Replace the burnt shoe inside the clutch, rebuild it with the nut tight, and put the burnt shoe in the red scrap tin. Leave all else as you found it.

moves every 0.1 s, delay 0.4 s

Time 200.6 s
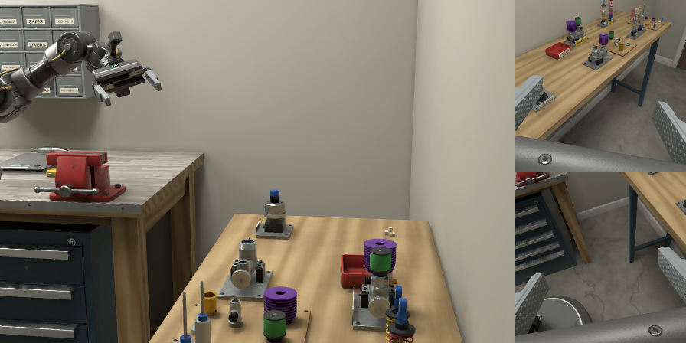C513 R395554492531551580594495467110e323545410 L430543643547530417412523459110e339551697

hold
B502500502
B506500509
B512500518
B518500528
L502501500 B524501537
L501501501 B529501546
R501500501 B534502552
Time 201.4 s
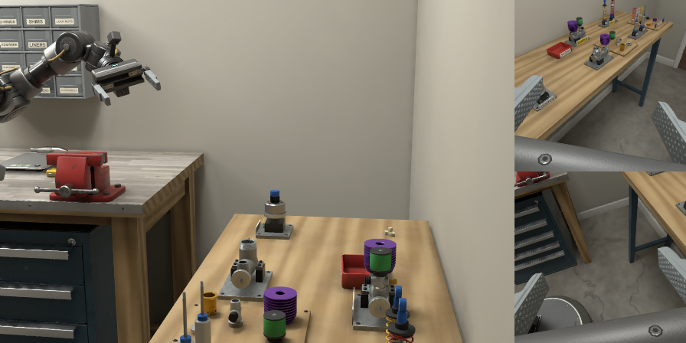C513 R397554492530551581595495468110e325545410 L430543644548530418412523457110e339551697

R501500501 B539502558
R501500501 L500500500 B544503566
L501500500 B548503571
B550504576
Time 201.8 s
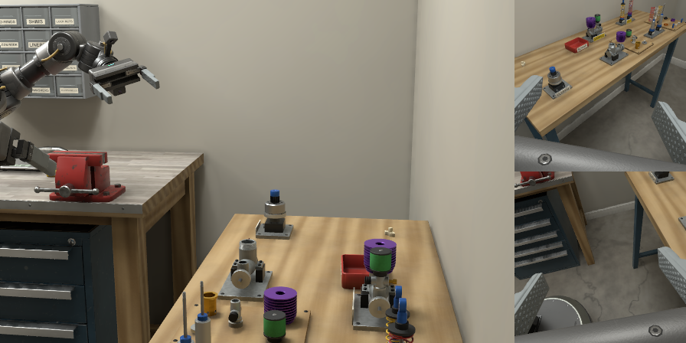C513 R413554499521551584598495479110e349545409 L429543654557530424418523448110e332551696

B552504578
B554504581
B556504582
L500501501 B555505584
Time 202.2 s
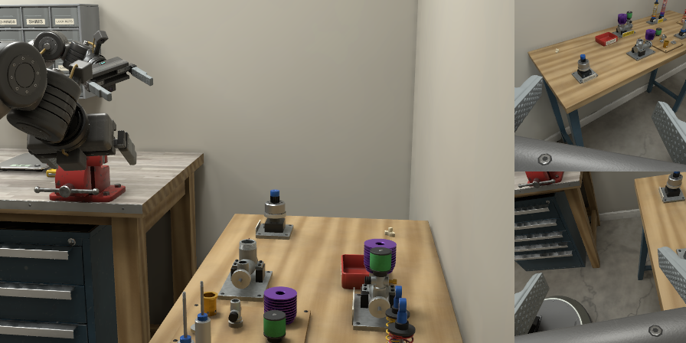C513 R440554515504551586600495499110e392545413 L424543670571530436430523433110e322550692

B554505583
B554504580
R498499501 B553504576
L501500500 B549504574
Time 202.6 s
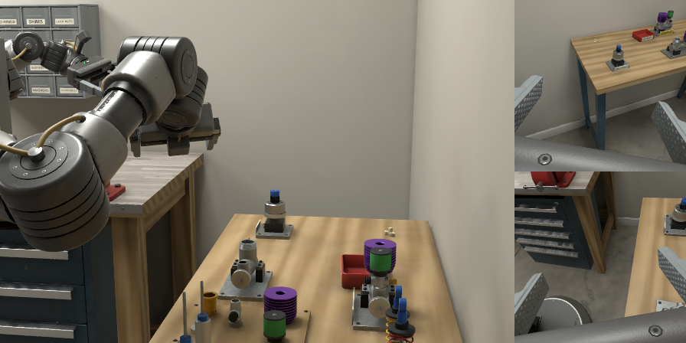C513 R467554541483551584597495523110e445545431 L414543688584530455448523418110e310550684

B546504571
B543503564
B539503557
B534502550
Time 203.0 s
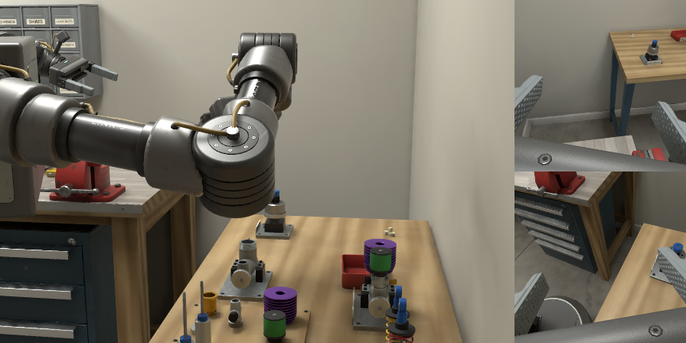C513 R487554573463551578589495546110e492545460 L400543702592530477469523408110e300550674

L500499499 B530502543
B523502534
R499499498 B518501527
R499499498 B512501517
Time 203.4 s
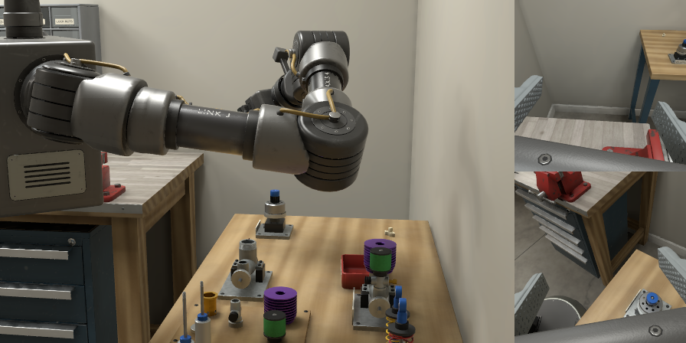C513 R497554601449551569579495562110e524545492 L387543712595530495487523403110e294550664

R500499497 L500499498 B506501509
hold
hold
hold
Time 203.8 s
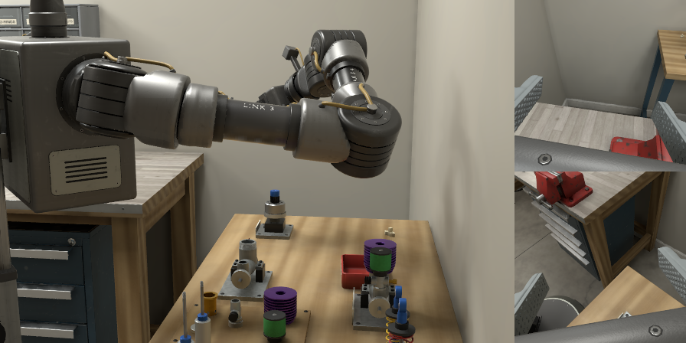C513 R500554615443551564573495569110e539545513 L381543715595530503496523403110e292550659

hold
hold
hold
hold
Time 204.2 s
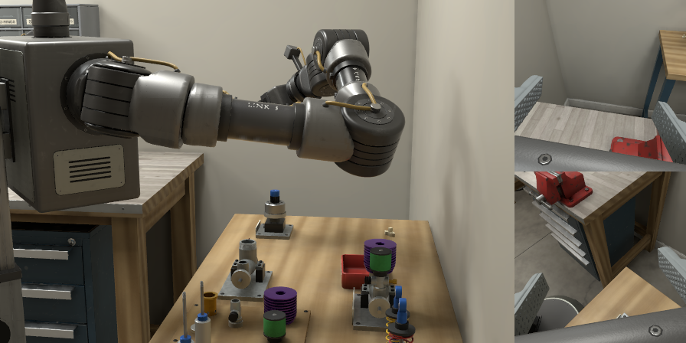C513 R500554615442551564572495569110e541545514 L381543715595530504497523403110e292551658

R510497494496506499495 L517502495502501506496
R521495490492512498488 L535504492504502512491
R530494486490517497500 L548506489505503516500
R533494484489519498490 L554506488506504518492e520472546
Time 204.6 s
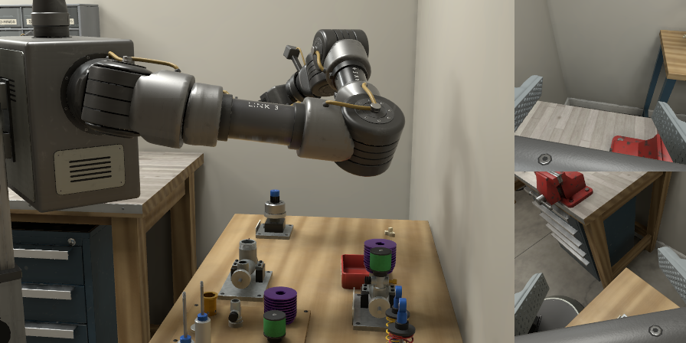C513 R500554616442551564572495569110e541545515 L380543715595530505497523403110e291551658

R534493484490521498500e501472479 L555507487505505519500e531470556
R534493485491522497493e500470478 L554507487505505519494e543470561
R534492484493522497500e498469476 L555507487505506518500
R534493483495522498494e496475478 L555507486505507518495
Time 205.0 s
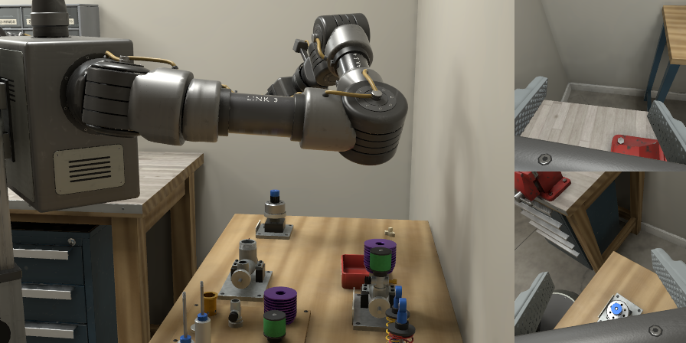C513 R509552611456560567584500555091e542540511 L395545712588546504490527404095e294545666

R534493484496523498500e497480480 L554508483506507518500
R533495484498523498493e495481481 L553509481506508517494
R531494485499521498500e495485482 L549508479505509515500e579471536
R528495486501519499500e496491486 L543506479505509513500e566463520
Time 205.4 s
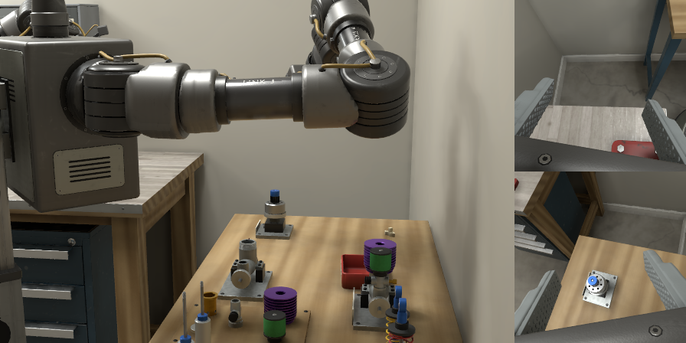C513 R523549605480569570597502526078e541528502 L418548706573568501474530408084e312532691

R527496486502519499495 L540506477506510512494e562458510
R530496484503521498500 L543509472506512512500e566456503
R531497484504521498496 L545510467506513512494e568451495
R529498486505519498500 L544511465506514511500e567452487
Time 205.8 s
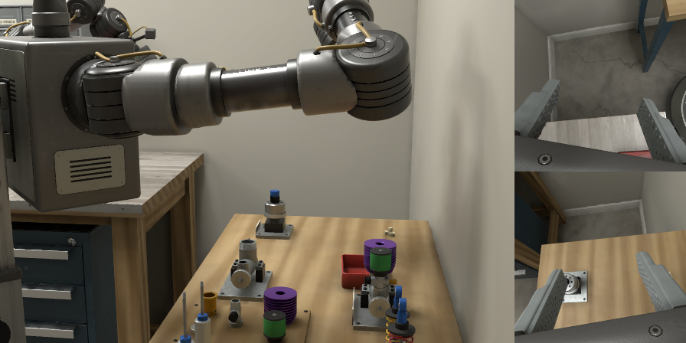C513 R537546598504571571600500494070e540520494 L440552698555583499456528415078e346520712

R521499490505514499500 L542511462506516510495e566454480
R509500495 L538511460506517509500e566463475
L536511458505517508494e565475474
L535512456505517507500e564486473
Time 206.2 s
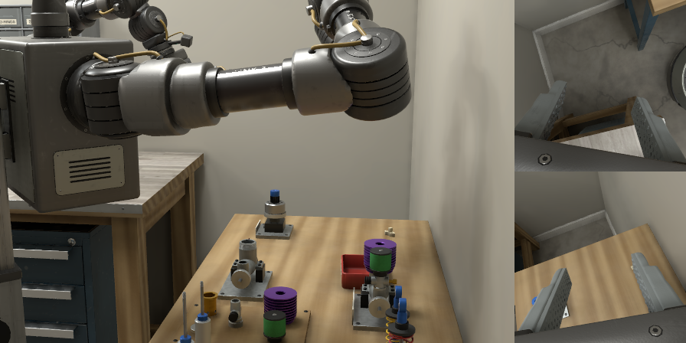C513 R549545592526567570594500465061e538519488 L458555686539592499437526426066e373502713

L534513456504518507495e562492470
L533513455504518507500e559495467
R500499500 L532513455504518506495e556498464
L531515454503518506500e553501461
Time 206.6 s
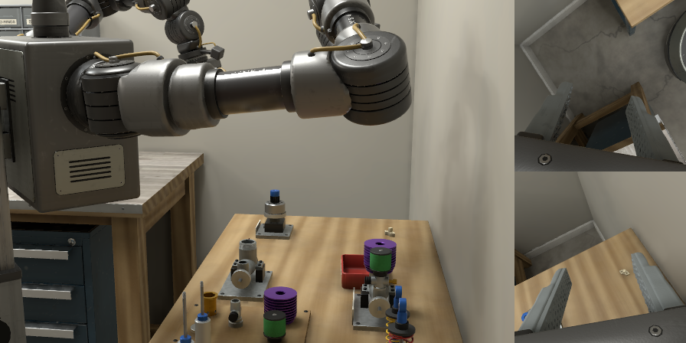C513 R553545590533564569590500457061e537520485 L474560669526596500419522446055e401486703

L530516454502518506495
L529517455502517506500
L527519454502517505496
L525520454501517505500
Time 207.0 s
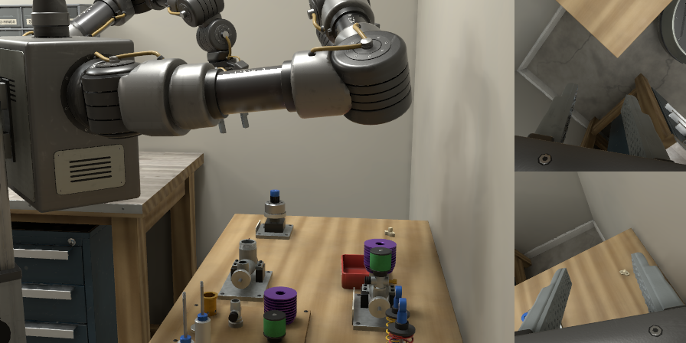C513 R553545590533564569590500457061e537520486 L488566650516599500406516471045e427483689

L523521455501516505500
L520520459501514504500
L515518466500512503497
L510514474499509503500
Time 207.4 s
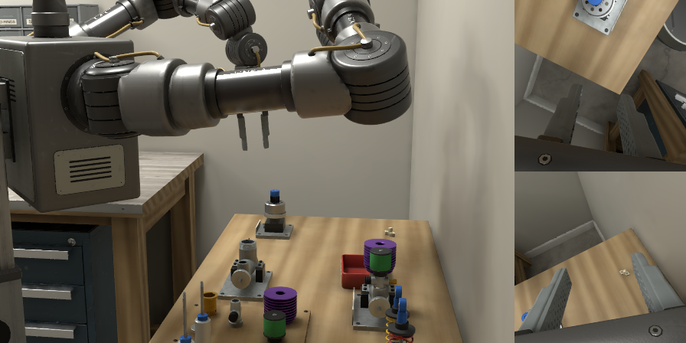C513 R553545590533564569590500457061e537520486 L500574630507600500400508496036e447486670

L505509484499505502500
L502504493500502500500
hold
hold
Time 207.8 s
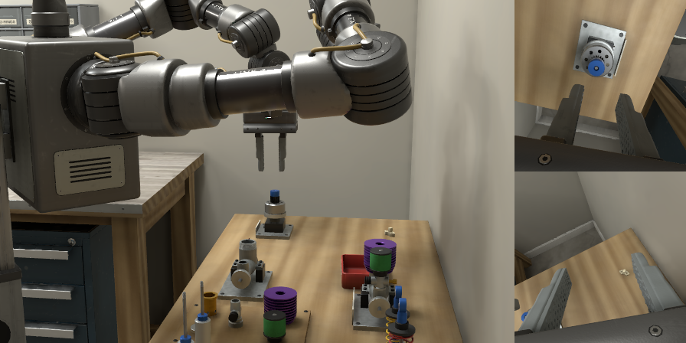C513 R553545590533564569590500457061e537520486 L507582614501600500401501516033e459492652

hold
L500500500
Re499496499
Re496486494
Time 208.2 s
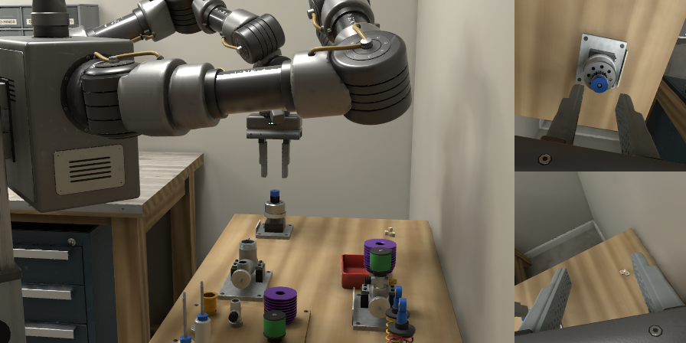C513 R553545590533564569590500457061e537520486 L508584611500600500402500519033e462494647

Re494479492
Re493476492
Re493477493
Re493479494
Re492478495
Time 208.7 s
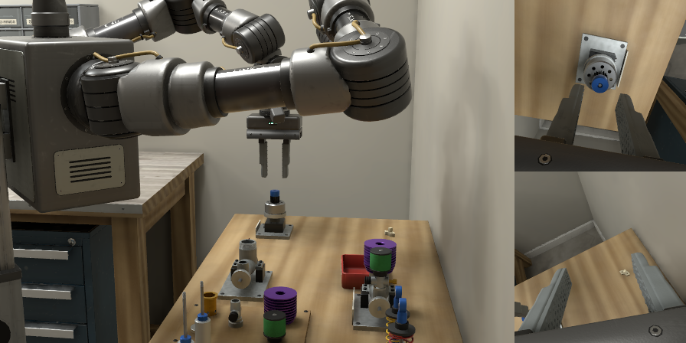C513 R553545590533564569590500457061e537518485 L508584611500600500402500519033e462494647

Re491475496
Re491476497
Re491476499
Re491477500
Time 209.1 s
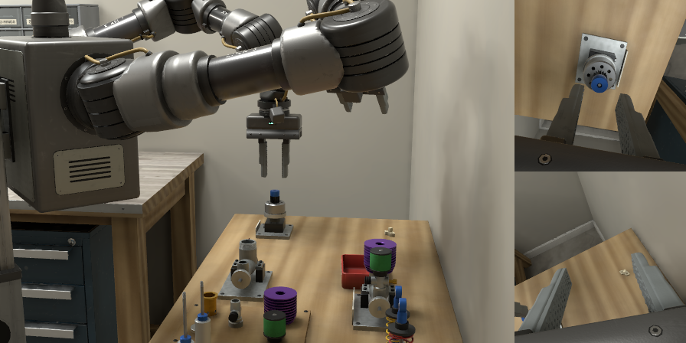C513 R553545590533564569590500457061e534508481 L508584611500600500402500519033e462494647

Re490476501
Re490477502
Re492482502
hold
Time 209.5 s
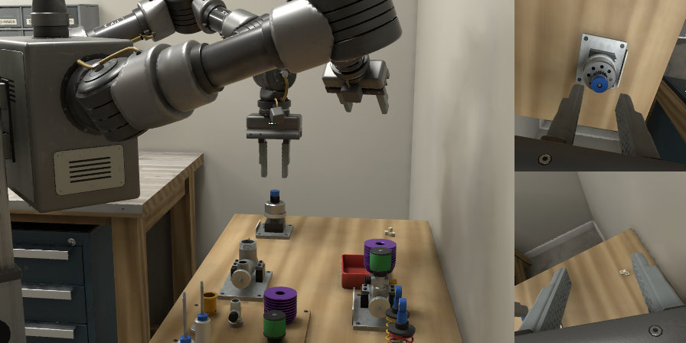C513 R553545590533564569590500457061e530498480 L508584611500600500402500519033e462494647

hold
hold
L500506500500504500500
L500513500500508500500
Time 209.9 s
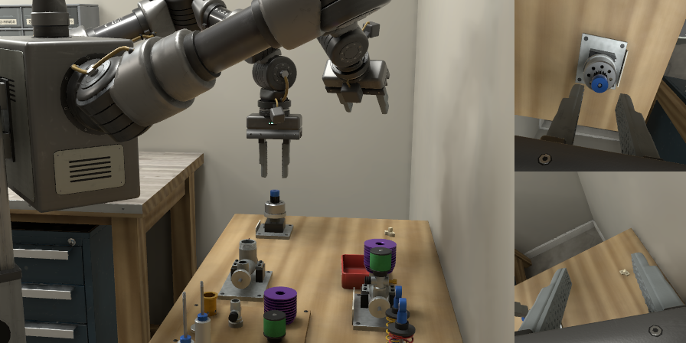C513 R553545590533564569590500457061e526489480 L508584611500600500402500519033e462494647

L500518501500509500500
L500519501500507500500
L500516500500504500500
L500512500
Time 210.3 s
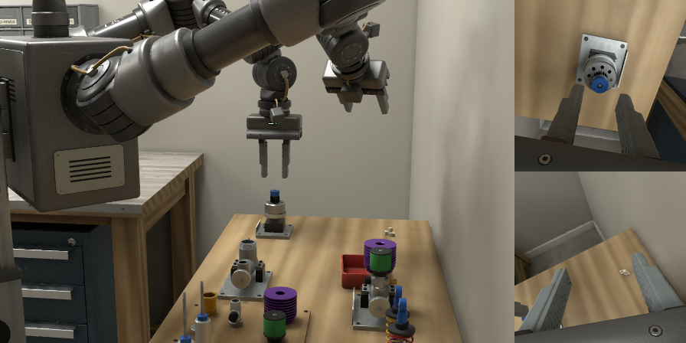C513 R553545590533564569590500457061e526489481 L508584611500600500402500521033e462494647

L500506500
hold
hold
L499500500500500500467
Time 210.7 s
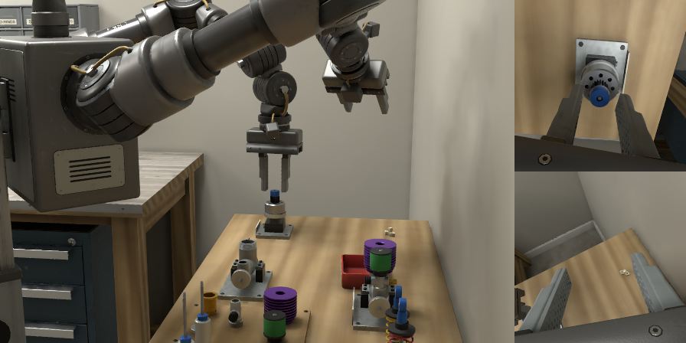C513 R553545590533564569590500457061e526489481 L508592611500600500405500530033e463498647

hold
hold
hold
hold
hold
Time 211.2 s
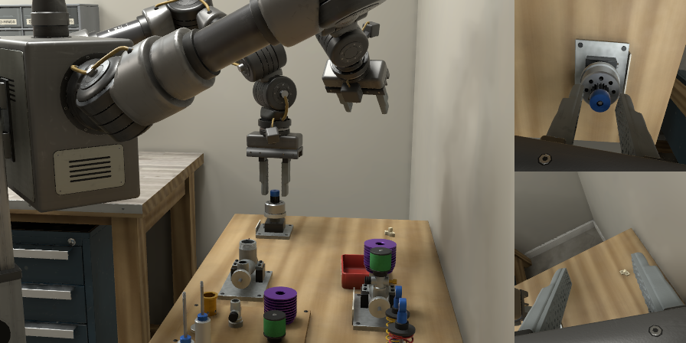C513 R553545590533564569590500457061e526489481 L508594611500600500405500531033e464499647

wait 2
L500499500500477500500
L500499500500454500500
L500499501499443500500
L500499501500443500500e501510506
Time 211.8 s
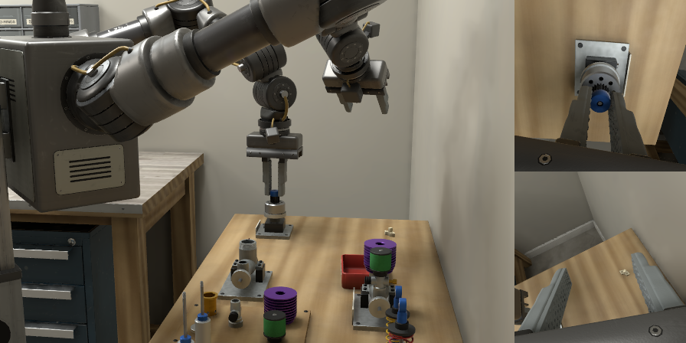C513 R553545590533564569590500457061e526489481 L508594611500600500405500531019e464499647

L499499501500442500500e500503502
L499499500500443500500
L499499500500443500500e500500500
L499499500500443500500e499495499
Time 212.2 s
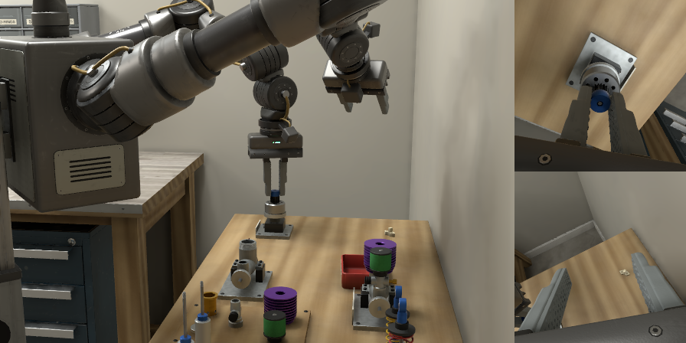C513 R553545590533564569590500457061e526489481 L508594611500600500402500479019e465503649

L499499500500443500500e500498499
L499499500500443500500e500499500
L499499500500443500500e500501501
L499499500500443500500e500500500
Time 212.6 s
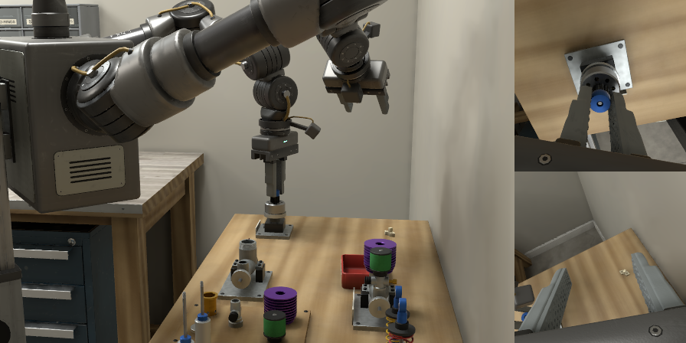C513 R553545590533564569590500457061e526489480 L509594611500600500450500413019e465505650

L499499499500443500500e500501500
L499499499500442500500e499499501
L499499499499443500500e499497501
L499499499499442499500e500500501
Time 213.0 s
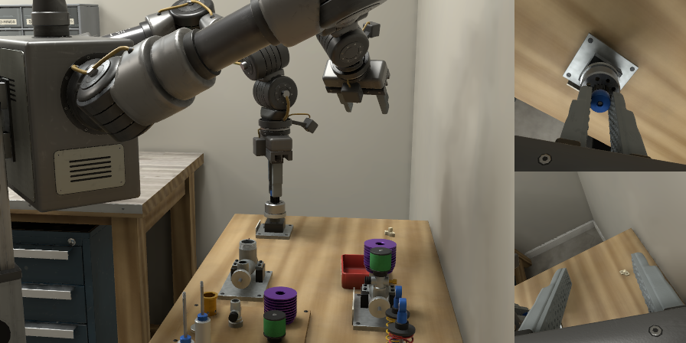C513 R553545590533564569590500457061e526489481 L509594611500600500530500405019e465504650

L499499499500443499500e500501501
L499499499500443500500e500501501
L500499499500443500500e500499499
L500499499500442500500e499499501
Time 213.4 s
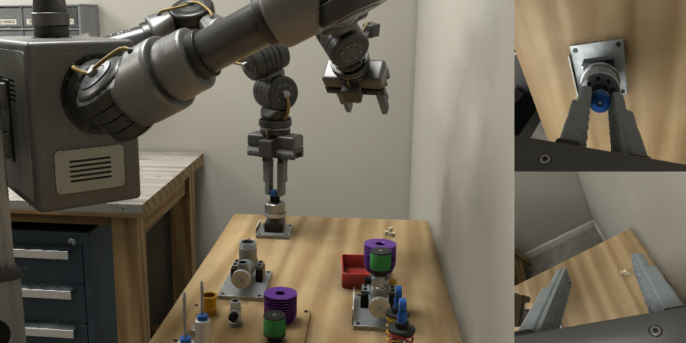C513 R553545590533564569590500457061e526489481 L509593611500600500591500459019e465504649

L500499499500443499500e499498500
L500499499500443499500e500500501
L500499499500443500500e500500500
L500499499500447500500
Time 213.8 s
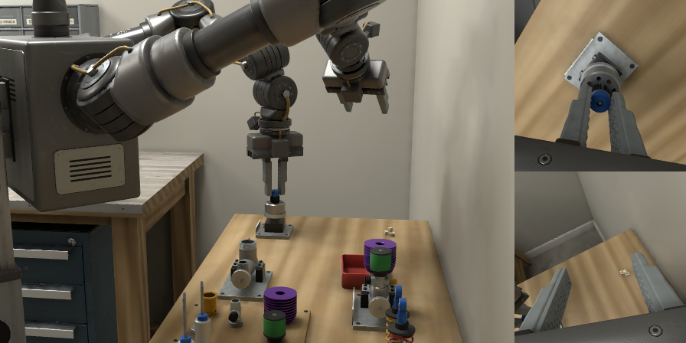C513 R553545590533564569590500457061e526489481 L508593611500600500592500540019e465504650

L500499500500466500500
L500499500500487500500
hold
hold
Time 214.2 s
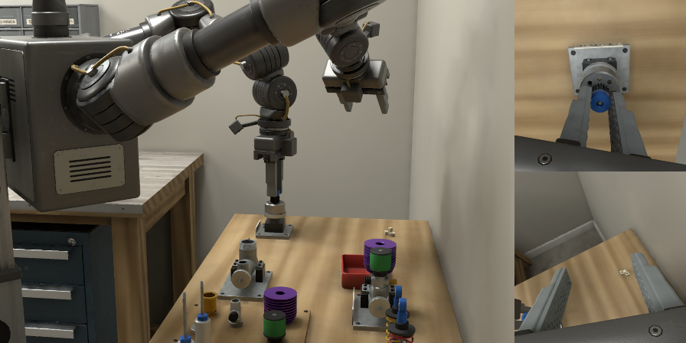C513 R553545590533564569590500457061e526489481 L508593611500600500533500595019e465504650

hold
hold
L500499500500523499510e499491496
L500499500500546499500
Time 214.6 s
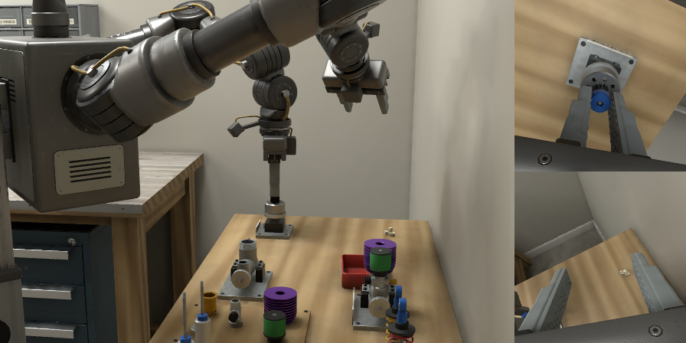C513 R553545590533564569590500457061e526489481 L508593611500600500503500600019e465506651

L500499500501557500500
L500499500501557500500
L500500500500557500500e498485490
L500500500500557500500
L500499500500557500500
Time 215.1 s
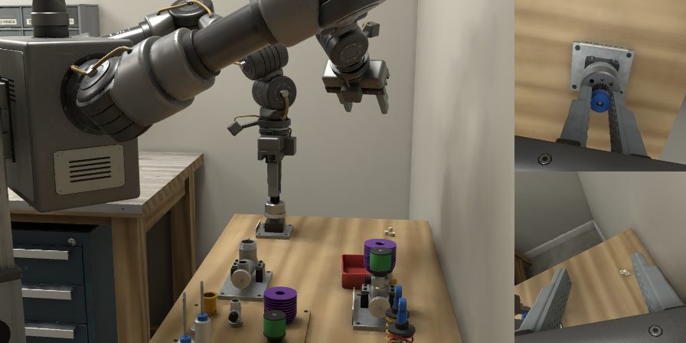C513 R553545590533564569590500457061e526489481 L508593611500600499534501594021e464503650

L500499500500558500500
L500500500500557500500
L499500500500557500500e498492495
L499500500500557500500e499498500
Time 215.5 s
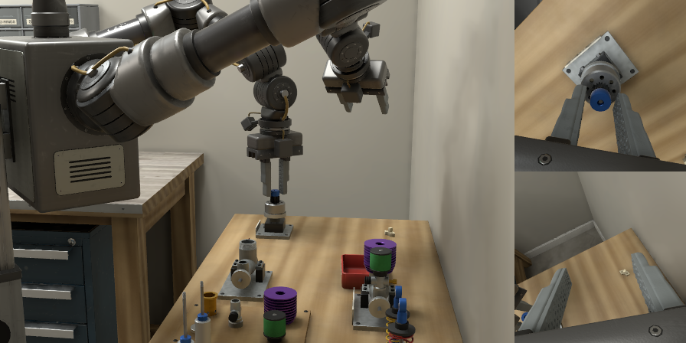C513 R553545590533564569590500457061e526489481 L508593611500600500592500538029e463497646

L500499501500557500500
L500500501500557500500e499499501
L500500500500558500500e500502503
L500500499500558500500e500502502
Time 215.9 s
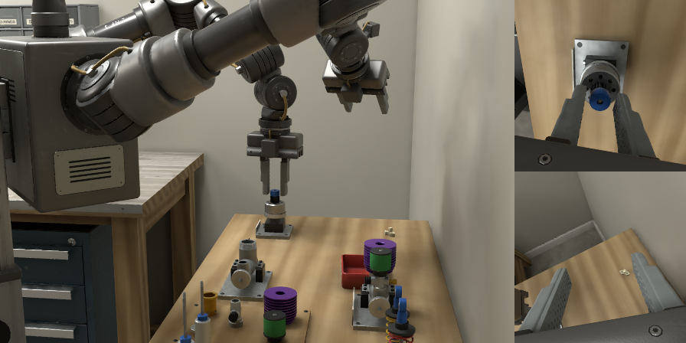C513 R553545590533564569590500457061e526489481 L508593611500600500594500467029e462493643

L500500500500557500500e499499500
L500500500500557500500e499498500
L500500500500558500500e500500501
L500499500500557500500e500500501
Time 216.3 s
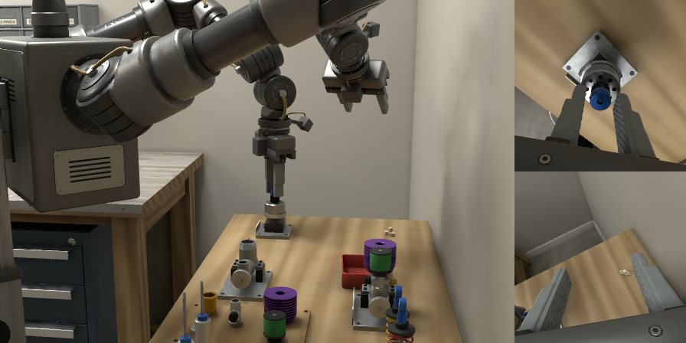C513 R553545590533564569590500457061e526489481 L508593611500600500529500404029e462493643

L500500500500557500500e500500501
L500500501500557500500e499499501
L499500500500557500500e500500501
L499500500500557500500e500500501
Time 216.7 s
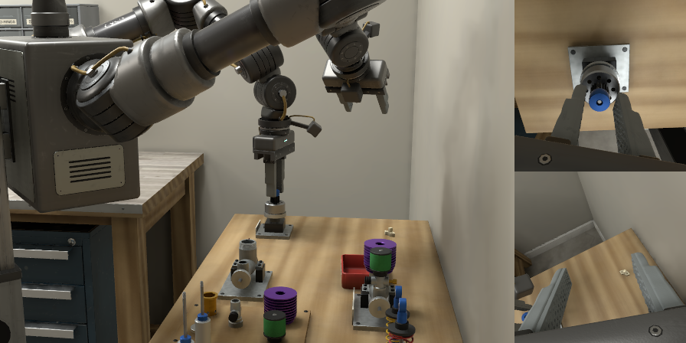C513 R553545590533564569590500457061e526489481 L508593611500600500448500415029e462493643

L500500500500550500471e500500500
L500500500500511500500
L500499500500470500500
L500499500500447500500
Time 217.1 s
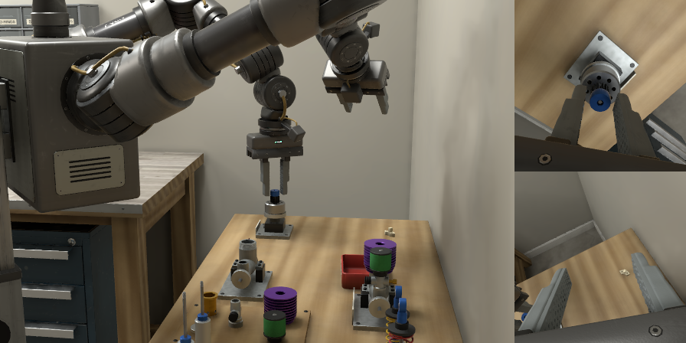C513 R553545590533564569590500457061e526489481 L508593611500600500402500480029e462493643

L500500501500443500500
L499500501499443500500
L499500501499442500500
L499500500500443500500
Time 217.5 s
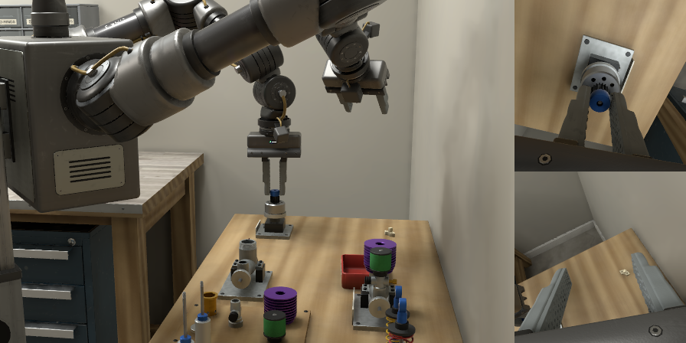C513 R553545590533564569590500457061e526489481 L508593611500600500400500500019e463495644

L499500500500443500500
L499500500500443500500e501507503
L499500500500443500500e500502501
L499500500500443500500e500498499
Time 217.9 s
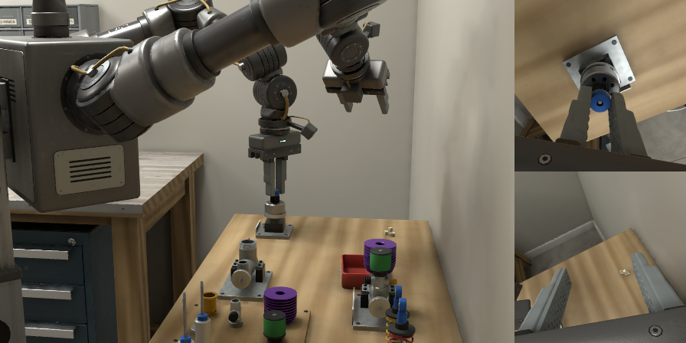C513 R553545590533564569590500457061e526489480 L509593611500600500433500426019e464501648

L499500500499443500500e500499500
L499500499499443500500e500499500
L499500499500442500500e500502501
L499500499500443500500e500501500
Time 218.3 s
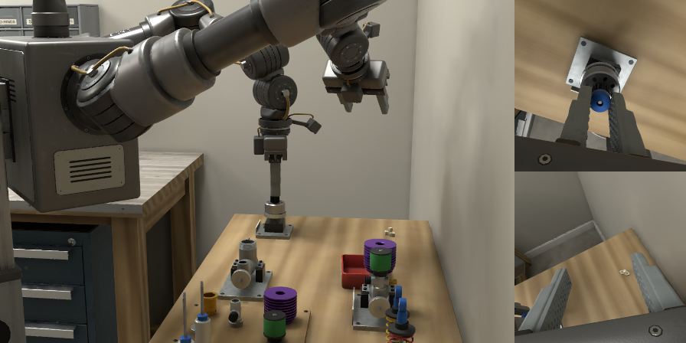C513 R553545590533564569590500457061e526489481 L509593611500600500509500400019e465504650

L499500499500443500500e499499500
L499500499500443500500e499500502
L499500499500443500500e500501501
L500500499500443500500e500502502
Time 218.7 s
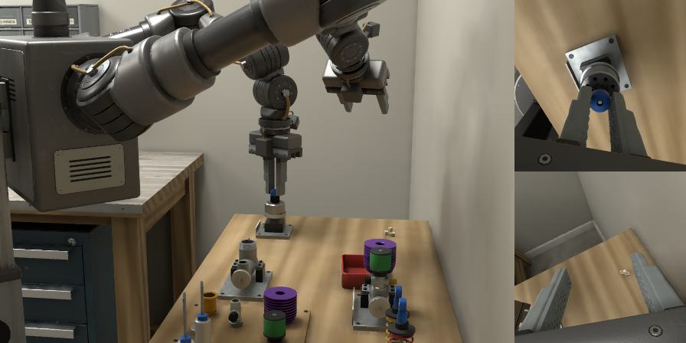C513 R553545590533564569590500457061e526489481 L509593611500600500580500440019e465504650

L500500499500443499500e500499500
L500500499500442499500e499499501
L500500499500443500500e499498500
L500500499500443500500
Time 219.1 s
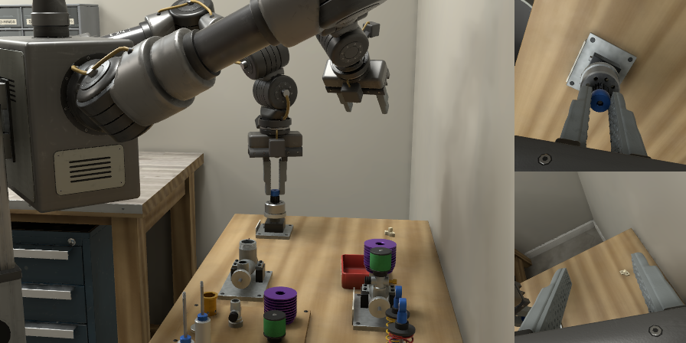C513 R553545590533564569590500457061e526489481 L508593611500600500600500509019e465504650

L500500499500446499500e500501501
L500500499500466499500
L500500500500487500500
hold
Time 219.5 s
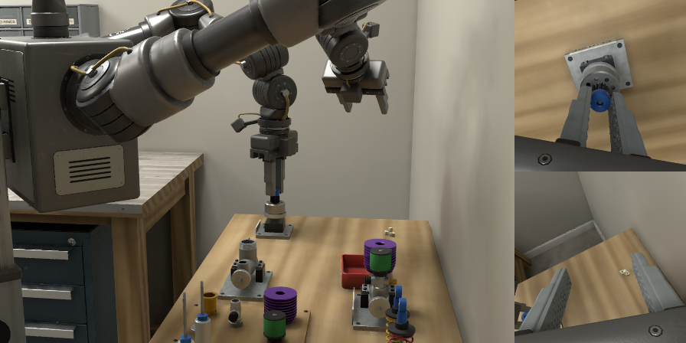C513 R553545590533564569590500457061e526489481 L508593611500600500552500585019e465504650

hold
L501500500500523500510e499492496
L501500500500546500500
L501500500500557499500
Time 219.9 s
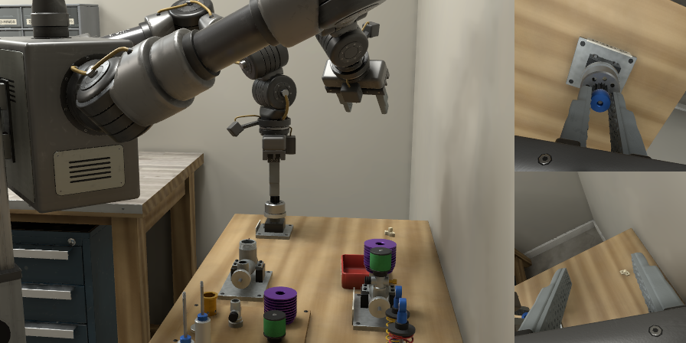C513 R553545590533564569590500457061e526489481 L508593611500600500504500600019e465504650

L500500500500558499500
L500500500501557500500e497484490
L499499500501557500500
L500499500500557500500
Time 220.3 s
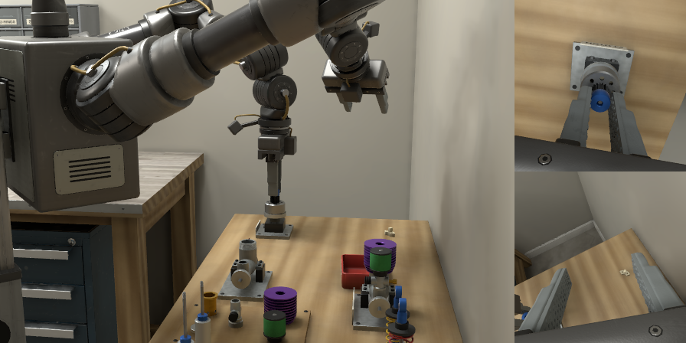C513 R553545590533564569590500457061e526489481 L508593611500600500534501594021e464502649

L500500500500557500500
L500500501500557500500e498493495
L499500501500557500500e499498500
L500499500500556500500e499499500
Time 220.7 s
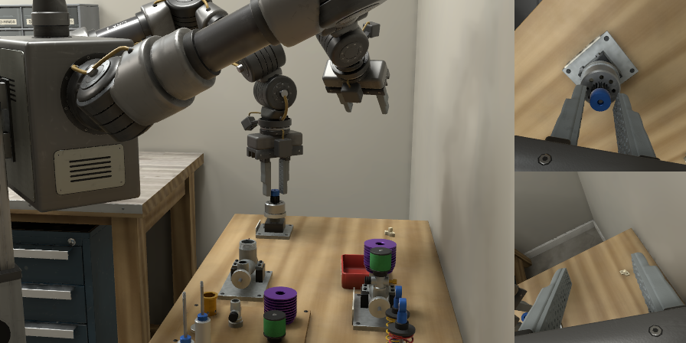C513 R553545590533564569590500457061e526489481 L508593611500600500593500537029e463496645

L500500500500557500500e500500500
L500500500500557500500e500500500
R500500500 L500500500500557500500e500499500
L500500500500558500500e499499500
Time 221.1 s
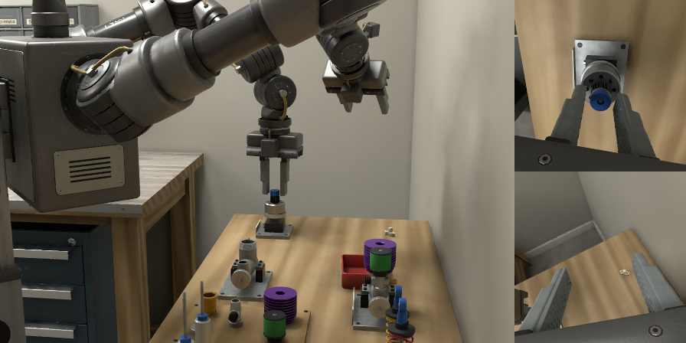C513 R553545590533564569590500457061e526489481 L508593611500600500590500456029e462493643

L500500500500557500500e499500501
L500500500500557500500e500501501
L500499500500557500500e500500501
L499500500500557500500e500500501
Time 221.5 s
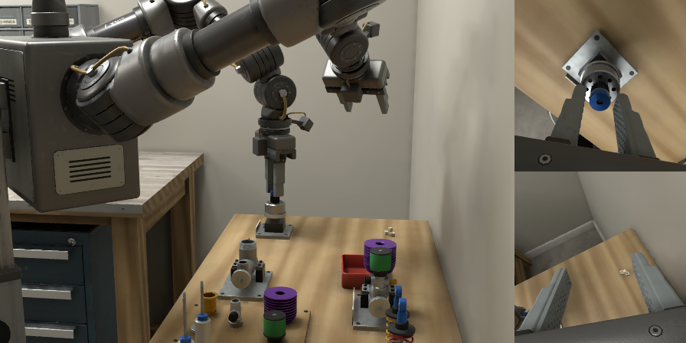C513 R553545590533564569590500457061e526489481 L508593611500600500528500404029e462493643

L499500500500557500500e499499501
L500500500500557500500e499499501
L500500500500558500500e500500500
L500500500500557500500e500499499
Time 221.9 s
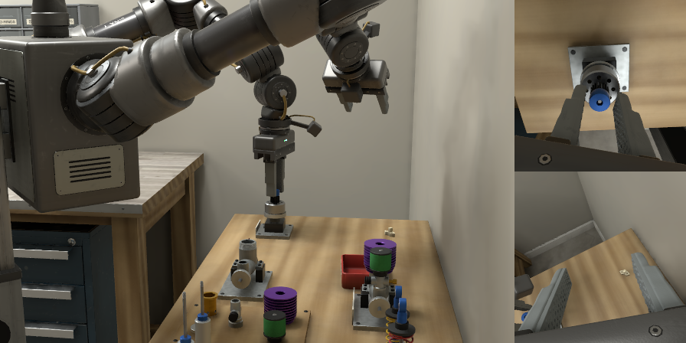C513 R553545590533564569590500457061e526489481 L508593611500600500448500415029e462493643

L500500500500550500471e500501501
L500499500500511500500
L500500500500469500500
L500500501500447500500
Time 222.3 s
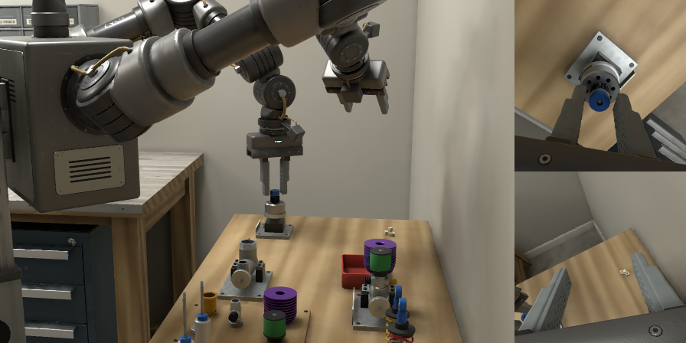C513 R553545590533564569590500457061e526489481 L508593611500600500402500481029e462493643

L500500501499442500500
L499500501500442500500
L499500501500443500500
L499500500500443500500
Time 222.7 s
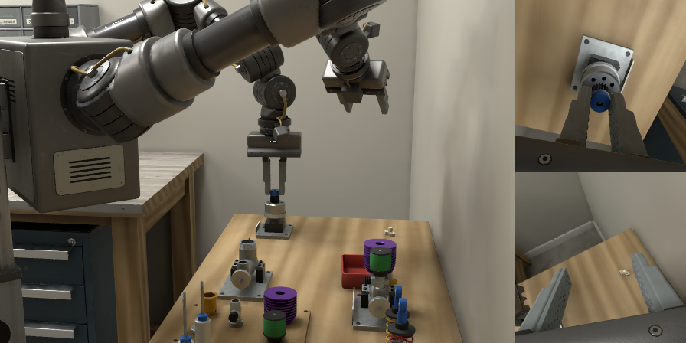C513 R553545590533564569590500457061e526489481 L508593611500600500400500501019e463495644

L499500500500443500500
L499500500500443500500e501506503
L499500500500443500500e499497500
L498500500500443500500e500498499
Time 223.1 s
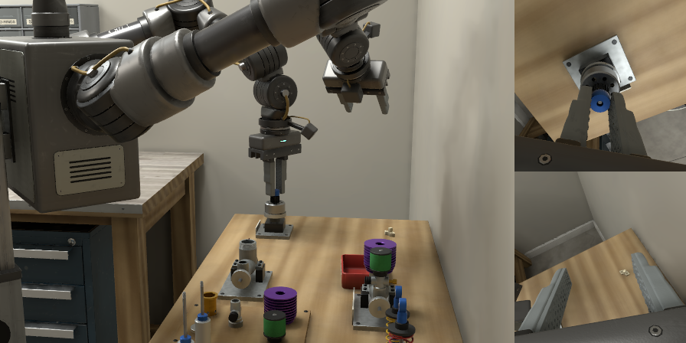C513 R553545590533564569590500457061e526489481 L509593611500600500433500426019e464501648

L498500500500444500500e500500501
L499500499500443500500e500502501
L499500499500443500500e500499499
L499500499500442500500e500499499
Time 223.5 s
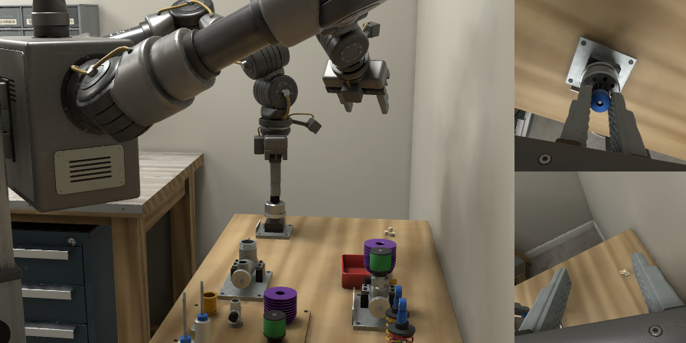C513 R553545590533564569590500457061e526489481 L509593611500600500510500401019e465504649

L499500499500443500500e500500500
L499500499500443500500e500502501
L499500499500443500500e499499501
L500500499500443500500e499498500
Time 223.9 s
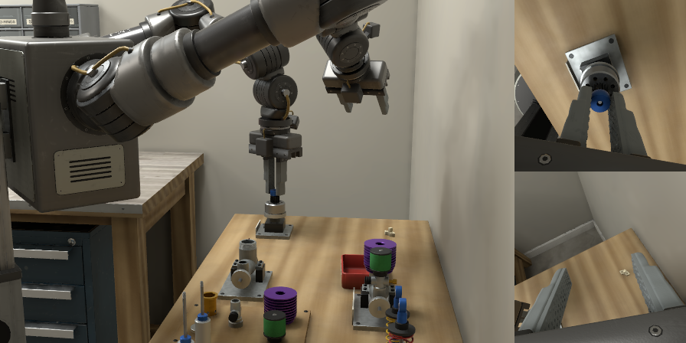C513 R553545590533564569590500457061e526489481 L509593611500600500580500440019e465504650

L500500499500443500500e500501500
L500500499500443499500e500501501
L500500499500443499500e500501501
L500500499500443500500e500499499
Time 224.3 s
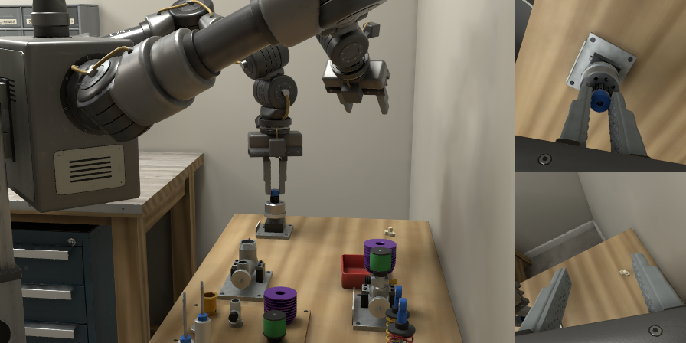C513 R553545590533564569590500457061e526489481 L508593611500600500598500519019e465504650

L500500499500446500500
L501500499500466500500
L501500500500487500500
hold
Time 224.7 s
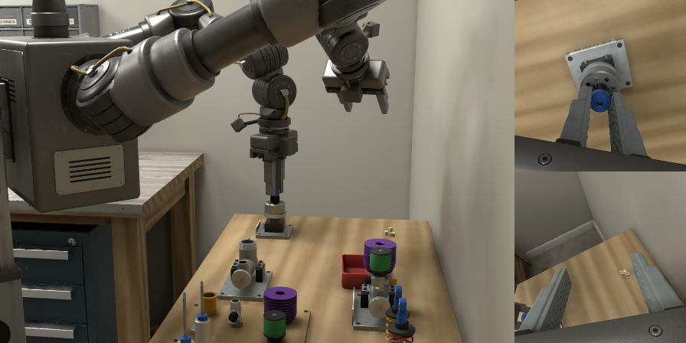C513 R553545590533564569590500457061e526489481 L508593611500600500552500585019e464504650

hold
L501500500500523500510e499491496
L501500500500547500500
L501500500501557499500
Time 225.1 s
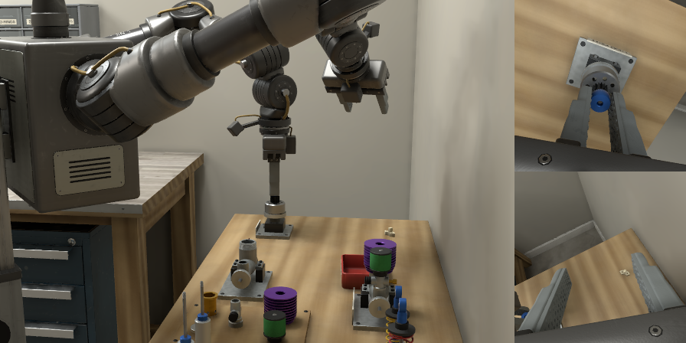C513 R553545590533564569590500457061e526489481 L508593611500600500504500600019e465505650

L500500500501558499500e497485492
L500499500500557500500
L499499500500557500500
L499499500500557500500e497485490
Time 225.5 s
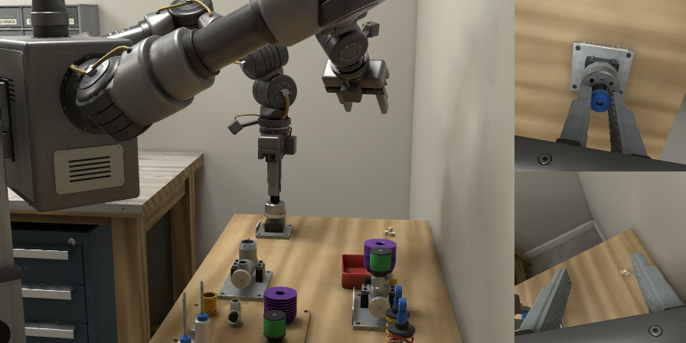C513 R553545590533564569590500457061e526489481 L508593611500600499534501594022e464503649

L500500500500557500500
L500500500500557500500
L500500500500557500500e499496498
L500499501500557500500e500501501
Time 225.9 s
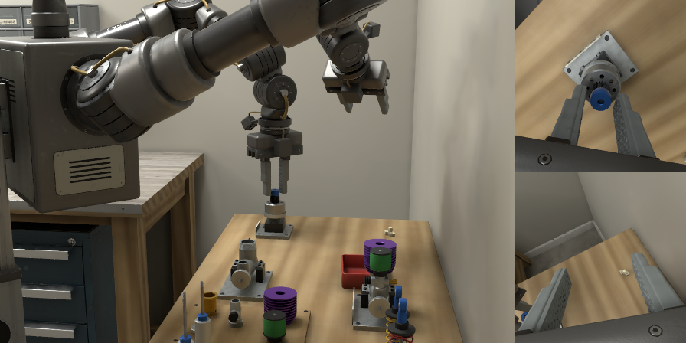C513 R553545590533564569590500457061e526489480 L508593611500600500593500537029e463497646

L500500501500558500500e500502502
L500500500500558500500e500501501
L500500500500557500500e500500501
L500500500500557500500e500499500
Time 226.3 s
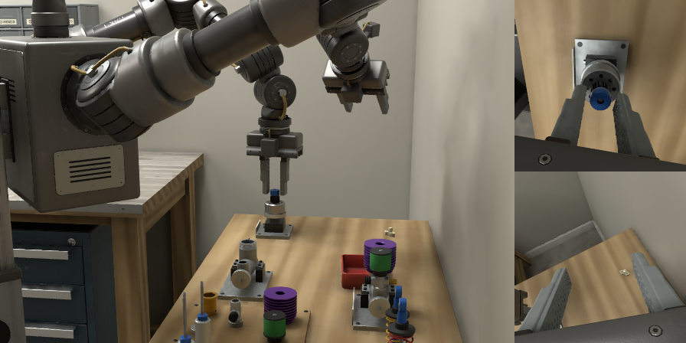C513 R553545590533564569590500457061e526489481 L508593611500600500590500457029e462493643

L500500500500557500500e499497499
L500500500500557500500e499499500
L499500500500557500500e500502502
L499500500500557500500
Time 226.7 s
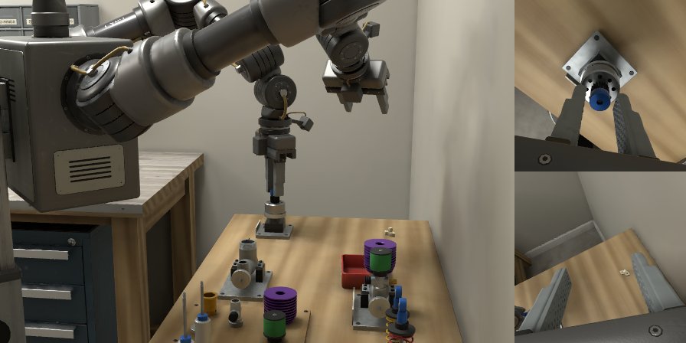C513 R553545590533564569590500457061e526489481 L508593611500600500528500404029e462493643

L500499500500558500500e499498500
L500499500500557500500e500502502
L500500500500557500500
L500500500500557500500e500500501
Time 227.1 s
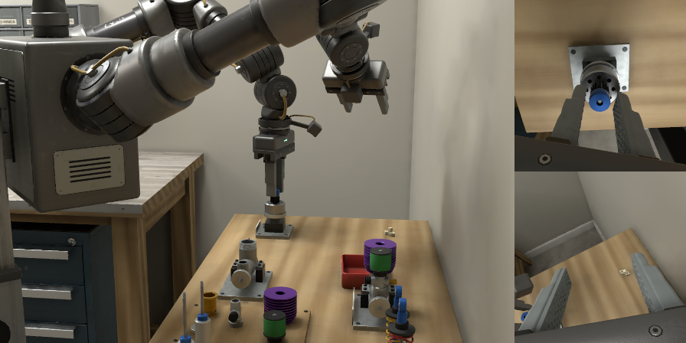C513 R553545590533564569590500457061e526489481 L508593611500600500448500414029e462493643

L500500500500550500471e501503503
L500500500500511500500
L500500501500469500500
L500500500499447500500
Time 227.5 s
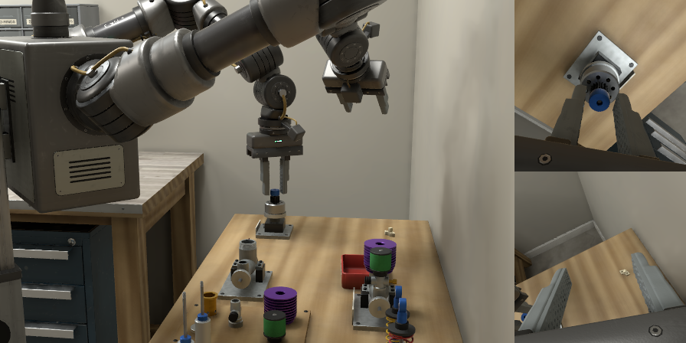C513 R553545590533564569590500457061e526489481 L508593611500600500402500481029e462492643

L500500500499442500500
L499500500500442500500
L499500500500442500500
L499500500500443500500
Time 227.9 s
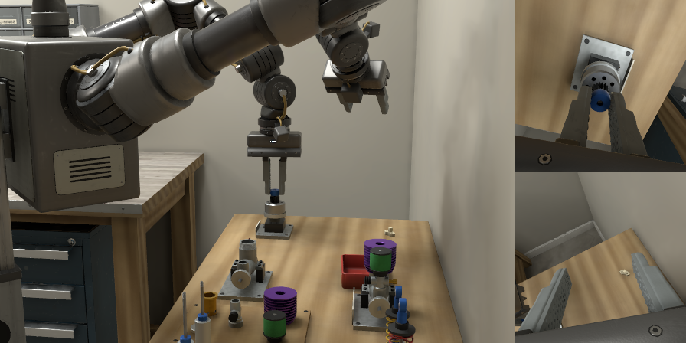C513 R553545590533564569590500457061e526489481 L508593611500600500400500501019e463495644

L499500500500443500500
L499500500499443500500e501506503
L499500500499443500500e500501501
L499500500500444500500e500499499
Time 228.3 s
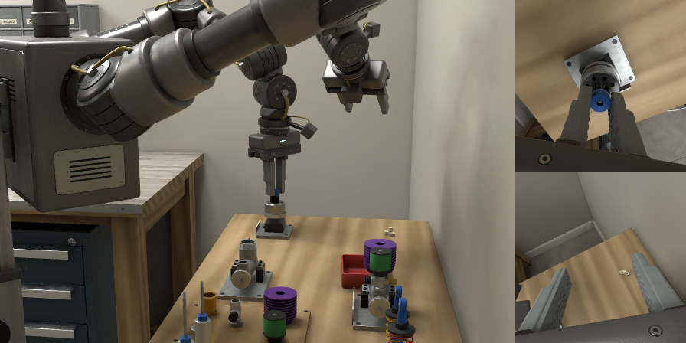C513 R553545590533564569590500457061e526489481 L509593611500600500433500426018e464501648

L499500500500443500500e499497500
L499500499500443500500
L499500499500443500500e500501501
L499500499499443500500e499500502
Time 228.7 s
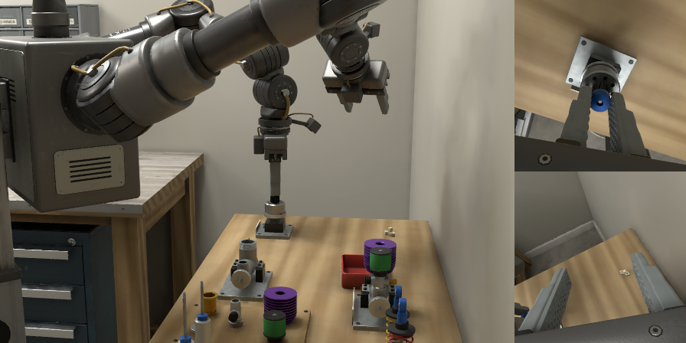C513 R553545590533564569590500457061e526489481 L509593611500600500500500400018e465504650

L499500499500443499500e499498501
L499500499500443499500e500501501
L499500499500443500500e500500500
L500500499499443500500e500501501
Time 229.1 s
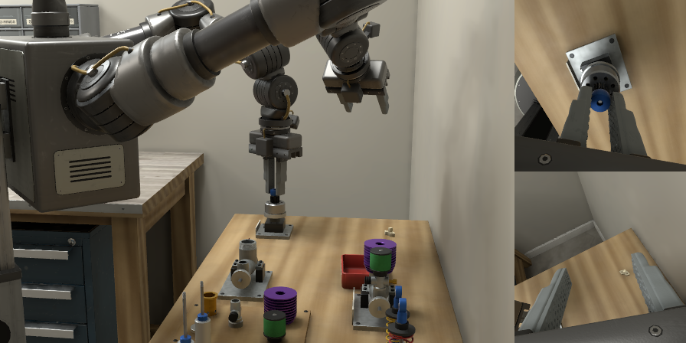C513 R553545590533564569590500457061e526489481 L509593611500600501574501432018e465504649

L500500499500442500500e499499501
L500500499500442499500e500499500
L500500499500443500500e500501501
L500500499500443500500e500502501
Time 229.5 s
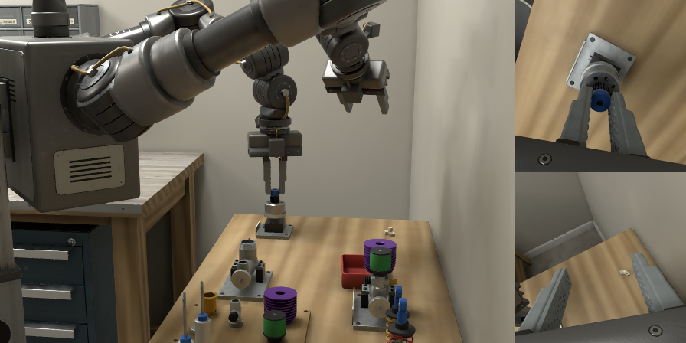C513 R553545590533564569590500457061e526489481 L508593611500600500598500518018e465504650

L500500499500446500500e500501500
L500500500500466500500
L500500500500487500500
hold
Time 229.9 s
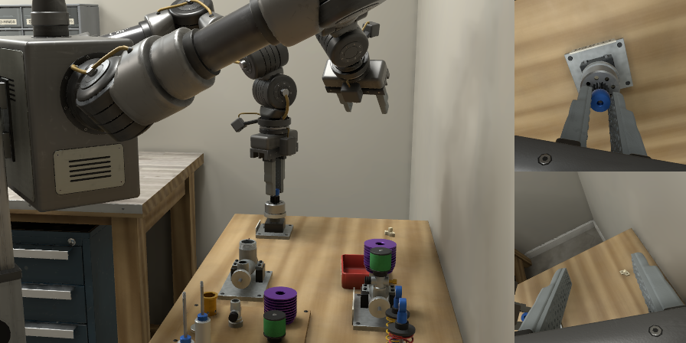C513 R553545590533564569590500457061e526489481 L508593611500600500552500585018e465504650

hold
L500500500500523500510
L500500500500547500500
L500500500500557500500e498486492
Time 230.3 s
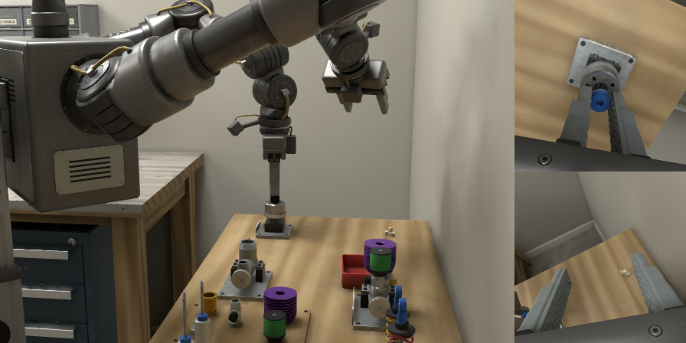C513 R553545590533564569590500457061e526489481 L508593611500600500504500600018e465504650

L500499500500557499500
L500499500500557499500
L500500500500557500500e497485490
L500500500501557500500
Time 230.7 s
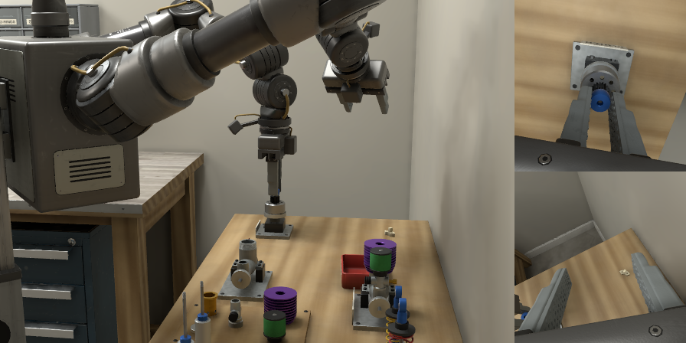C513 R553545590533564569590500457061e526489481 L508593611500600500535501594024e464503649

L500499500500557500500
L499499500500557500500e498492495
L500500501500558500500e499495497
L500500501500557500500e500499499
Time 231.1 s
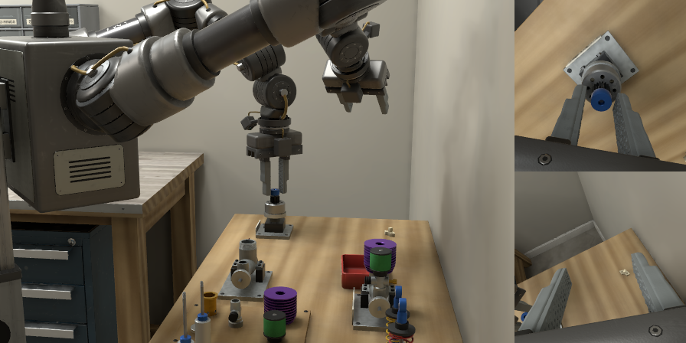C513 R553545590533564569590500457061e526489481 L508593611500600500593500537028e463497646

L500500500500557500500e500502502
L500500499500557500500
L500500500500557500500e499499500
L499499500500558500500e500502503
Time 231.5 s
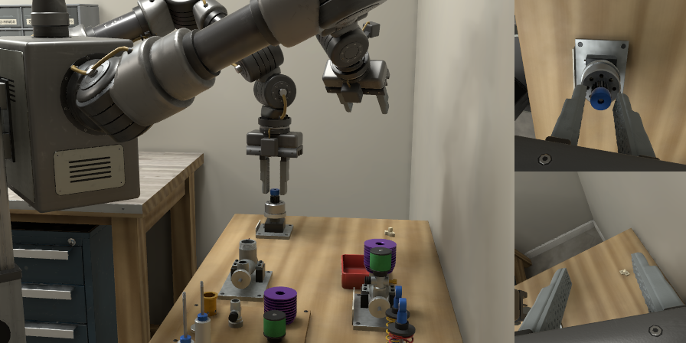C513 R553545590533564569590500457061e526489481 L508593611500600500590500456028e462493643

L499500500500557500500
L500500501500557500500e500499500
L500500500500558500500e500500501
L500500500499557500500e500501502
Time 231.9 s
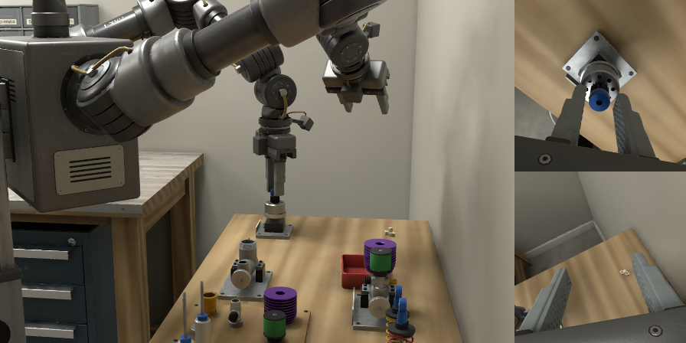C513 R553545590533564569590500457061e526489481 L508593611500600500528500404028e462492643

L500500500500557500500e500501501
L500500500500557500500e500500500
L500500500500557500500e500500500
L500499500500557500500e500500500
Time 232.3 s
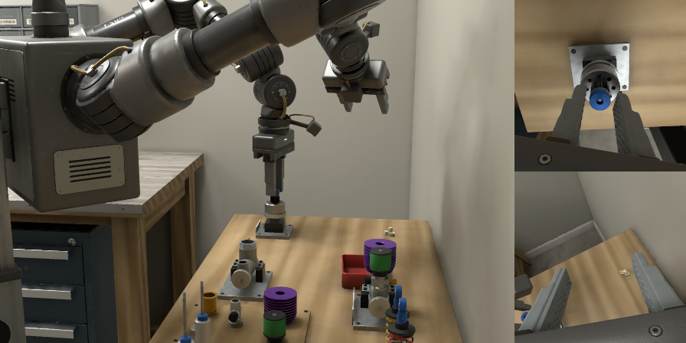C513 R553545590533564569590500457061e526489481 L508593611500600500448500415028e462493643

L500500500500550500472e500501501
L500500500500512500500
L500500500500469500500
L500500500500447500500
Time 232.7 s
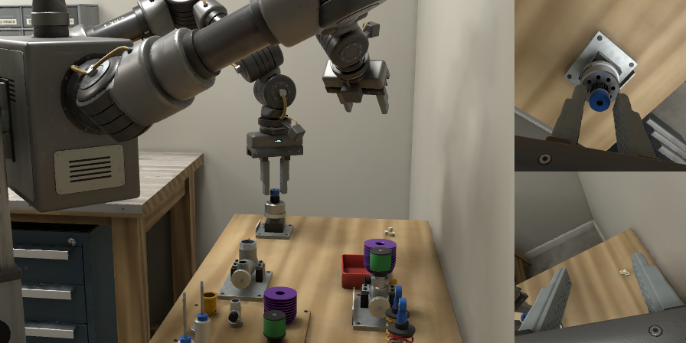C513 R553545590533564569590500457061e526489481 L508593611500600500402500481028e462493643

L500500500500442500500
L499500500500442500500
L499499500500442500500
L499500500500443500500
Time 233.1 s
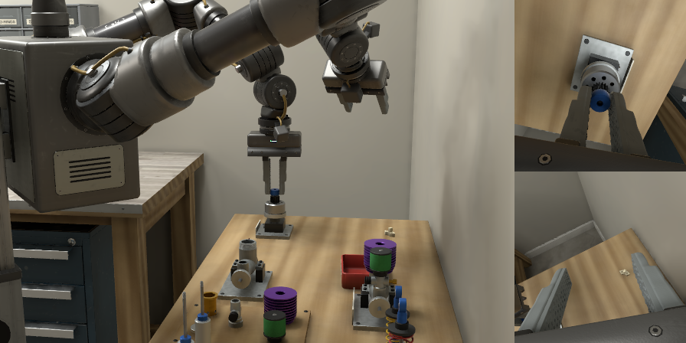C513 R553545590533564569590500457061e526489481 L508593611500600500400500501019e463495644

L499500500500443500500
L499500500500443500500e500505504
L499499500500443500500e500500500
L499500500500443500500e499497500
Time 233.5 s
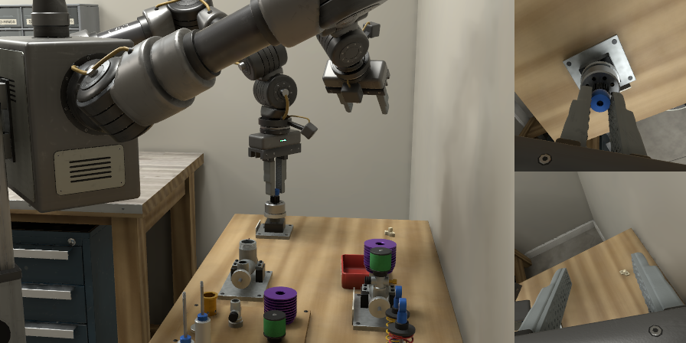C513 R553545590533564569590500457061e526489481 L509593611500600500426500433018e464501648

L499500500500443500500
L499500499500443500500e500501501
L499500499500443500500e499497499
L499500499500443500500e500499499
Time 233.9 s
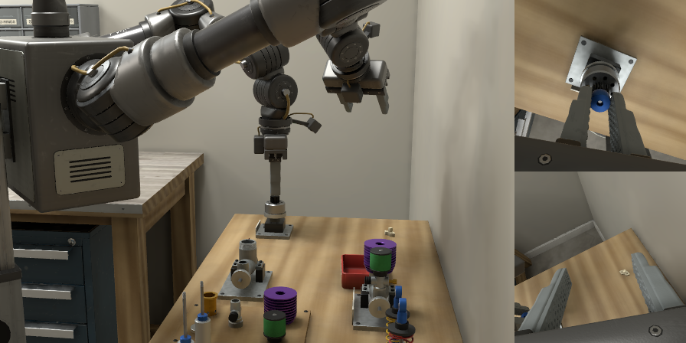C513 R553545590533564569590500457061e526489481 L509593611500600500510500400018e465504649

L499500499500443500500e500501500
L499500499500443500500e500502501
L499500499500442500500e500499499
L499500499499443500500e501499498
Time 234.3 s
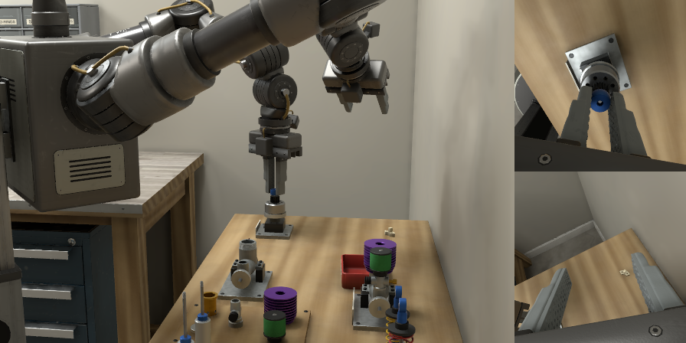C513 R553545590533564569590500457061e526489481 L509593611500600500580500440018e464503650

L500500499499443500500e500499500
L500500499499443500500e500501501
L500500499499443500500e500501501
L500500499499443500500
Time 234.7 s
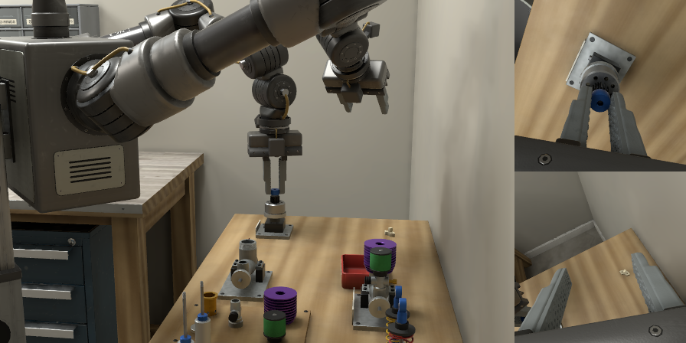C513 R553545590533564569590500457061e526489481 L508593611500600500598499519018e464504650

L500500499500446500500e500501501
L500500499500465500500
hold
L500500500499498500500
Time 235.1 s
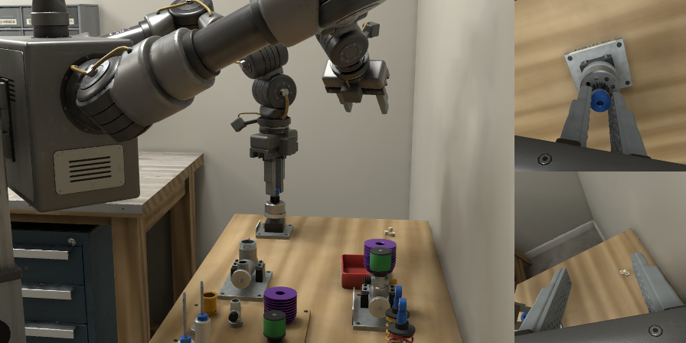C513 R553545590533564569590500457061e526489481 L508593611500600500553500585018e464503650

hold
hold
L500500500500523500510
L500500500500547500500e497486494
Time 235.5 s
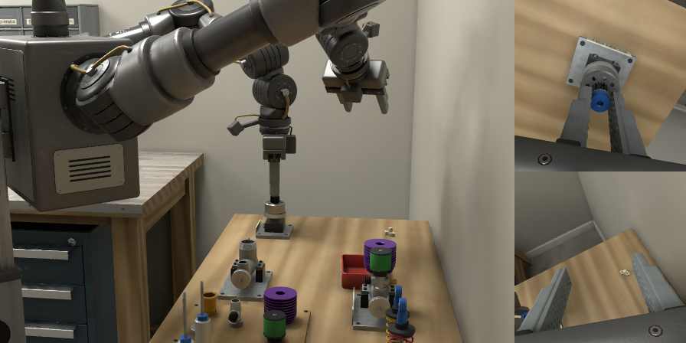C513 R553545590533564569590500457061e526489481 L508593611500600501503499600018e465504649

L500500500500557500500
L500499500500557500500
L500499500500558500500
L500500500500557500500
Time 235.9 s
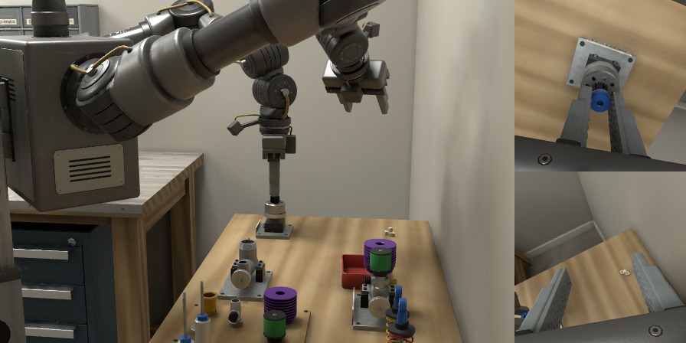C513 R553545590533564569590500457061e526489481 L508593611500600500506500600018e465504650

L500500500500557500500e496485491
L500500500500557500500
L500499500500557500500e498491494
L499499500500557500500e499498500
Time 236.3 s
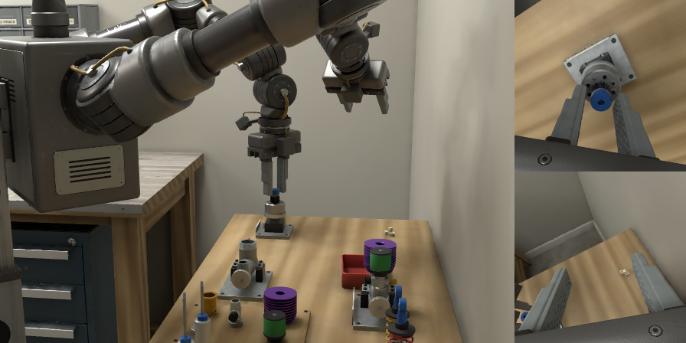C513 R553545590533564569590500457061e526489481 L508593611500600500583500555028e463498646

L500500501500558500500
L500500501500549500472e500502502
L500499500500510500500
L500500500500469500500
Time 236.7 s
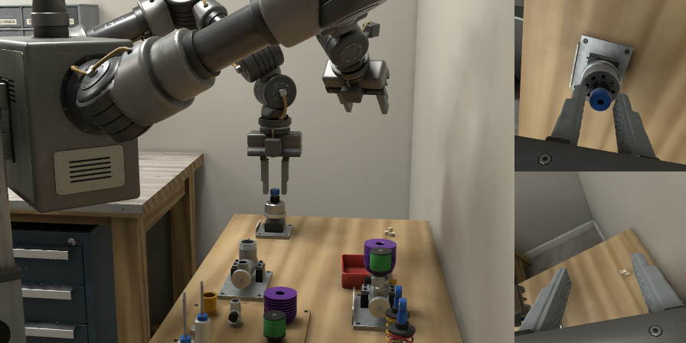C513 R553545590533564569590500457061e526489481 L508593611500600500597500476028e462493643

L500500500500447500500
L500500500500443500500
L500500500500443500500
L500500500500443500500e502512508
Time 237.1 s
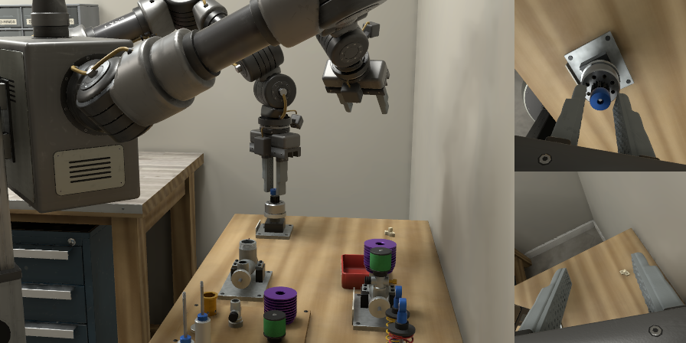C513 R553545590533564569590500457061e526489481 L508592611500600500569500427026e462494644

L500499500500442499500
L499499500500442500500e502511505
L499499500500443500500e500504503
L499498500500443500500e499498500
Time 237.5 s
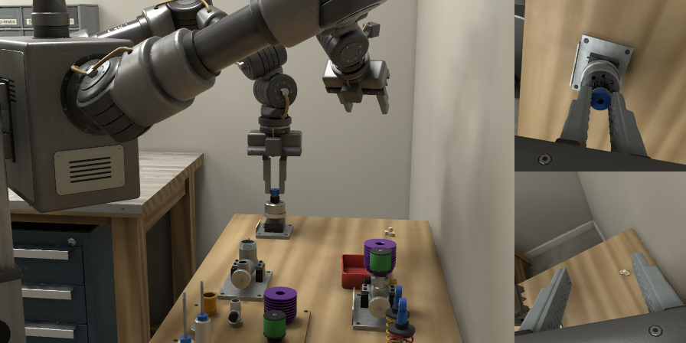C513 R553545590533564569590500457061e526489481 L508592611500600500600500498019e464500648

L499498500500443500500e500499500
L499498500500447500500
L499498500500466500500
L499500500500487500500
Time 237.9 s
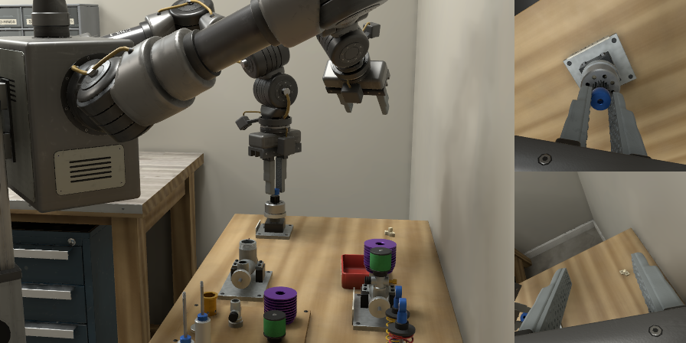C513 R553545590533564569590500457061e526489481 L509592611500600500569500573019e465504650

hold
hold
L499492500500505500500e498490497
R497501501 L499484501500510499500e494480499
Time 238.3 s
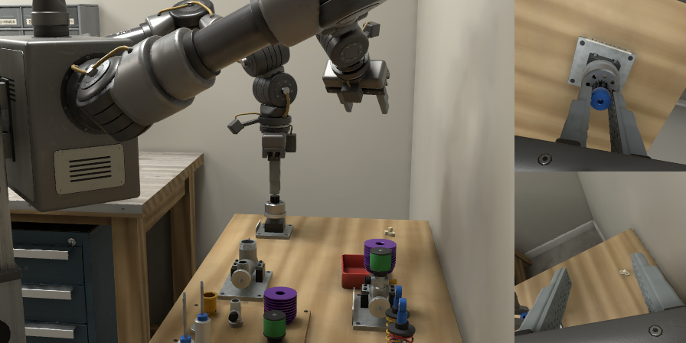C513 R553545590533564569590500457061e526489481 L508592611500600500506500600019e465505651

R486507504500497500500 L495481505498515494500e487479517
R473515509500494500500 L491484510495517487500
R464522514500491500500 L488491515493515482500
R459525517500490500500 L487498518493513480500
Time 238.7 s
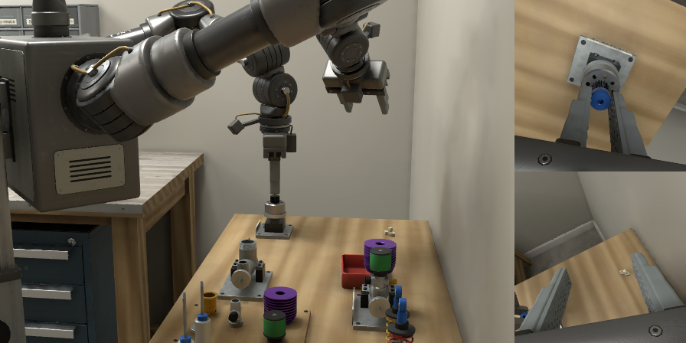C513 R553545590533564569590500457061e526489481 L508591611500600500506500600019e464504650

R457528516500489500500 L486503517493511479500
R458529514501489500500e510510520 L486504515493509478500
R460532513501490500500 L486505515494508478500
R461535513501491500500 L486506516494508478500
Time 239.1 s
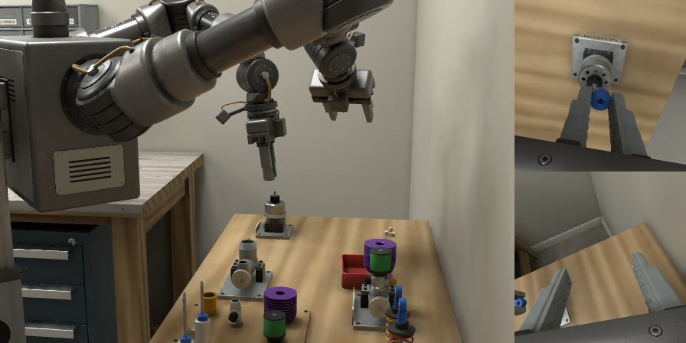C513 R546549592529564571593500462061e528491483 L506585614512599495525502597019e457498664

R464538512501491500500 L486507517494507477500
R468539511502492500500 L486507517495506477500
R473538509502493500500 L487506514496506479500e448553539
R478534507502495500500 L490505512497504482500
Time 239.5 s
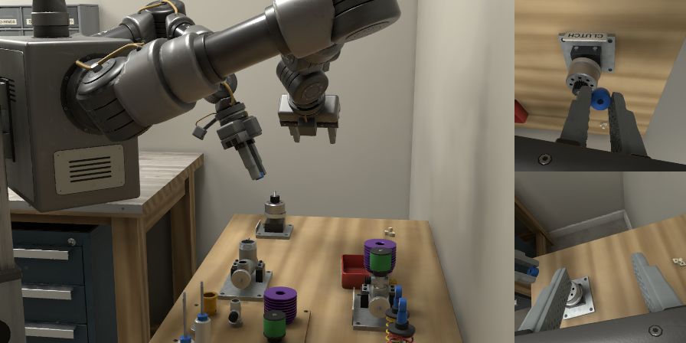C513 R527563599517564575598500478061e533495491 L500586621543588480542500591019e443506687

R485527505501496500500e506528513 L494502508499502489500
R490521503501497500500e504521507
R495512501e502513503 L500500499
Re501506500
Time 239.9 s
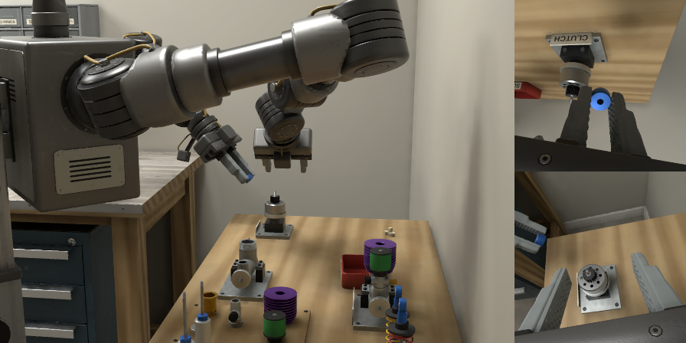C513 R513579604508562578599500490061e539509501 L494589628566568469549492587019e423526706

hold
hold
hold
hold
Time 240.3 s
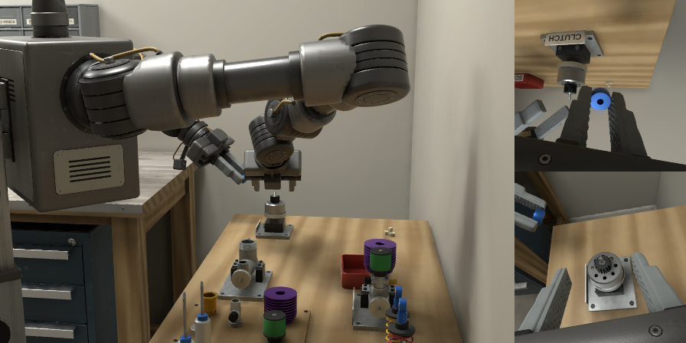C513 R508588606505561579600500494061e541519504 L492590630572561467549488586019e415534710

R501510506
R501520512
R500524514
R501520512
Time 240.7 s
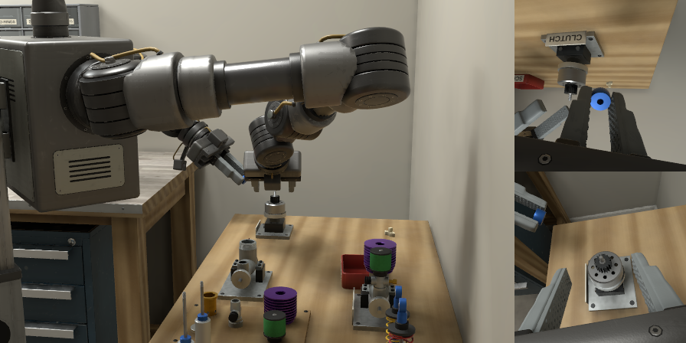C513 R508588606505561579600500494061e541519504 L492590630572561467550488586019e415534710

R501516509
R500511506
R500506503
hold
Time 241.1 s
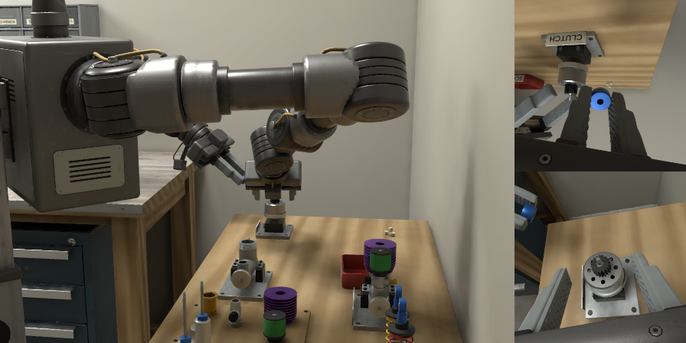C513 R508595610504561579600500494061e542526508 L492590630572561467549488586019e415534710

hold
R500500500500500500460
R500500500500500500460
R500500500500500500460
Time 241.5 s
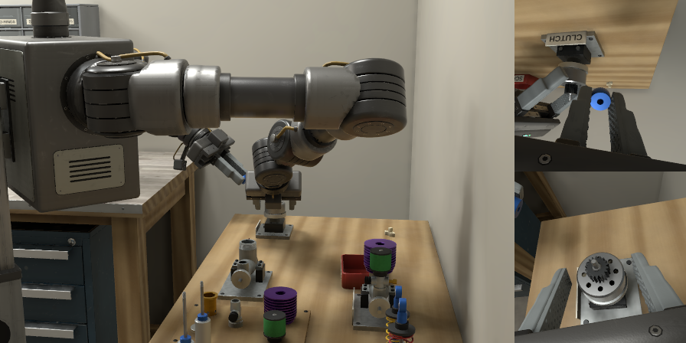C513 R509600613505561579600500494061e542531511 L492590630572561467550488586019e415534710

R500500500500500500460
R500500500500500500490
R500500500500500500490
R500500500500500500490
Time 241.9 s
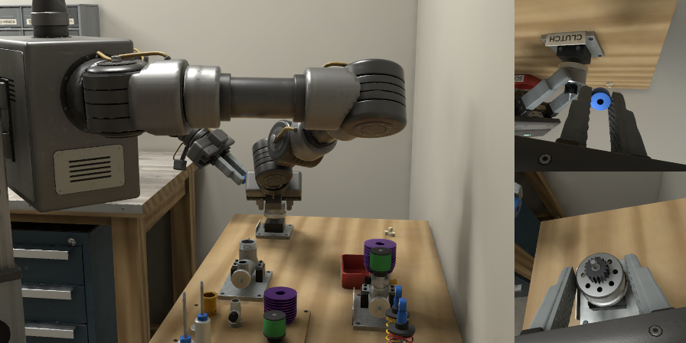C513 R509600613505561579600500494043e542531511 L492590630572561467550488586019e415534710

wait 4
R500491500
R500482500e500480504
R501473500e498469504
R505469499500502500500e497466500
R519471498499506500500
R535477497499511500500
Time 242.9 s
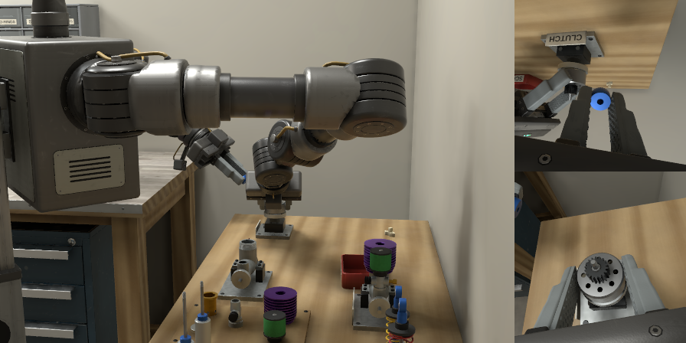C513 R509599613504561579600500494043e542530511 L492590630572561467550488586019e415534710

R545490495499514500500
R548503495500515500500
R542520495501513500500
R532535496501510499500e504529498
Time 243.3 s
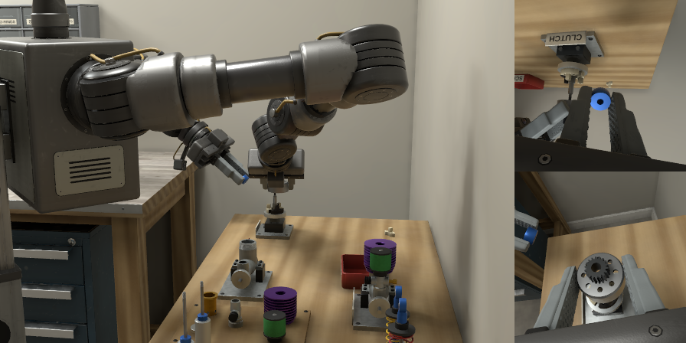C513 R512587613508561579600500490043e541516511 L492590630572561467550488586019e415534710

R520543498500507499500
R510544499500504499500
R503539499
R501530499
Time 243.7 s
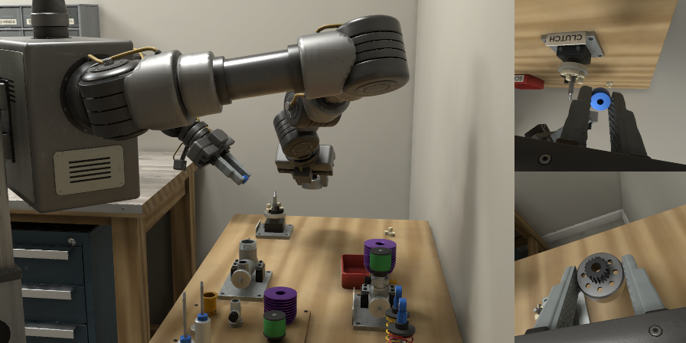C513 R529587611521562576596500473043e541516506 L492590630572561467550488586019e415534710

R500521499
R500514500501500500519
R499507500
hold
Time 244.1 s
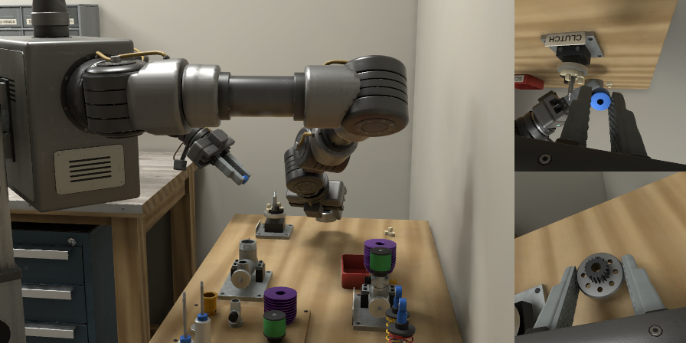C513 R537606610528561574593499464043e542531507 L492590630572561467550488586019e415534710

hold
hold
hold
hold
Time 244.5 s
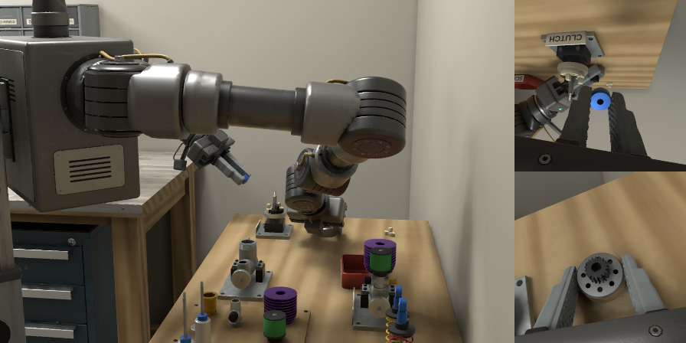C513 R537612610528561574593500464043e542537507 L492590630572561467550488586019e415534710

hold
R500483500e501483501
R499465500499500500497
R496452499498499500500
R491450497496498501500
R479455493492494502493e494443507
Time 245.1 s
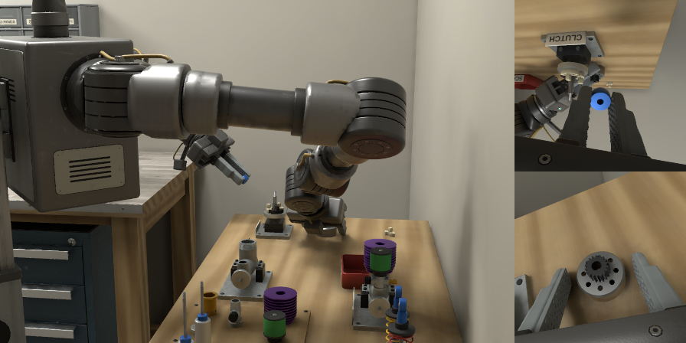C513 R537613610528561574593500464062e542538507 L492590630572561467550488586019e415534710

R466465489487491502482e490438516
R456480485483488503500e488445522
R452493482481486503492e487456524
R454498482483485504500e487465523
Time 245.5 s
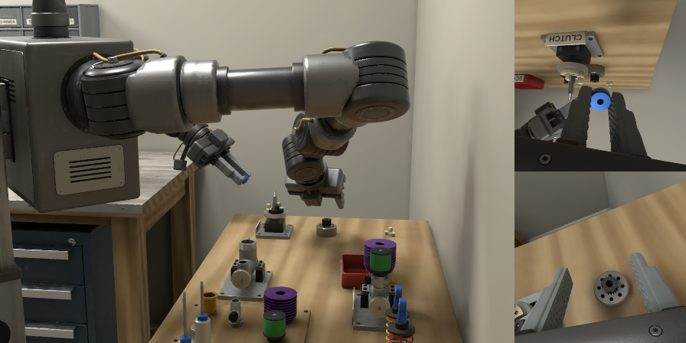C513 R535595609527563573594499466059e541522506 L492590630572561467550488586019e415534710

R462501485486487504500e490476520
R477501491491493503500e494487513
R491501496496497501500
hold
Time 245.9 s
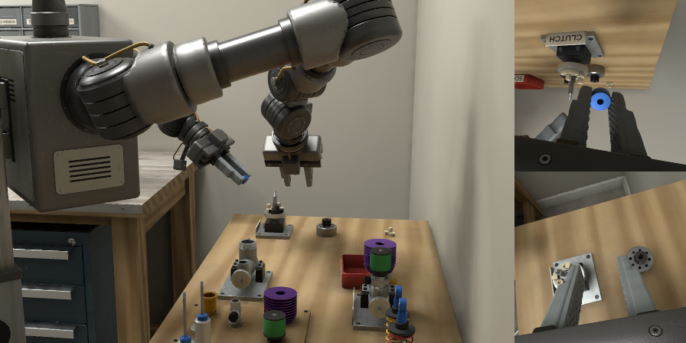C513 R518585604513578562598498482033e537499514 L492590630572561467550488586019e415534710

R500500500
R500500501499499500497
R500500503493495498500
R502500506487491496500
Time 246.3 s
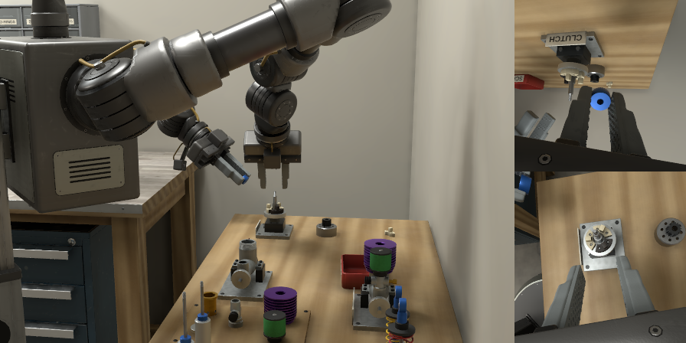C513 R508586600504586552600499494033e534493519 L492590630572561467549488586019e415534710

R503500508482487495496
R503500508479485495491
R503501508478484496500
R504504508478484497500e476488550
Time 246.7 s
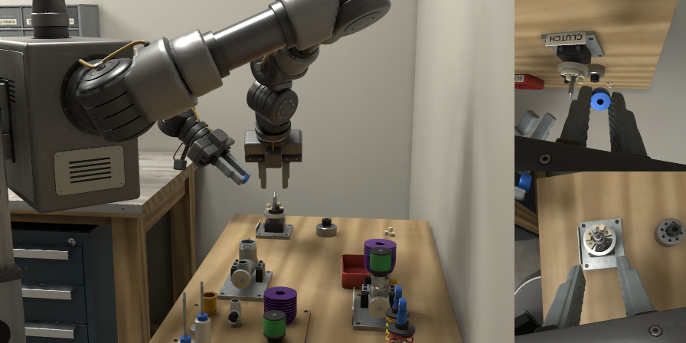C513 R508586600503587548600498497030e533492522 L492590630572561467550488586019e415534710

R503512508481486499500
R501520509485488500500
R500526506491493500500
R500527503497498500497
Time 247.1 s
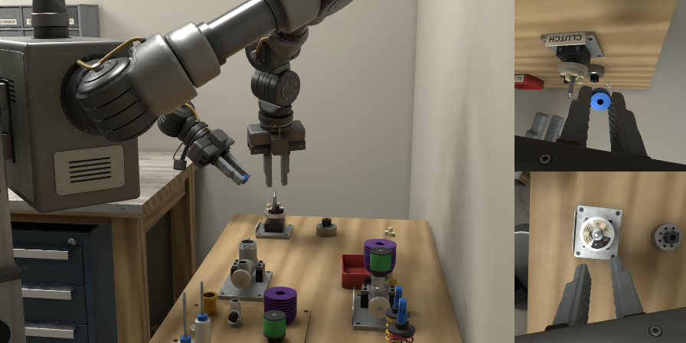C513 R509586603501597522598494519021e526484539 L492590630572561467549488586019e415534710

R500523500
R500517500501500500482
R500509500
hold
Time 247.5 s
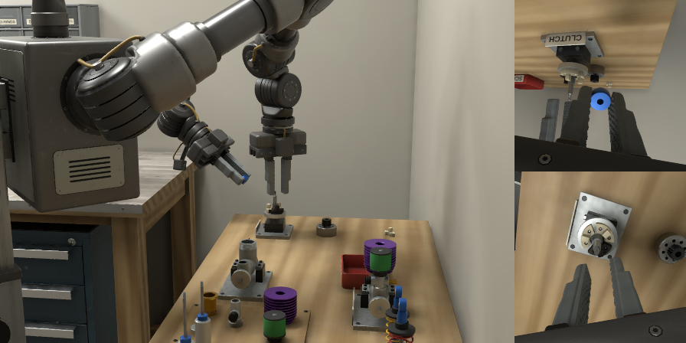C513 R510592607500600501593500536021e520487556 L492590630572561467549488586019e415534710

hold
hold
hold
R500495500
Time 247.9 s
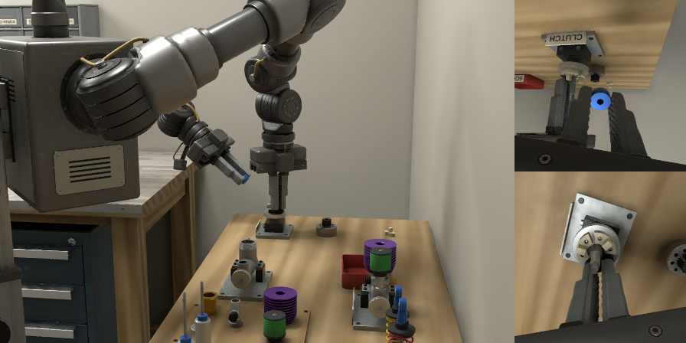C513 R510600607500600500593500536005e521492558 L492590630572561467550488586019e415534710

R500486500
R500474500
R500466497500502499500
R506466487499513496500e493473483
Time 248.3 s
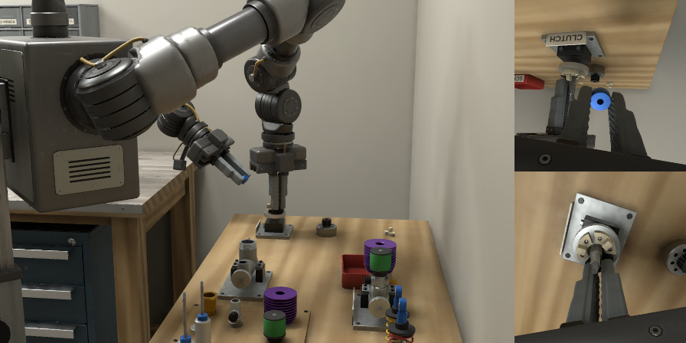C513 R510600607500600500593500536005e521492558 L492590630572561467550488586019e415534710

R513471475499525494500e496475478
R518483466500533492500e502483475
R520493462500536491500e505491476
R521499461501537491500e506495478
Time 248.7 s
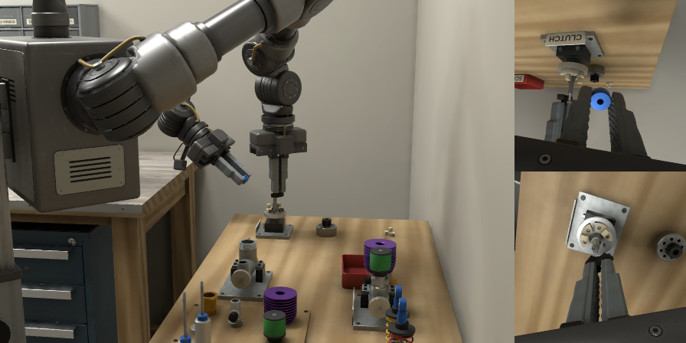C513 R510591607500600500594500535005e520486555 L492590630572561467550488586019e415534710

R521500461503538490500
R520500462504538489500
R520499462505537489500e512507476
R521499461506536489500
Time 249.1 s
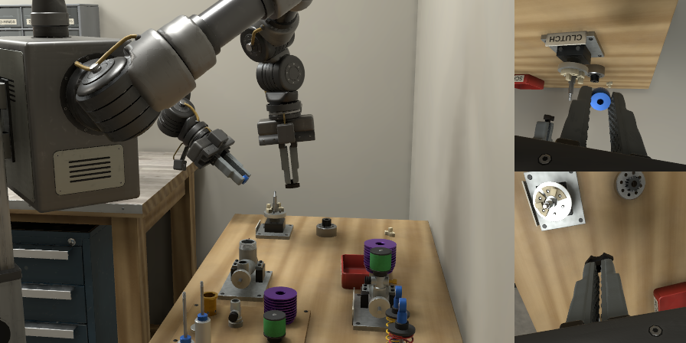C513 R518582592512599497598488486005e520478545 L492590630572561467550488586019e415534710

R521501461507536488500
R521500461509536488500
R520500462510536488500
R520500462511536488500
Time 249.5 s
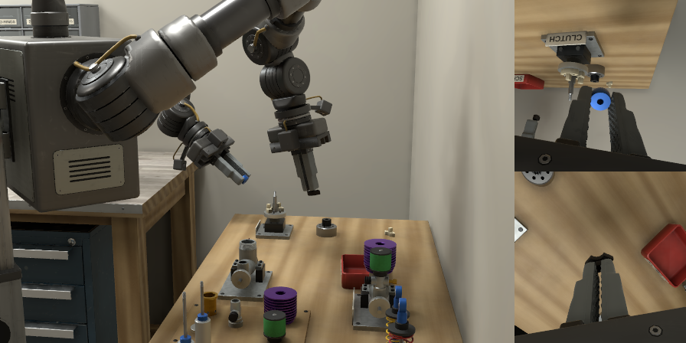C513 R526582576525597494574477436005e524478535 L492590630572561467550488586019e415534710

R520503461512535487500e503502482
R520511462513534487500e506508486
R518520465513531487500
R513531475509522491500
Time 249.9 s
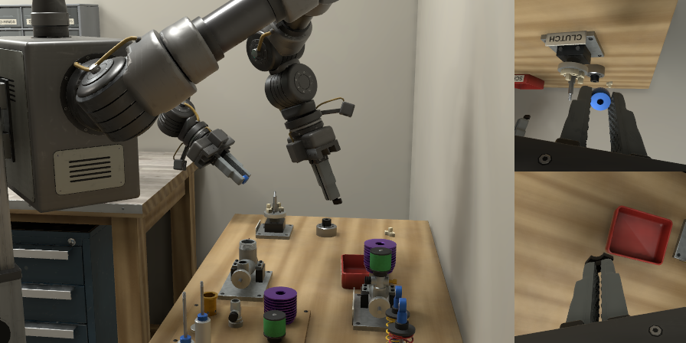C513 R535583559537592490527479406005e527480524 L492590630572561467550488586019e415534710

R507535487505511495500
R503524496502504498500
hold
hold
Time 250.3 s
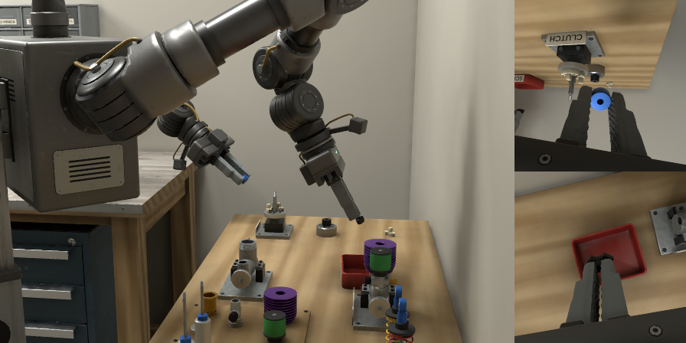C513 R543589544548587487479497402005e530484517 L492590630572561467550488586019e415534710

hold
R499500499
hold
R502507500
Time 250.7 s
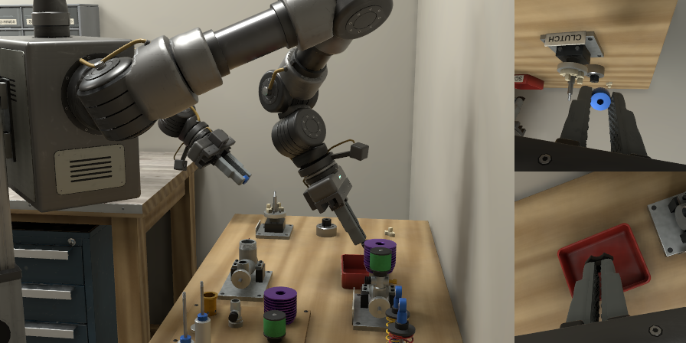C513 R544597542550586486473500404005e534493520 L493590630572561467550488586019e415534710

R504519500
R505526500
R505526499e507521506
R504521499
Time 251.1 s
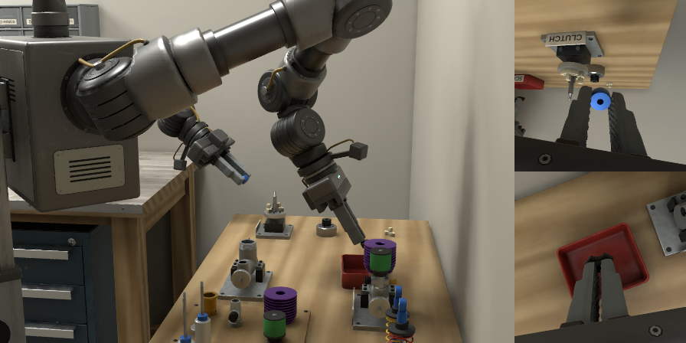C513 R544597542550586486473500404005e534493520 L492590630572561467550488586019e415534710

R502514500
R501509500
R501505500
R500503500500500500514
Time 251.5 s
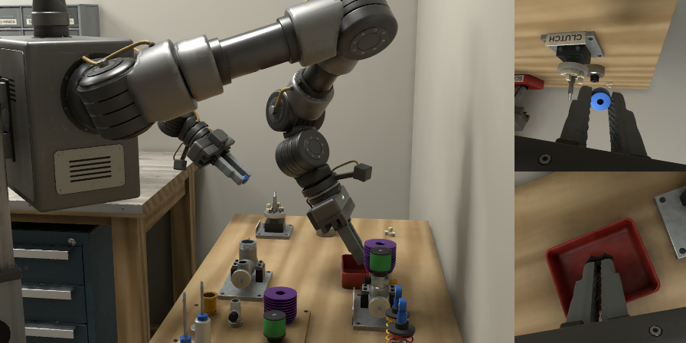C513 R546607542549586486473500404005e537501521 L492590630572561467550488586019e415534710

R500500500
hold
hold
hold
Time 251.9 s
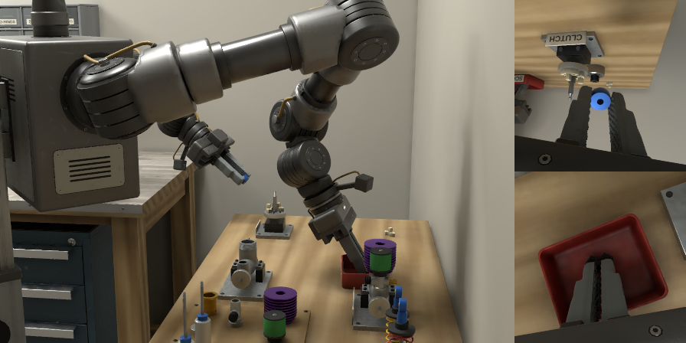C513 R547611542549586486473500404005e538505522 L492590630572561467550488586019e415534710

hold
R500484500
R501469502502502500500
R504467514508512501500
R509476526514523503503
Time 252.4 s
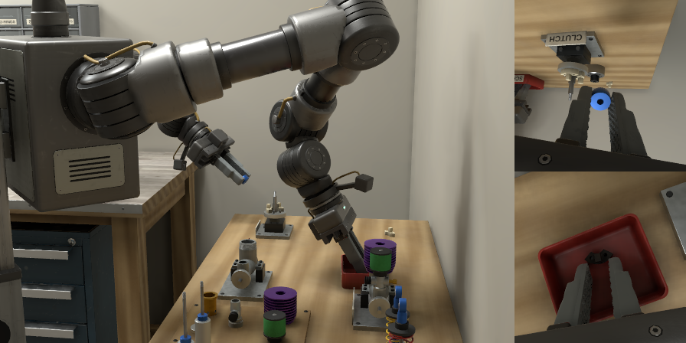C513 R547611542550586486473500404019e538505522 L492590630572561467550488586019e415534710

R513487534517530504500e495489501
R514495536517532505500e500501504
R513499536516532505500e503509506
R513499535516533505500e503511510
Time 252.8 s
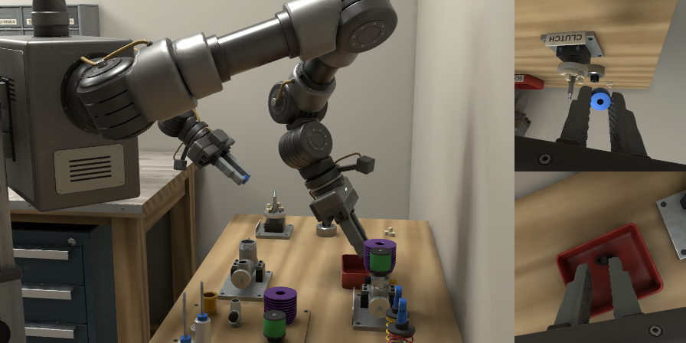C513 R547601544548587487467504406019e536497518 L492590630572561467550488586019e415534710

R512500535514533504500e502509515
R513499536514534505503e501509518
R512500536512534505500
R513500536511534505500
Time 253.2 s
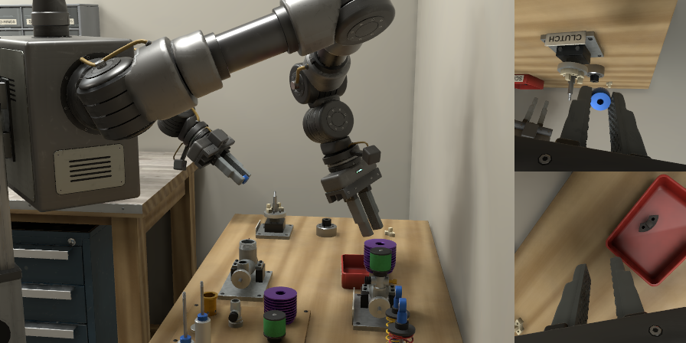C513 R553598559537592489428521434022e536496519 L492590630572561467549488586019e415534710

R513501536511534506500
R513500536510534506500
R513500535508535506500
R513500536507535506503
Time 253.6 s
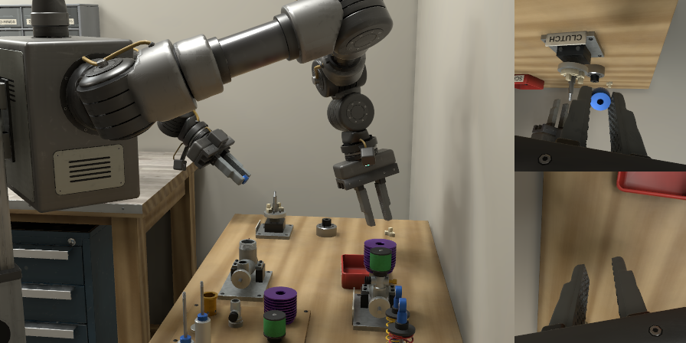C513 R559597574526596492405524481025e536500527 L492590630572561467550488586019e415534710

R513501536506536507500
R513503535505534507504
R511509530504529506500
R509514522503522504500
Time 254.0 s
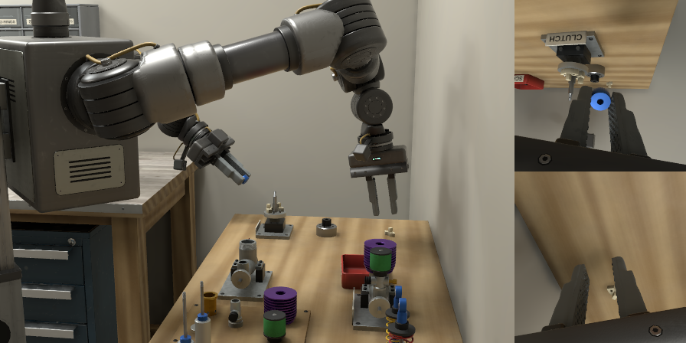C513 R564597589514599496407514533025e536507538 L492590630572561467549488586019e415534710

R506510512501513502500
R503504504
hold
hold
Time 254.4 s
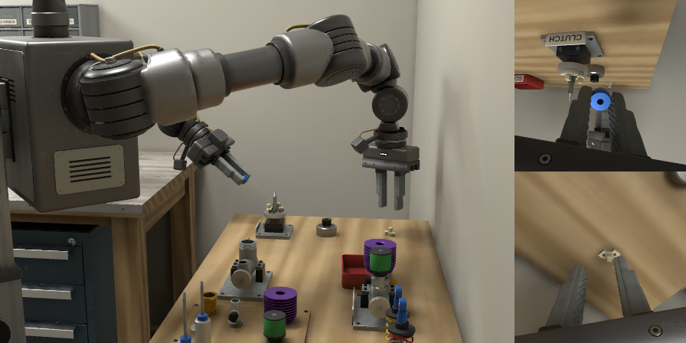C513 R569599603502600499432502573029e531516556 L492590630572561467549488586019e415534710

hold
hold
R501499500
hold
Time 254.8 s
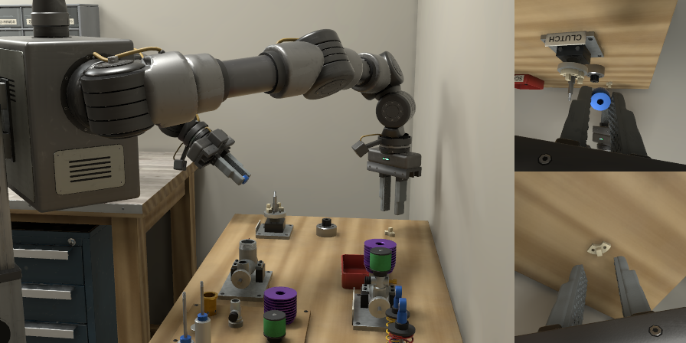C513 R570602606500600500441500581029e527521563 L492590630572561467550488586019e415534710

hold
hold
R500514500500501500493e503504498
R500526500e503514500
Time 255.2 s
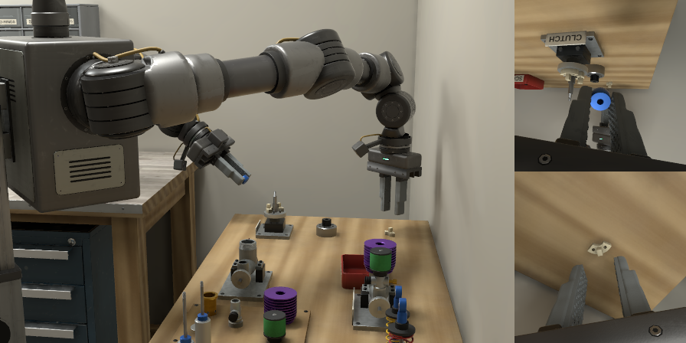C513 R571602606500600500441500581029e527521563 L492590630572561467550488586019e415534710

R500526500
R500518500
R500510500
R499504500
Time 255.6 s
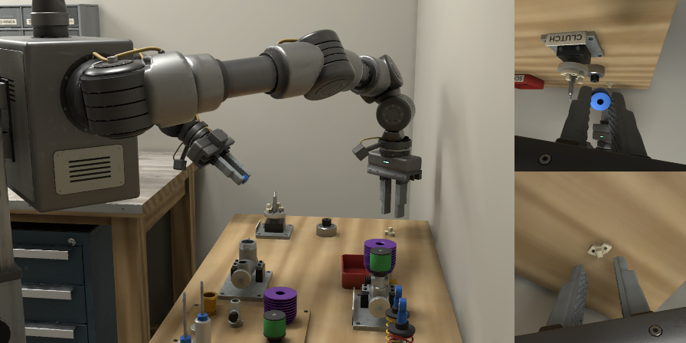C513 R571606606500600500441500581022e528522563 L492590630572561467550488586019e415534710

hold
R500500500
hold
R500500500500500500478
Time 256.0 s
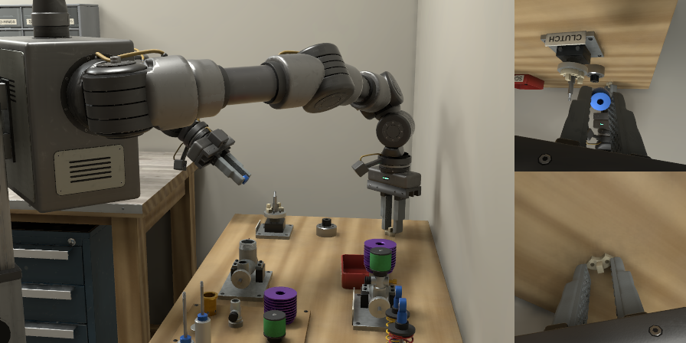C513 R571613606500600500442500581022e528527564 L492590630572561467550488586019e415534710

hold
hold
hold
hold
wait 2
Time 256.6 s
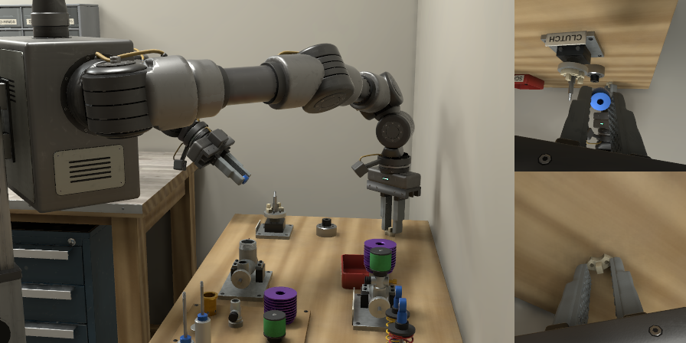C513 R571613606500600500442500581021e528528564 L492590630572561467550488586019e415534710

hold
R500483500
R499465500500499500500
R496452499500493500500
R492450499500484500500
R487457499500473500500
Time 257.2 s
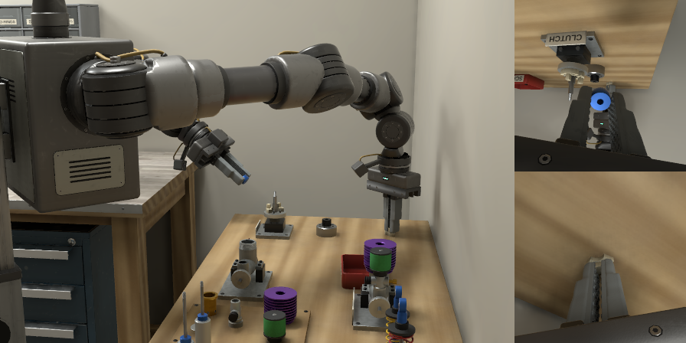C513 R571612606500600500441500581005e528528564 L492590630572561467550488586019e415534710

R483468499500465501500
R482479499500462501500e499470487
R481486500500460500500
R481491499500460500500
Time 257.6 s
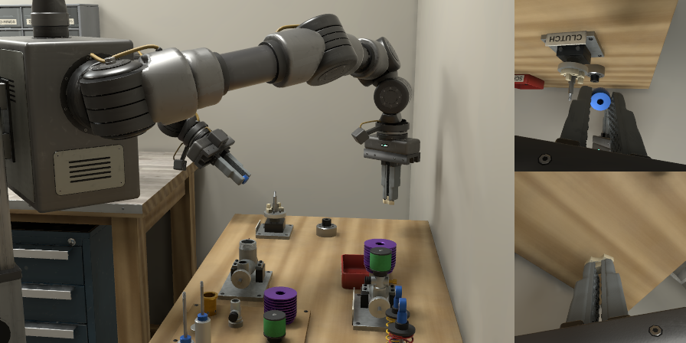C513 R569593606501600500429500570005e528515561 L492590630572561467550488586019e415534710

R481493500500461500500
R482496500500461500500
R482498500500461500500
R481499499500460500500
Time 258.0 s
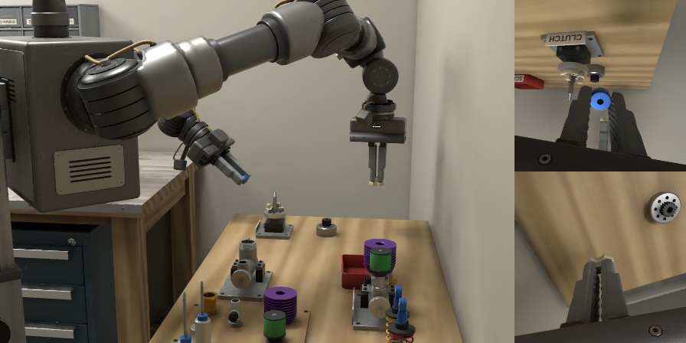C513 R562585606500600500404500528005e528502555 L492590630572561467550488586019e415534710

R481500499500460501500
R481500500500461500500e499493497
R481500500500461500500
R482500500500460500500
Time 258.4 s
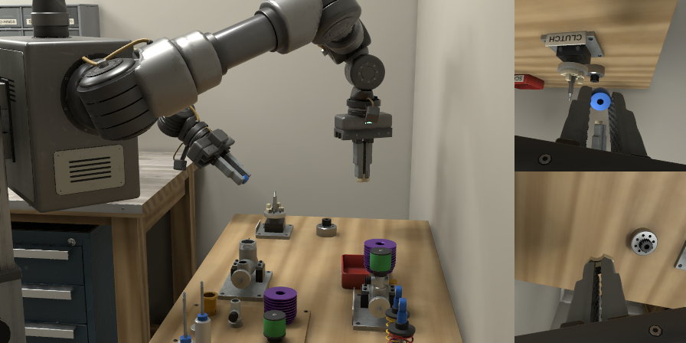C513 R553583606500600500407501464005e527496551 L492590630572561467550488586019e415534710

R482500500500460500500
R481499500500460500500e498495498
R481499499500461500500e498495498
R481500499500461500500
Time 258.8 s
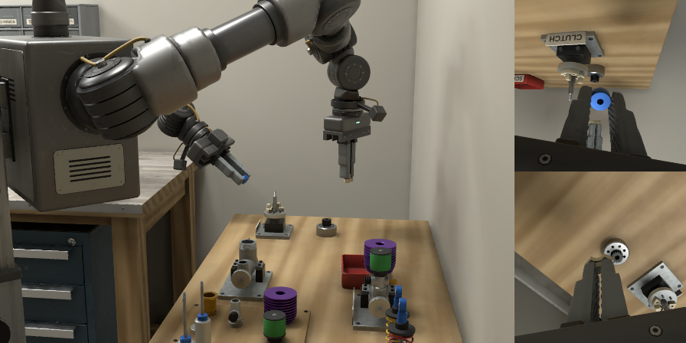C513 R545583606500600500442500419005e527492549 L492590630572561467550488586019e415534710

R482500499500460500500
R481500500500460500500
R481499500500460500500e496494502
R481500500500460500500e498497501
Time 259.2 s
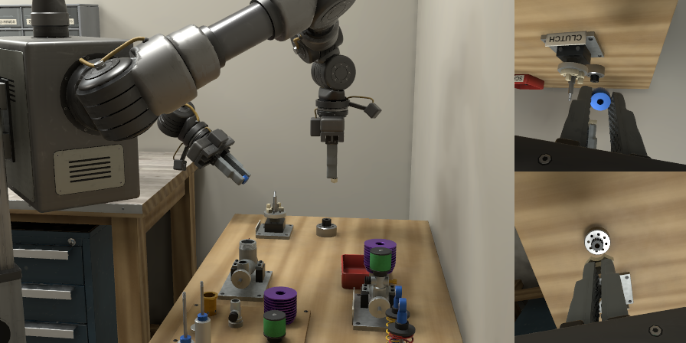C513 R537583606500600500496500400005e525489548 L492590630572561467550488586019e415534710

R481500500500460501500e497496502
R482500499500461501500
R482500499500461500500
R481499500500460500500
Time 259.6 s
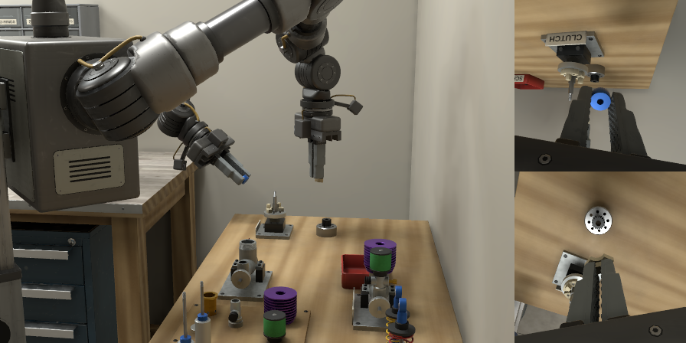C513 R529583606500600500552500415005e523486549 L492590630572561467550488586019e415534710

R481499500500460500500
R481501500500461500500
R482504500500461500500
R483511501500464500500
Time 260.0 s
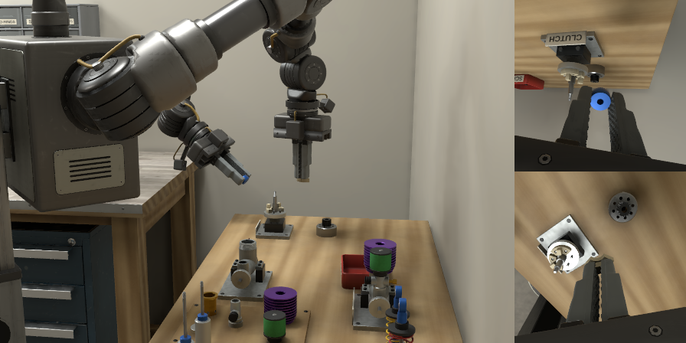C513 R522583606500600500587500451005e521483550 L492590630572561467550488586019e415534710

R485518502500469500500e502512510
R490523502500481500500
R496525502
R500522501
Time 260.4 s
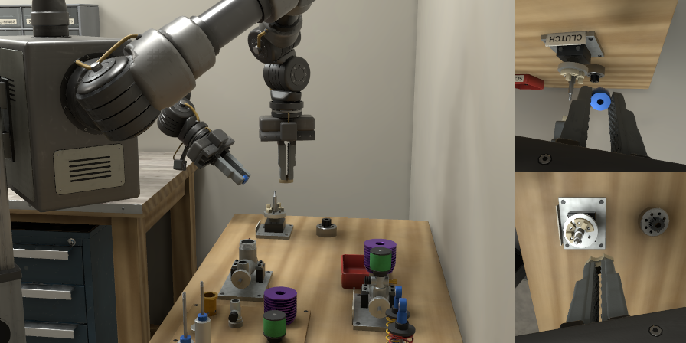C513 R514584606500600500599500514005e518480552 L492590630572561467550488586019e415534710

R500518500
R500509500
hold
R500500500
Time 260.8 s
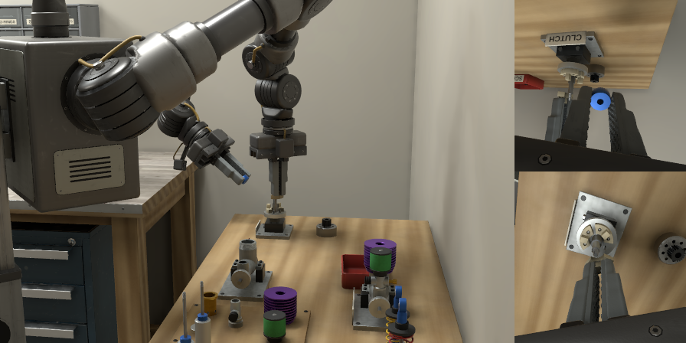C513 R510594607500600500593500536005e519486556 L492590630572561467550488586019e415534710

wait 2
R500501500
R499502500
R499504500
R500504500
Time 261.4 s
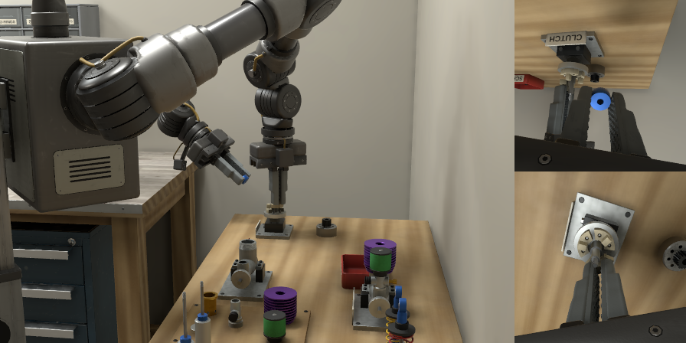C513 R510597607500600500593500536005e521490558 L492590630572561467550488586019e415534710

R500505500
R500505499
R500505499
R500504500500500500517e504507499
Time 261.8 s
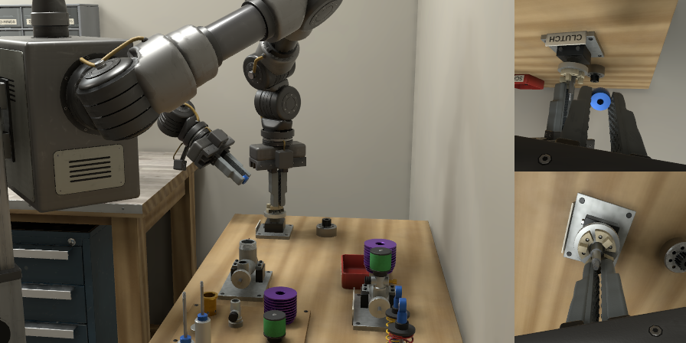C513 R510599607500600500593500536005e521490558 L492590630572561467550488586019e415534710

hold
R500501500
hold
hold
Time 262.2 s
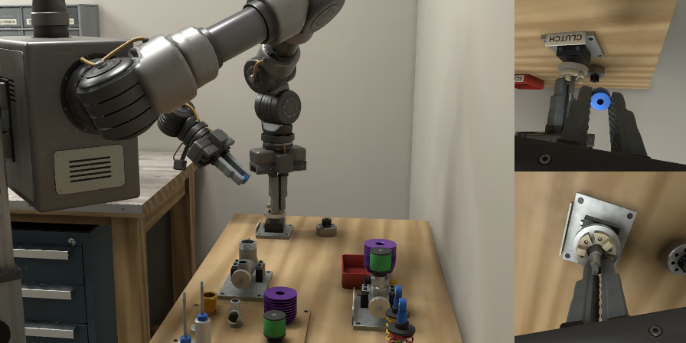C513 R510601607500600500593500536005e521492559 L492590630572561467550488586019e415534710

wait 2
R500489499
R501476498500500500503
R503465498503502499500
R507463497507505498510
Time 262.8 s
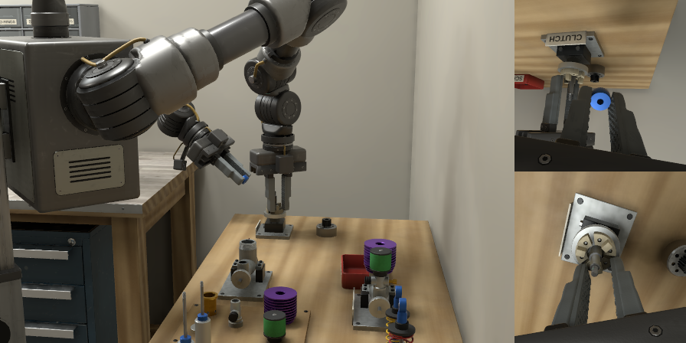C513 R510601607500600500593500536022e522493559 L492590630572561467550488586019e415534710

R514474496513511497500
R520489496518515496508
R522498497520517496500
R522500498522517497508
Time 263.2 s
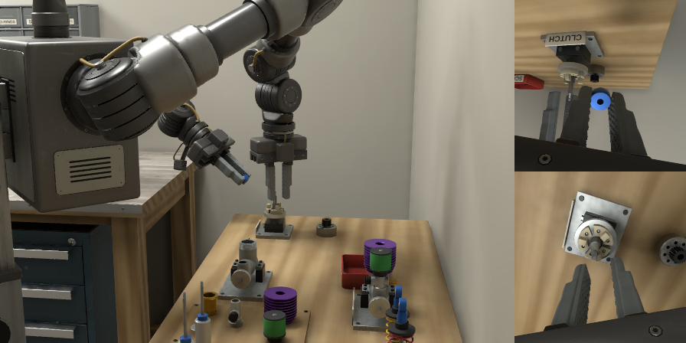C513 R510594607500600500593500536022e521488555 L492590630572561467550488586019e415534710

R522501498522516498500e519516459
R521502498522515499507e518521460
R521505498523515500500e519530458
R520508498524514502506e519540454
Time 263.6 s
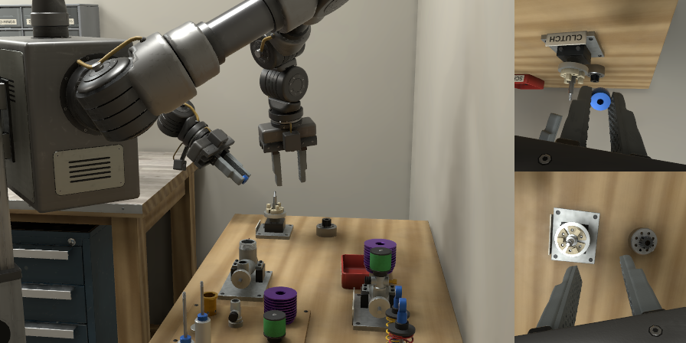C513 R518585605509597524598488514040e527486538 L492590630572561467550488586019e415534710

R520513498525513503500
R518519498524512503500
R512529498519509503500
R505534499513506502500
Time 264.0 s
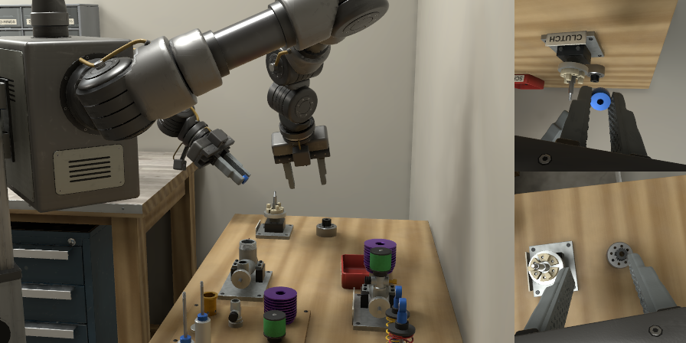C513 R527586605519584551598486487055e535495521 L492590630572561467550488586019e415534710

R501524500507503501500
hold
hold
R499500501
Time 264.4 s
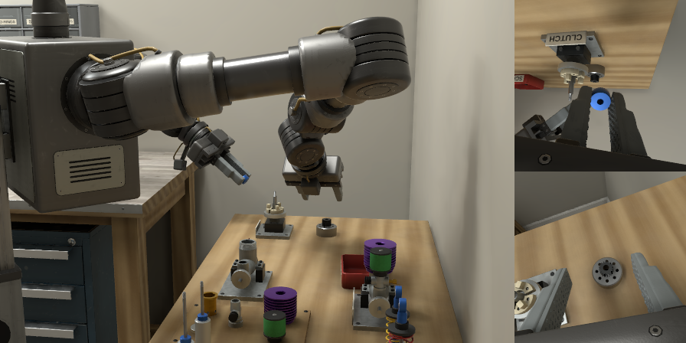C513 R534595604526565571594497467061e541519503 L492590630572561467550488586019e415534710

R500502501
R502511506
R503520511e502514513
R503522513e501514517
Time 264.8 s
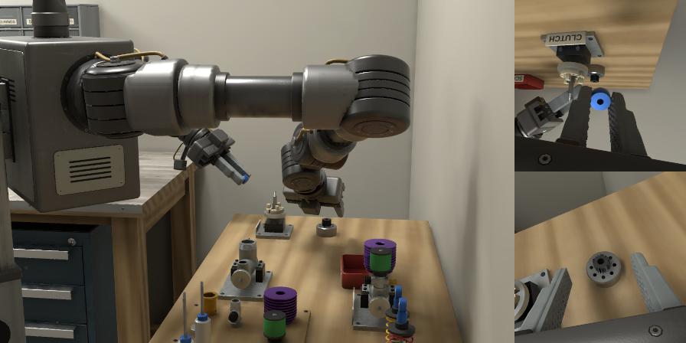C513 R534601603528561574593500464061e541529499 L492590630572561467550488586019e415534710

R503520512
R502515508
R501510505
R501505503
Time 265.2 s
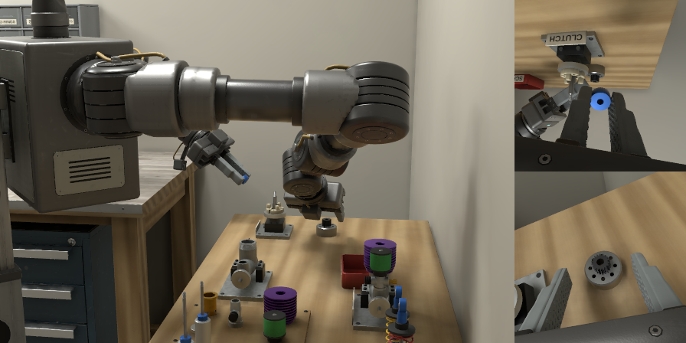C513 R535605606528561574594500465061e541532502 L492590630572561467549488586019e415534710

R501503502
hold
R500500500
R500500500500500500460
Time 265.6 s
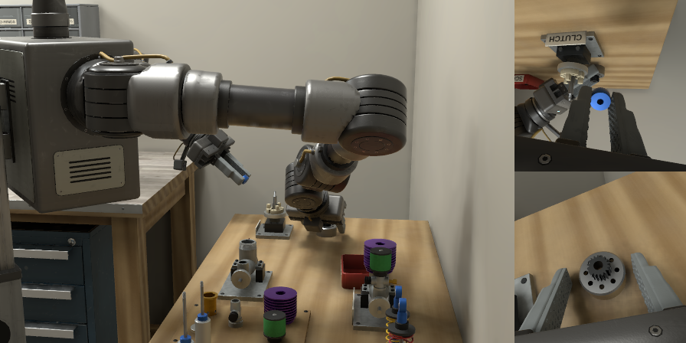C513 R536612610528561574594500465061e542537506 L492590630572561467550488586019e415534710

R500500500500500500460
R500500500500500500460
hold
R500499499500500500460
R500499499500500500490
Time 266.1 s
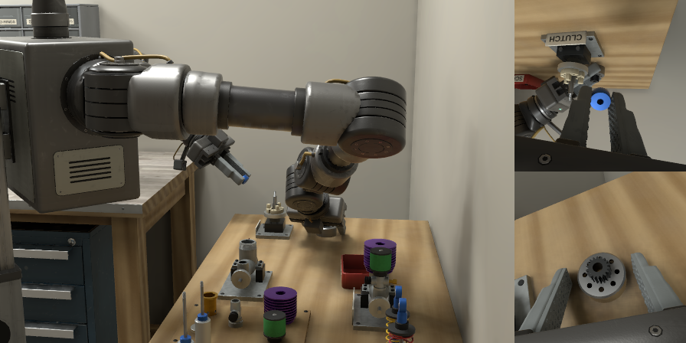C513 R536613610528561574594500465061e542537507 L492590630572561467550488586019e415534710

R500500500500500500490
R499500500500500500490
hold
hold
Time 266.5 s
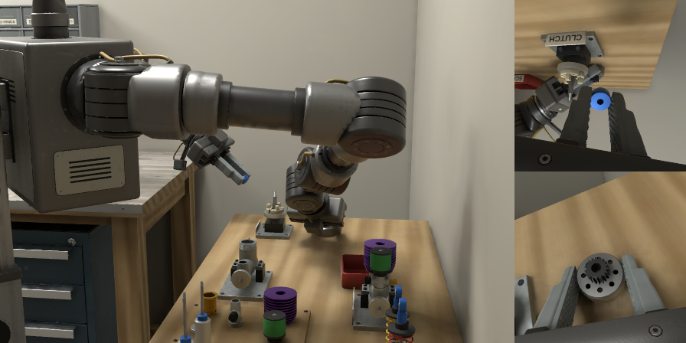C513 R536612610528561574594500465043e542537507 L492590630572561467550488586019e415534710

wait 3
R500482500
R500463500
R497450500e500459498
R491447501500498500500e498454500
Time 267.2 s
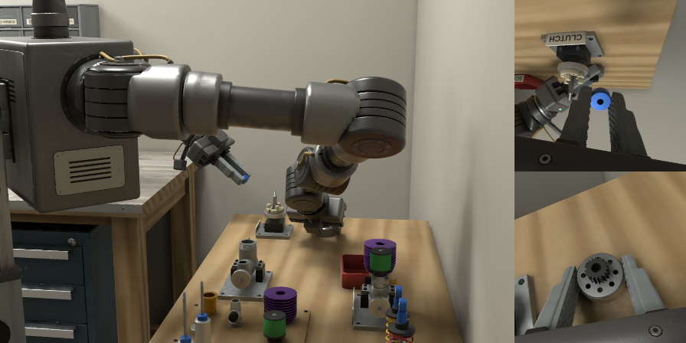C513 R536613610528561574594500465043e542537507 L492590630572561467550488586019e415534710

R478452503499493500500
R464462504499488500500
R453480505499485500500
R450495506500484500500
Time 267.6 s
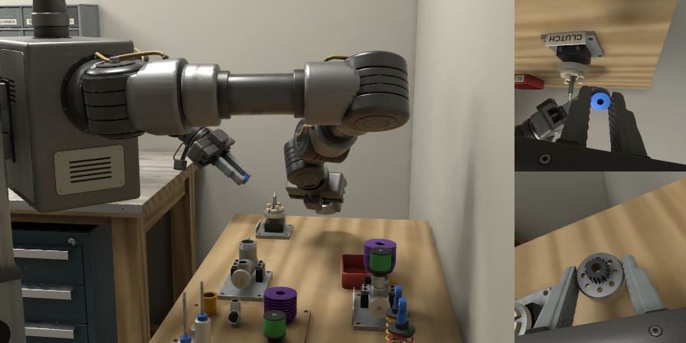C513 R536597610527561574594500465043e542528506 L492590630572561467550488586019e415534710

R457509505501486500500
R469517503501490500500e503519509
R483519501501495500500
R494516500
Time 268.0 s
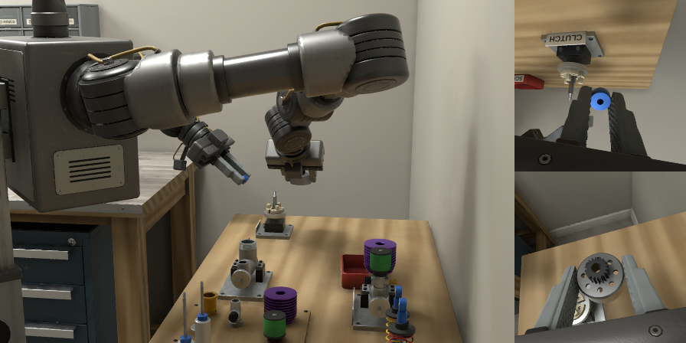C513 R520584612514562577598500482043e541514507 L492590630572561467550488586019e415534710

R499510500
hold
hold
R500500500
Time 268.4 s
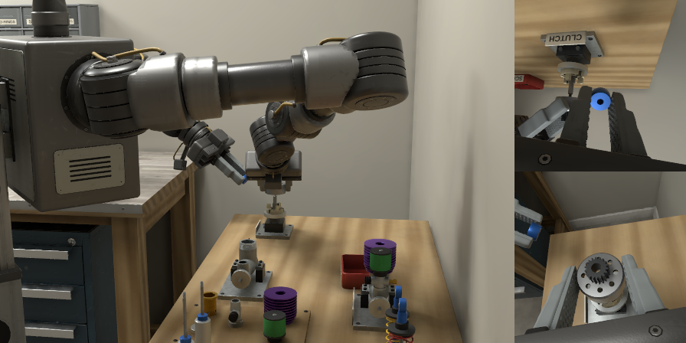C513 R509591613505561579600500494043e542521511 L492590630572561467550488586019e415534710

hold
R500501499
R500503499
R500504500
R500505500
R500505500
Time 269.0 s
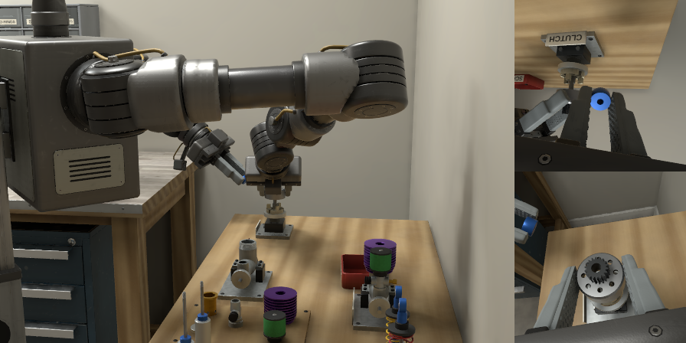C513 R509593613505561579600500494043e542524511 L492590630572561467550488586019e415534710

R500506500
R500506500
R500505500
R500505500
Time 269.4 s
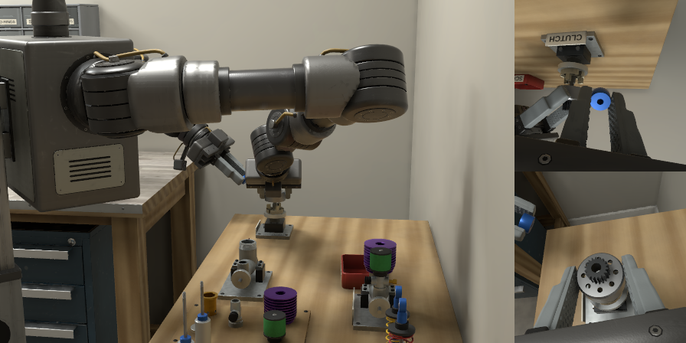C513 R509594613505561579600500494043e542526511 L492590630572561467550488586019e415534710

R500506500
R500506500
R500505500
R500505500
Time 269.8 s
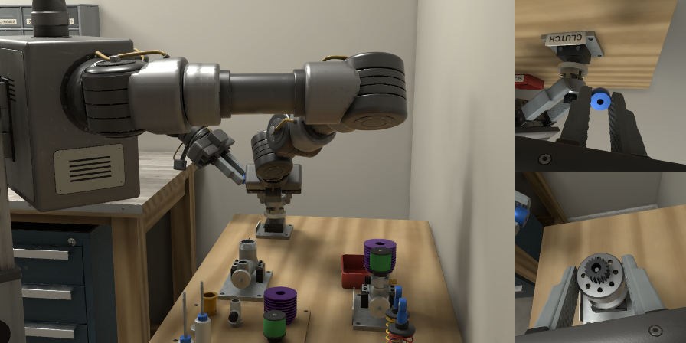C513 R509597613505561579600500494043e542528511 L492590630572561467550488586019e415534710

R500506500500500500520
hold
hold
hold
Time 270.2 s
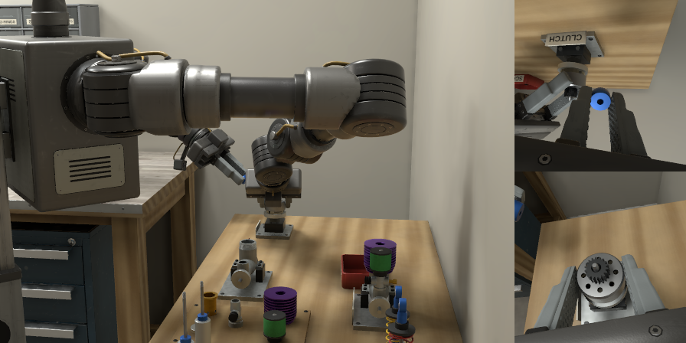C513 R509599613505561579600500494043e542531511 L492590630572561467550488586019e415534710

hold
hold
hold
hold
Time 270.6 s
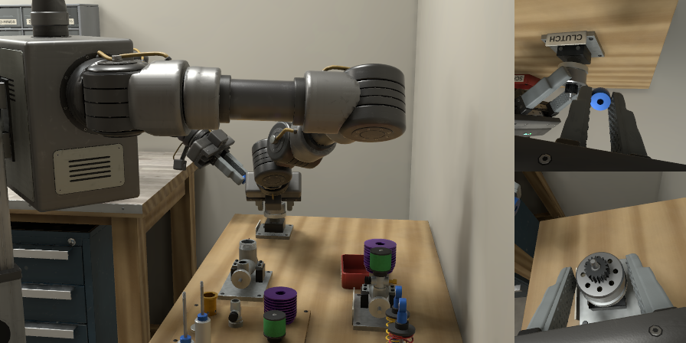C513 R509601613505561579600500494058e542533511 L492590630572561467550488586019e415534710

R499486494 L505497495499498508500
R501473488e499472489 L509494489499495516500
R509466481500502500500e498465481 L513492484501492522500
R518470476500505500500e495468473 L514491482503490524500
R530482476500509500500 L515490483503488525500
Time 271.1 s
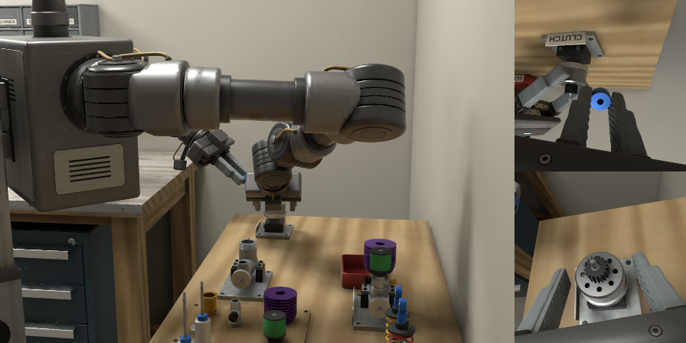C513 R509601613505561579600500494063e542533511 L492590630571562467549489586019e415534710

R539498478499511501500 L513492484504487525500
R545503480500512500500 L514490485504487523500
R545506480501512500500 L514493484505487523500e535473445
R540506481501511499500 L514495483506487523500
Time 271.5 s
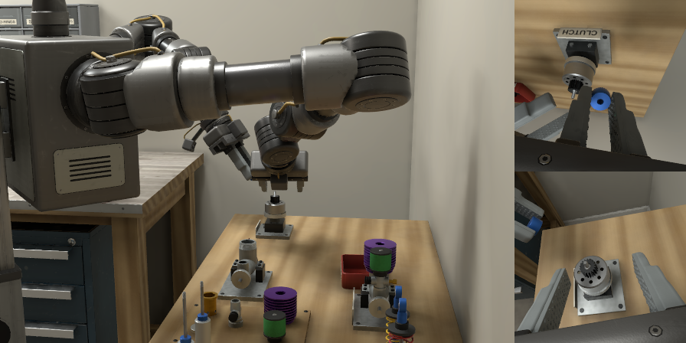C513 R514588605509561579599500489063e541520503 L498587624552582475540502591019e434513697

R532504484501509499500 L513498482507487522500
R519503491500506500500 L511506485506488519500
R507500498 L509513489505491514500
L505517495503495508500
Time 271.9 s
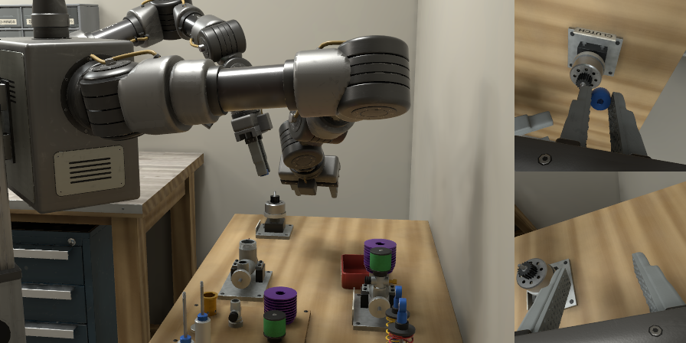C513 R532589596522561576596500472063e538521489 L504583617525596489520506598019e450499675

L501516499
L500509500
R499500500 L500503500
hold
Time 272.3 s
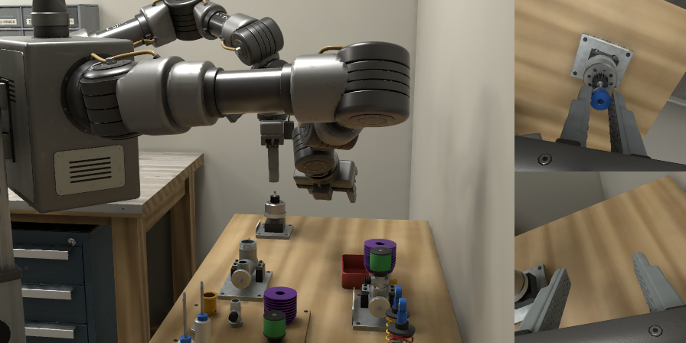C513 R539590593527560575594500465063e537523484 L508586611501600499504501600019e462498652

hold
L500501500500506500500
L500502501500513500500
L500504501500518500500
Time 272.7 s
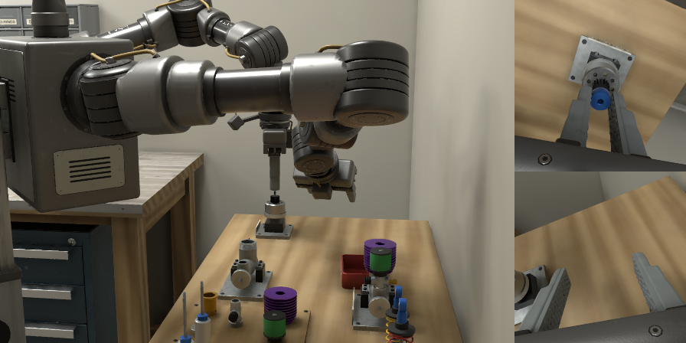C513 R538590593527560575594500466063e537523484 L508590611500600500503500600019e464501649

L500505500500519500500
L500505499500520500500
L500504500501522499500e499494496
L500502500500535499500e499491494
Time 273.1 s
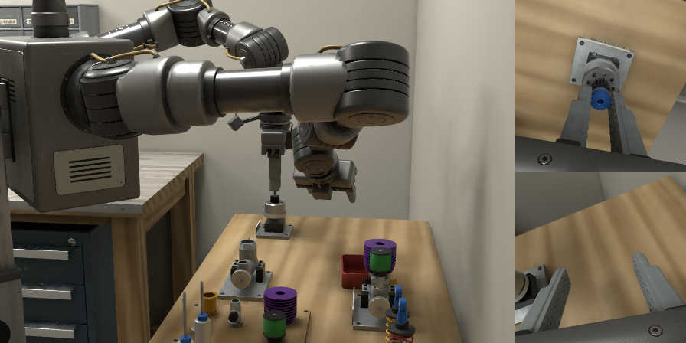C513 R539590593527560575594500466063e537523484 L509591611500600500516500599019e464501649

L500501500500548500500
L500501500501556500500e497486491
L500501500500557500500
L500501500500557500500
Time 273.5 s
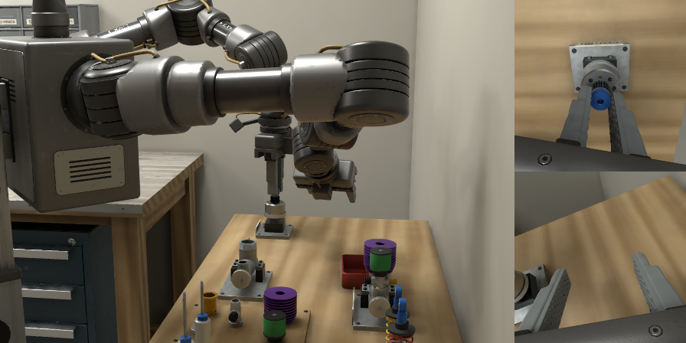C513 R539590593527560575594500466063e537523484 L509592611500600500546500589019e464500648

L500501500500557500500
L500501500500558500500e499495495
L500501500500557500500e500500500
L501501500500557500500e500502502
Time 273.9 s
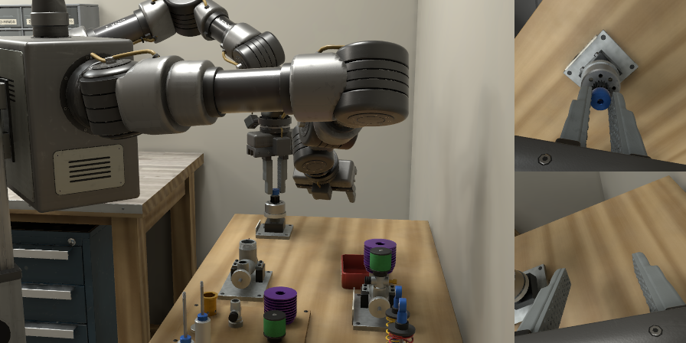C513 R538590593527560575594500466063e537523484 L508592611500600500596500528019e463495645

L501501500500558500500e500500500
L501501500500558499500e500500500
L501501500500558499500e500501502
L501501500500557500500e500501500
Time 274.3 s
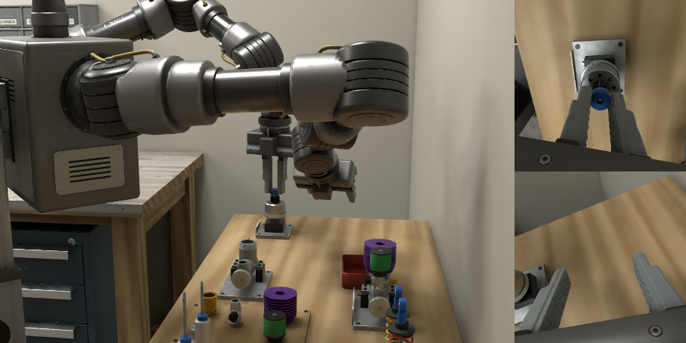C513 R538590593527560575594500466063e537523484 L508592611500600500586500448019e462492643

L501501500500557500500e500500500
L501501500500557500500e501503502
L501501500500557500500
L501501500500557500500e500500500
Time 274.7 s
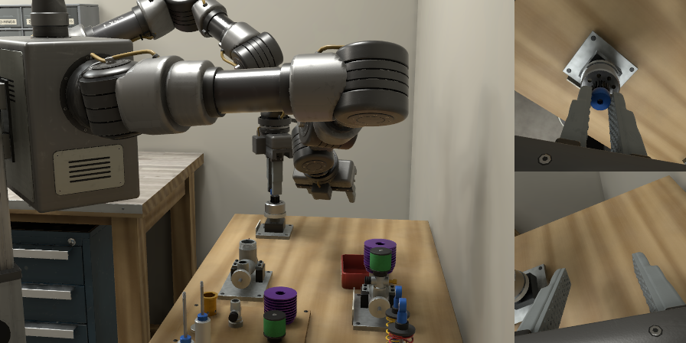C513 R538590593527560575594500466063e537523484 L508592611500600500518500402019e462492643

L501501500500557499500e501503502
L501501500500557500500e500501501
L501501499500557500500e500500499
L501500499500557500500e500501501
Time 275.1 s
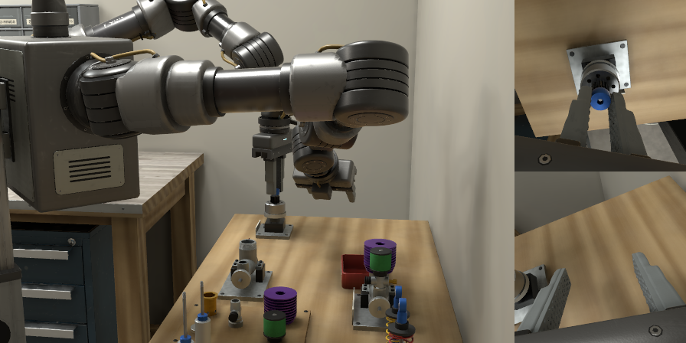C513 R538590593527560575594500466063e537523484 L508592611500600500440500420019e462492643

L501500499500554500500
L501500499500534499500
L500500499500513499500
hold
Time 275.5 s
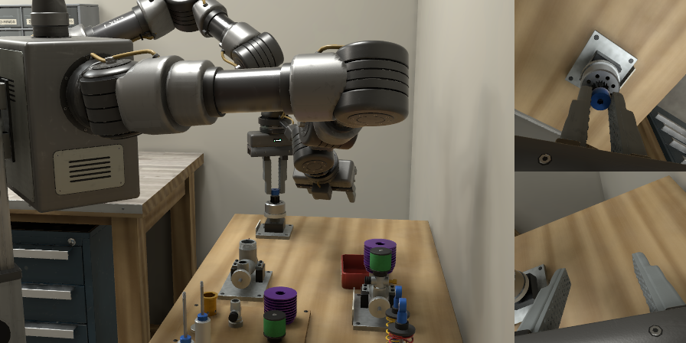C513 R538590593527560575594500465063e537523484 L508592611500600500400500491019e462492643

hold
L500501499499477500510
L500501499499454500500
L501501499500443499500
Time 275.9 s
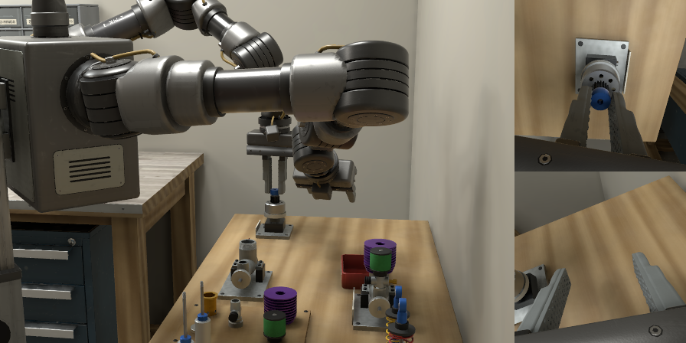C513 R539590593527560575594500466063e537523484 L508592611500600501405500532019e462491642

L501501500500442499500
L500500500500442500500
L499499501500443500500
L499499501500443500500
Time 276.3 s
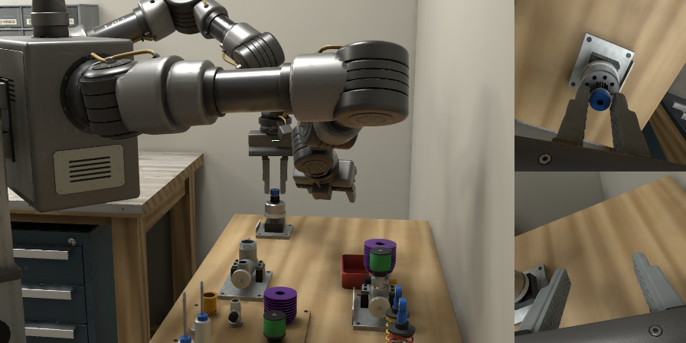C513 R538590593527560575594500465063e537523484 L508593611499600500400499491028e462494644

L500500500500443500500
L500501500500443500500e502509503
L500500500500444500500e501504501
L500500500500443500500e500499499
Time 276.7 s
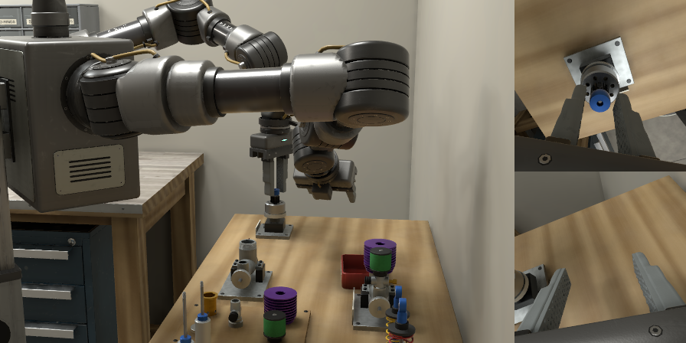C513 R539590593527560575594500465063e537523484 L509593611500600500441500419029e464500648

L500500500500442500500
L499500500500443500500e501501499
L499500500500443500500e500498499
L500499500500444500500e500497498
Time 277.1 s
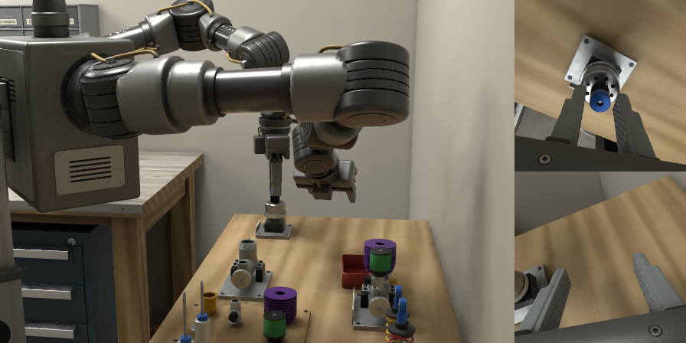C513 R539590593527560575594500465063e537523484 L509593611500600500520500402029e465504650

L500500500500443500500e500499499
L500500500500443500500e500500500
L499500500500443500500e500500500
L499500500500442500500e501503500
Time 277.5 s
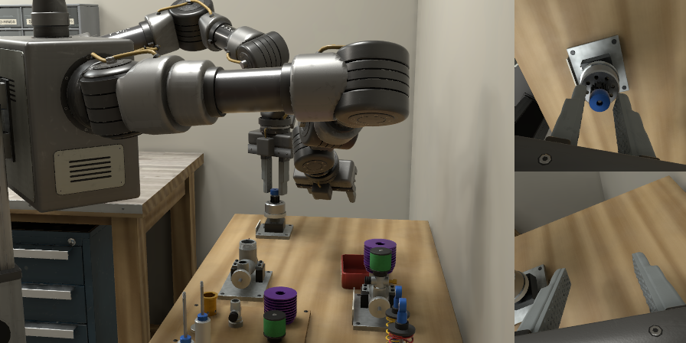C513 R539590593527560575594500466063e537523484 L509593611500600500586500449029e465504650

L500500500500442500500e500499499
L500500500500443500500e500499499
L500499500500443500500e500499499
L500500500499442500500
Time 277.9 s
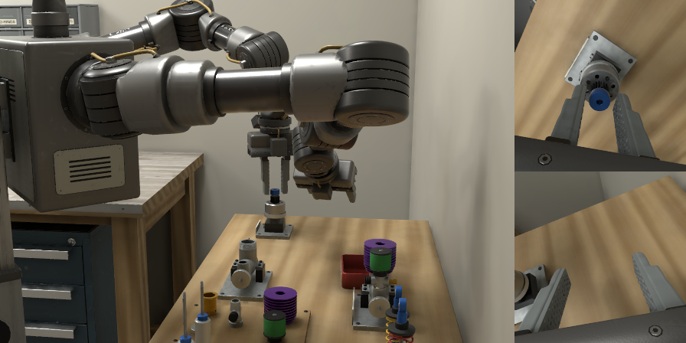C513 R539590593527560575594500466063e537523484 L509593611500600500596500529029e465504650

L500500500500451500471e500500500
L499500501500490500500
L500499500500531500500e497484493
L499500500500552500500
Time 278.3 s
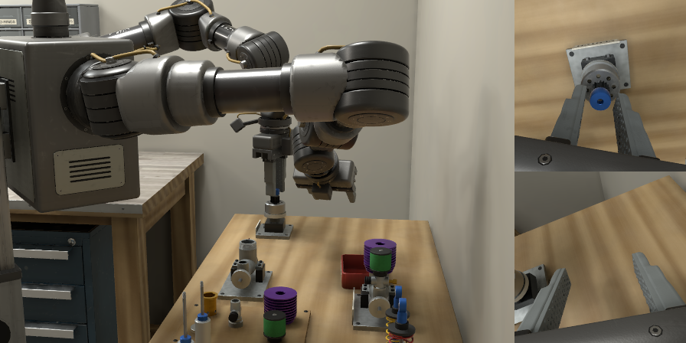C513 R539590593527560575594500466063e537523484 L509593611500600500542500591029e465504649

L499500500500558500500
L499500501500558500500
L499500501500557500500e497485490
L500500501500557500500
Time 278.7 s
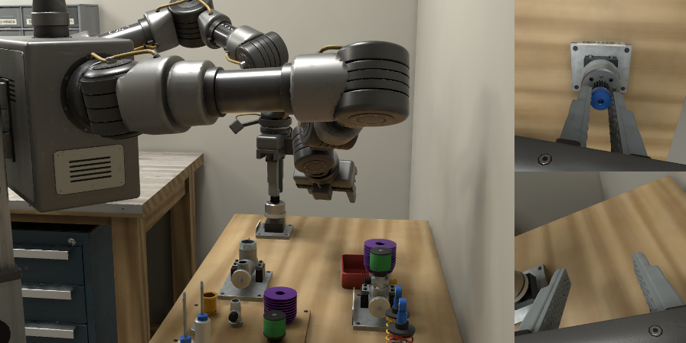C513 R539590593527560575594500465063e537523484 L509593611500600500544500590019e464502649

L500500501501558500500
L500500501501558500500e499494494
L500500501500557500500e500499499
L501500501500557500500e500499499
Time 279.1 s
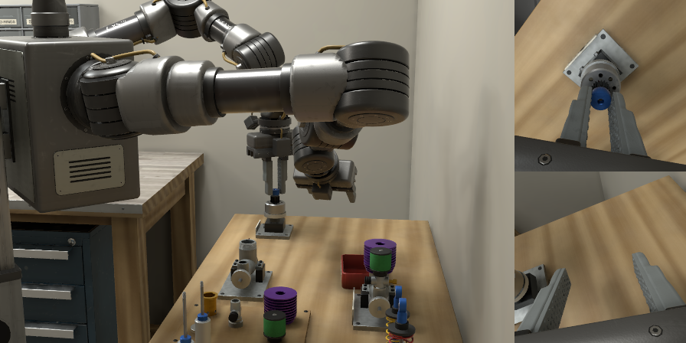C513 R539590593527560575594500465063e537523484 L509593611500600500596500528018e463496646

L501500501501557500500e501500498
L501500501501557500500e501502500
L501500501500557500500
L502500501500557500500e500500499
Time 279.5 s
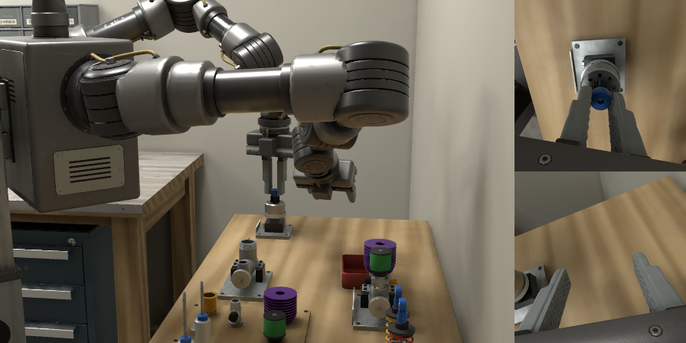C513 R539590593527560575594500466063e537523484 L508593611500600499585500447018e462493643

L502500500501557499500e501503501
L502500500500557499500
L502500500500557499500e500499499
L502500500500557499500e501502501
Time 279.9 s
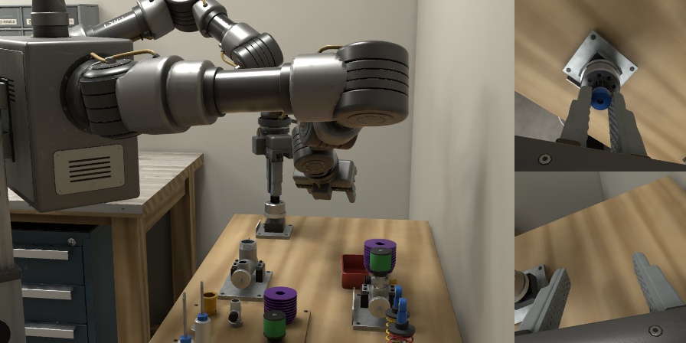C513 R538590593527560575594500466063e537523484 L508593611499600499518500402018e462493643

L502500499500557500500e500501500
L501500499500557499500e500499499
L501500499500557499500e500501501
L501500499500557500500e500500500
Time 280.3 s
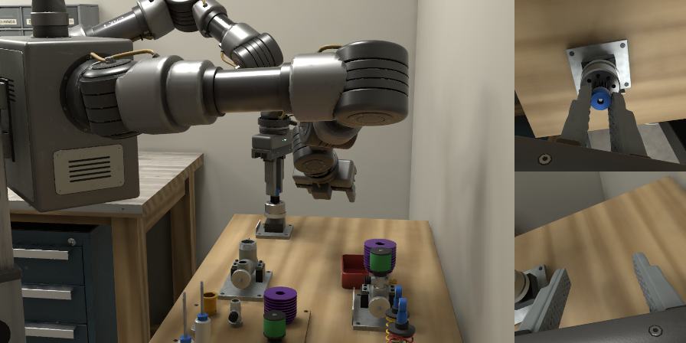C513 R538590593527560575594500466063e537523484 L508593611500600500439500421018e462493643

L501500499500553500500e500500500
L501500498499534499500
L500500498499514500500
hold
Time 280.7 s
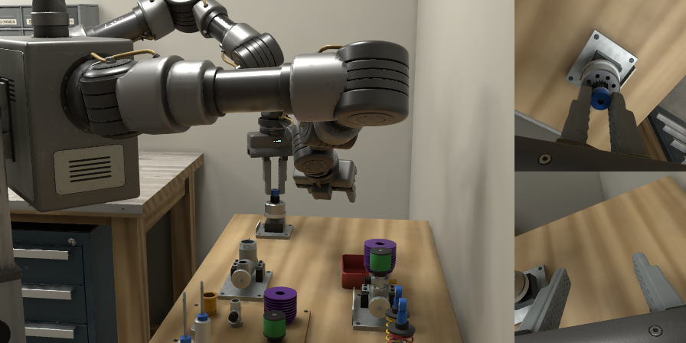C513 R539590593527561575594500465063e537523484 L508593611500600500400500491018e462493643

hold
L500500498500476499510
L500500498500453499500
L500500498499443499500
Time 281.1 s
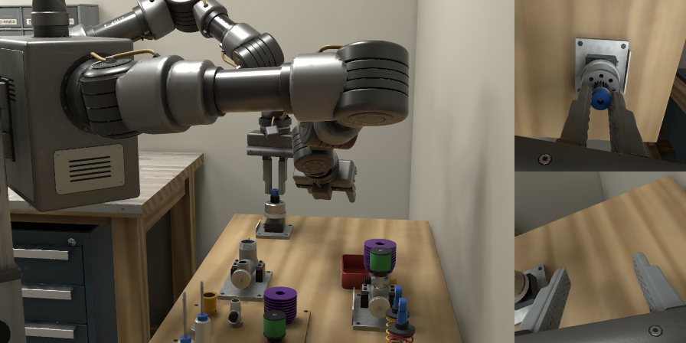C513 R539590593527561575594500465063e537523484 L509593611500600500405499532018e462493643

L500500500499442500500
L500499501500442500500
L500500500500443500500
L500500500500443500500
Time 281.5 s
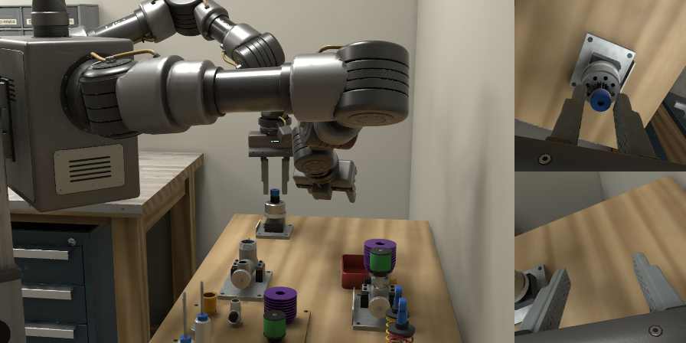C513 R539590593527560575594500465063e537523484 L509593611500600501400500490028e463495644

L500500500500443500500
L500500500500443500500e500503502
L499500500500443500500
L499499500500443500500e500499499
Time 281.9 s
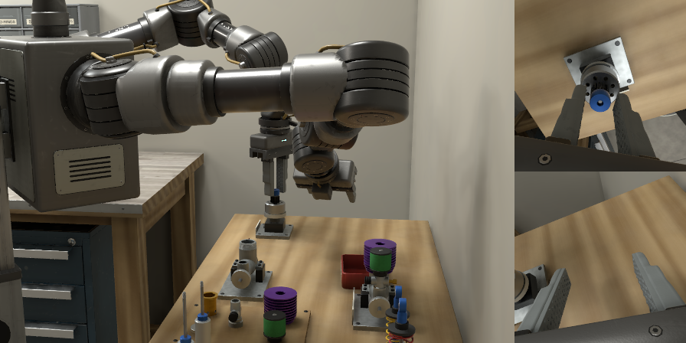C513 R539590593527560575594500465063e537523484 L509593611500600500441500419028e464501648

L500500499500443500500e500498498
L500500500500443500500e500498498
L500500500500443500500e500499499
L500500500500443500500e500502501
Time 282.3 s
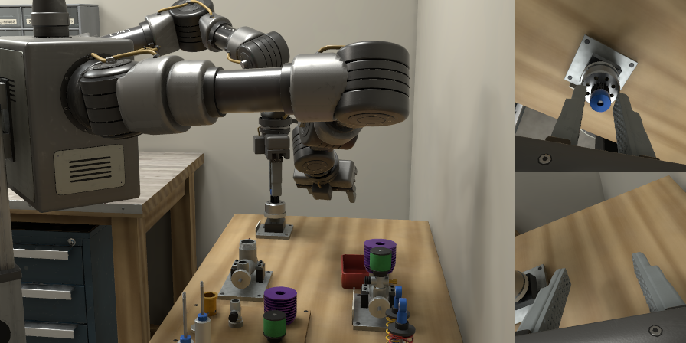C513 R539590593527560575594500466063e537523484 L509593611500600500520500402028e465504650

L500500500500443500500e500500500
L499500500500443500500e500500500
L499500500500442500500e500498499
L500500500500442500500e500499499
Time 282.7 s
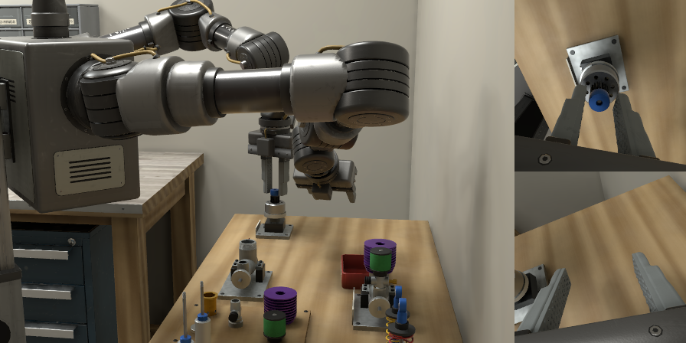C513 R539590593527560575594500466063e537523484 L509593611500600500586500449028e464504650

L500500500500443500500e500500500
L500500500500443500500e500501501
L499500500500442500500e500502501
L500500500500442500500e499498500
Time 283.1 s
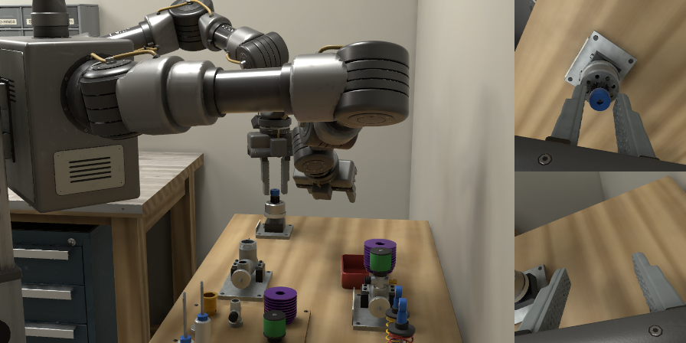C513 R539590593527560575594500466063e537523484 L509593611500600500596500529028e465504650

L500500500500451500472
L500499500500489500500
L499500500499531500500e498491497
L499500501500553500500
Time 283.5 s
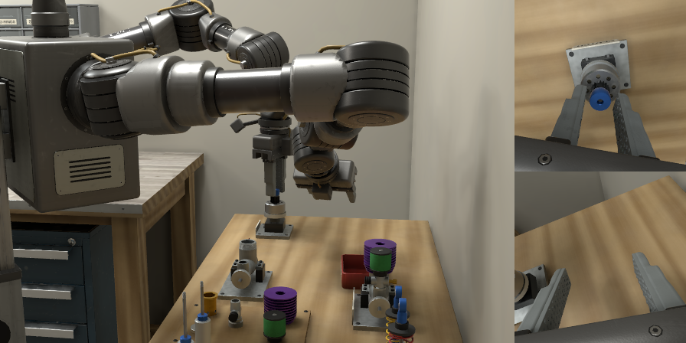C513 R539590593527560575594500465063e537523484 L509593611500600500543500590028e465504649

L499500500500557500500
L500500500500557500500
L500500501500557500500e497485491
L500500501500558500500
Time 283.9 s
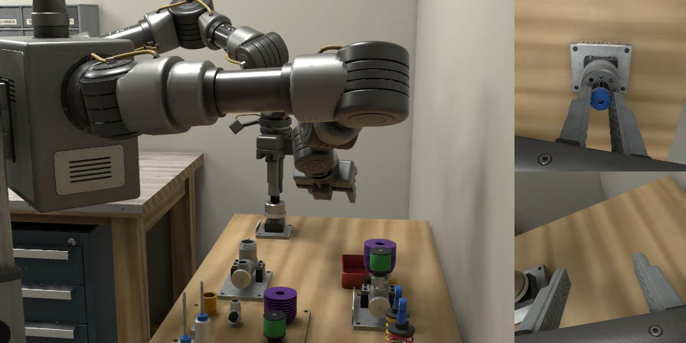C513 R539590593527561575594500465063e537523484 L509593611500600500544500590019e464503649

L500500501501558500500
L500500501501557499500e498491494
L501500501500557499500e499495497
L501500501500556500500e500499499
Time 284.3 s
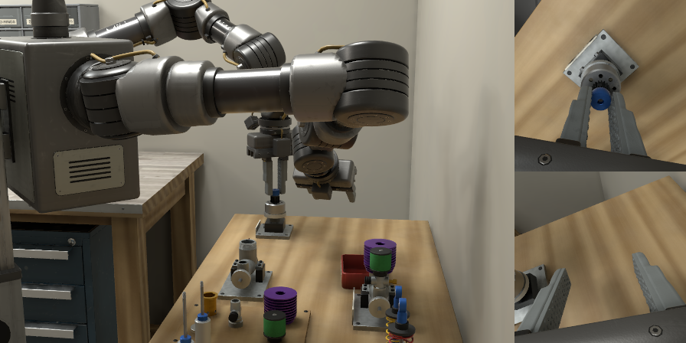C513 R538590593527560575594500466063e537523484 L508593611500600499596500527018e463497646

L501500501500557500500e500501501
L501500501500557499500e500500500
L501500501500557499500e500499500
L501500500500558499500e500500500
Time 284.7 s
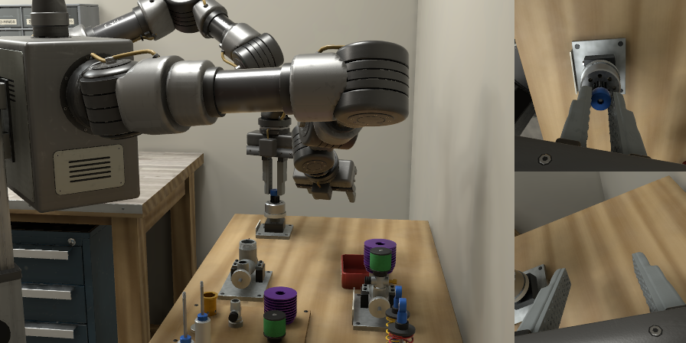C513 R538590593527560575594500466063e537523484 L508593611500600500585500447018e462493643

L502500500500558500500e500500500
L502500500500557500500e500500500
L502500500500557500500e500501501
L501500500500557500500e500501501
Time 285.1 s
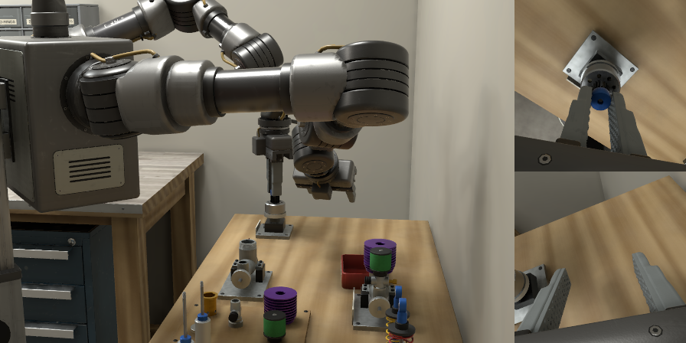C513 R538590593527560575594500466063e537523484 L508593611500600500518500402018e462493643

L501500499499558500500e499499501
L501500499499558500500e500500501
L501500499499557500500e500501500
L501500499500557500500e500501500
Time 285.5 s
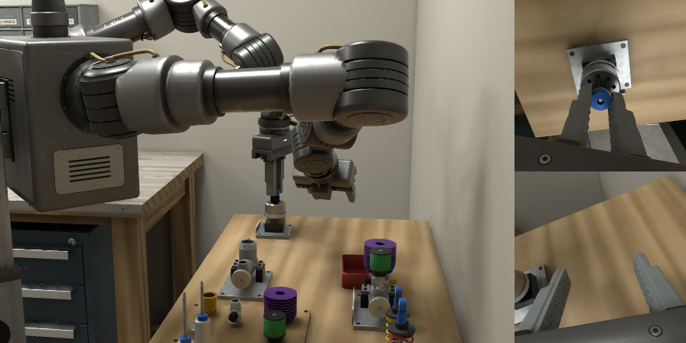C513 R538590593527560575594500466063e537523484 L508593611500600501440500420018e462493643

L501500499500554500500e500500499
L500500499500534500500
L500500499500513500500
hold
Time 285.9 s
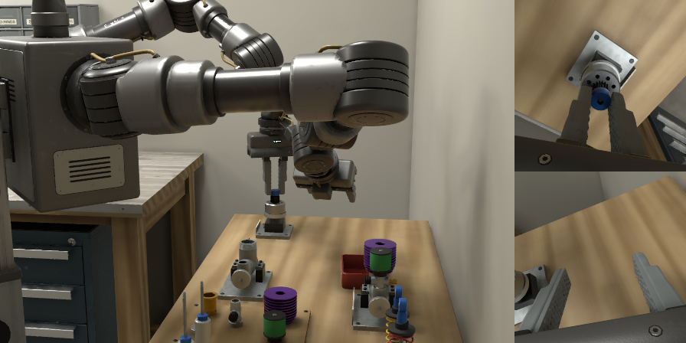C513 R538590593527561575594500466063e537523484 L508593611500600500400500491018e462493643

hold
L500500499500476500510
L500500499499453500500
L500500500499443500500
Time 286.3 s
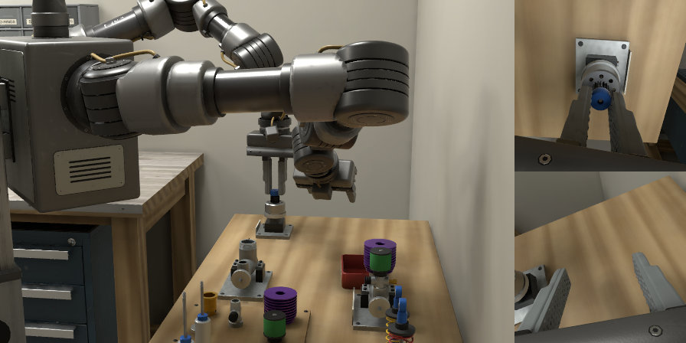C513 R539590593527560575594500465063e537523484 L509593611500600500405500532018e462492643

L500500501500443500500
L500500500500443500500
L500500499500443500500
L500500500500443500500
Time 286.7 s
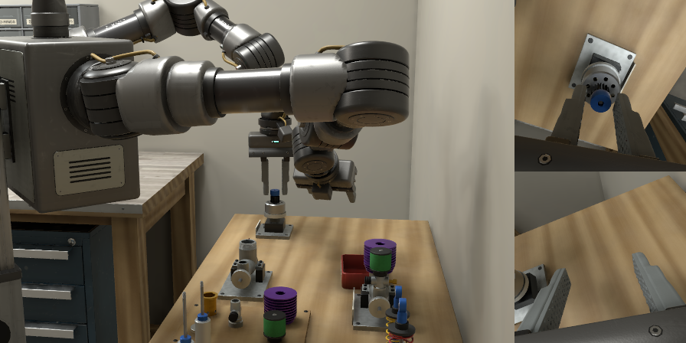C513 R539590593527560575594500465063e537523484 L509593611500600500401500489028e463495644

L500500500500443500500
L499500500500443500500e501505502
L499500500500443500500e500500500
L499499500500443500500e500498499
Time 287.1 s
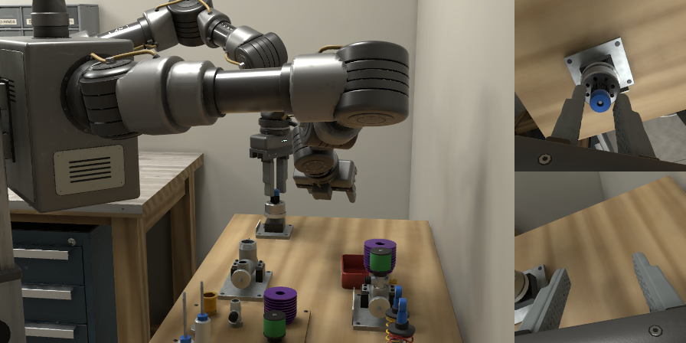C513 R539590593527560575594500465063e537523484 L509593611500600500441500420028e464501648

L500500500500442500500e501502500
L500500500500442500500e500500500
L500500500500443500500e500499499
L500499500500443500500e500500499
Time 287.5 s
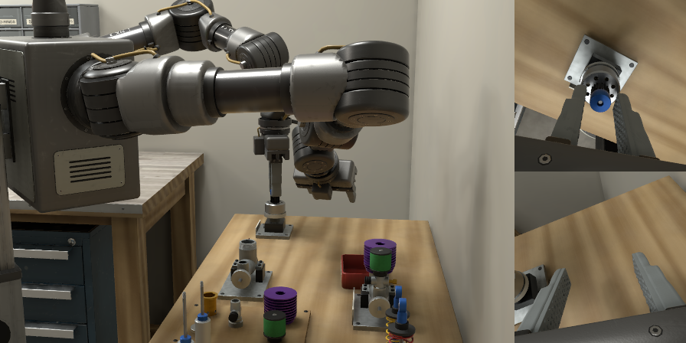C513 R539590593527560575594500466063e537523484 L509593611500600500519500402028e464504650

L500500500500443500500e500499499
L499500500500442500500e500502501
L499500500500443500500e500500500
L500500500499443500500e500500500
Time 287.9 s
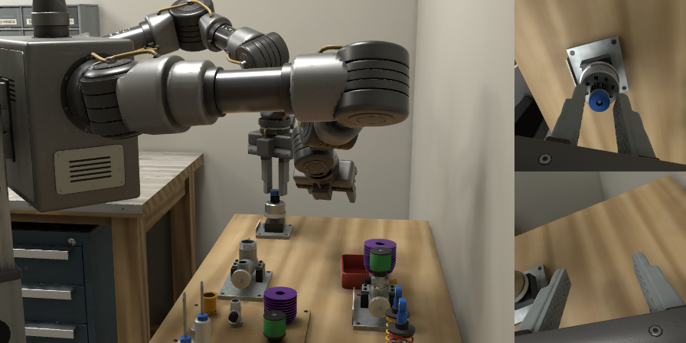C513 R539590593527561575594500465063e537523484 L509593611500600500586500448028e465504650

L500500500500443500500e500499499
L500500500500443500500e500499499
L499500500500443500500e500500500
L500499500499443500500e500500501
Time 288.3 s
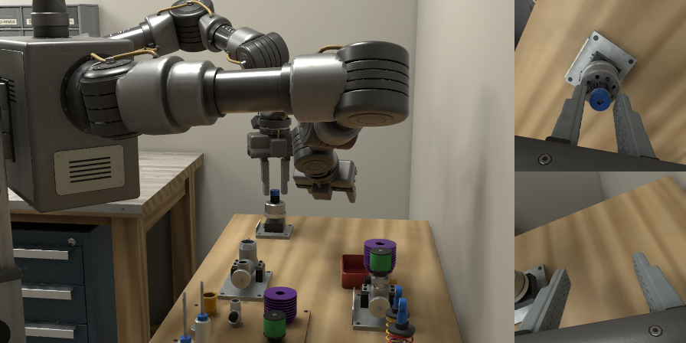C513 R539590593527561575594500466063e537523484 L509593611500600500596500529028e465504650

L500500500499450500472e500500501
L500500501500489500500
L499500500500531500500
L500500500500553500500
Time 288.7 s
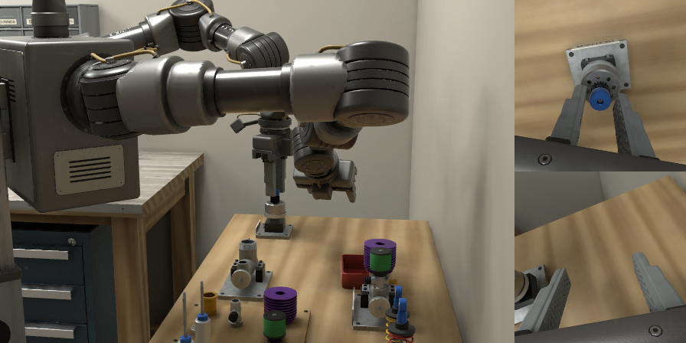C513 R539590593527560575594500466063e537523484 L509593611500600500543500590028e465504649

L500500500500557500500e497484491
L500500500500557500500
L500500501500557500500
L500500501500558500500
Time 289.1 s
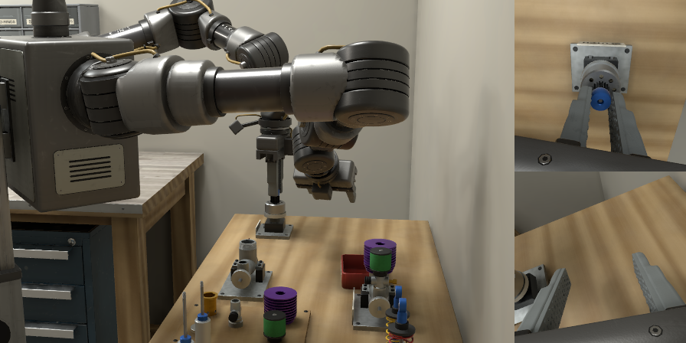C513 R539590593527560575594500465063e537523484 L509593611500600500544500590018e464503649

L500500501500557500500
L500500501500557499500
L501500501500557499500e499496497
L501500501501557500500e500500499
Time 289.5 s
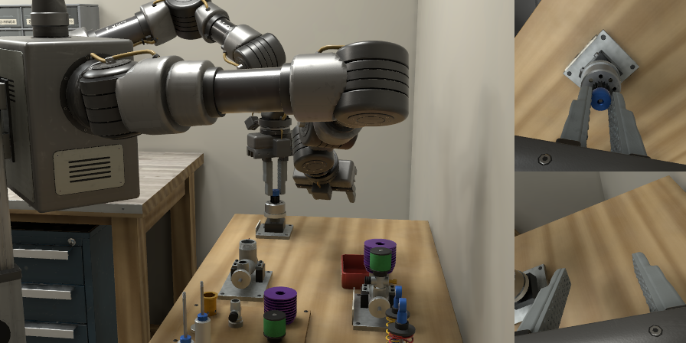C513 R538590593527560575594500466063e537523484 L508593611500600500593500537018e463497646

L501500501500557500500e500500500
L501500501500557499500e500501502
L501500500500557499500
L501500500500557500500e500500500
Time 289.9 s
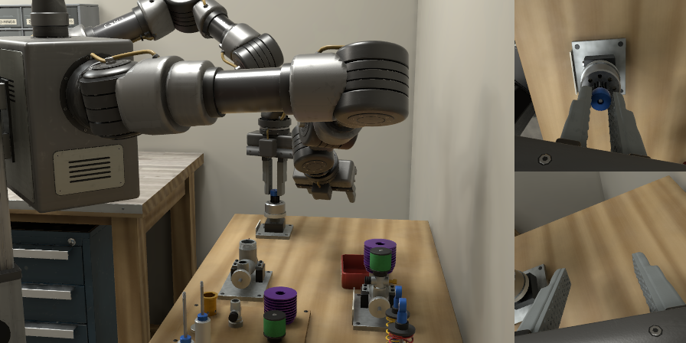C513 R538590593527560575594500466063e537523484 L508593611500600500590500456018e462493643

L501500500500557500500e501503502
L501500500500557500500e500501502
L501500500499558500500e500500501
L501500500500558500500e499498499
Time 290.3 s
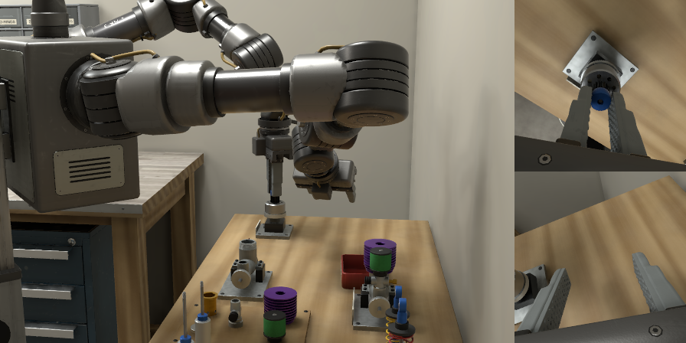C513 R538590593527560575594500466063e537523484 L508593611500600500518500402018e462493643

L501500499500557500500e500500499
L501500499500557500500e500501501
L501500499499556500500e500500501
L501500499499558500500e500499500
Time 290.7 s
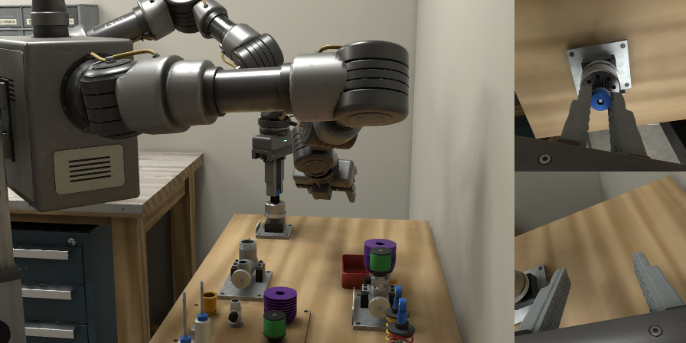C513 R538590593527560575594500466063e537523484 L508593611500600500448500415018e462493643

L501499499500554500500e500502502
L500499499500534500500
L500499499500513500500
hold
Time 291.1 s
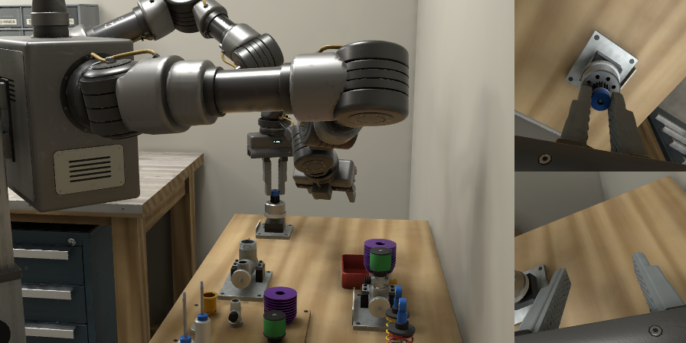C513 R538590593527560575594500466063e537523484 L508593611500600500400500491018e462493643

hold
L500499499500477500510
L500499499500454500500
L500499499499443500500
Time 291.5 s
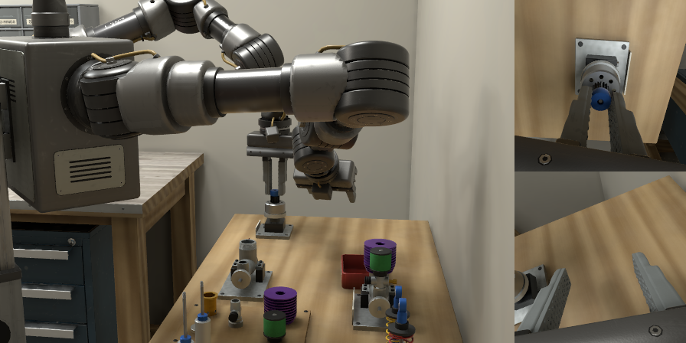C513 R539590593527561575594500466063e537523484 L509593611500600500405500532018e462493643

L500500499500441500500
L500501500500443500500
L500500500500443500500
L499500501500443500500
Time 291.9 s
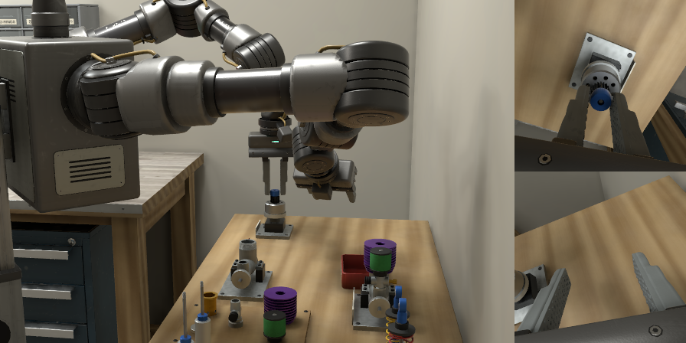C513 R539590593527560575594500465063e537523484 L509593611500600500400500491028e463495645

L500500501500443500500e501508505
L500500500500443500500e501504501
L500500499500443500500e500500500
L499500499500443500500
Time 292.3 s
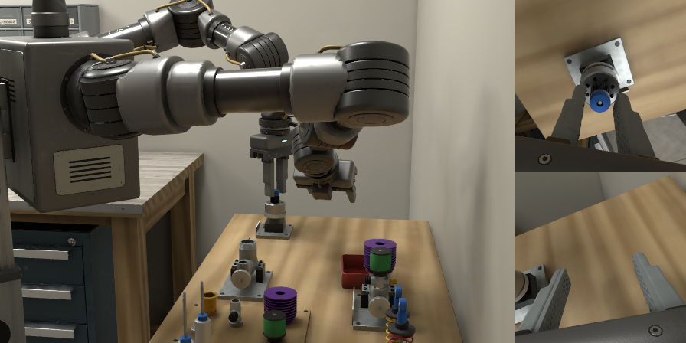C513 R539590593527560575594500465063e537523484 L509593611500600500441500419028e464502648

L499500500500443500500e500499499
L500500501500443500500e500498498
L500499500500443500500e500497498
L499500499500443500500e501502500
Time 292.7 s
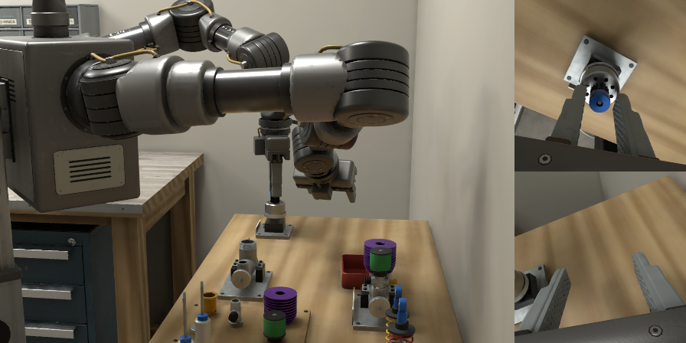C513 R539590593527560575594500465063e537523484 L509593611500600500510500400028e465504650

L499500500500443500500e500500500
L500500500500442500500e500499499
L500499501500443500500e500500500
L500500500500443500500e500499499
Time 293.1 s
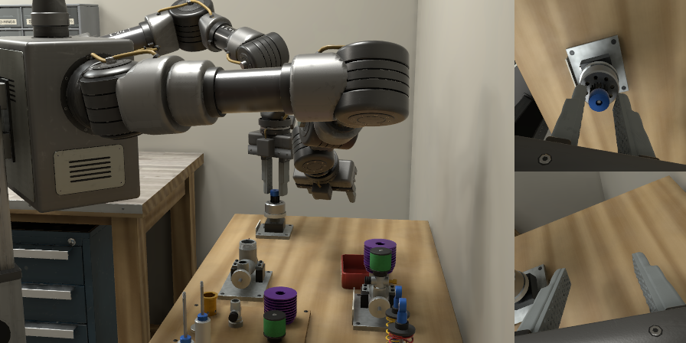C513 R539590593527560575594500466063e537523484 L509593611500600500586500448028e465504650

L500500500500443500500e500501500
L500500500500442500500e500500500
L499500500499443500500e500501501
L499500500499443500500e499498501
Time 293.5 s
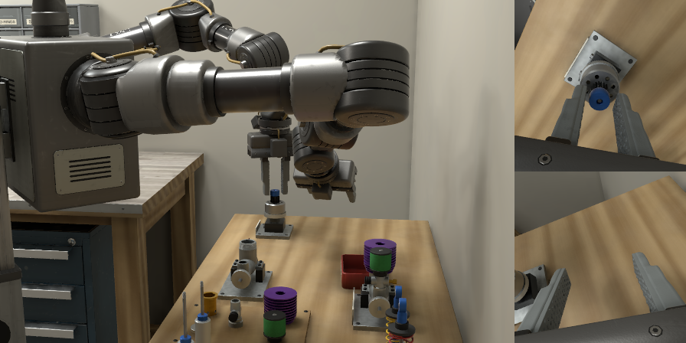C513 R539590593527560575594500466063e537523484 L509593611500600500596500529028e465504650

L500500500500450500472
L500499500500489500500
L500500500500531500500
L499500500500553500500e497486495
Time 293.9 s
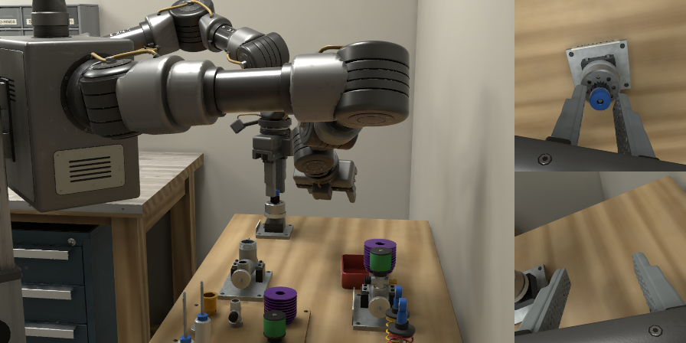C513 R539590593527560575594500465063e537523484 L509593611500600500543500590028e465504650

L499500500500558500500
L500500500500558500500
L500500501500557500500e498486490
L500500501500557500500
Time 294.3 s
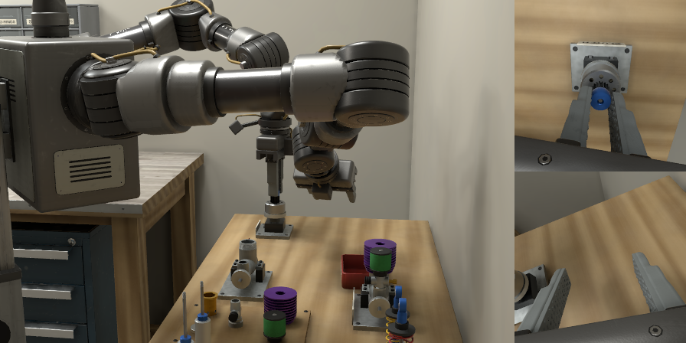C513 R539590593527560575594500466063e537523484 L509593611500600500544500590018e465504649

L500500501501557500500
L500500501501557500500
L501500501500557500500e498493495
L501500501500557500500e500499499
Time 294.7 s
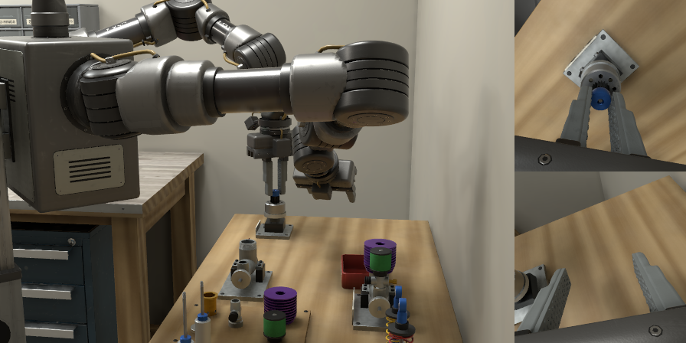C513 R538590593527560575594500466063e537523484 L508593611500600499596500527018e463498646

L501500501500557499500e500499499
L501500501500557499500e500499499
L501500501501557499500e500501500
L501500500500557499500e500500500
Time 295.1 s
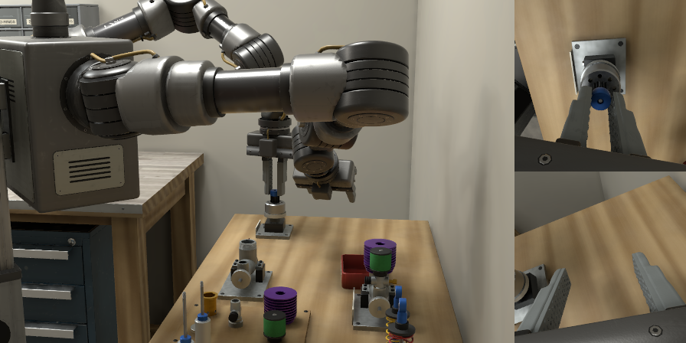C513 R538590593527560575594500466063e537523484 L508593611499600499585500447018e462493643

L501500500500557500500e500500500
L502500500500557499500e501502501
L502500500500558499500e500500500
L501500500500557499500e500499499
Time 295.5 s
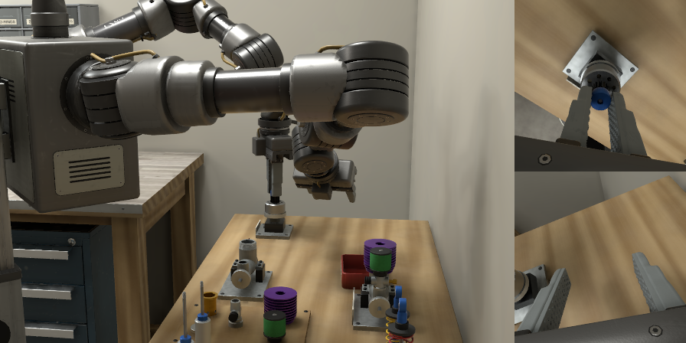C513 R538590593527560575594500466063e537523484 L508593611500600500528500404018e462493643

L501500499500557499500e500501501
L501500499500558500500e500500500
L501500499500557500500e500500500
L501500499500557500500e500502502
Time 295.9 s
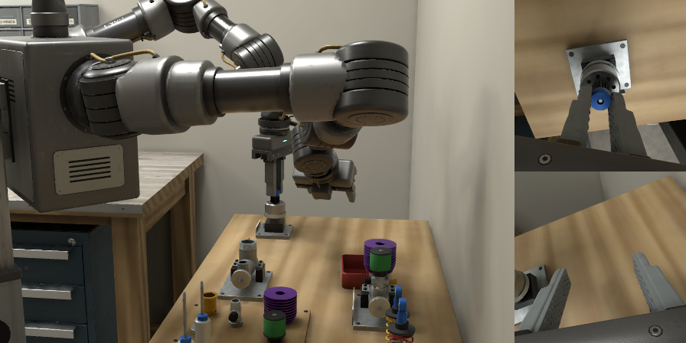C513 R538590593527560575594500466063e537523484 L508593611500600500439500420018e462493643

L501500499499554500500
L501500499499535500500
hold
L500500499
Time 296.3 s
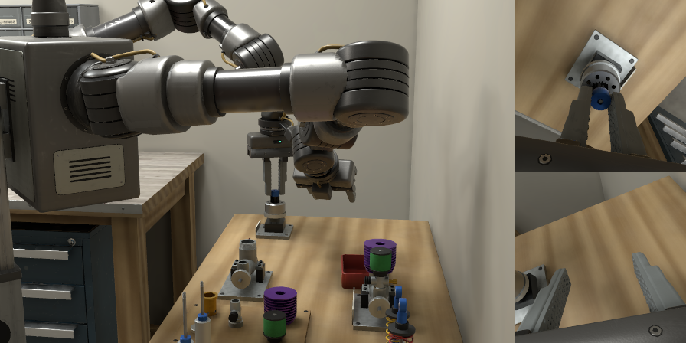C513 R538590593527560575594500466063e537523484 L508593611500600501400500491018e462493643

hold
L500500499500497500510
L500500499500480500500
L500500499500461499500
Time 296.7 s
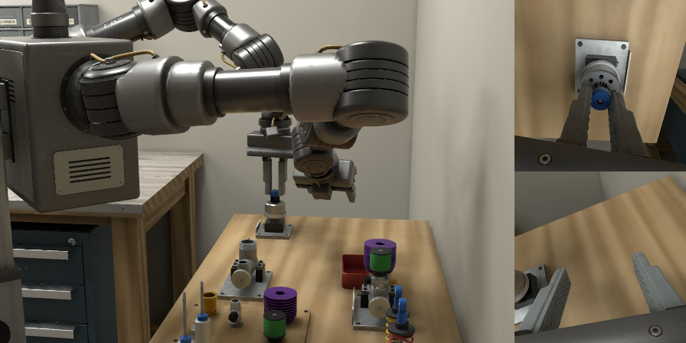C513 R538590593527560575594500466063e537523484 L509593611500600500405500532018e462492642

L500500500500452499500
L500500501500450500500
L500500501500450500500
L500500500500450500500
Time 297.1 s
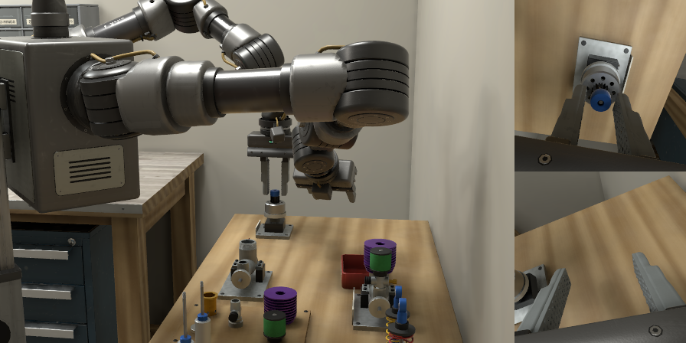C513 R539590593527560575594500465063e537523484 L509593611500600500402500521028e462493643

L500500499500450500500
L500500500500450500500
L500500501500450500500
L499500500500451500500e501508505
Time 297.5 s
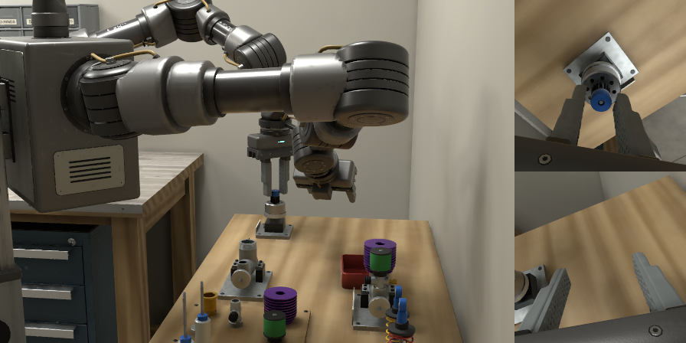C513 R539590593527560575594500465063e537523484 L509593611500600500417500444028e464498646

L499500500500450500500e500501501
L500500500500456500472
L500500500500491500500
L500500500500527500500
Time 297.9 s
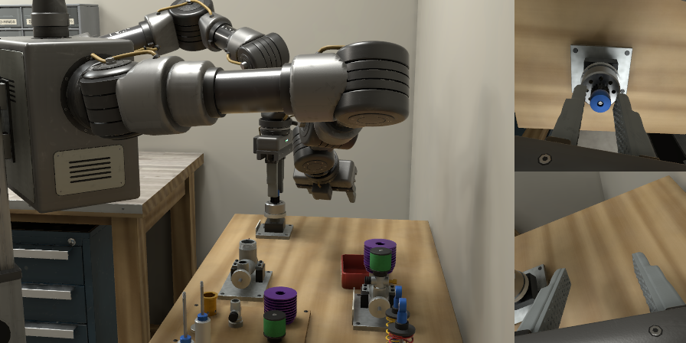C513 R539590593527560575594500466063e537523484 L509593611500600500475500403028e465504649

L499499500500547500500
L499500500500550500500
L499500500500550500500
L499500500500550500500
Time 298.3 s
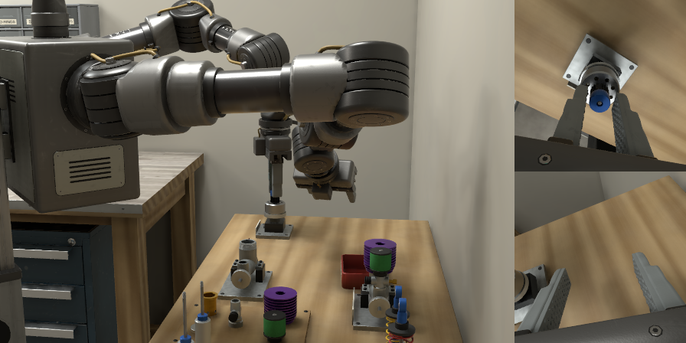C513 R539590593527560575594500466063e537523484 L509593611500600500510500400020e465505650

L500500500500550500500e497485491
L500500501500550500500
L500500501500550500500
L500500501500550500500
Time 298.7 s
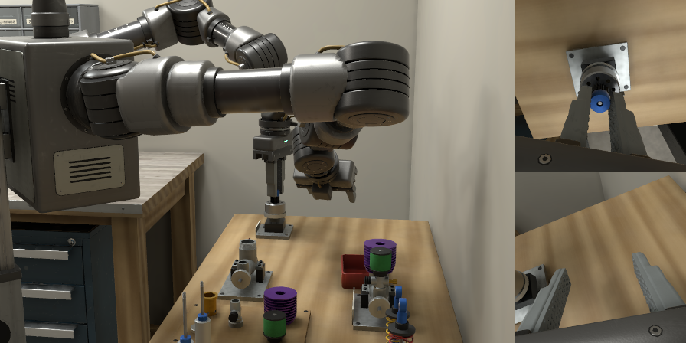C513 R539590593527560575594500466063e537523484 L509593611500600500441500419019e464500648

L500500501500550500500e499495497
L500499501500547500500e500499500
L501499501500530500500
hold
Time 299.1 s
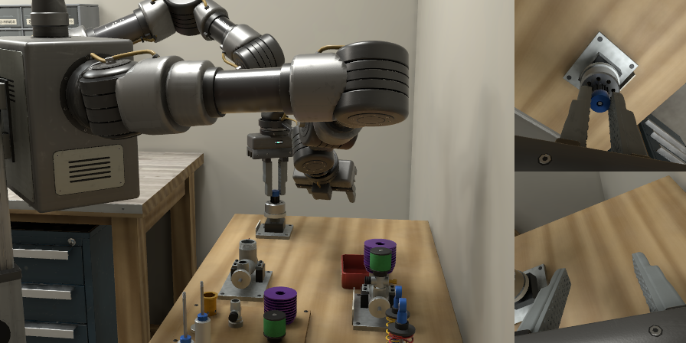C513 R538590593527560575594500465063e537523484 L508593611500600500402500478019e463495644

hold
hold
L501499500500511499500
L500499500500522499500
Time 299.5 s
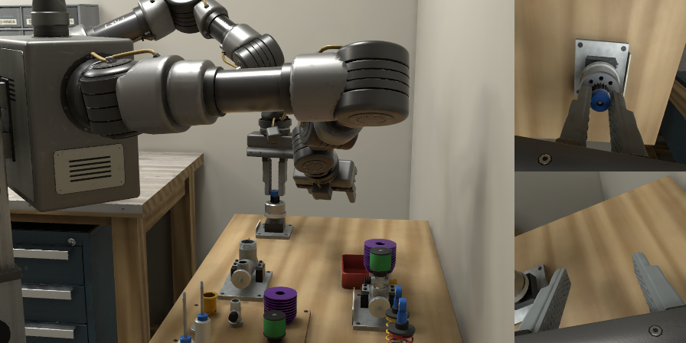C513 R539590593527560575594500466063e537523484 L508593611499600500405500531019e462493643

L500499500500526500500
L500499499500527500500
L500500500500527500500
L500500500500525500500
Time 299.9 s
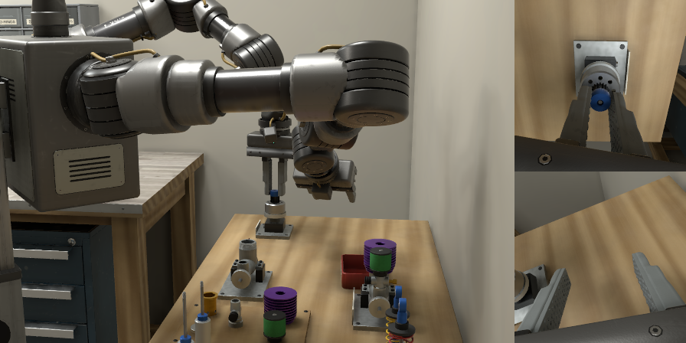C513 R538590593527560575594500466063e537523484 L508593611500600500409500540019e462493643

L500500500500516500500
hold
hold
L500500500500501500517
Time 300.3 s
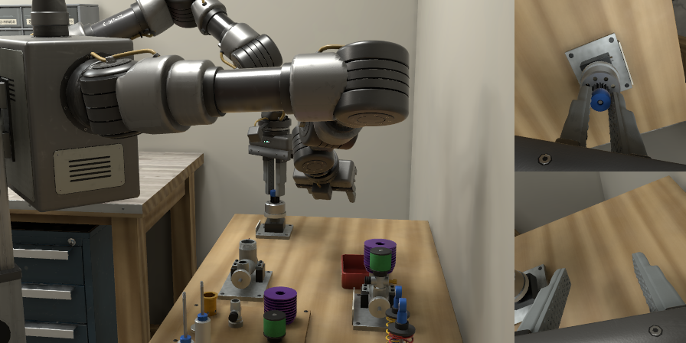C513 R538590593527560575594500466063e537523484 L508593611500600500430500571019e462490640

hold
hold
hold
L500497500
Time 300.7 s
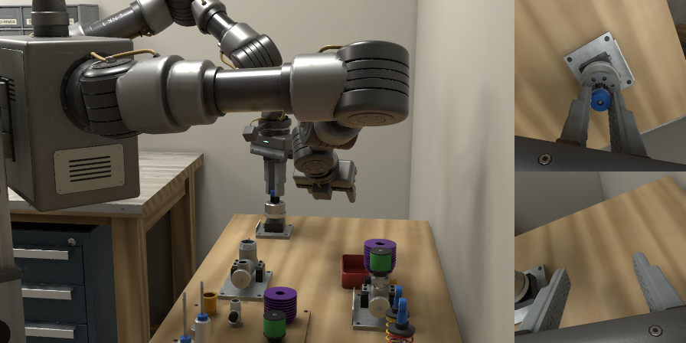C513 R539590593527560575594500466063e537523484 L508593611500600500437500577019e462489640

L499483501499498499500
L497470502499495497506
L491467507496487493500
L486471511493478489505
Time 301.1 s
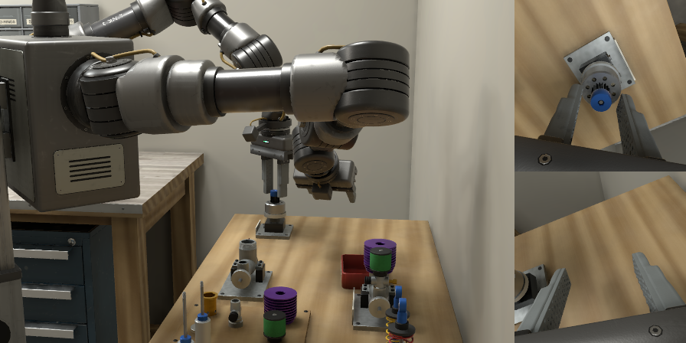C513 R539590593527560575594500465063e537523484 L509593611500600500437500578036e462489639

L483478514490473488500
L483485515488473488505
L484489514487474489500
L484490513485474489505
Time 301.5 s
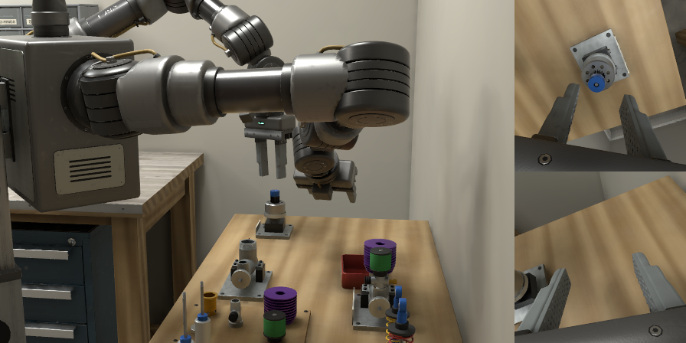C513 R539590593527560575594500466063e537523484 L506582613507600497428507569047e457483645

L483491512484474490500
L483491513483474491506
L484492514482476491500
L484492514481477492503e466513538
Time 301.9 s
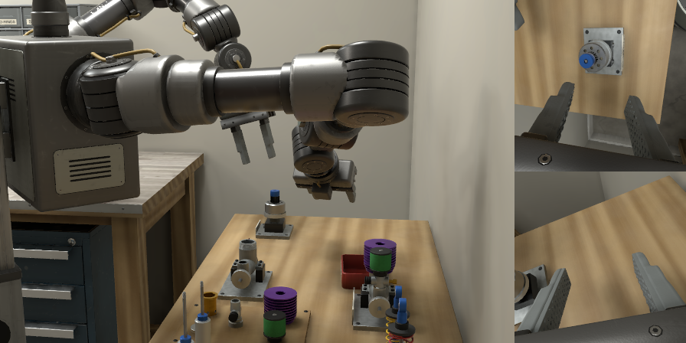C513 R539590593527560575594500466063e537523484 L500576619528595486411531533057e445479666

L485492511481480493500e468513532
L488493509484483494500
L493496506490490497500
hold
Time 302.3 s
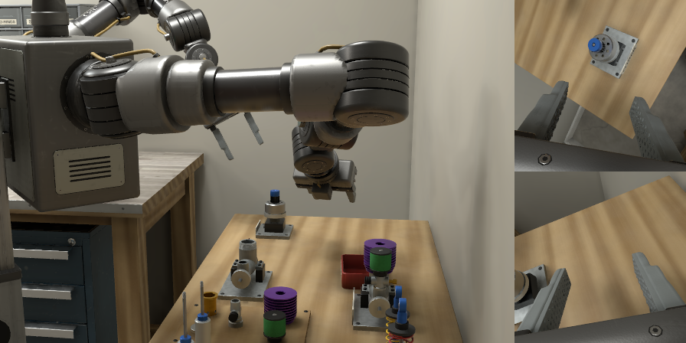C513 R539590593527560575594500466063e537523484 L493572624547585477412546490066e432483685

hold
hold
hold
L499500500
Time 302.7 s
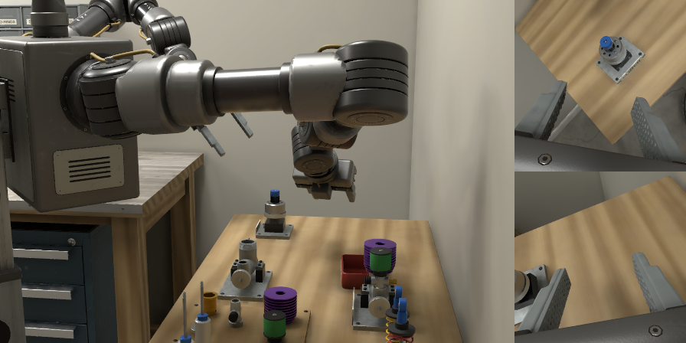C513 R538590593527560575594500466063e537523484 L488570628558576472420547463066e421488696

hold
hold
hold
hold
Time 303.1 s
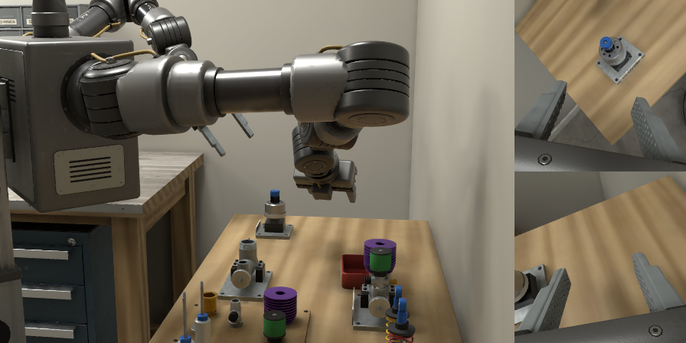C513 R539590593527560575594500465063e537523484 L489570628558577472420547463066e421488696

hold
hold
hold
hold
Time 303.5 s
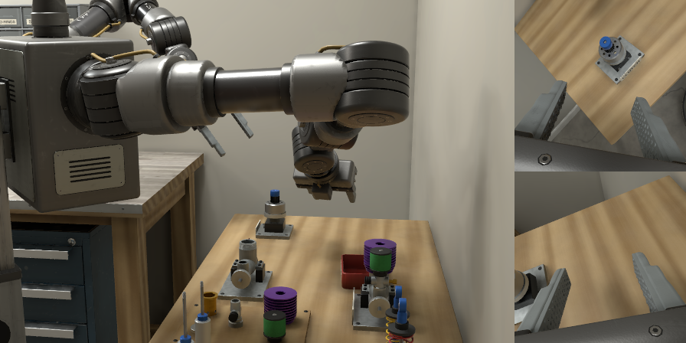C513 R539590593527560575594500466063e537523484 L488570628557577472420547463066e421488696

hold
hold
hold
hold
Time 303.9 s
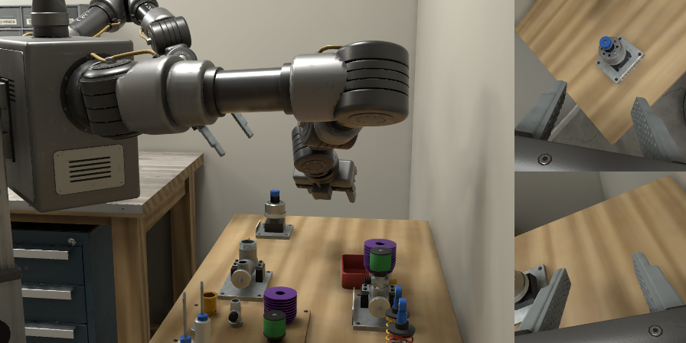C513 R539590593527560575594500466063e537523484 L488570628558577472420547463066e421488696

done
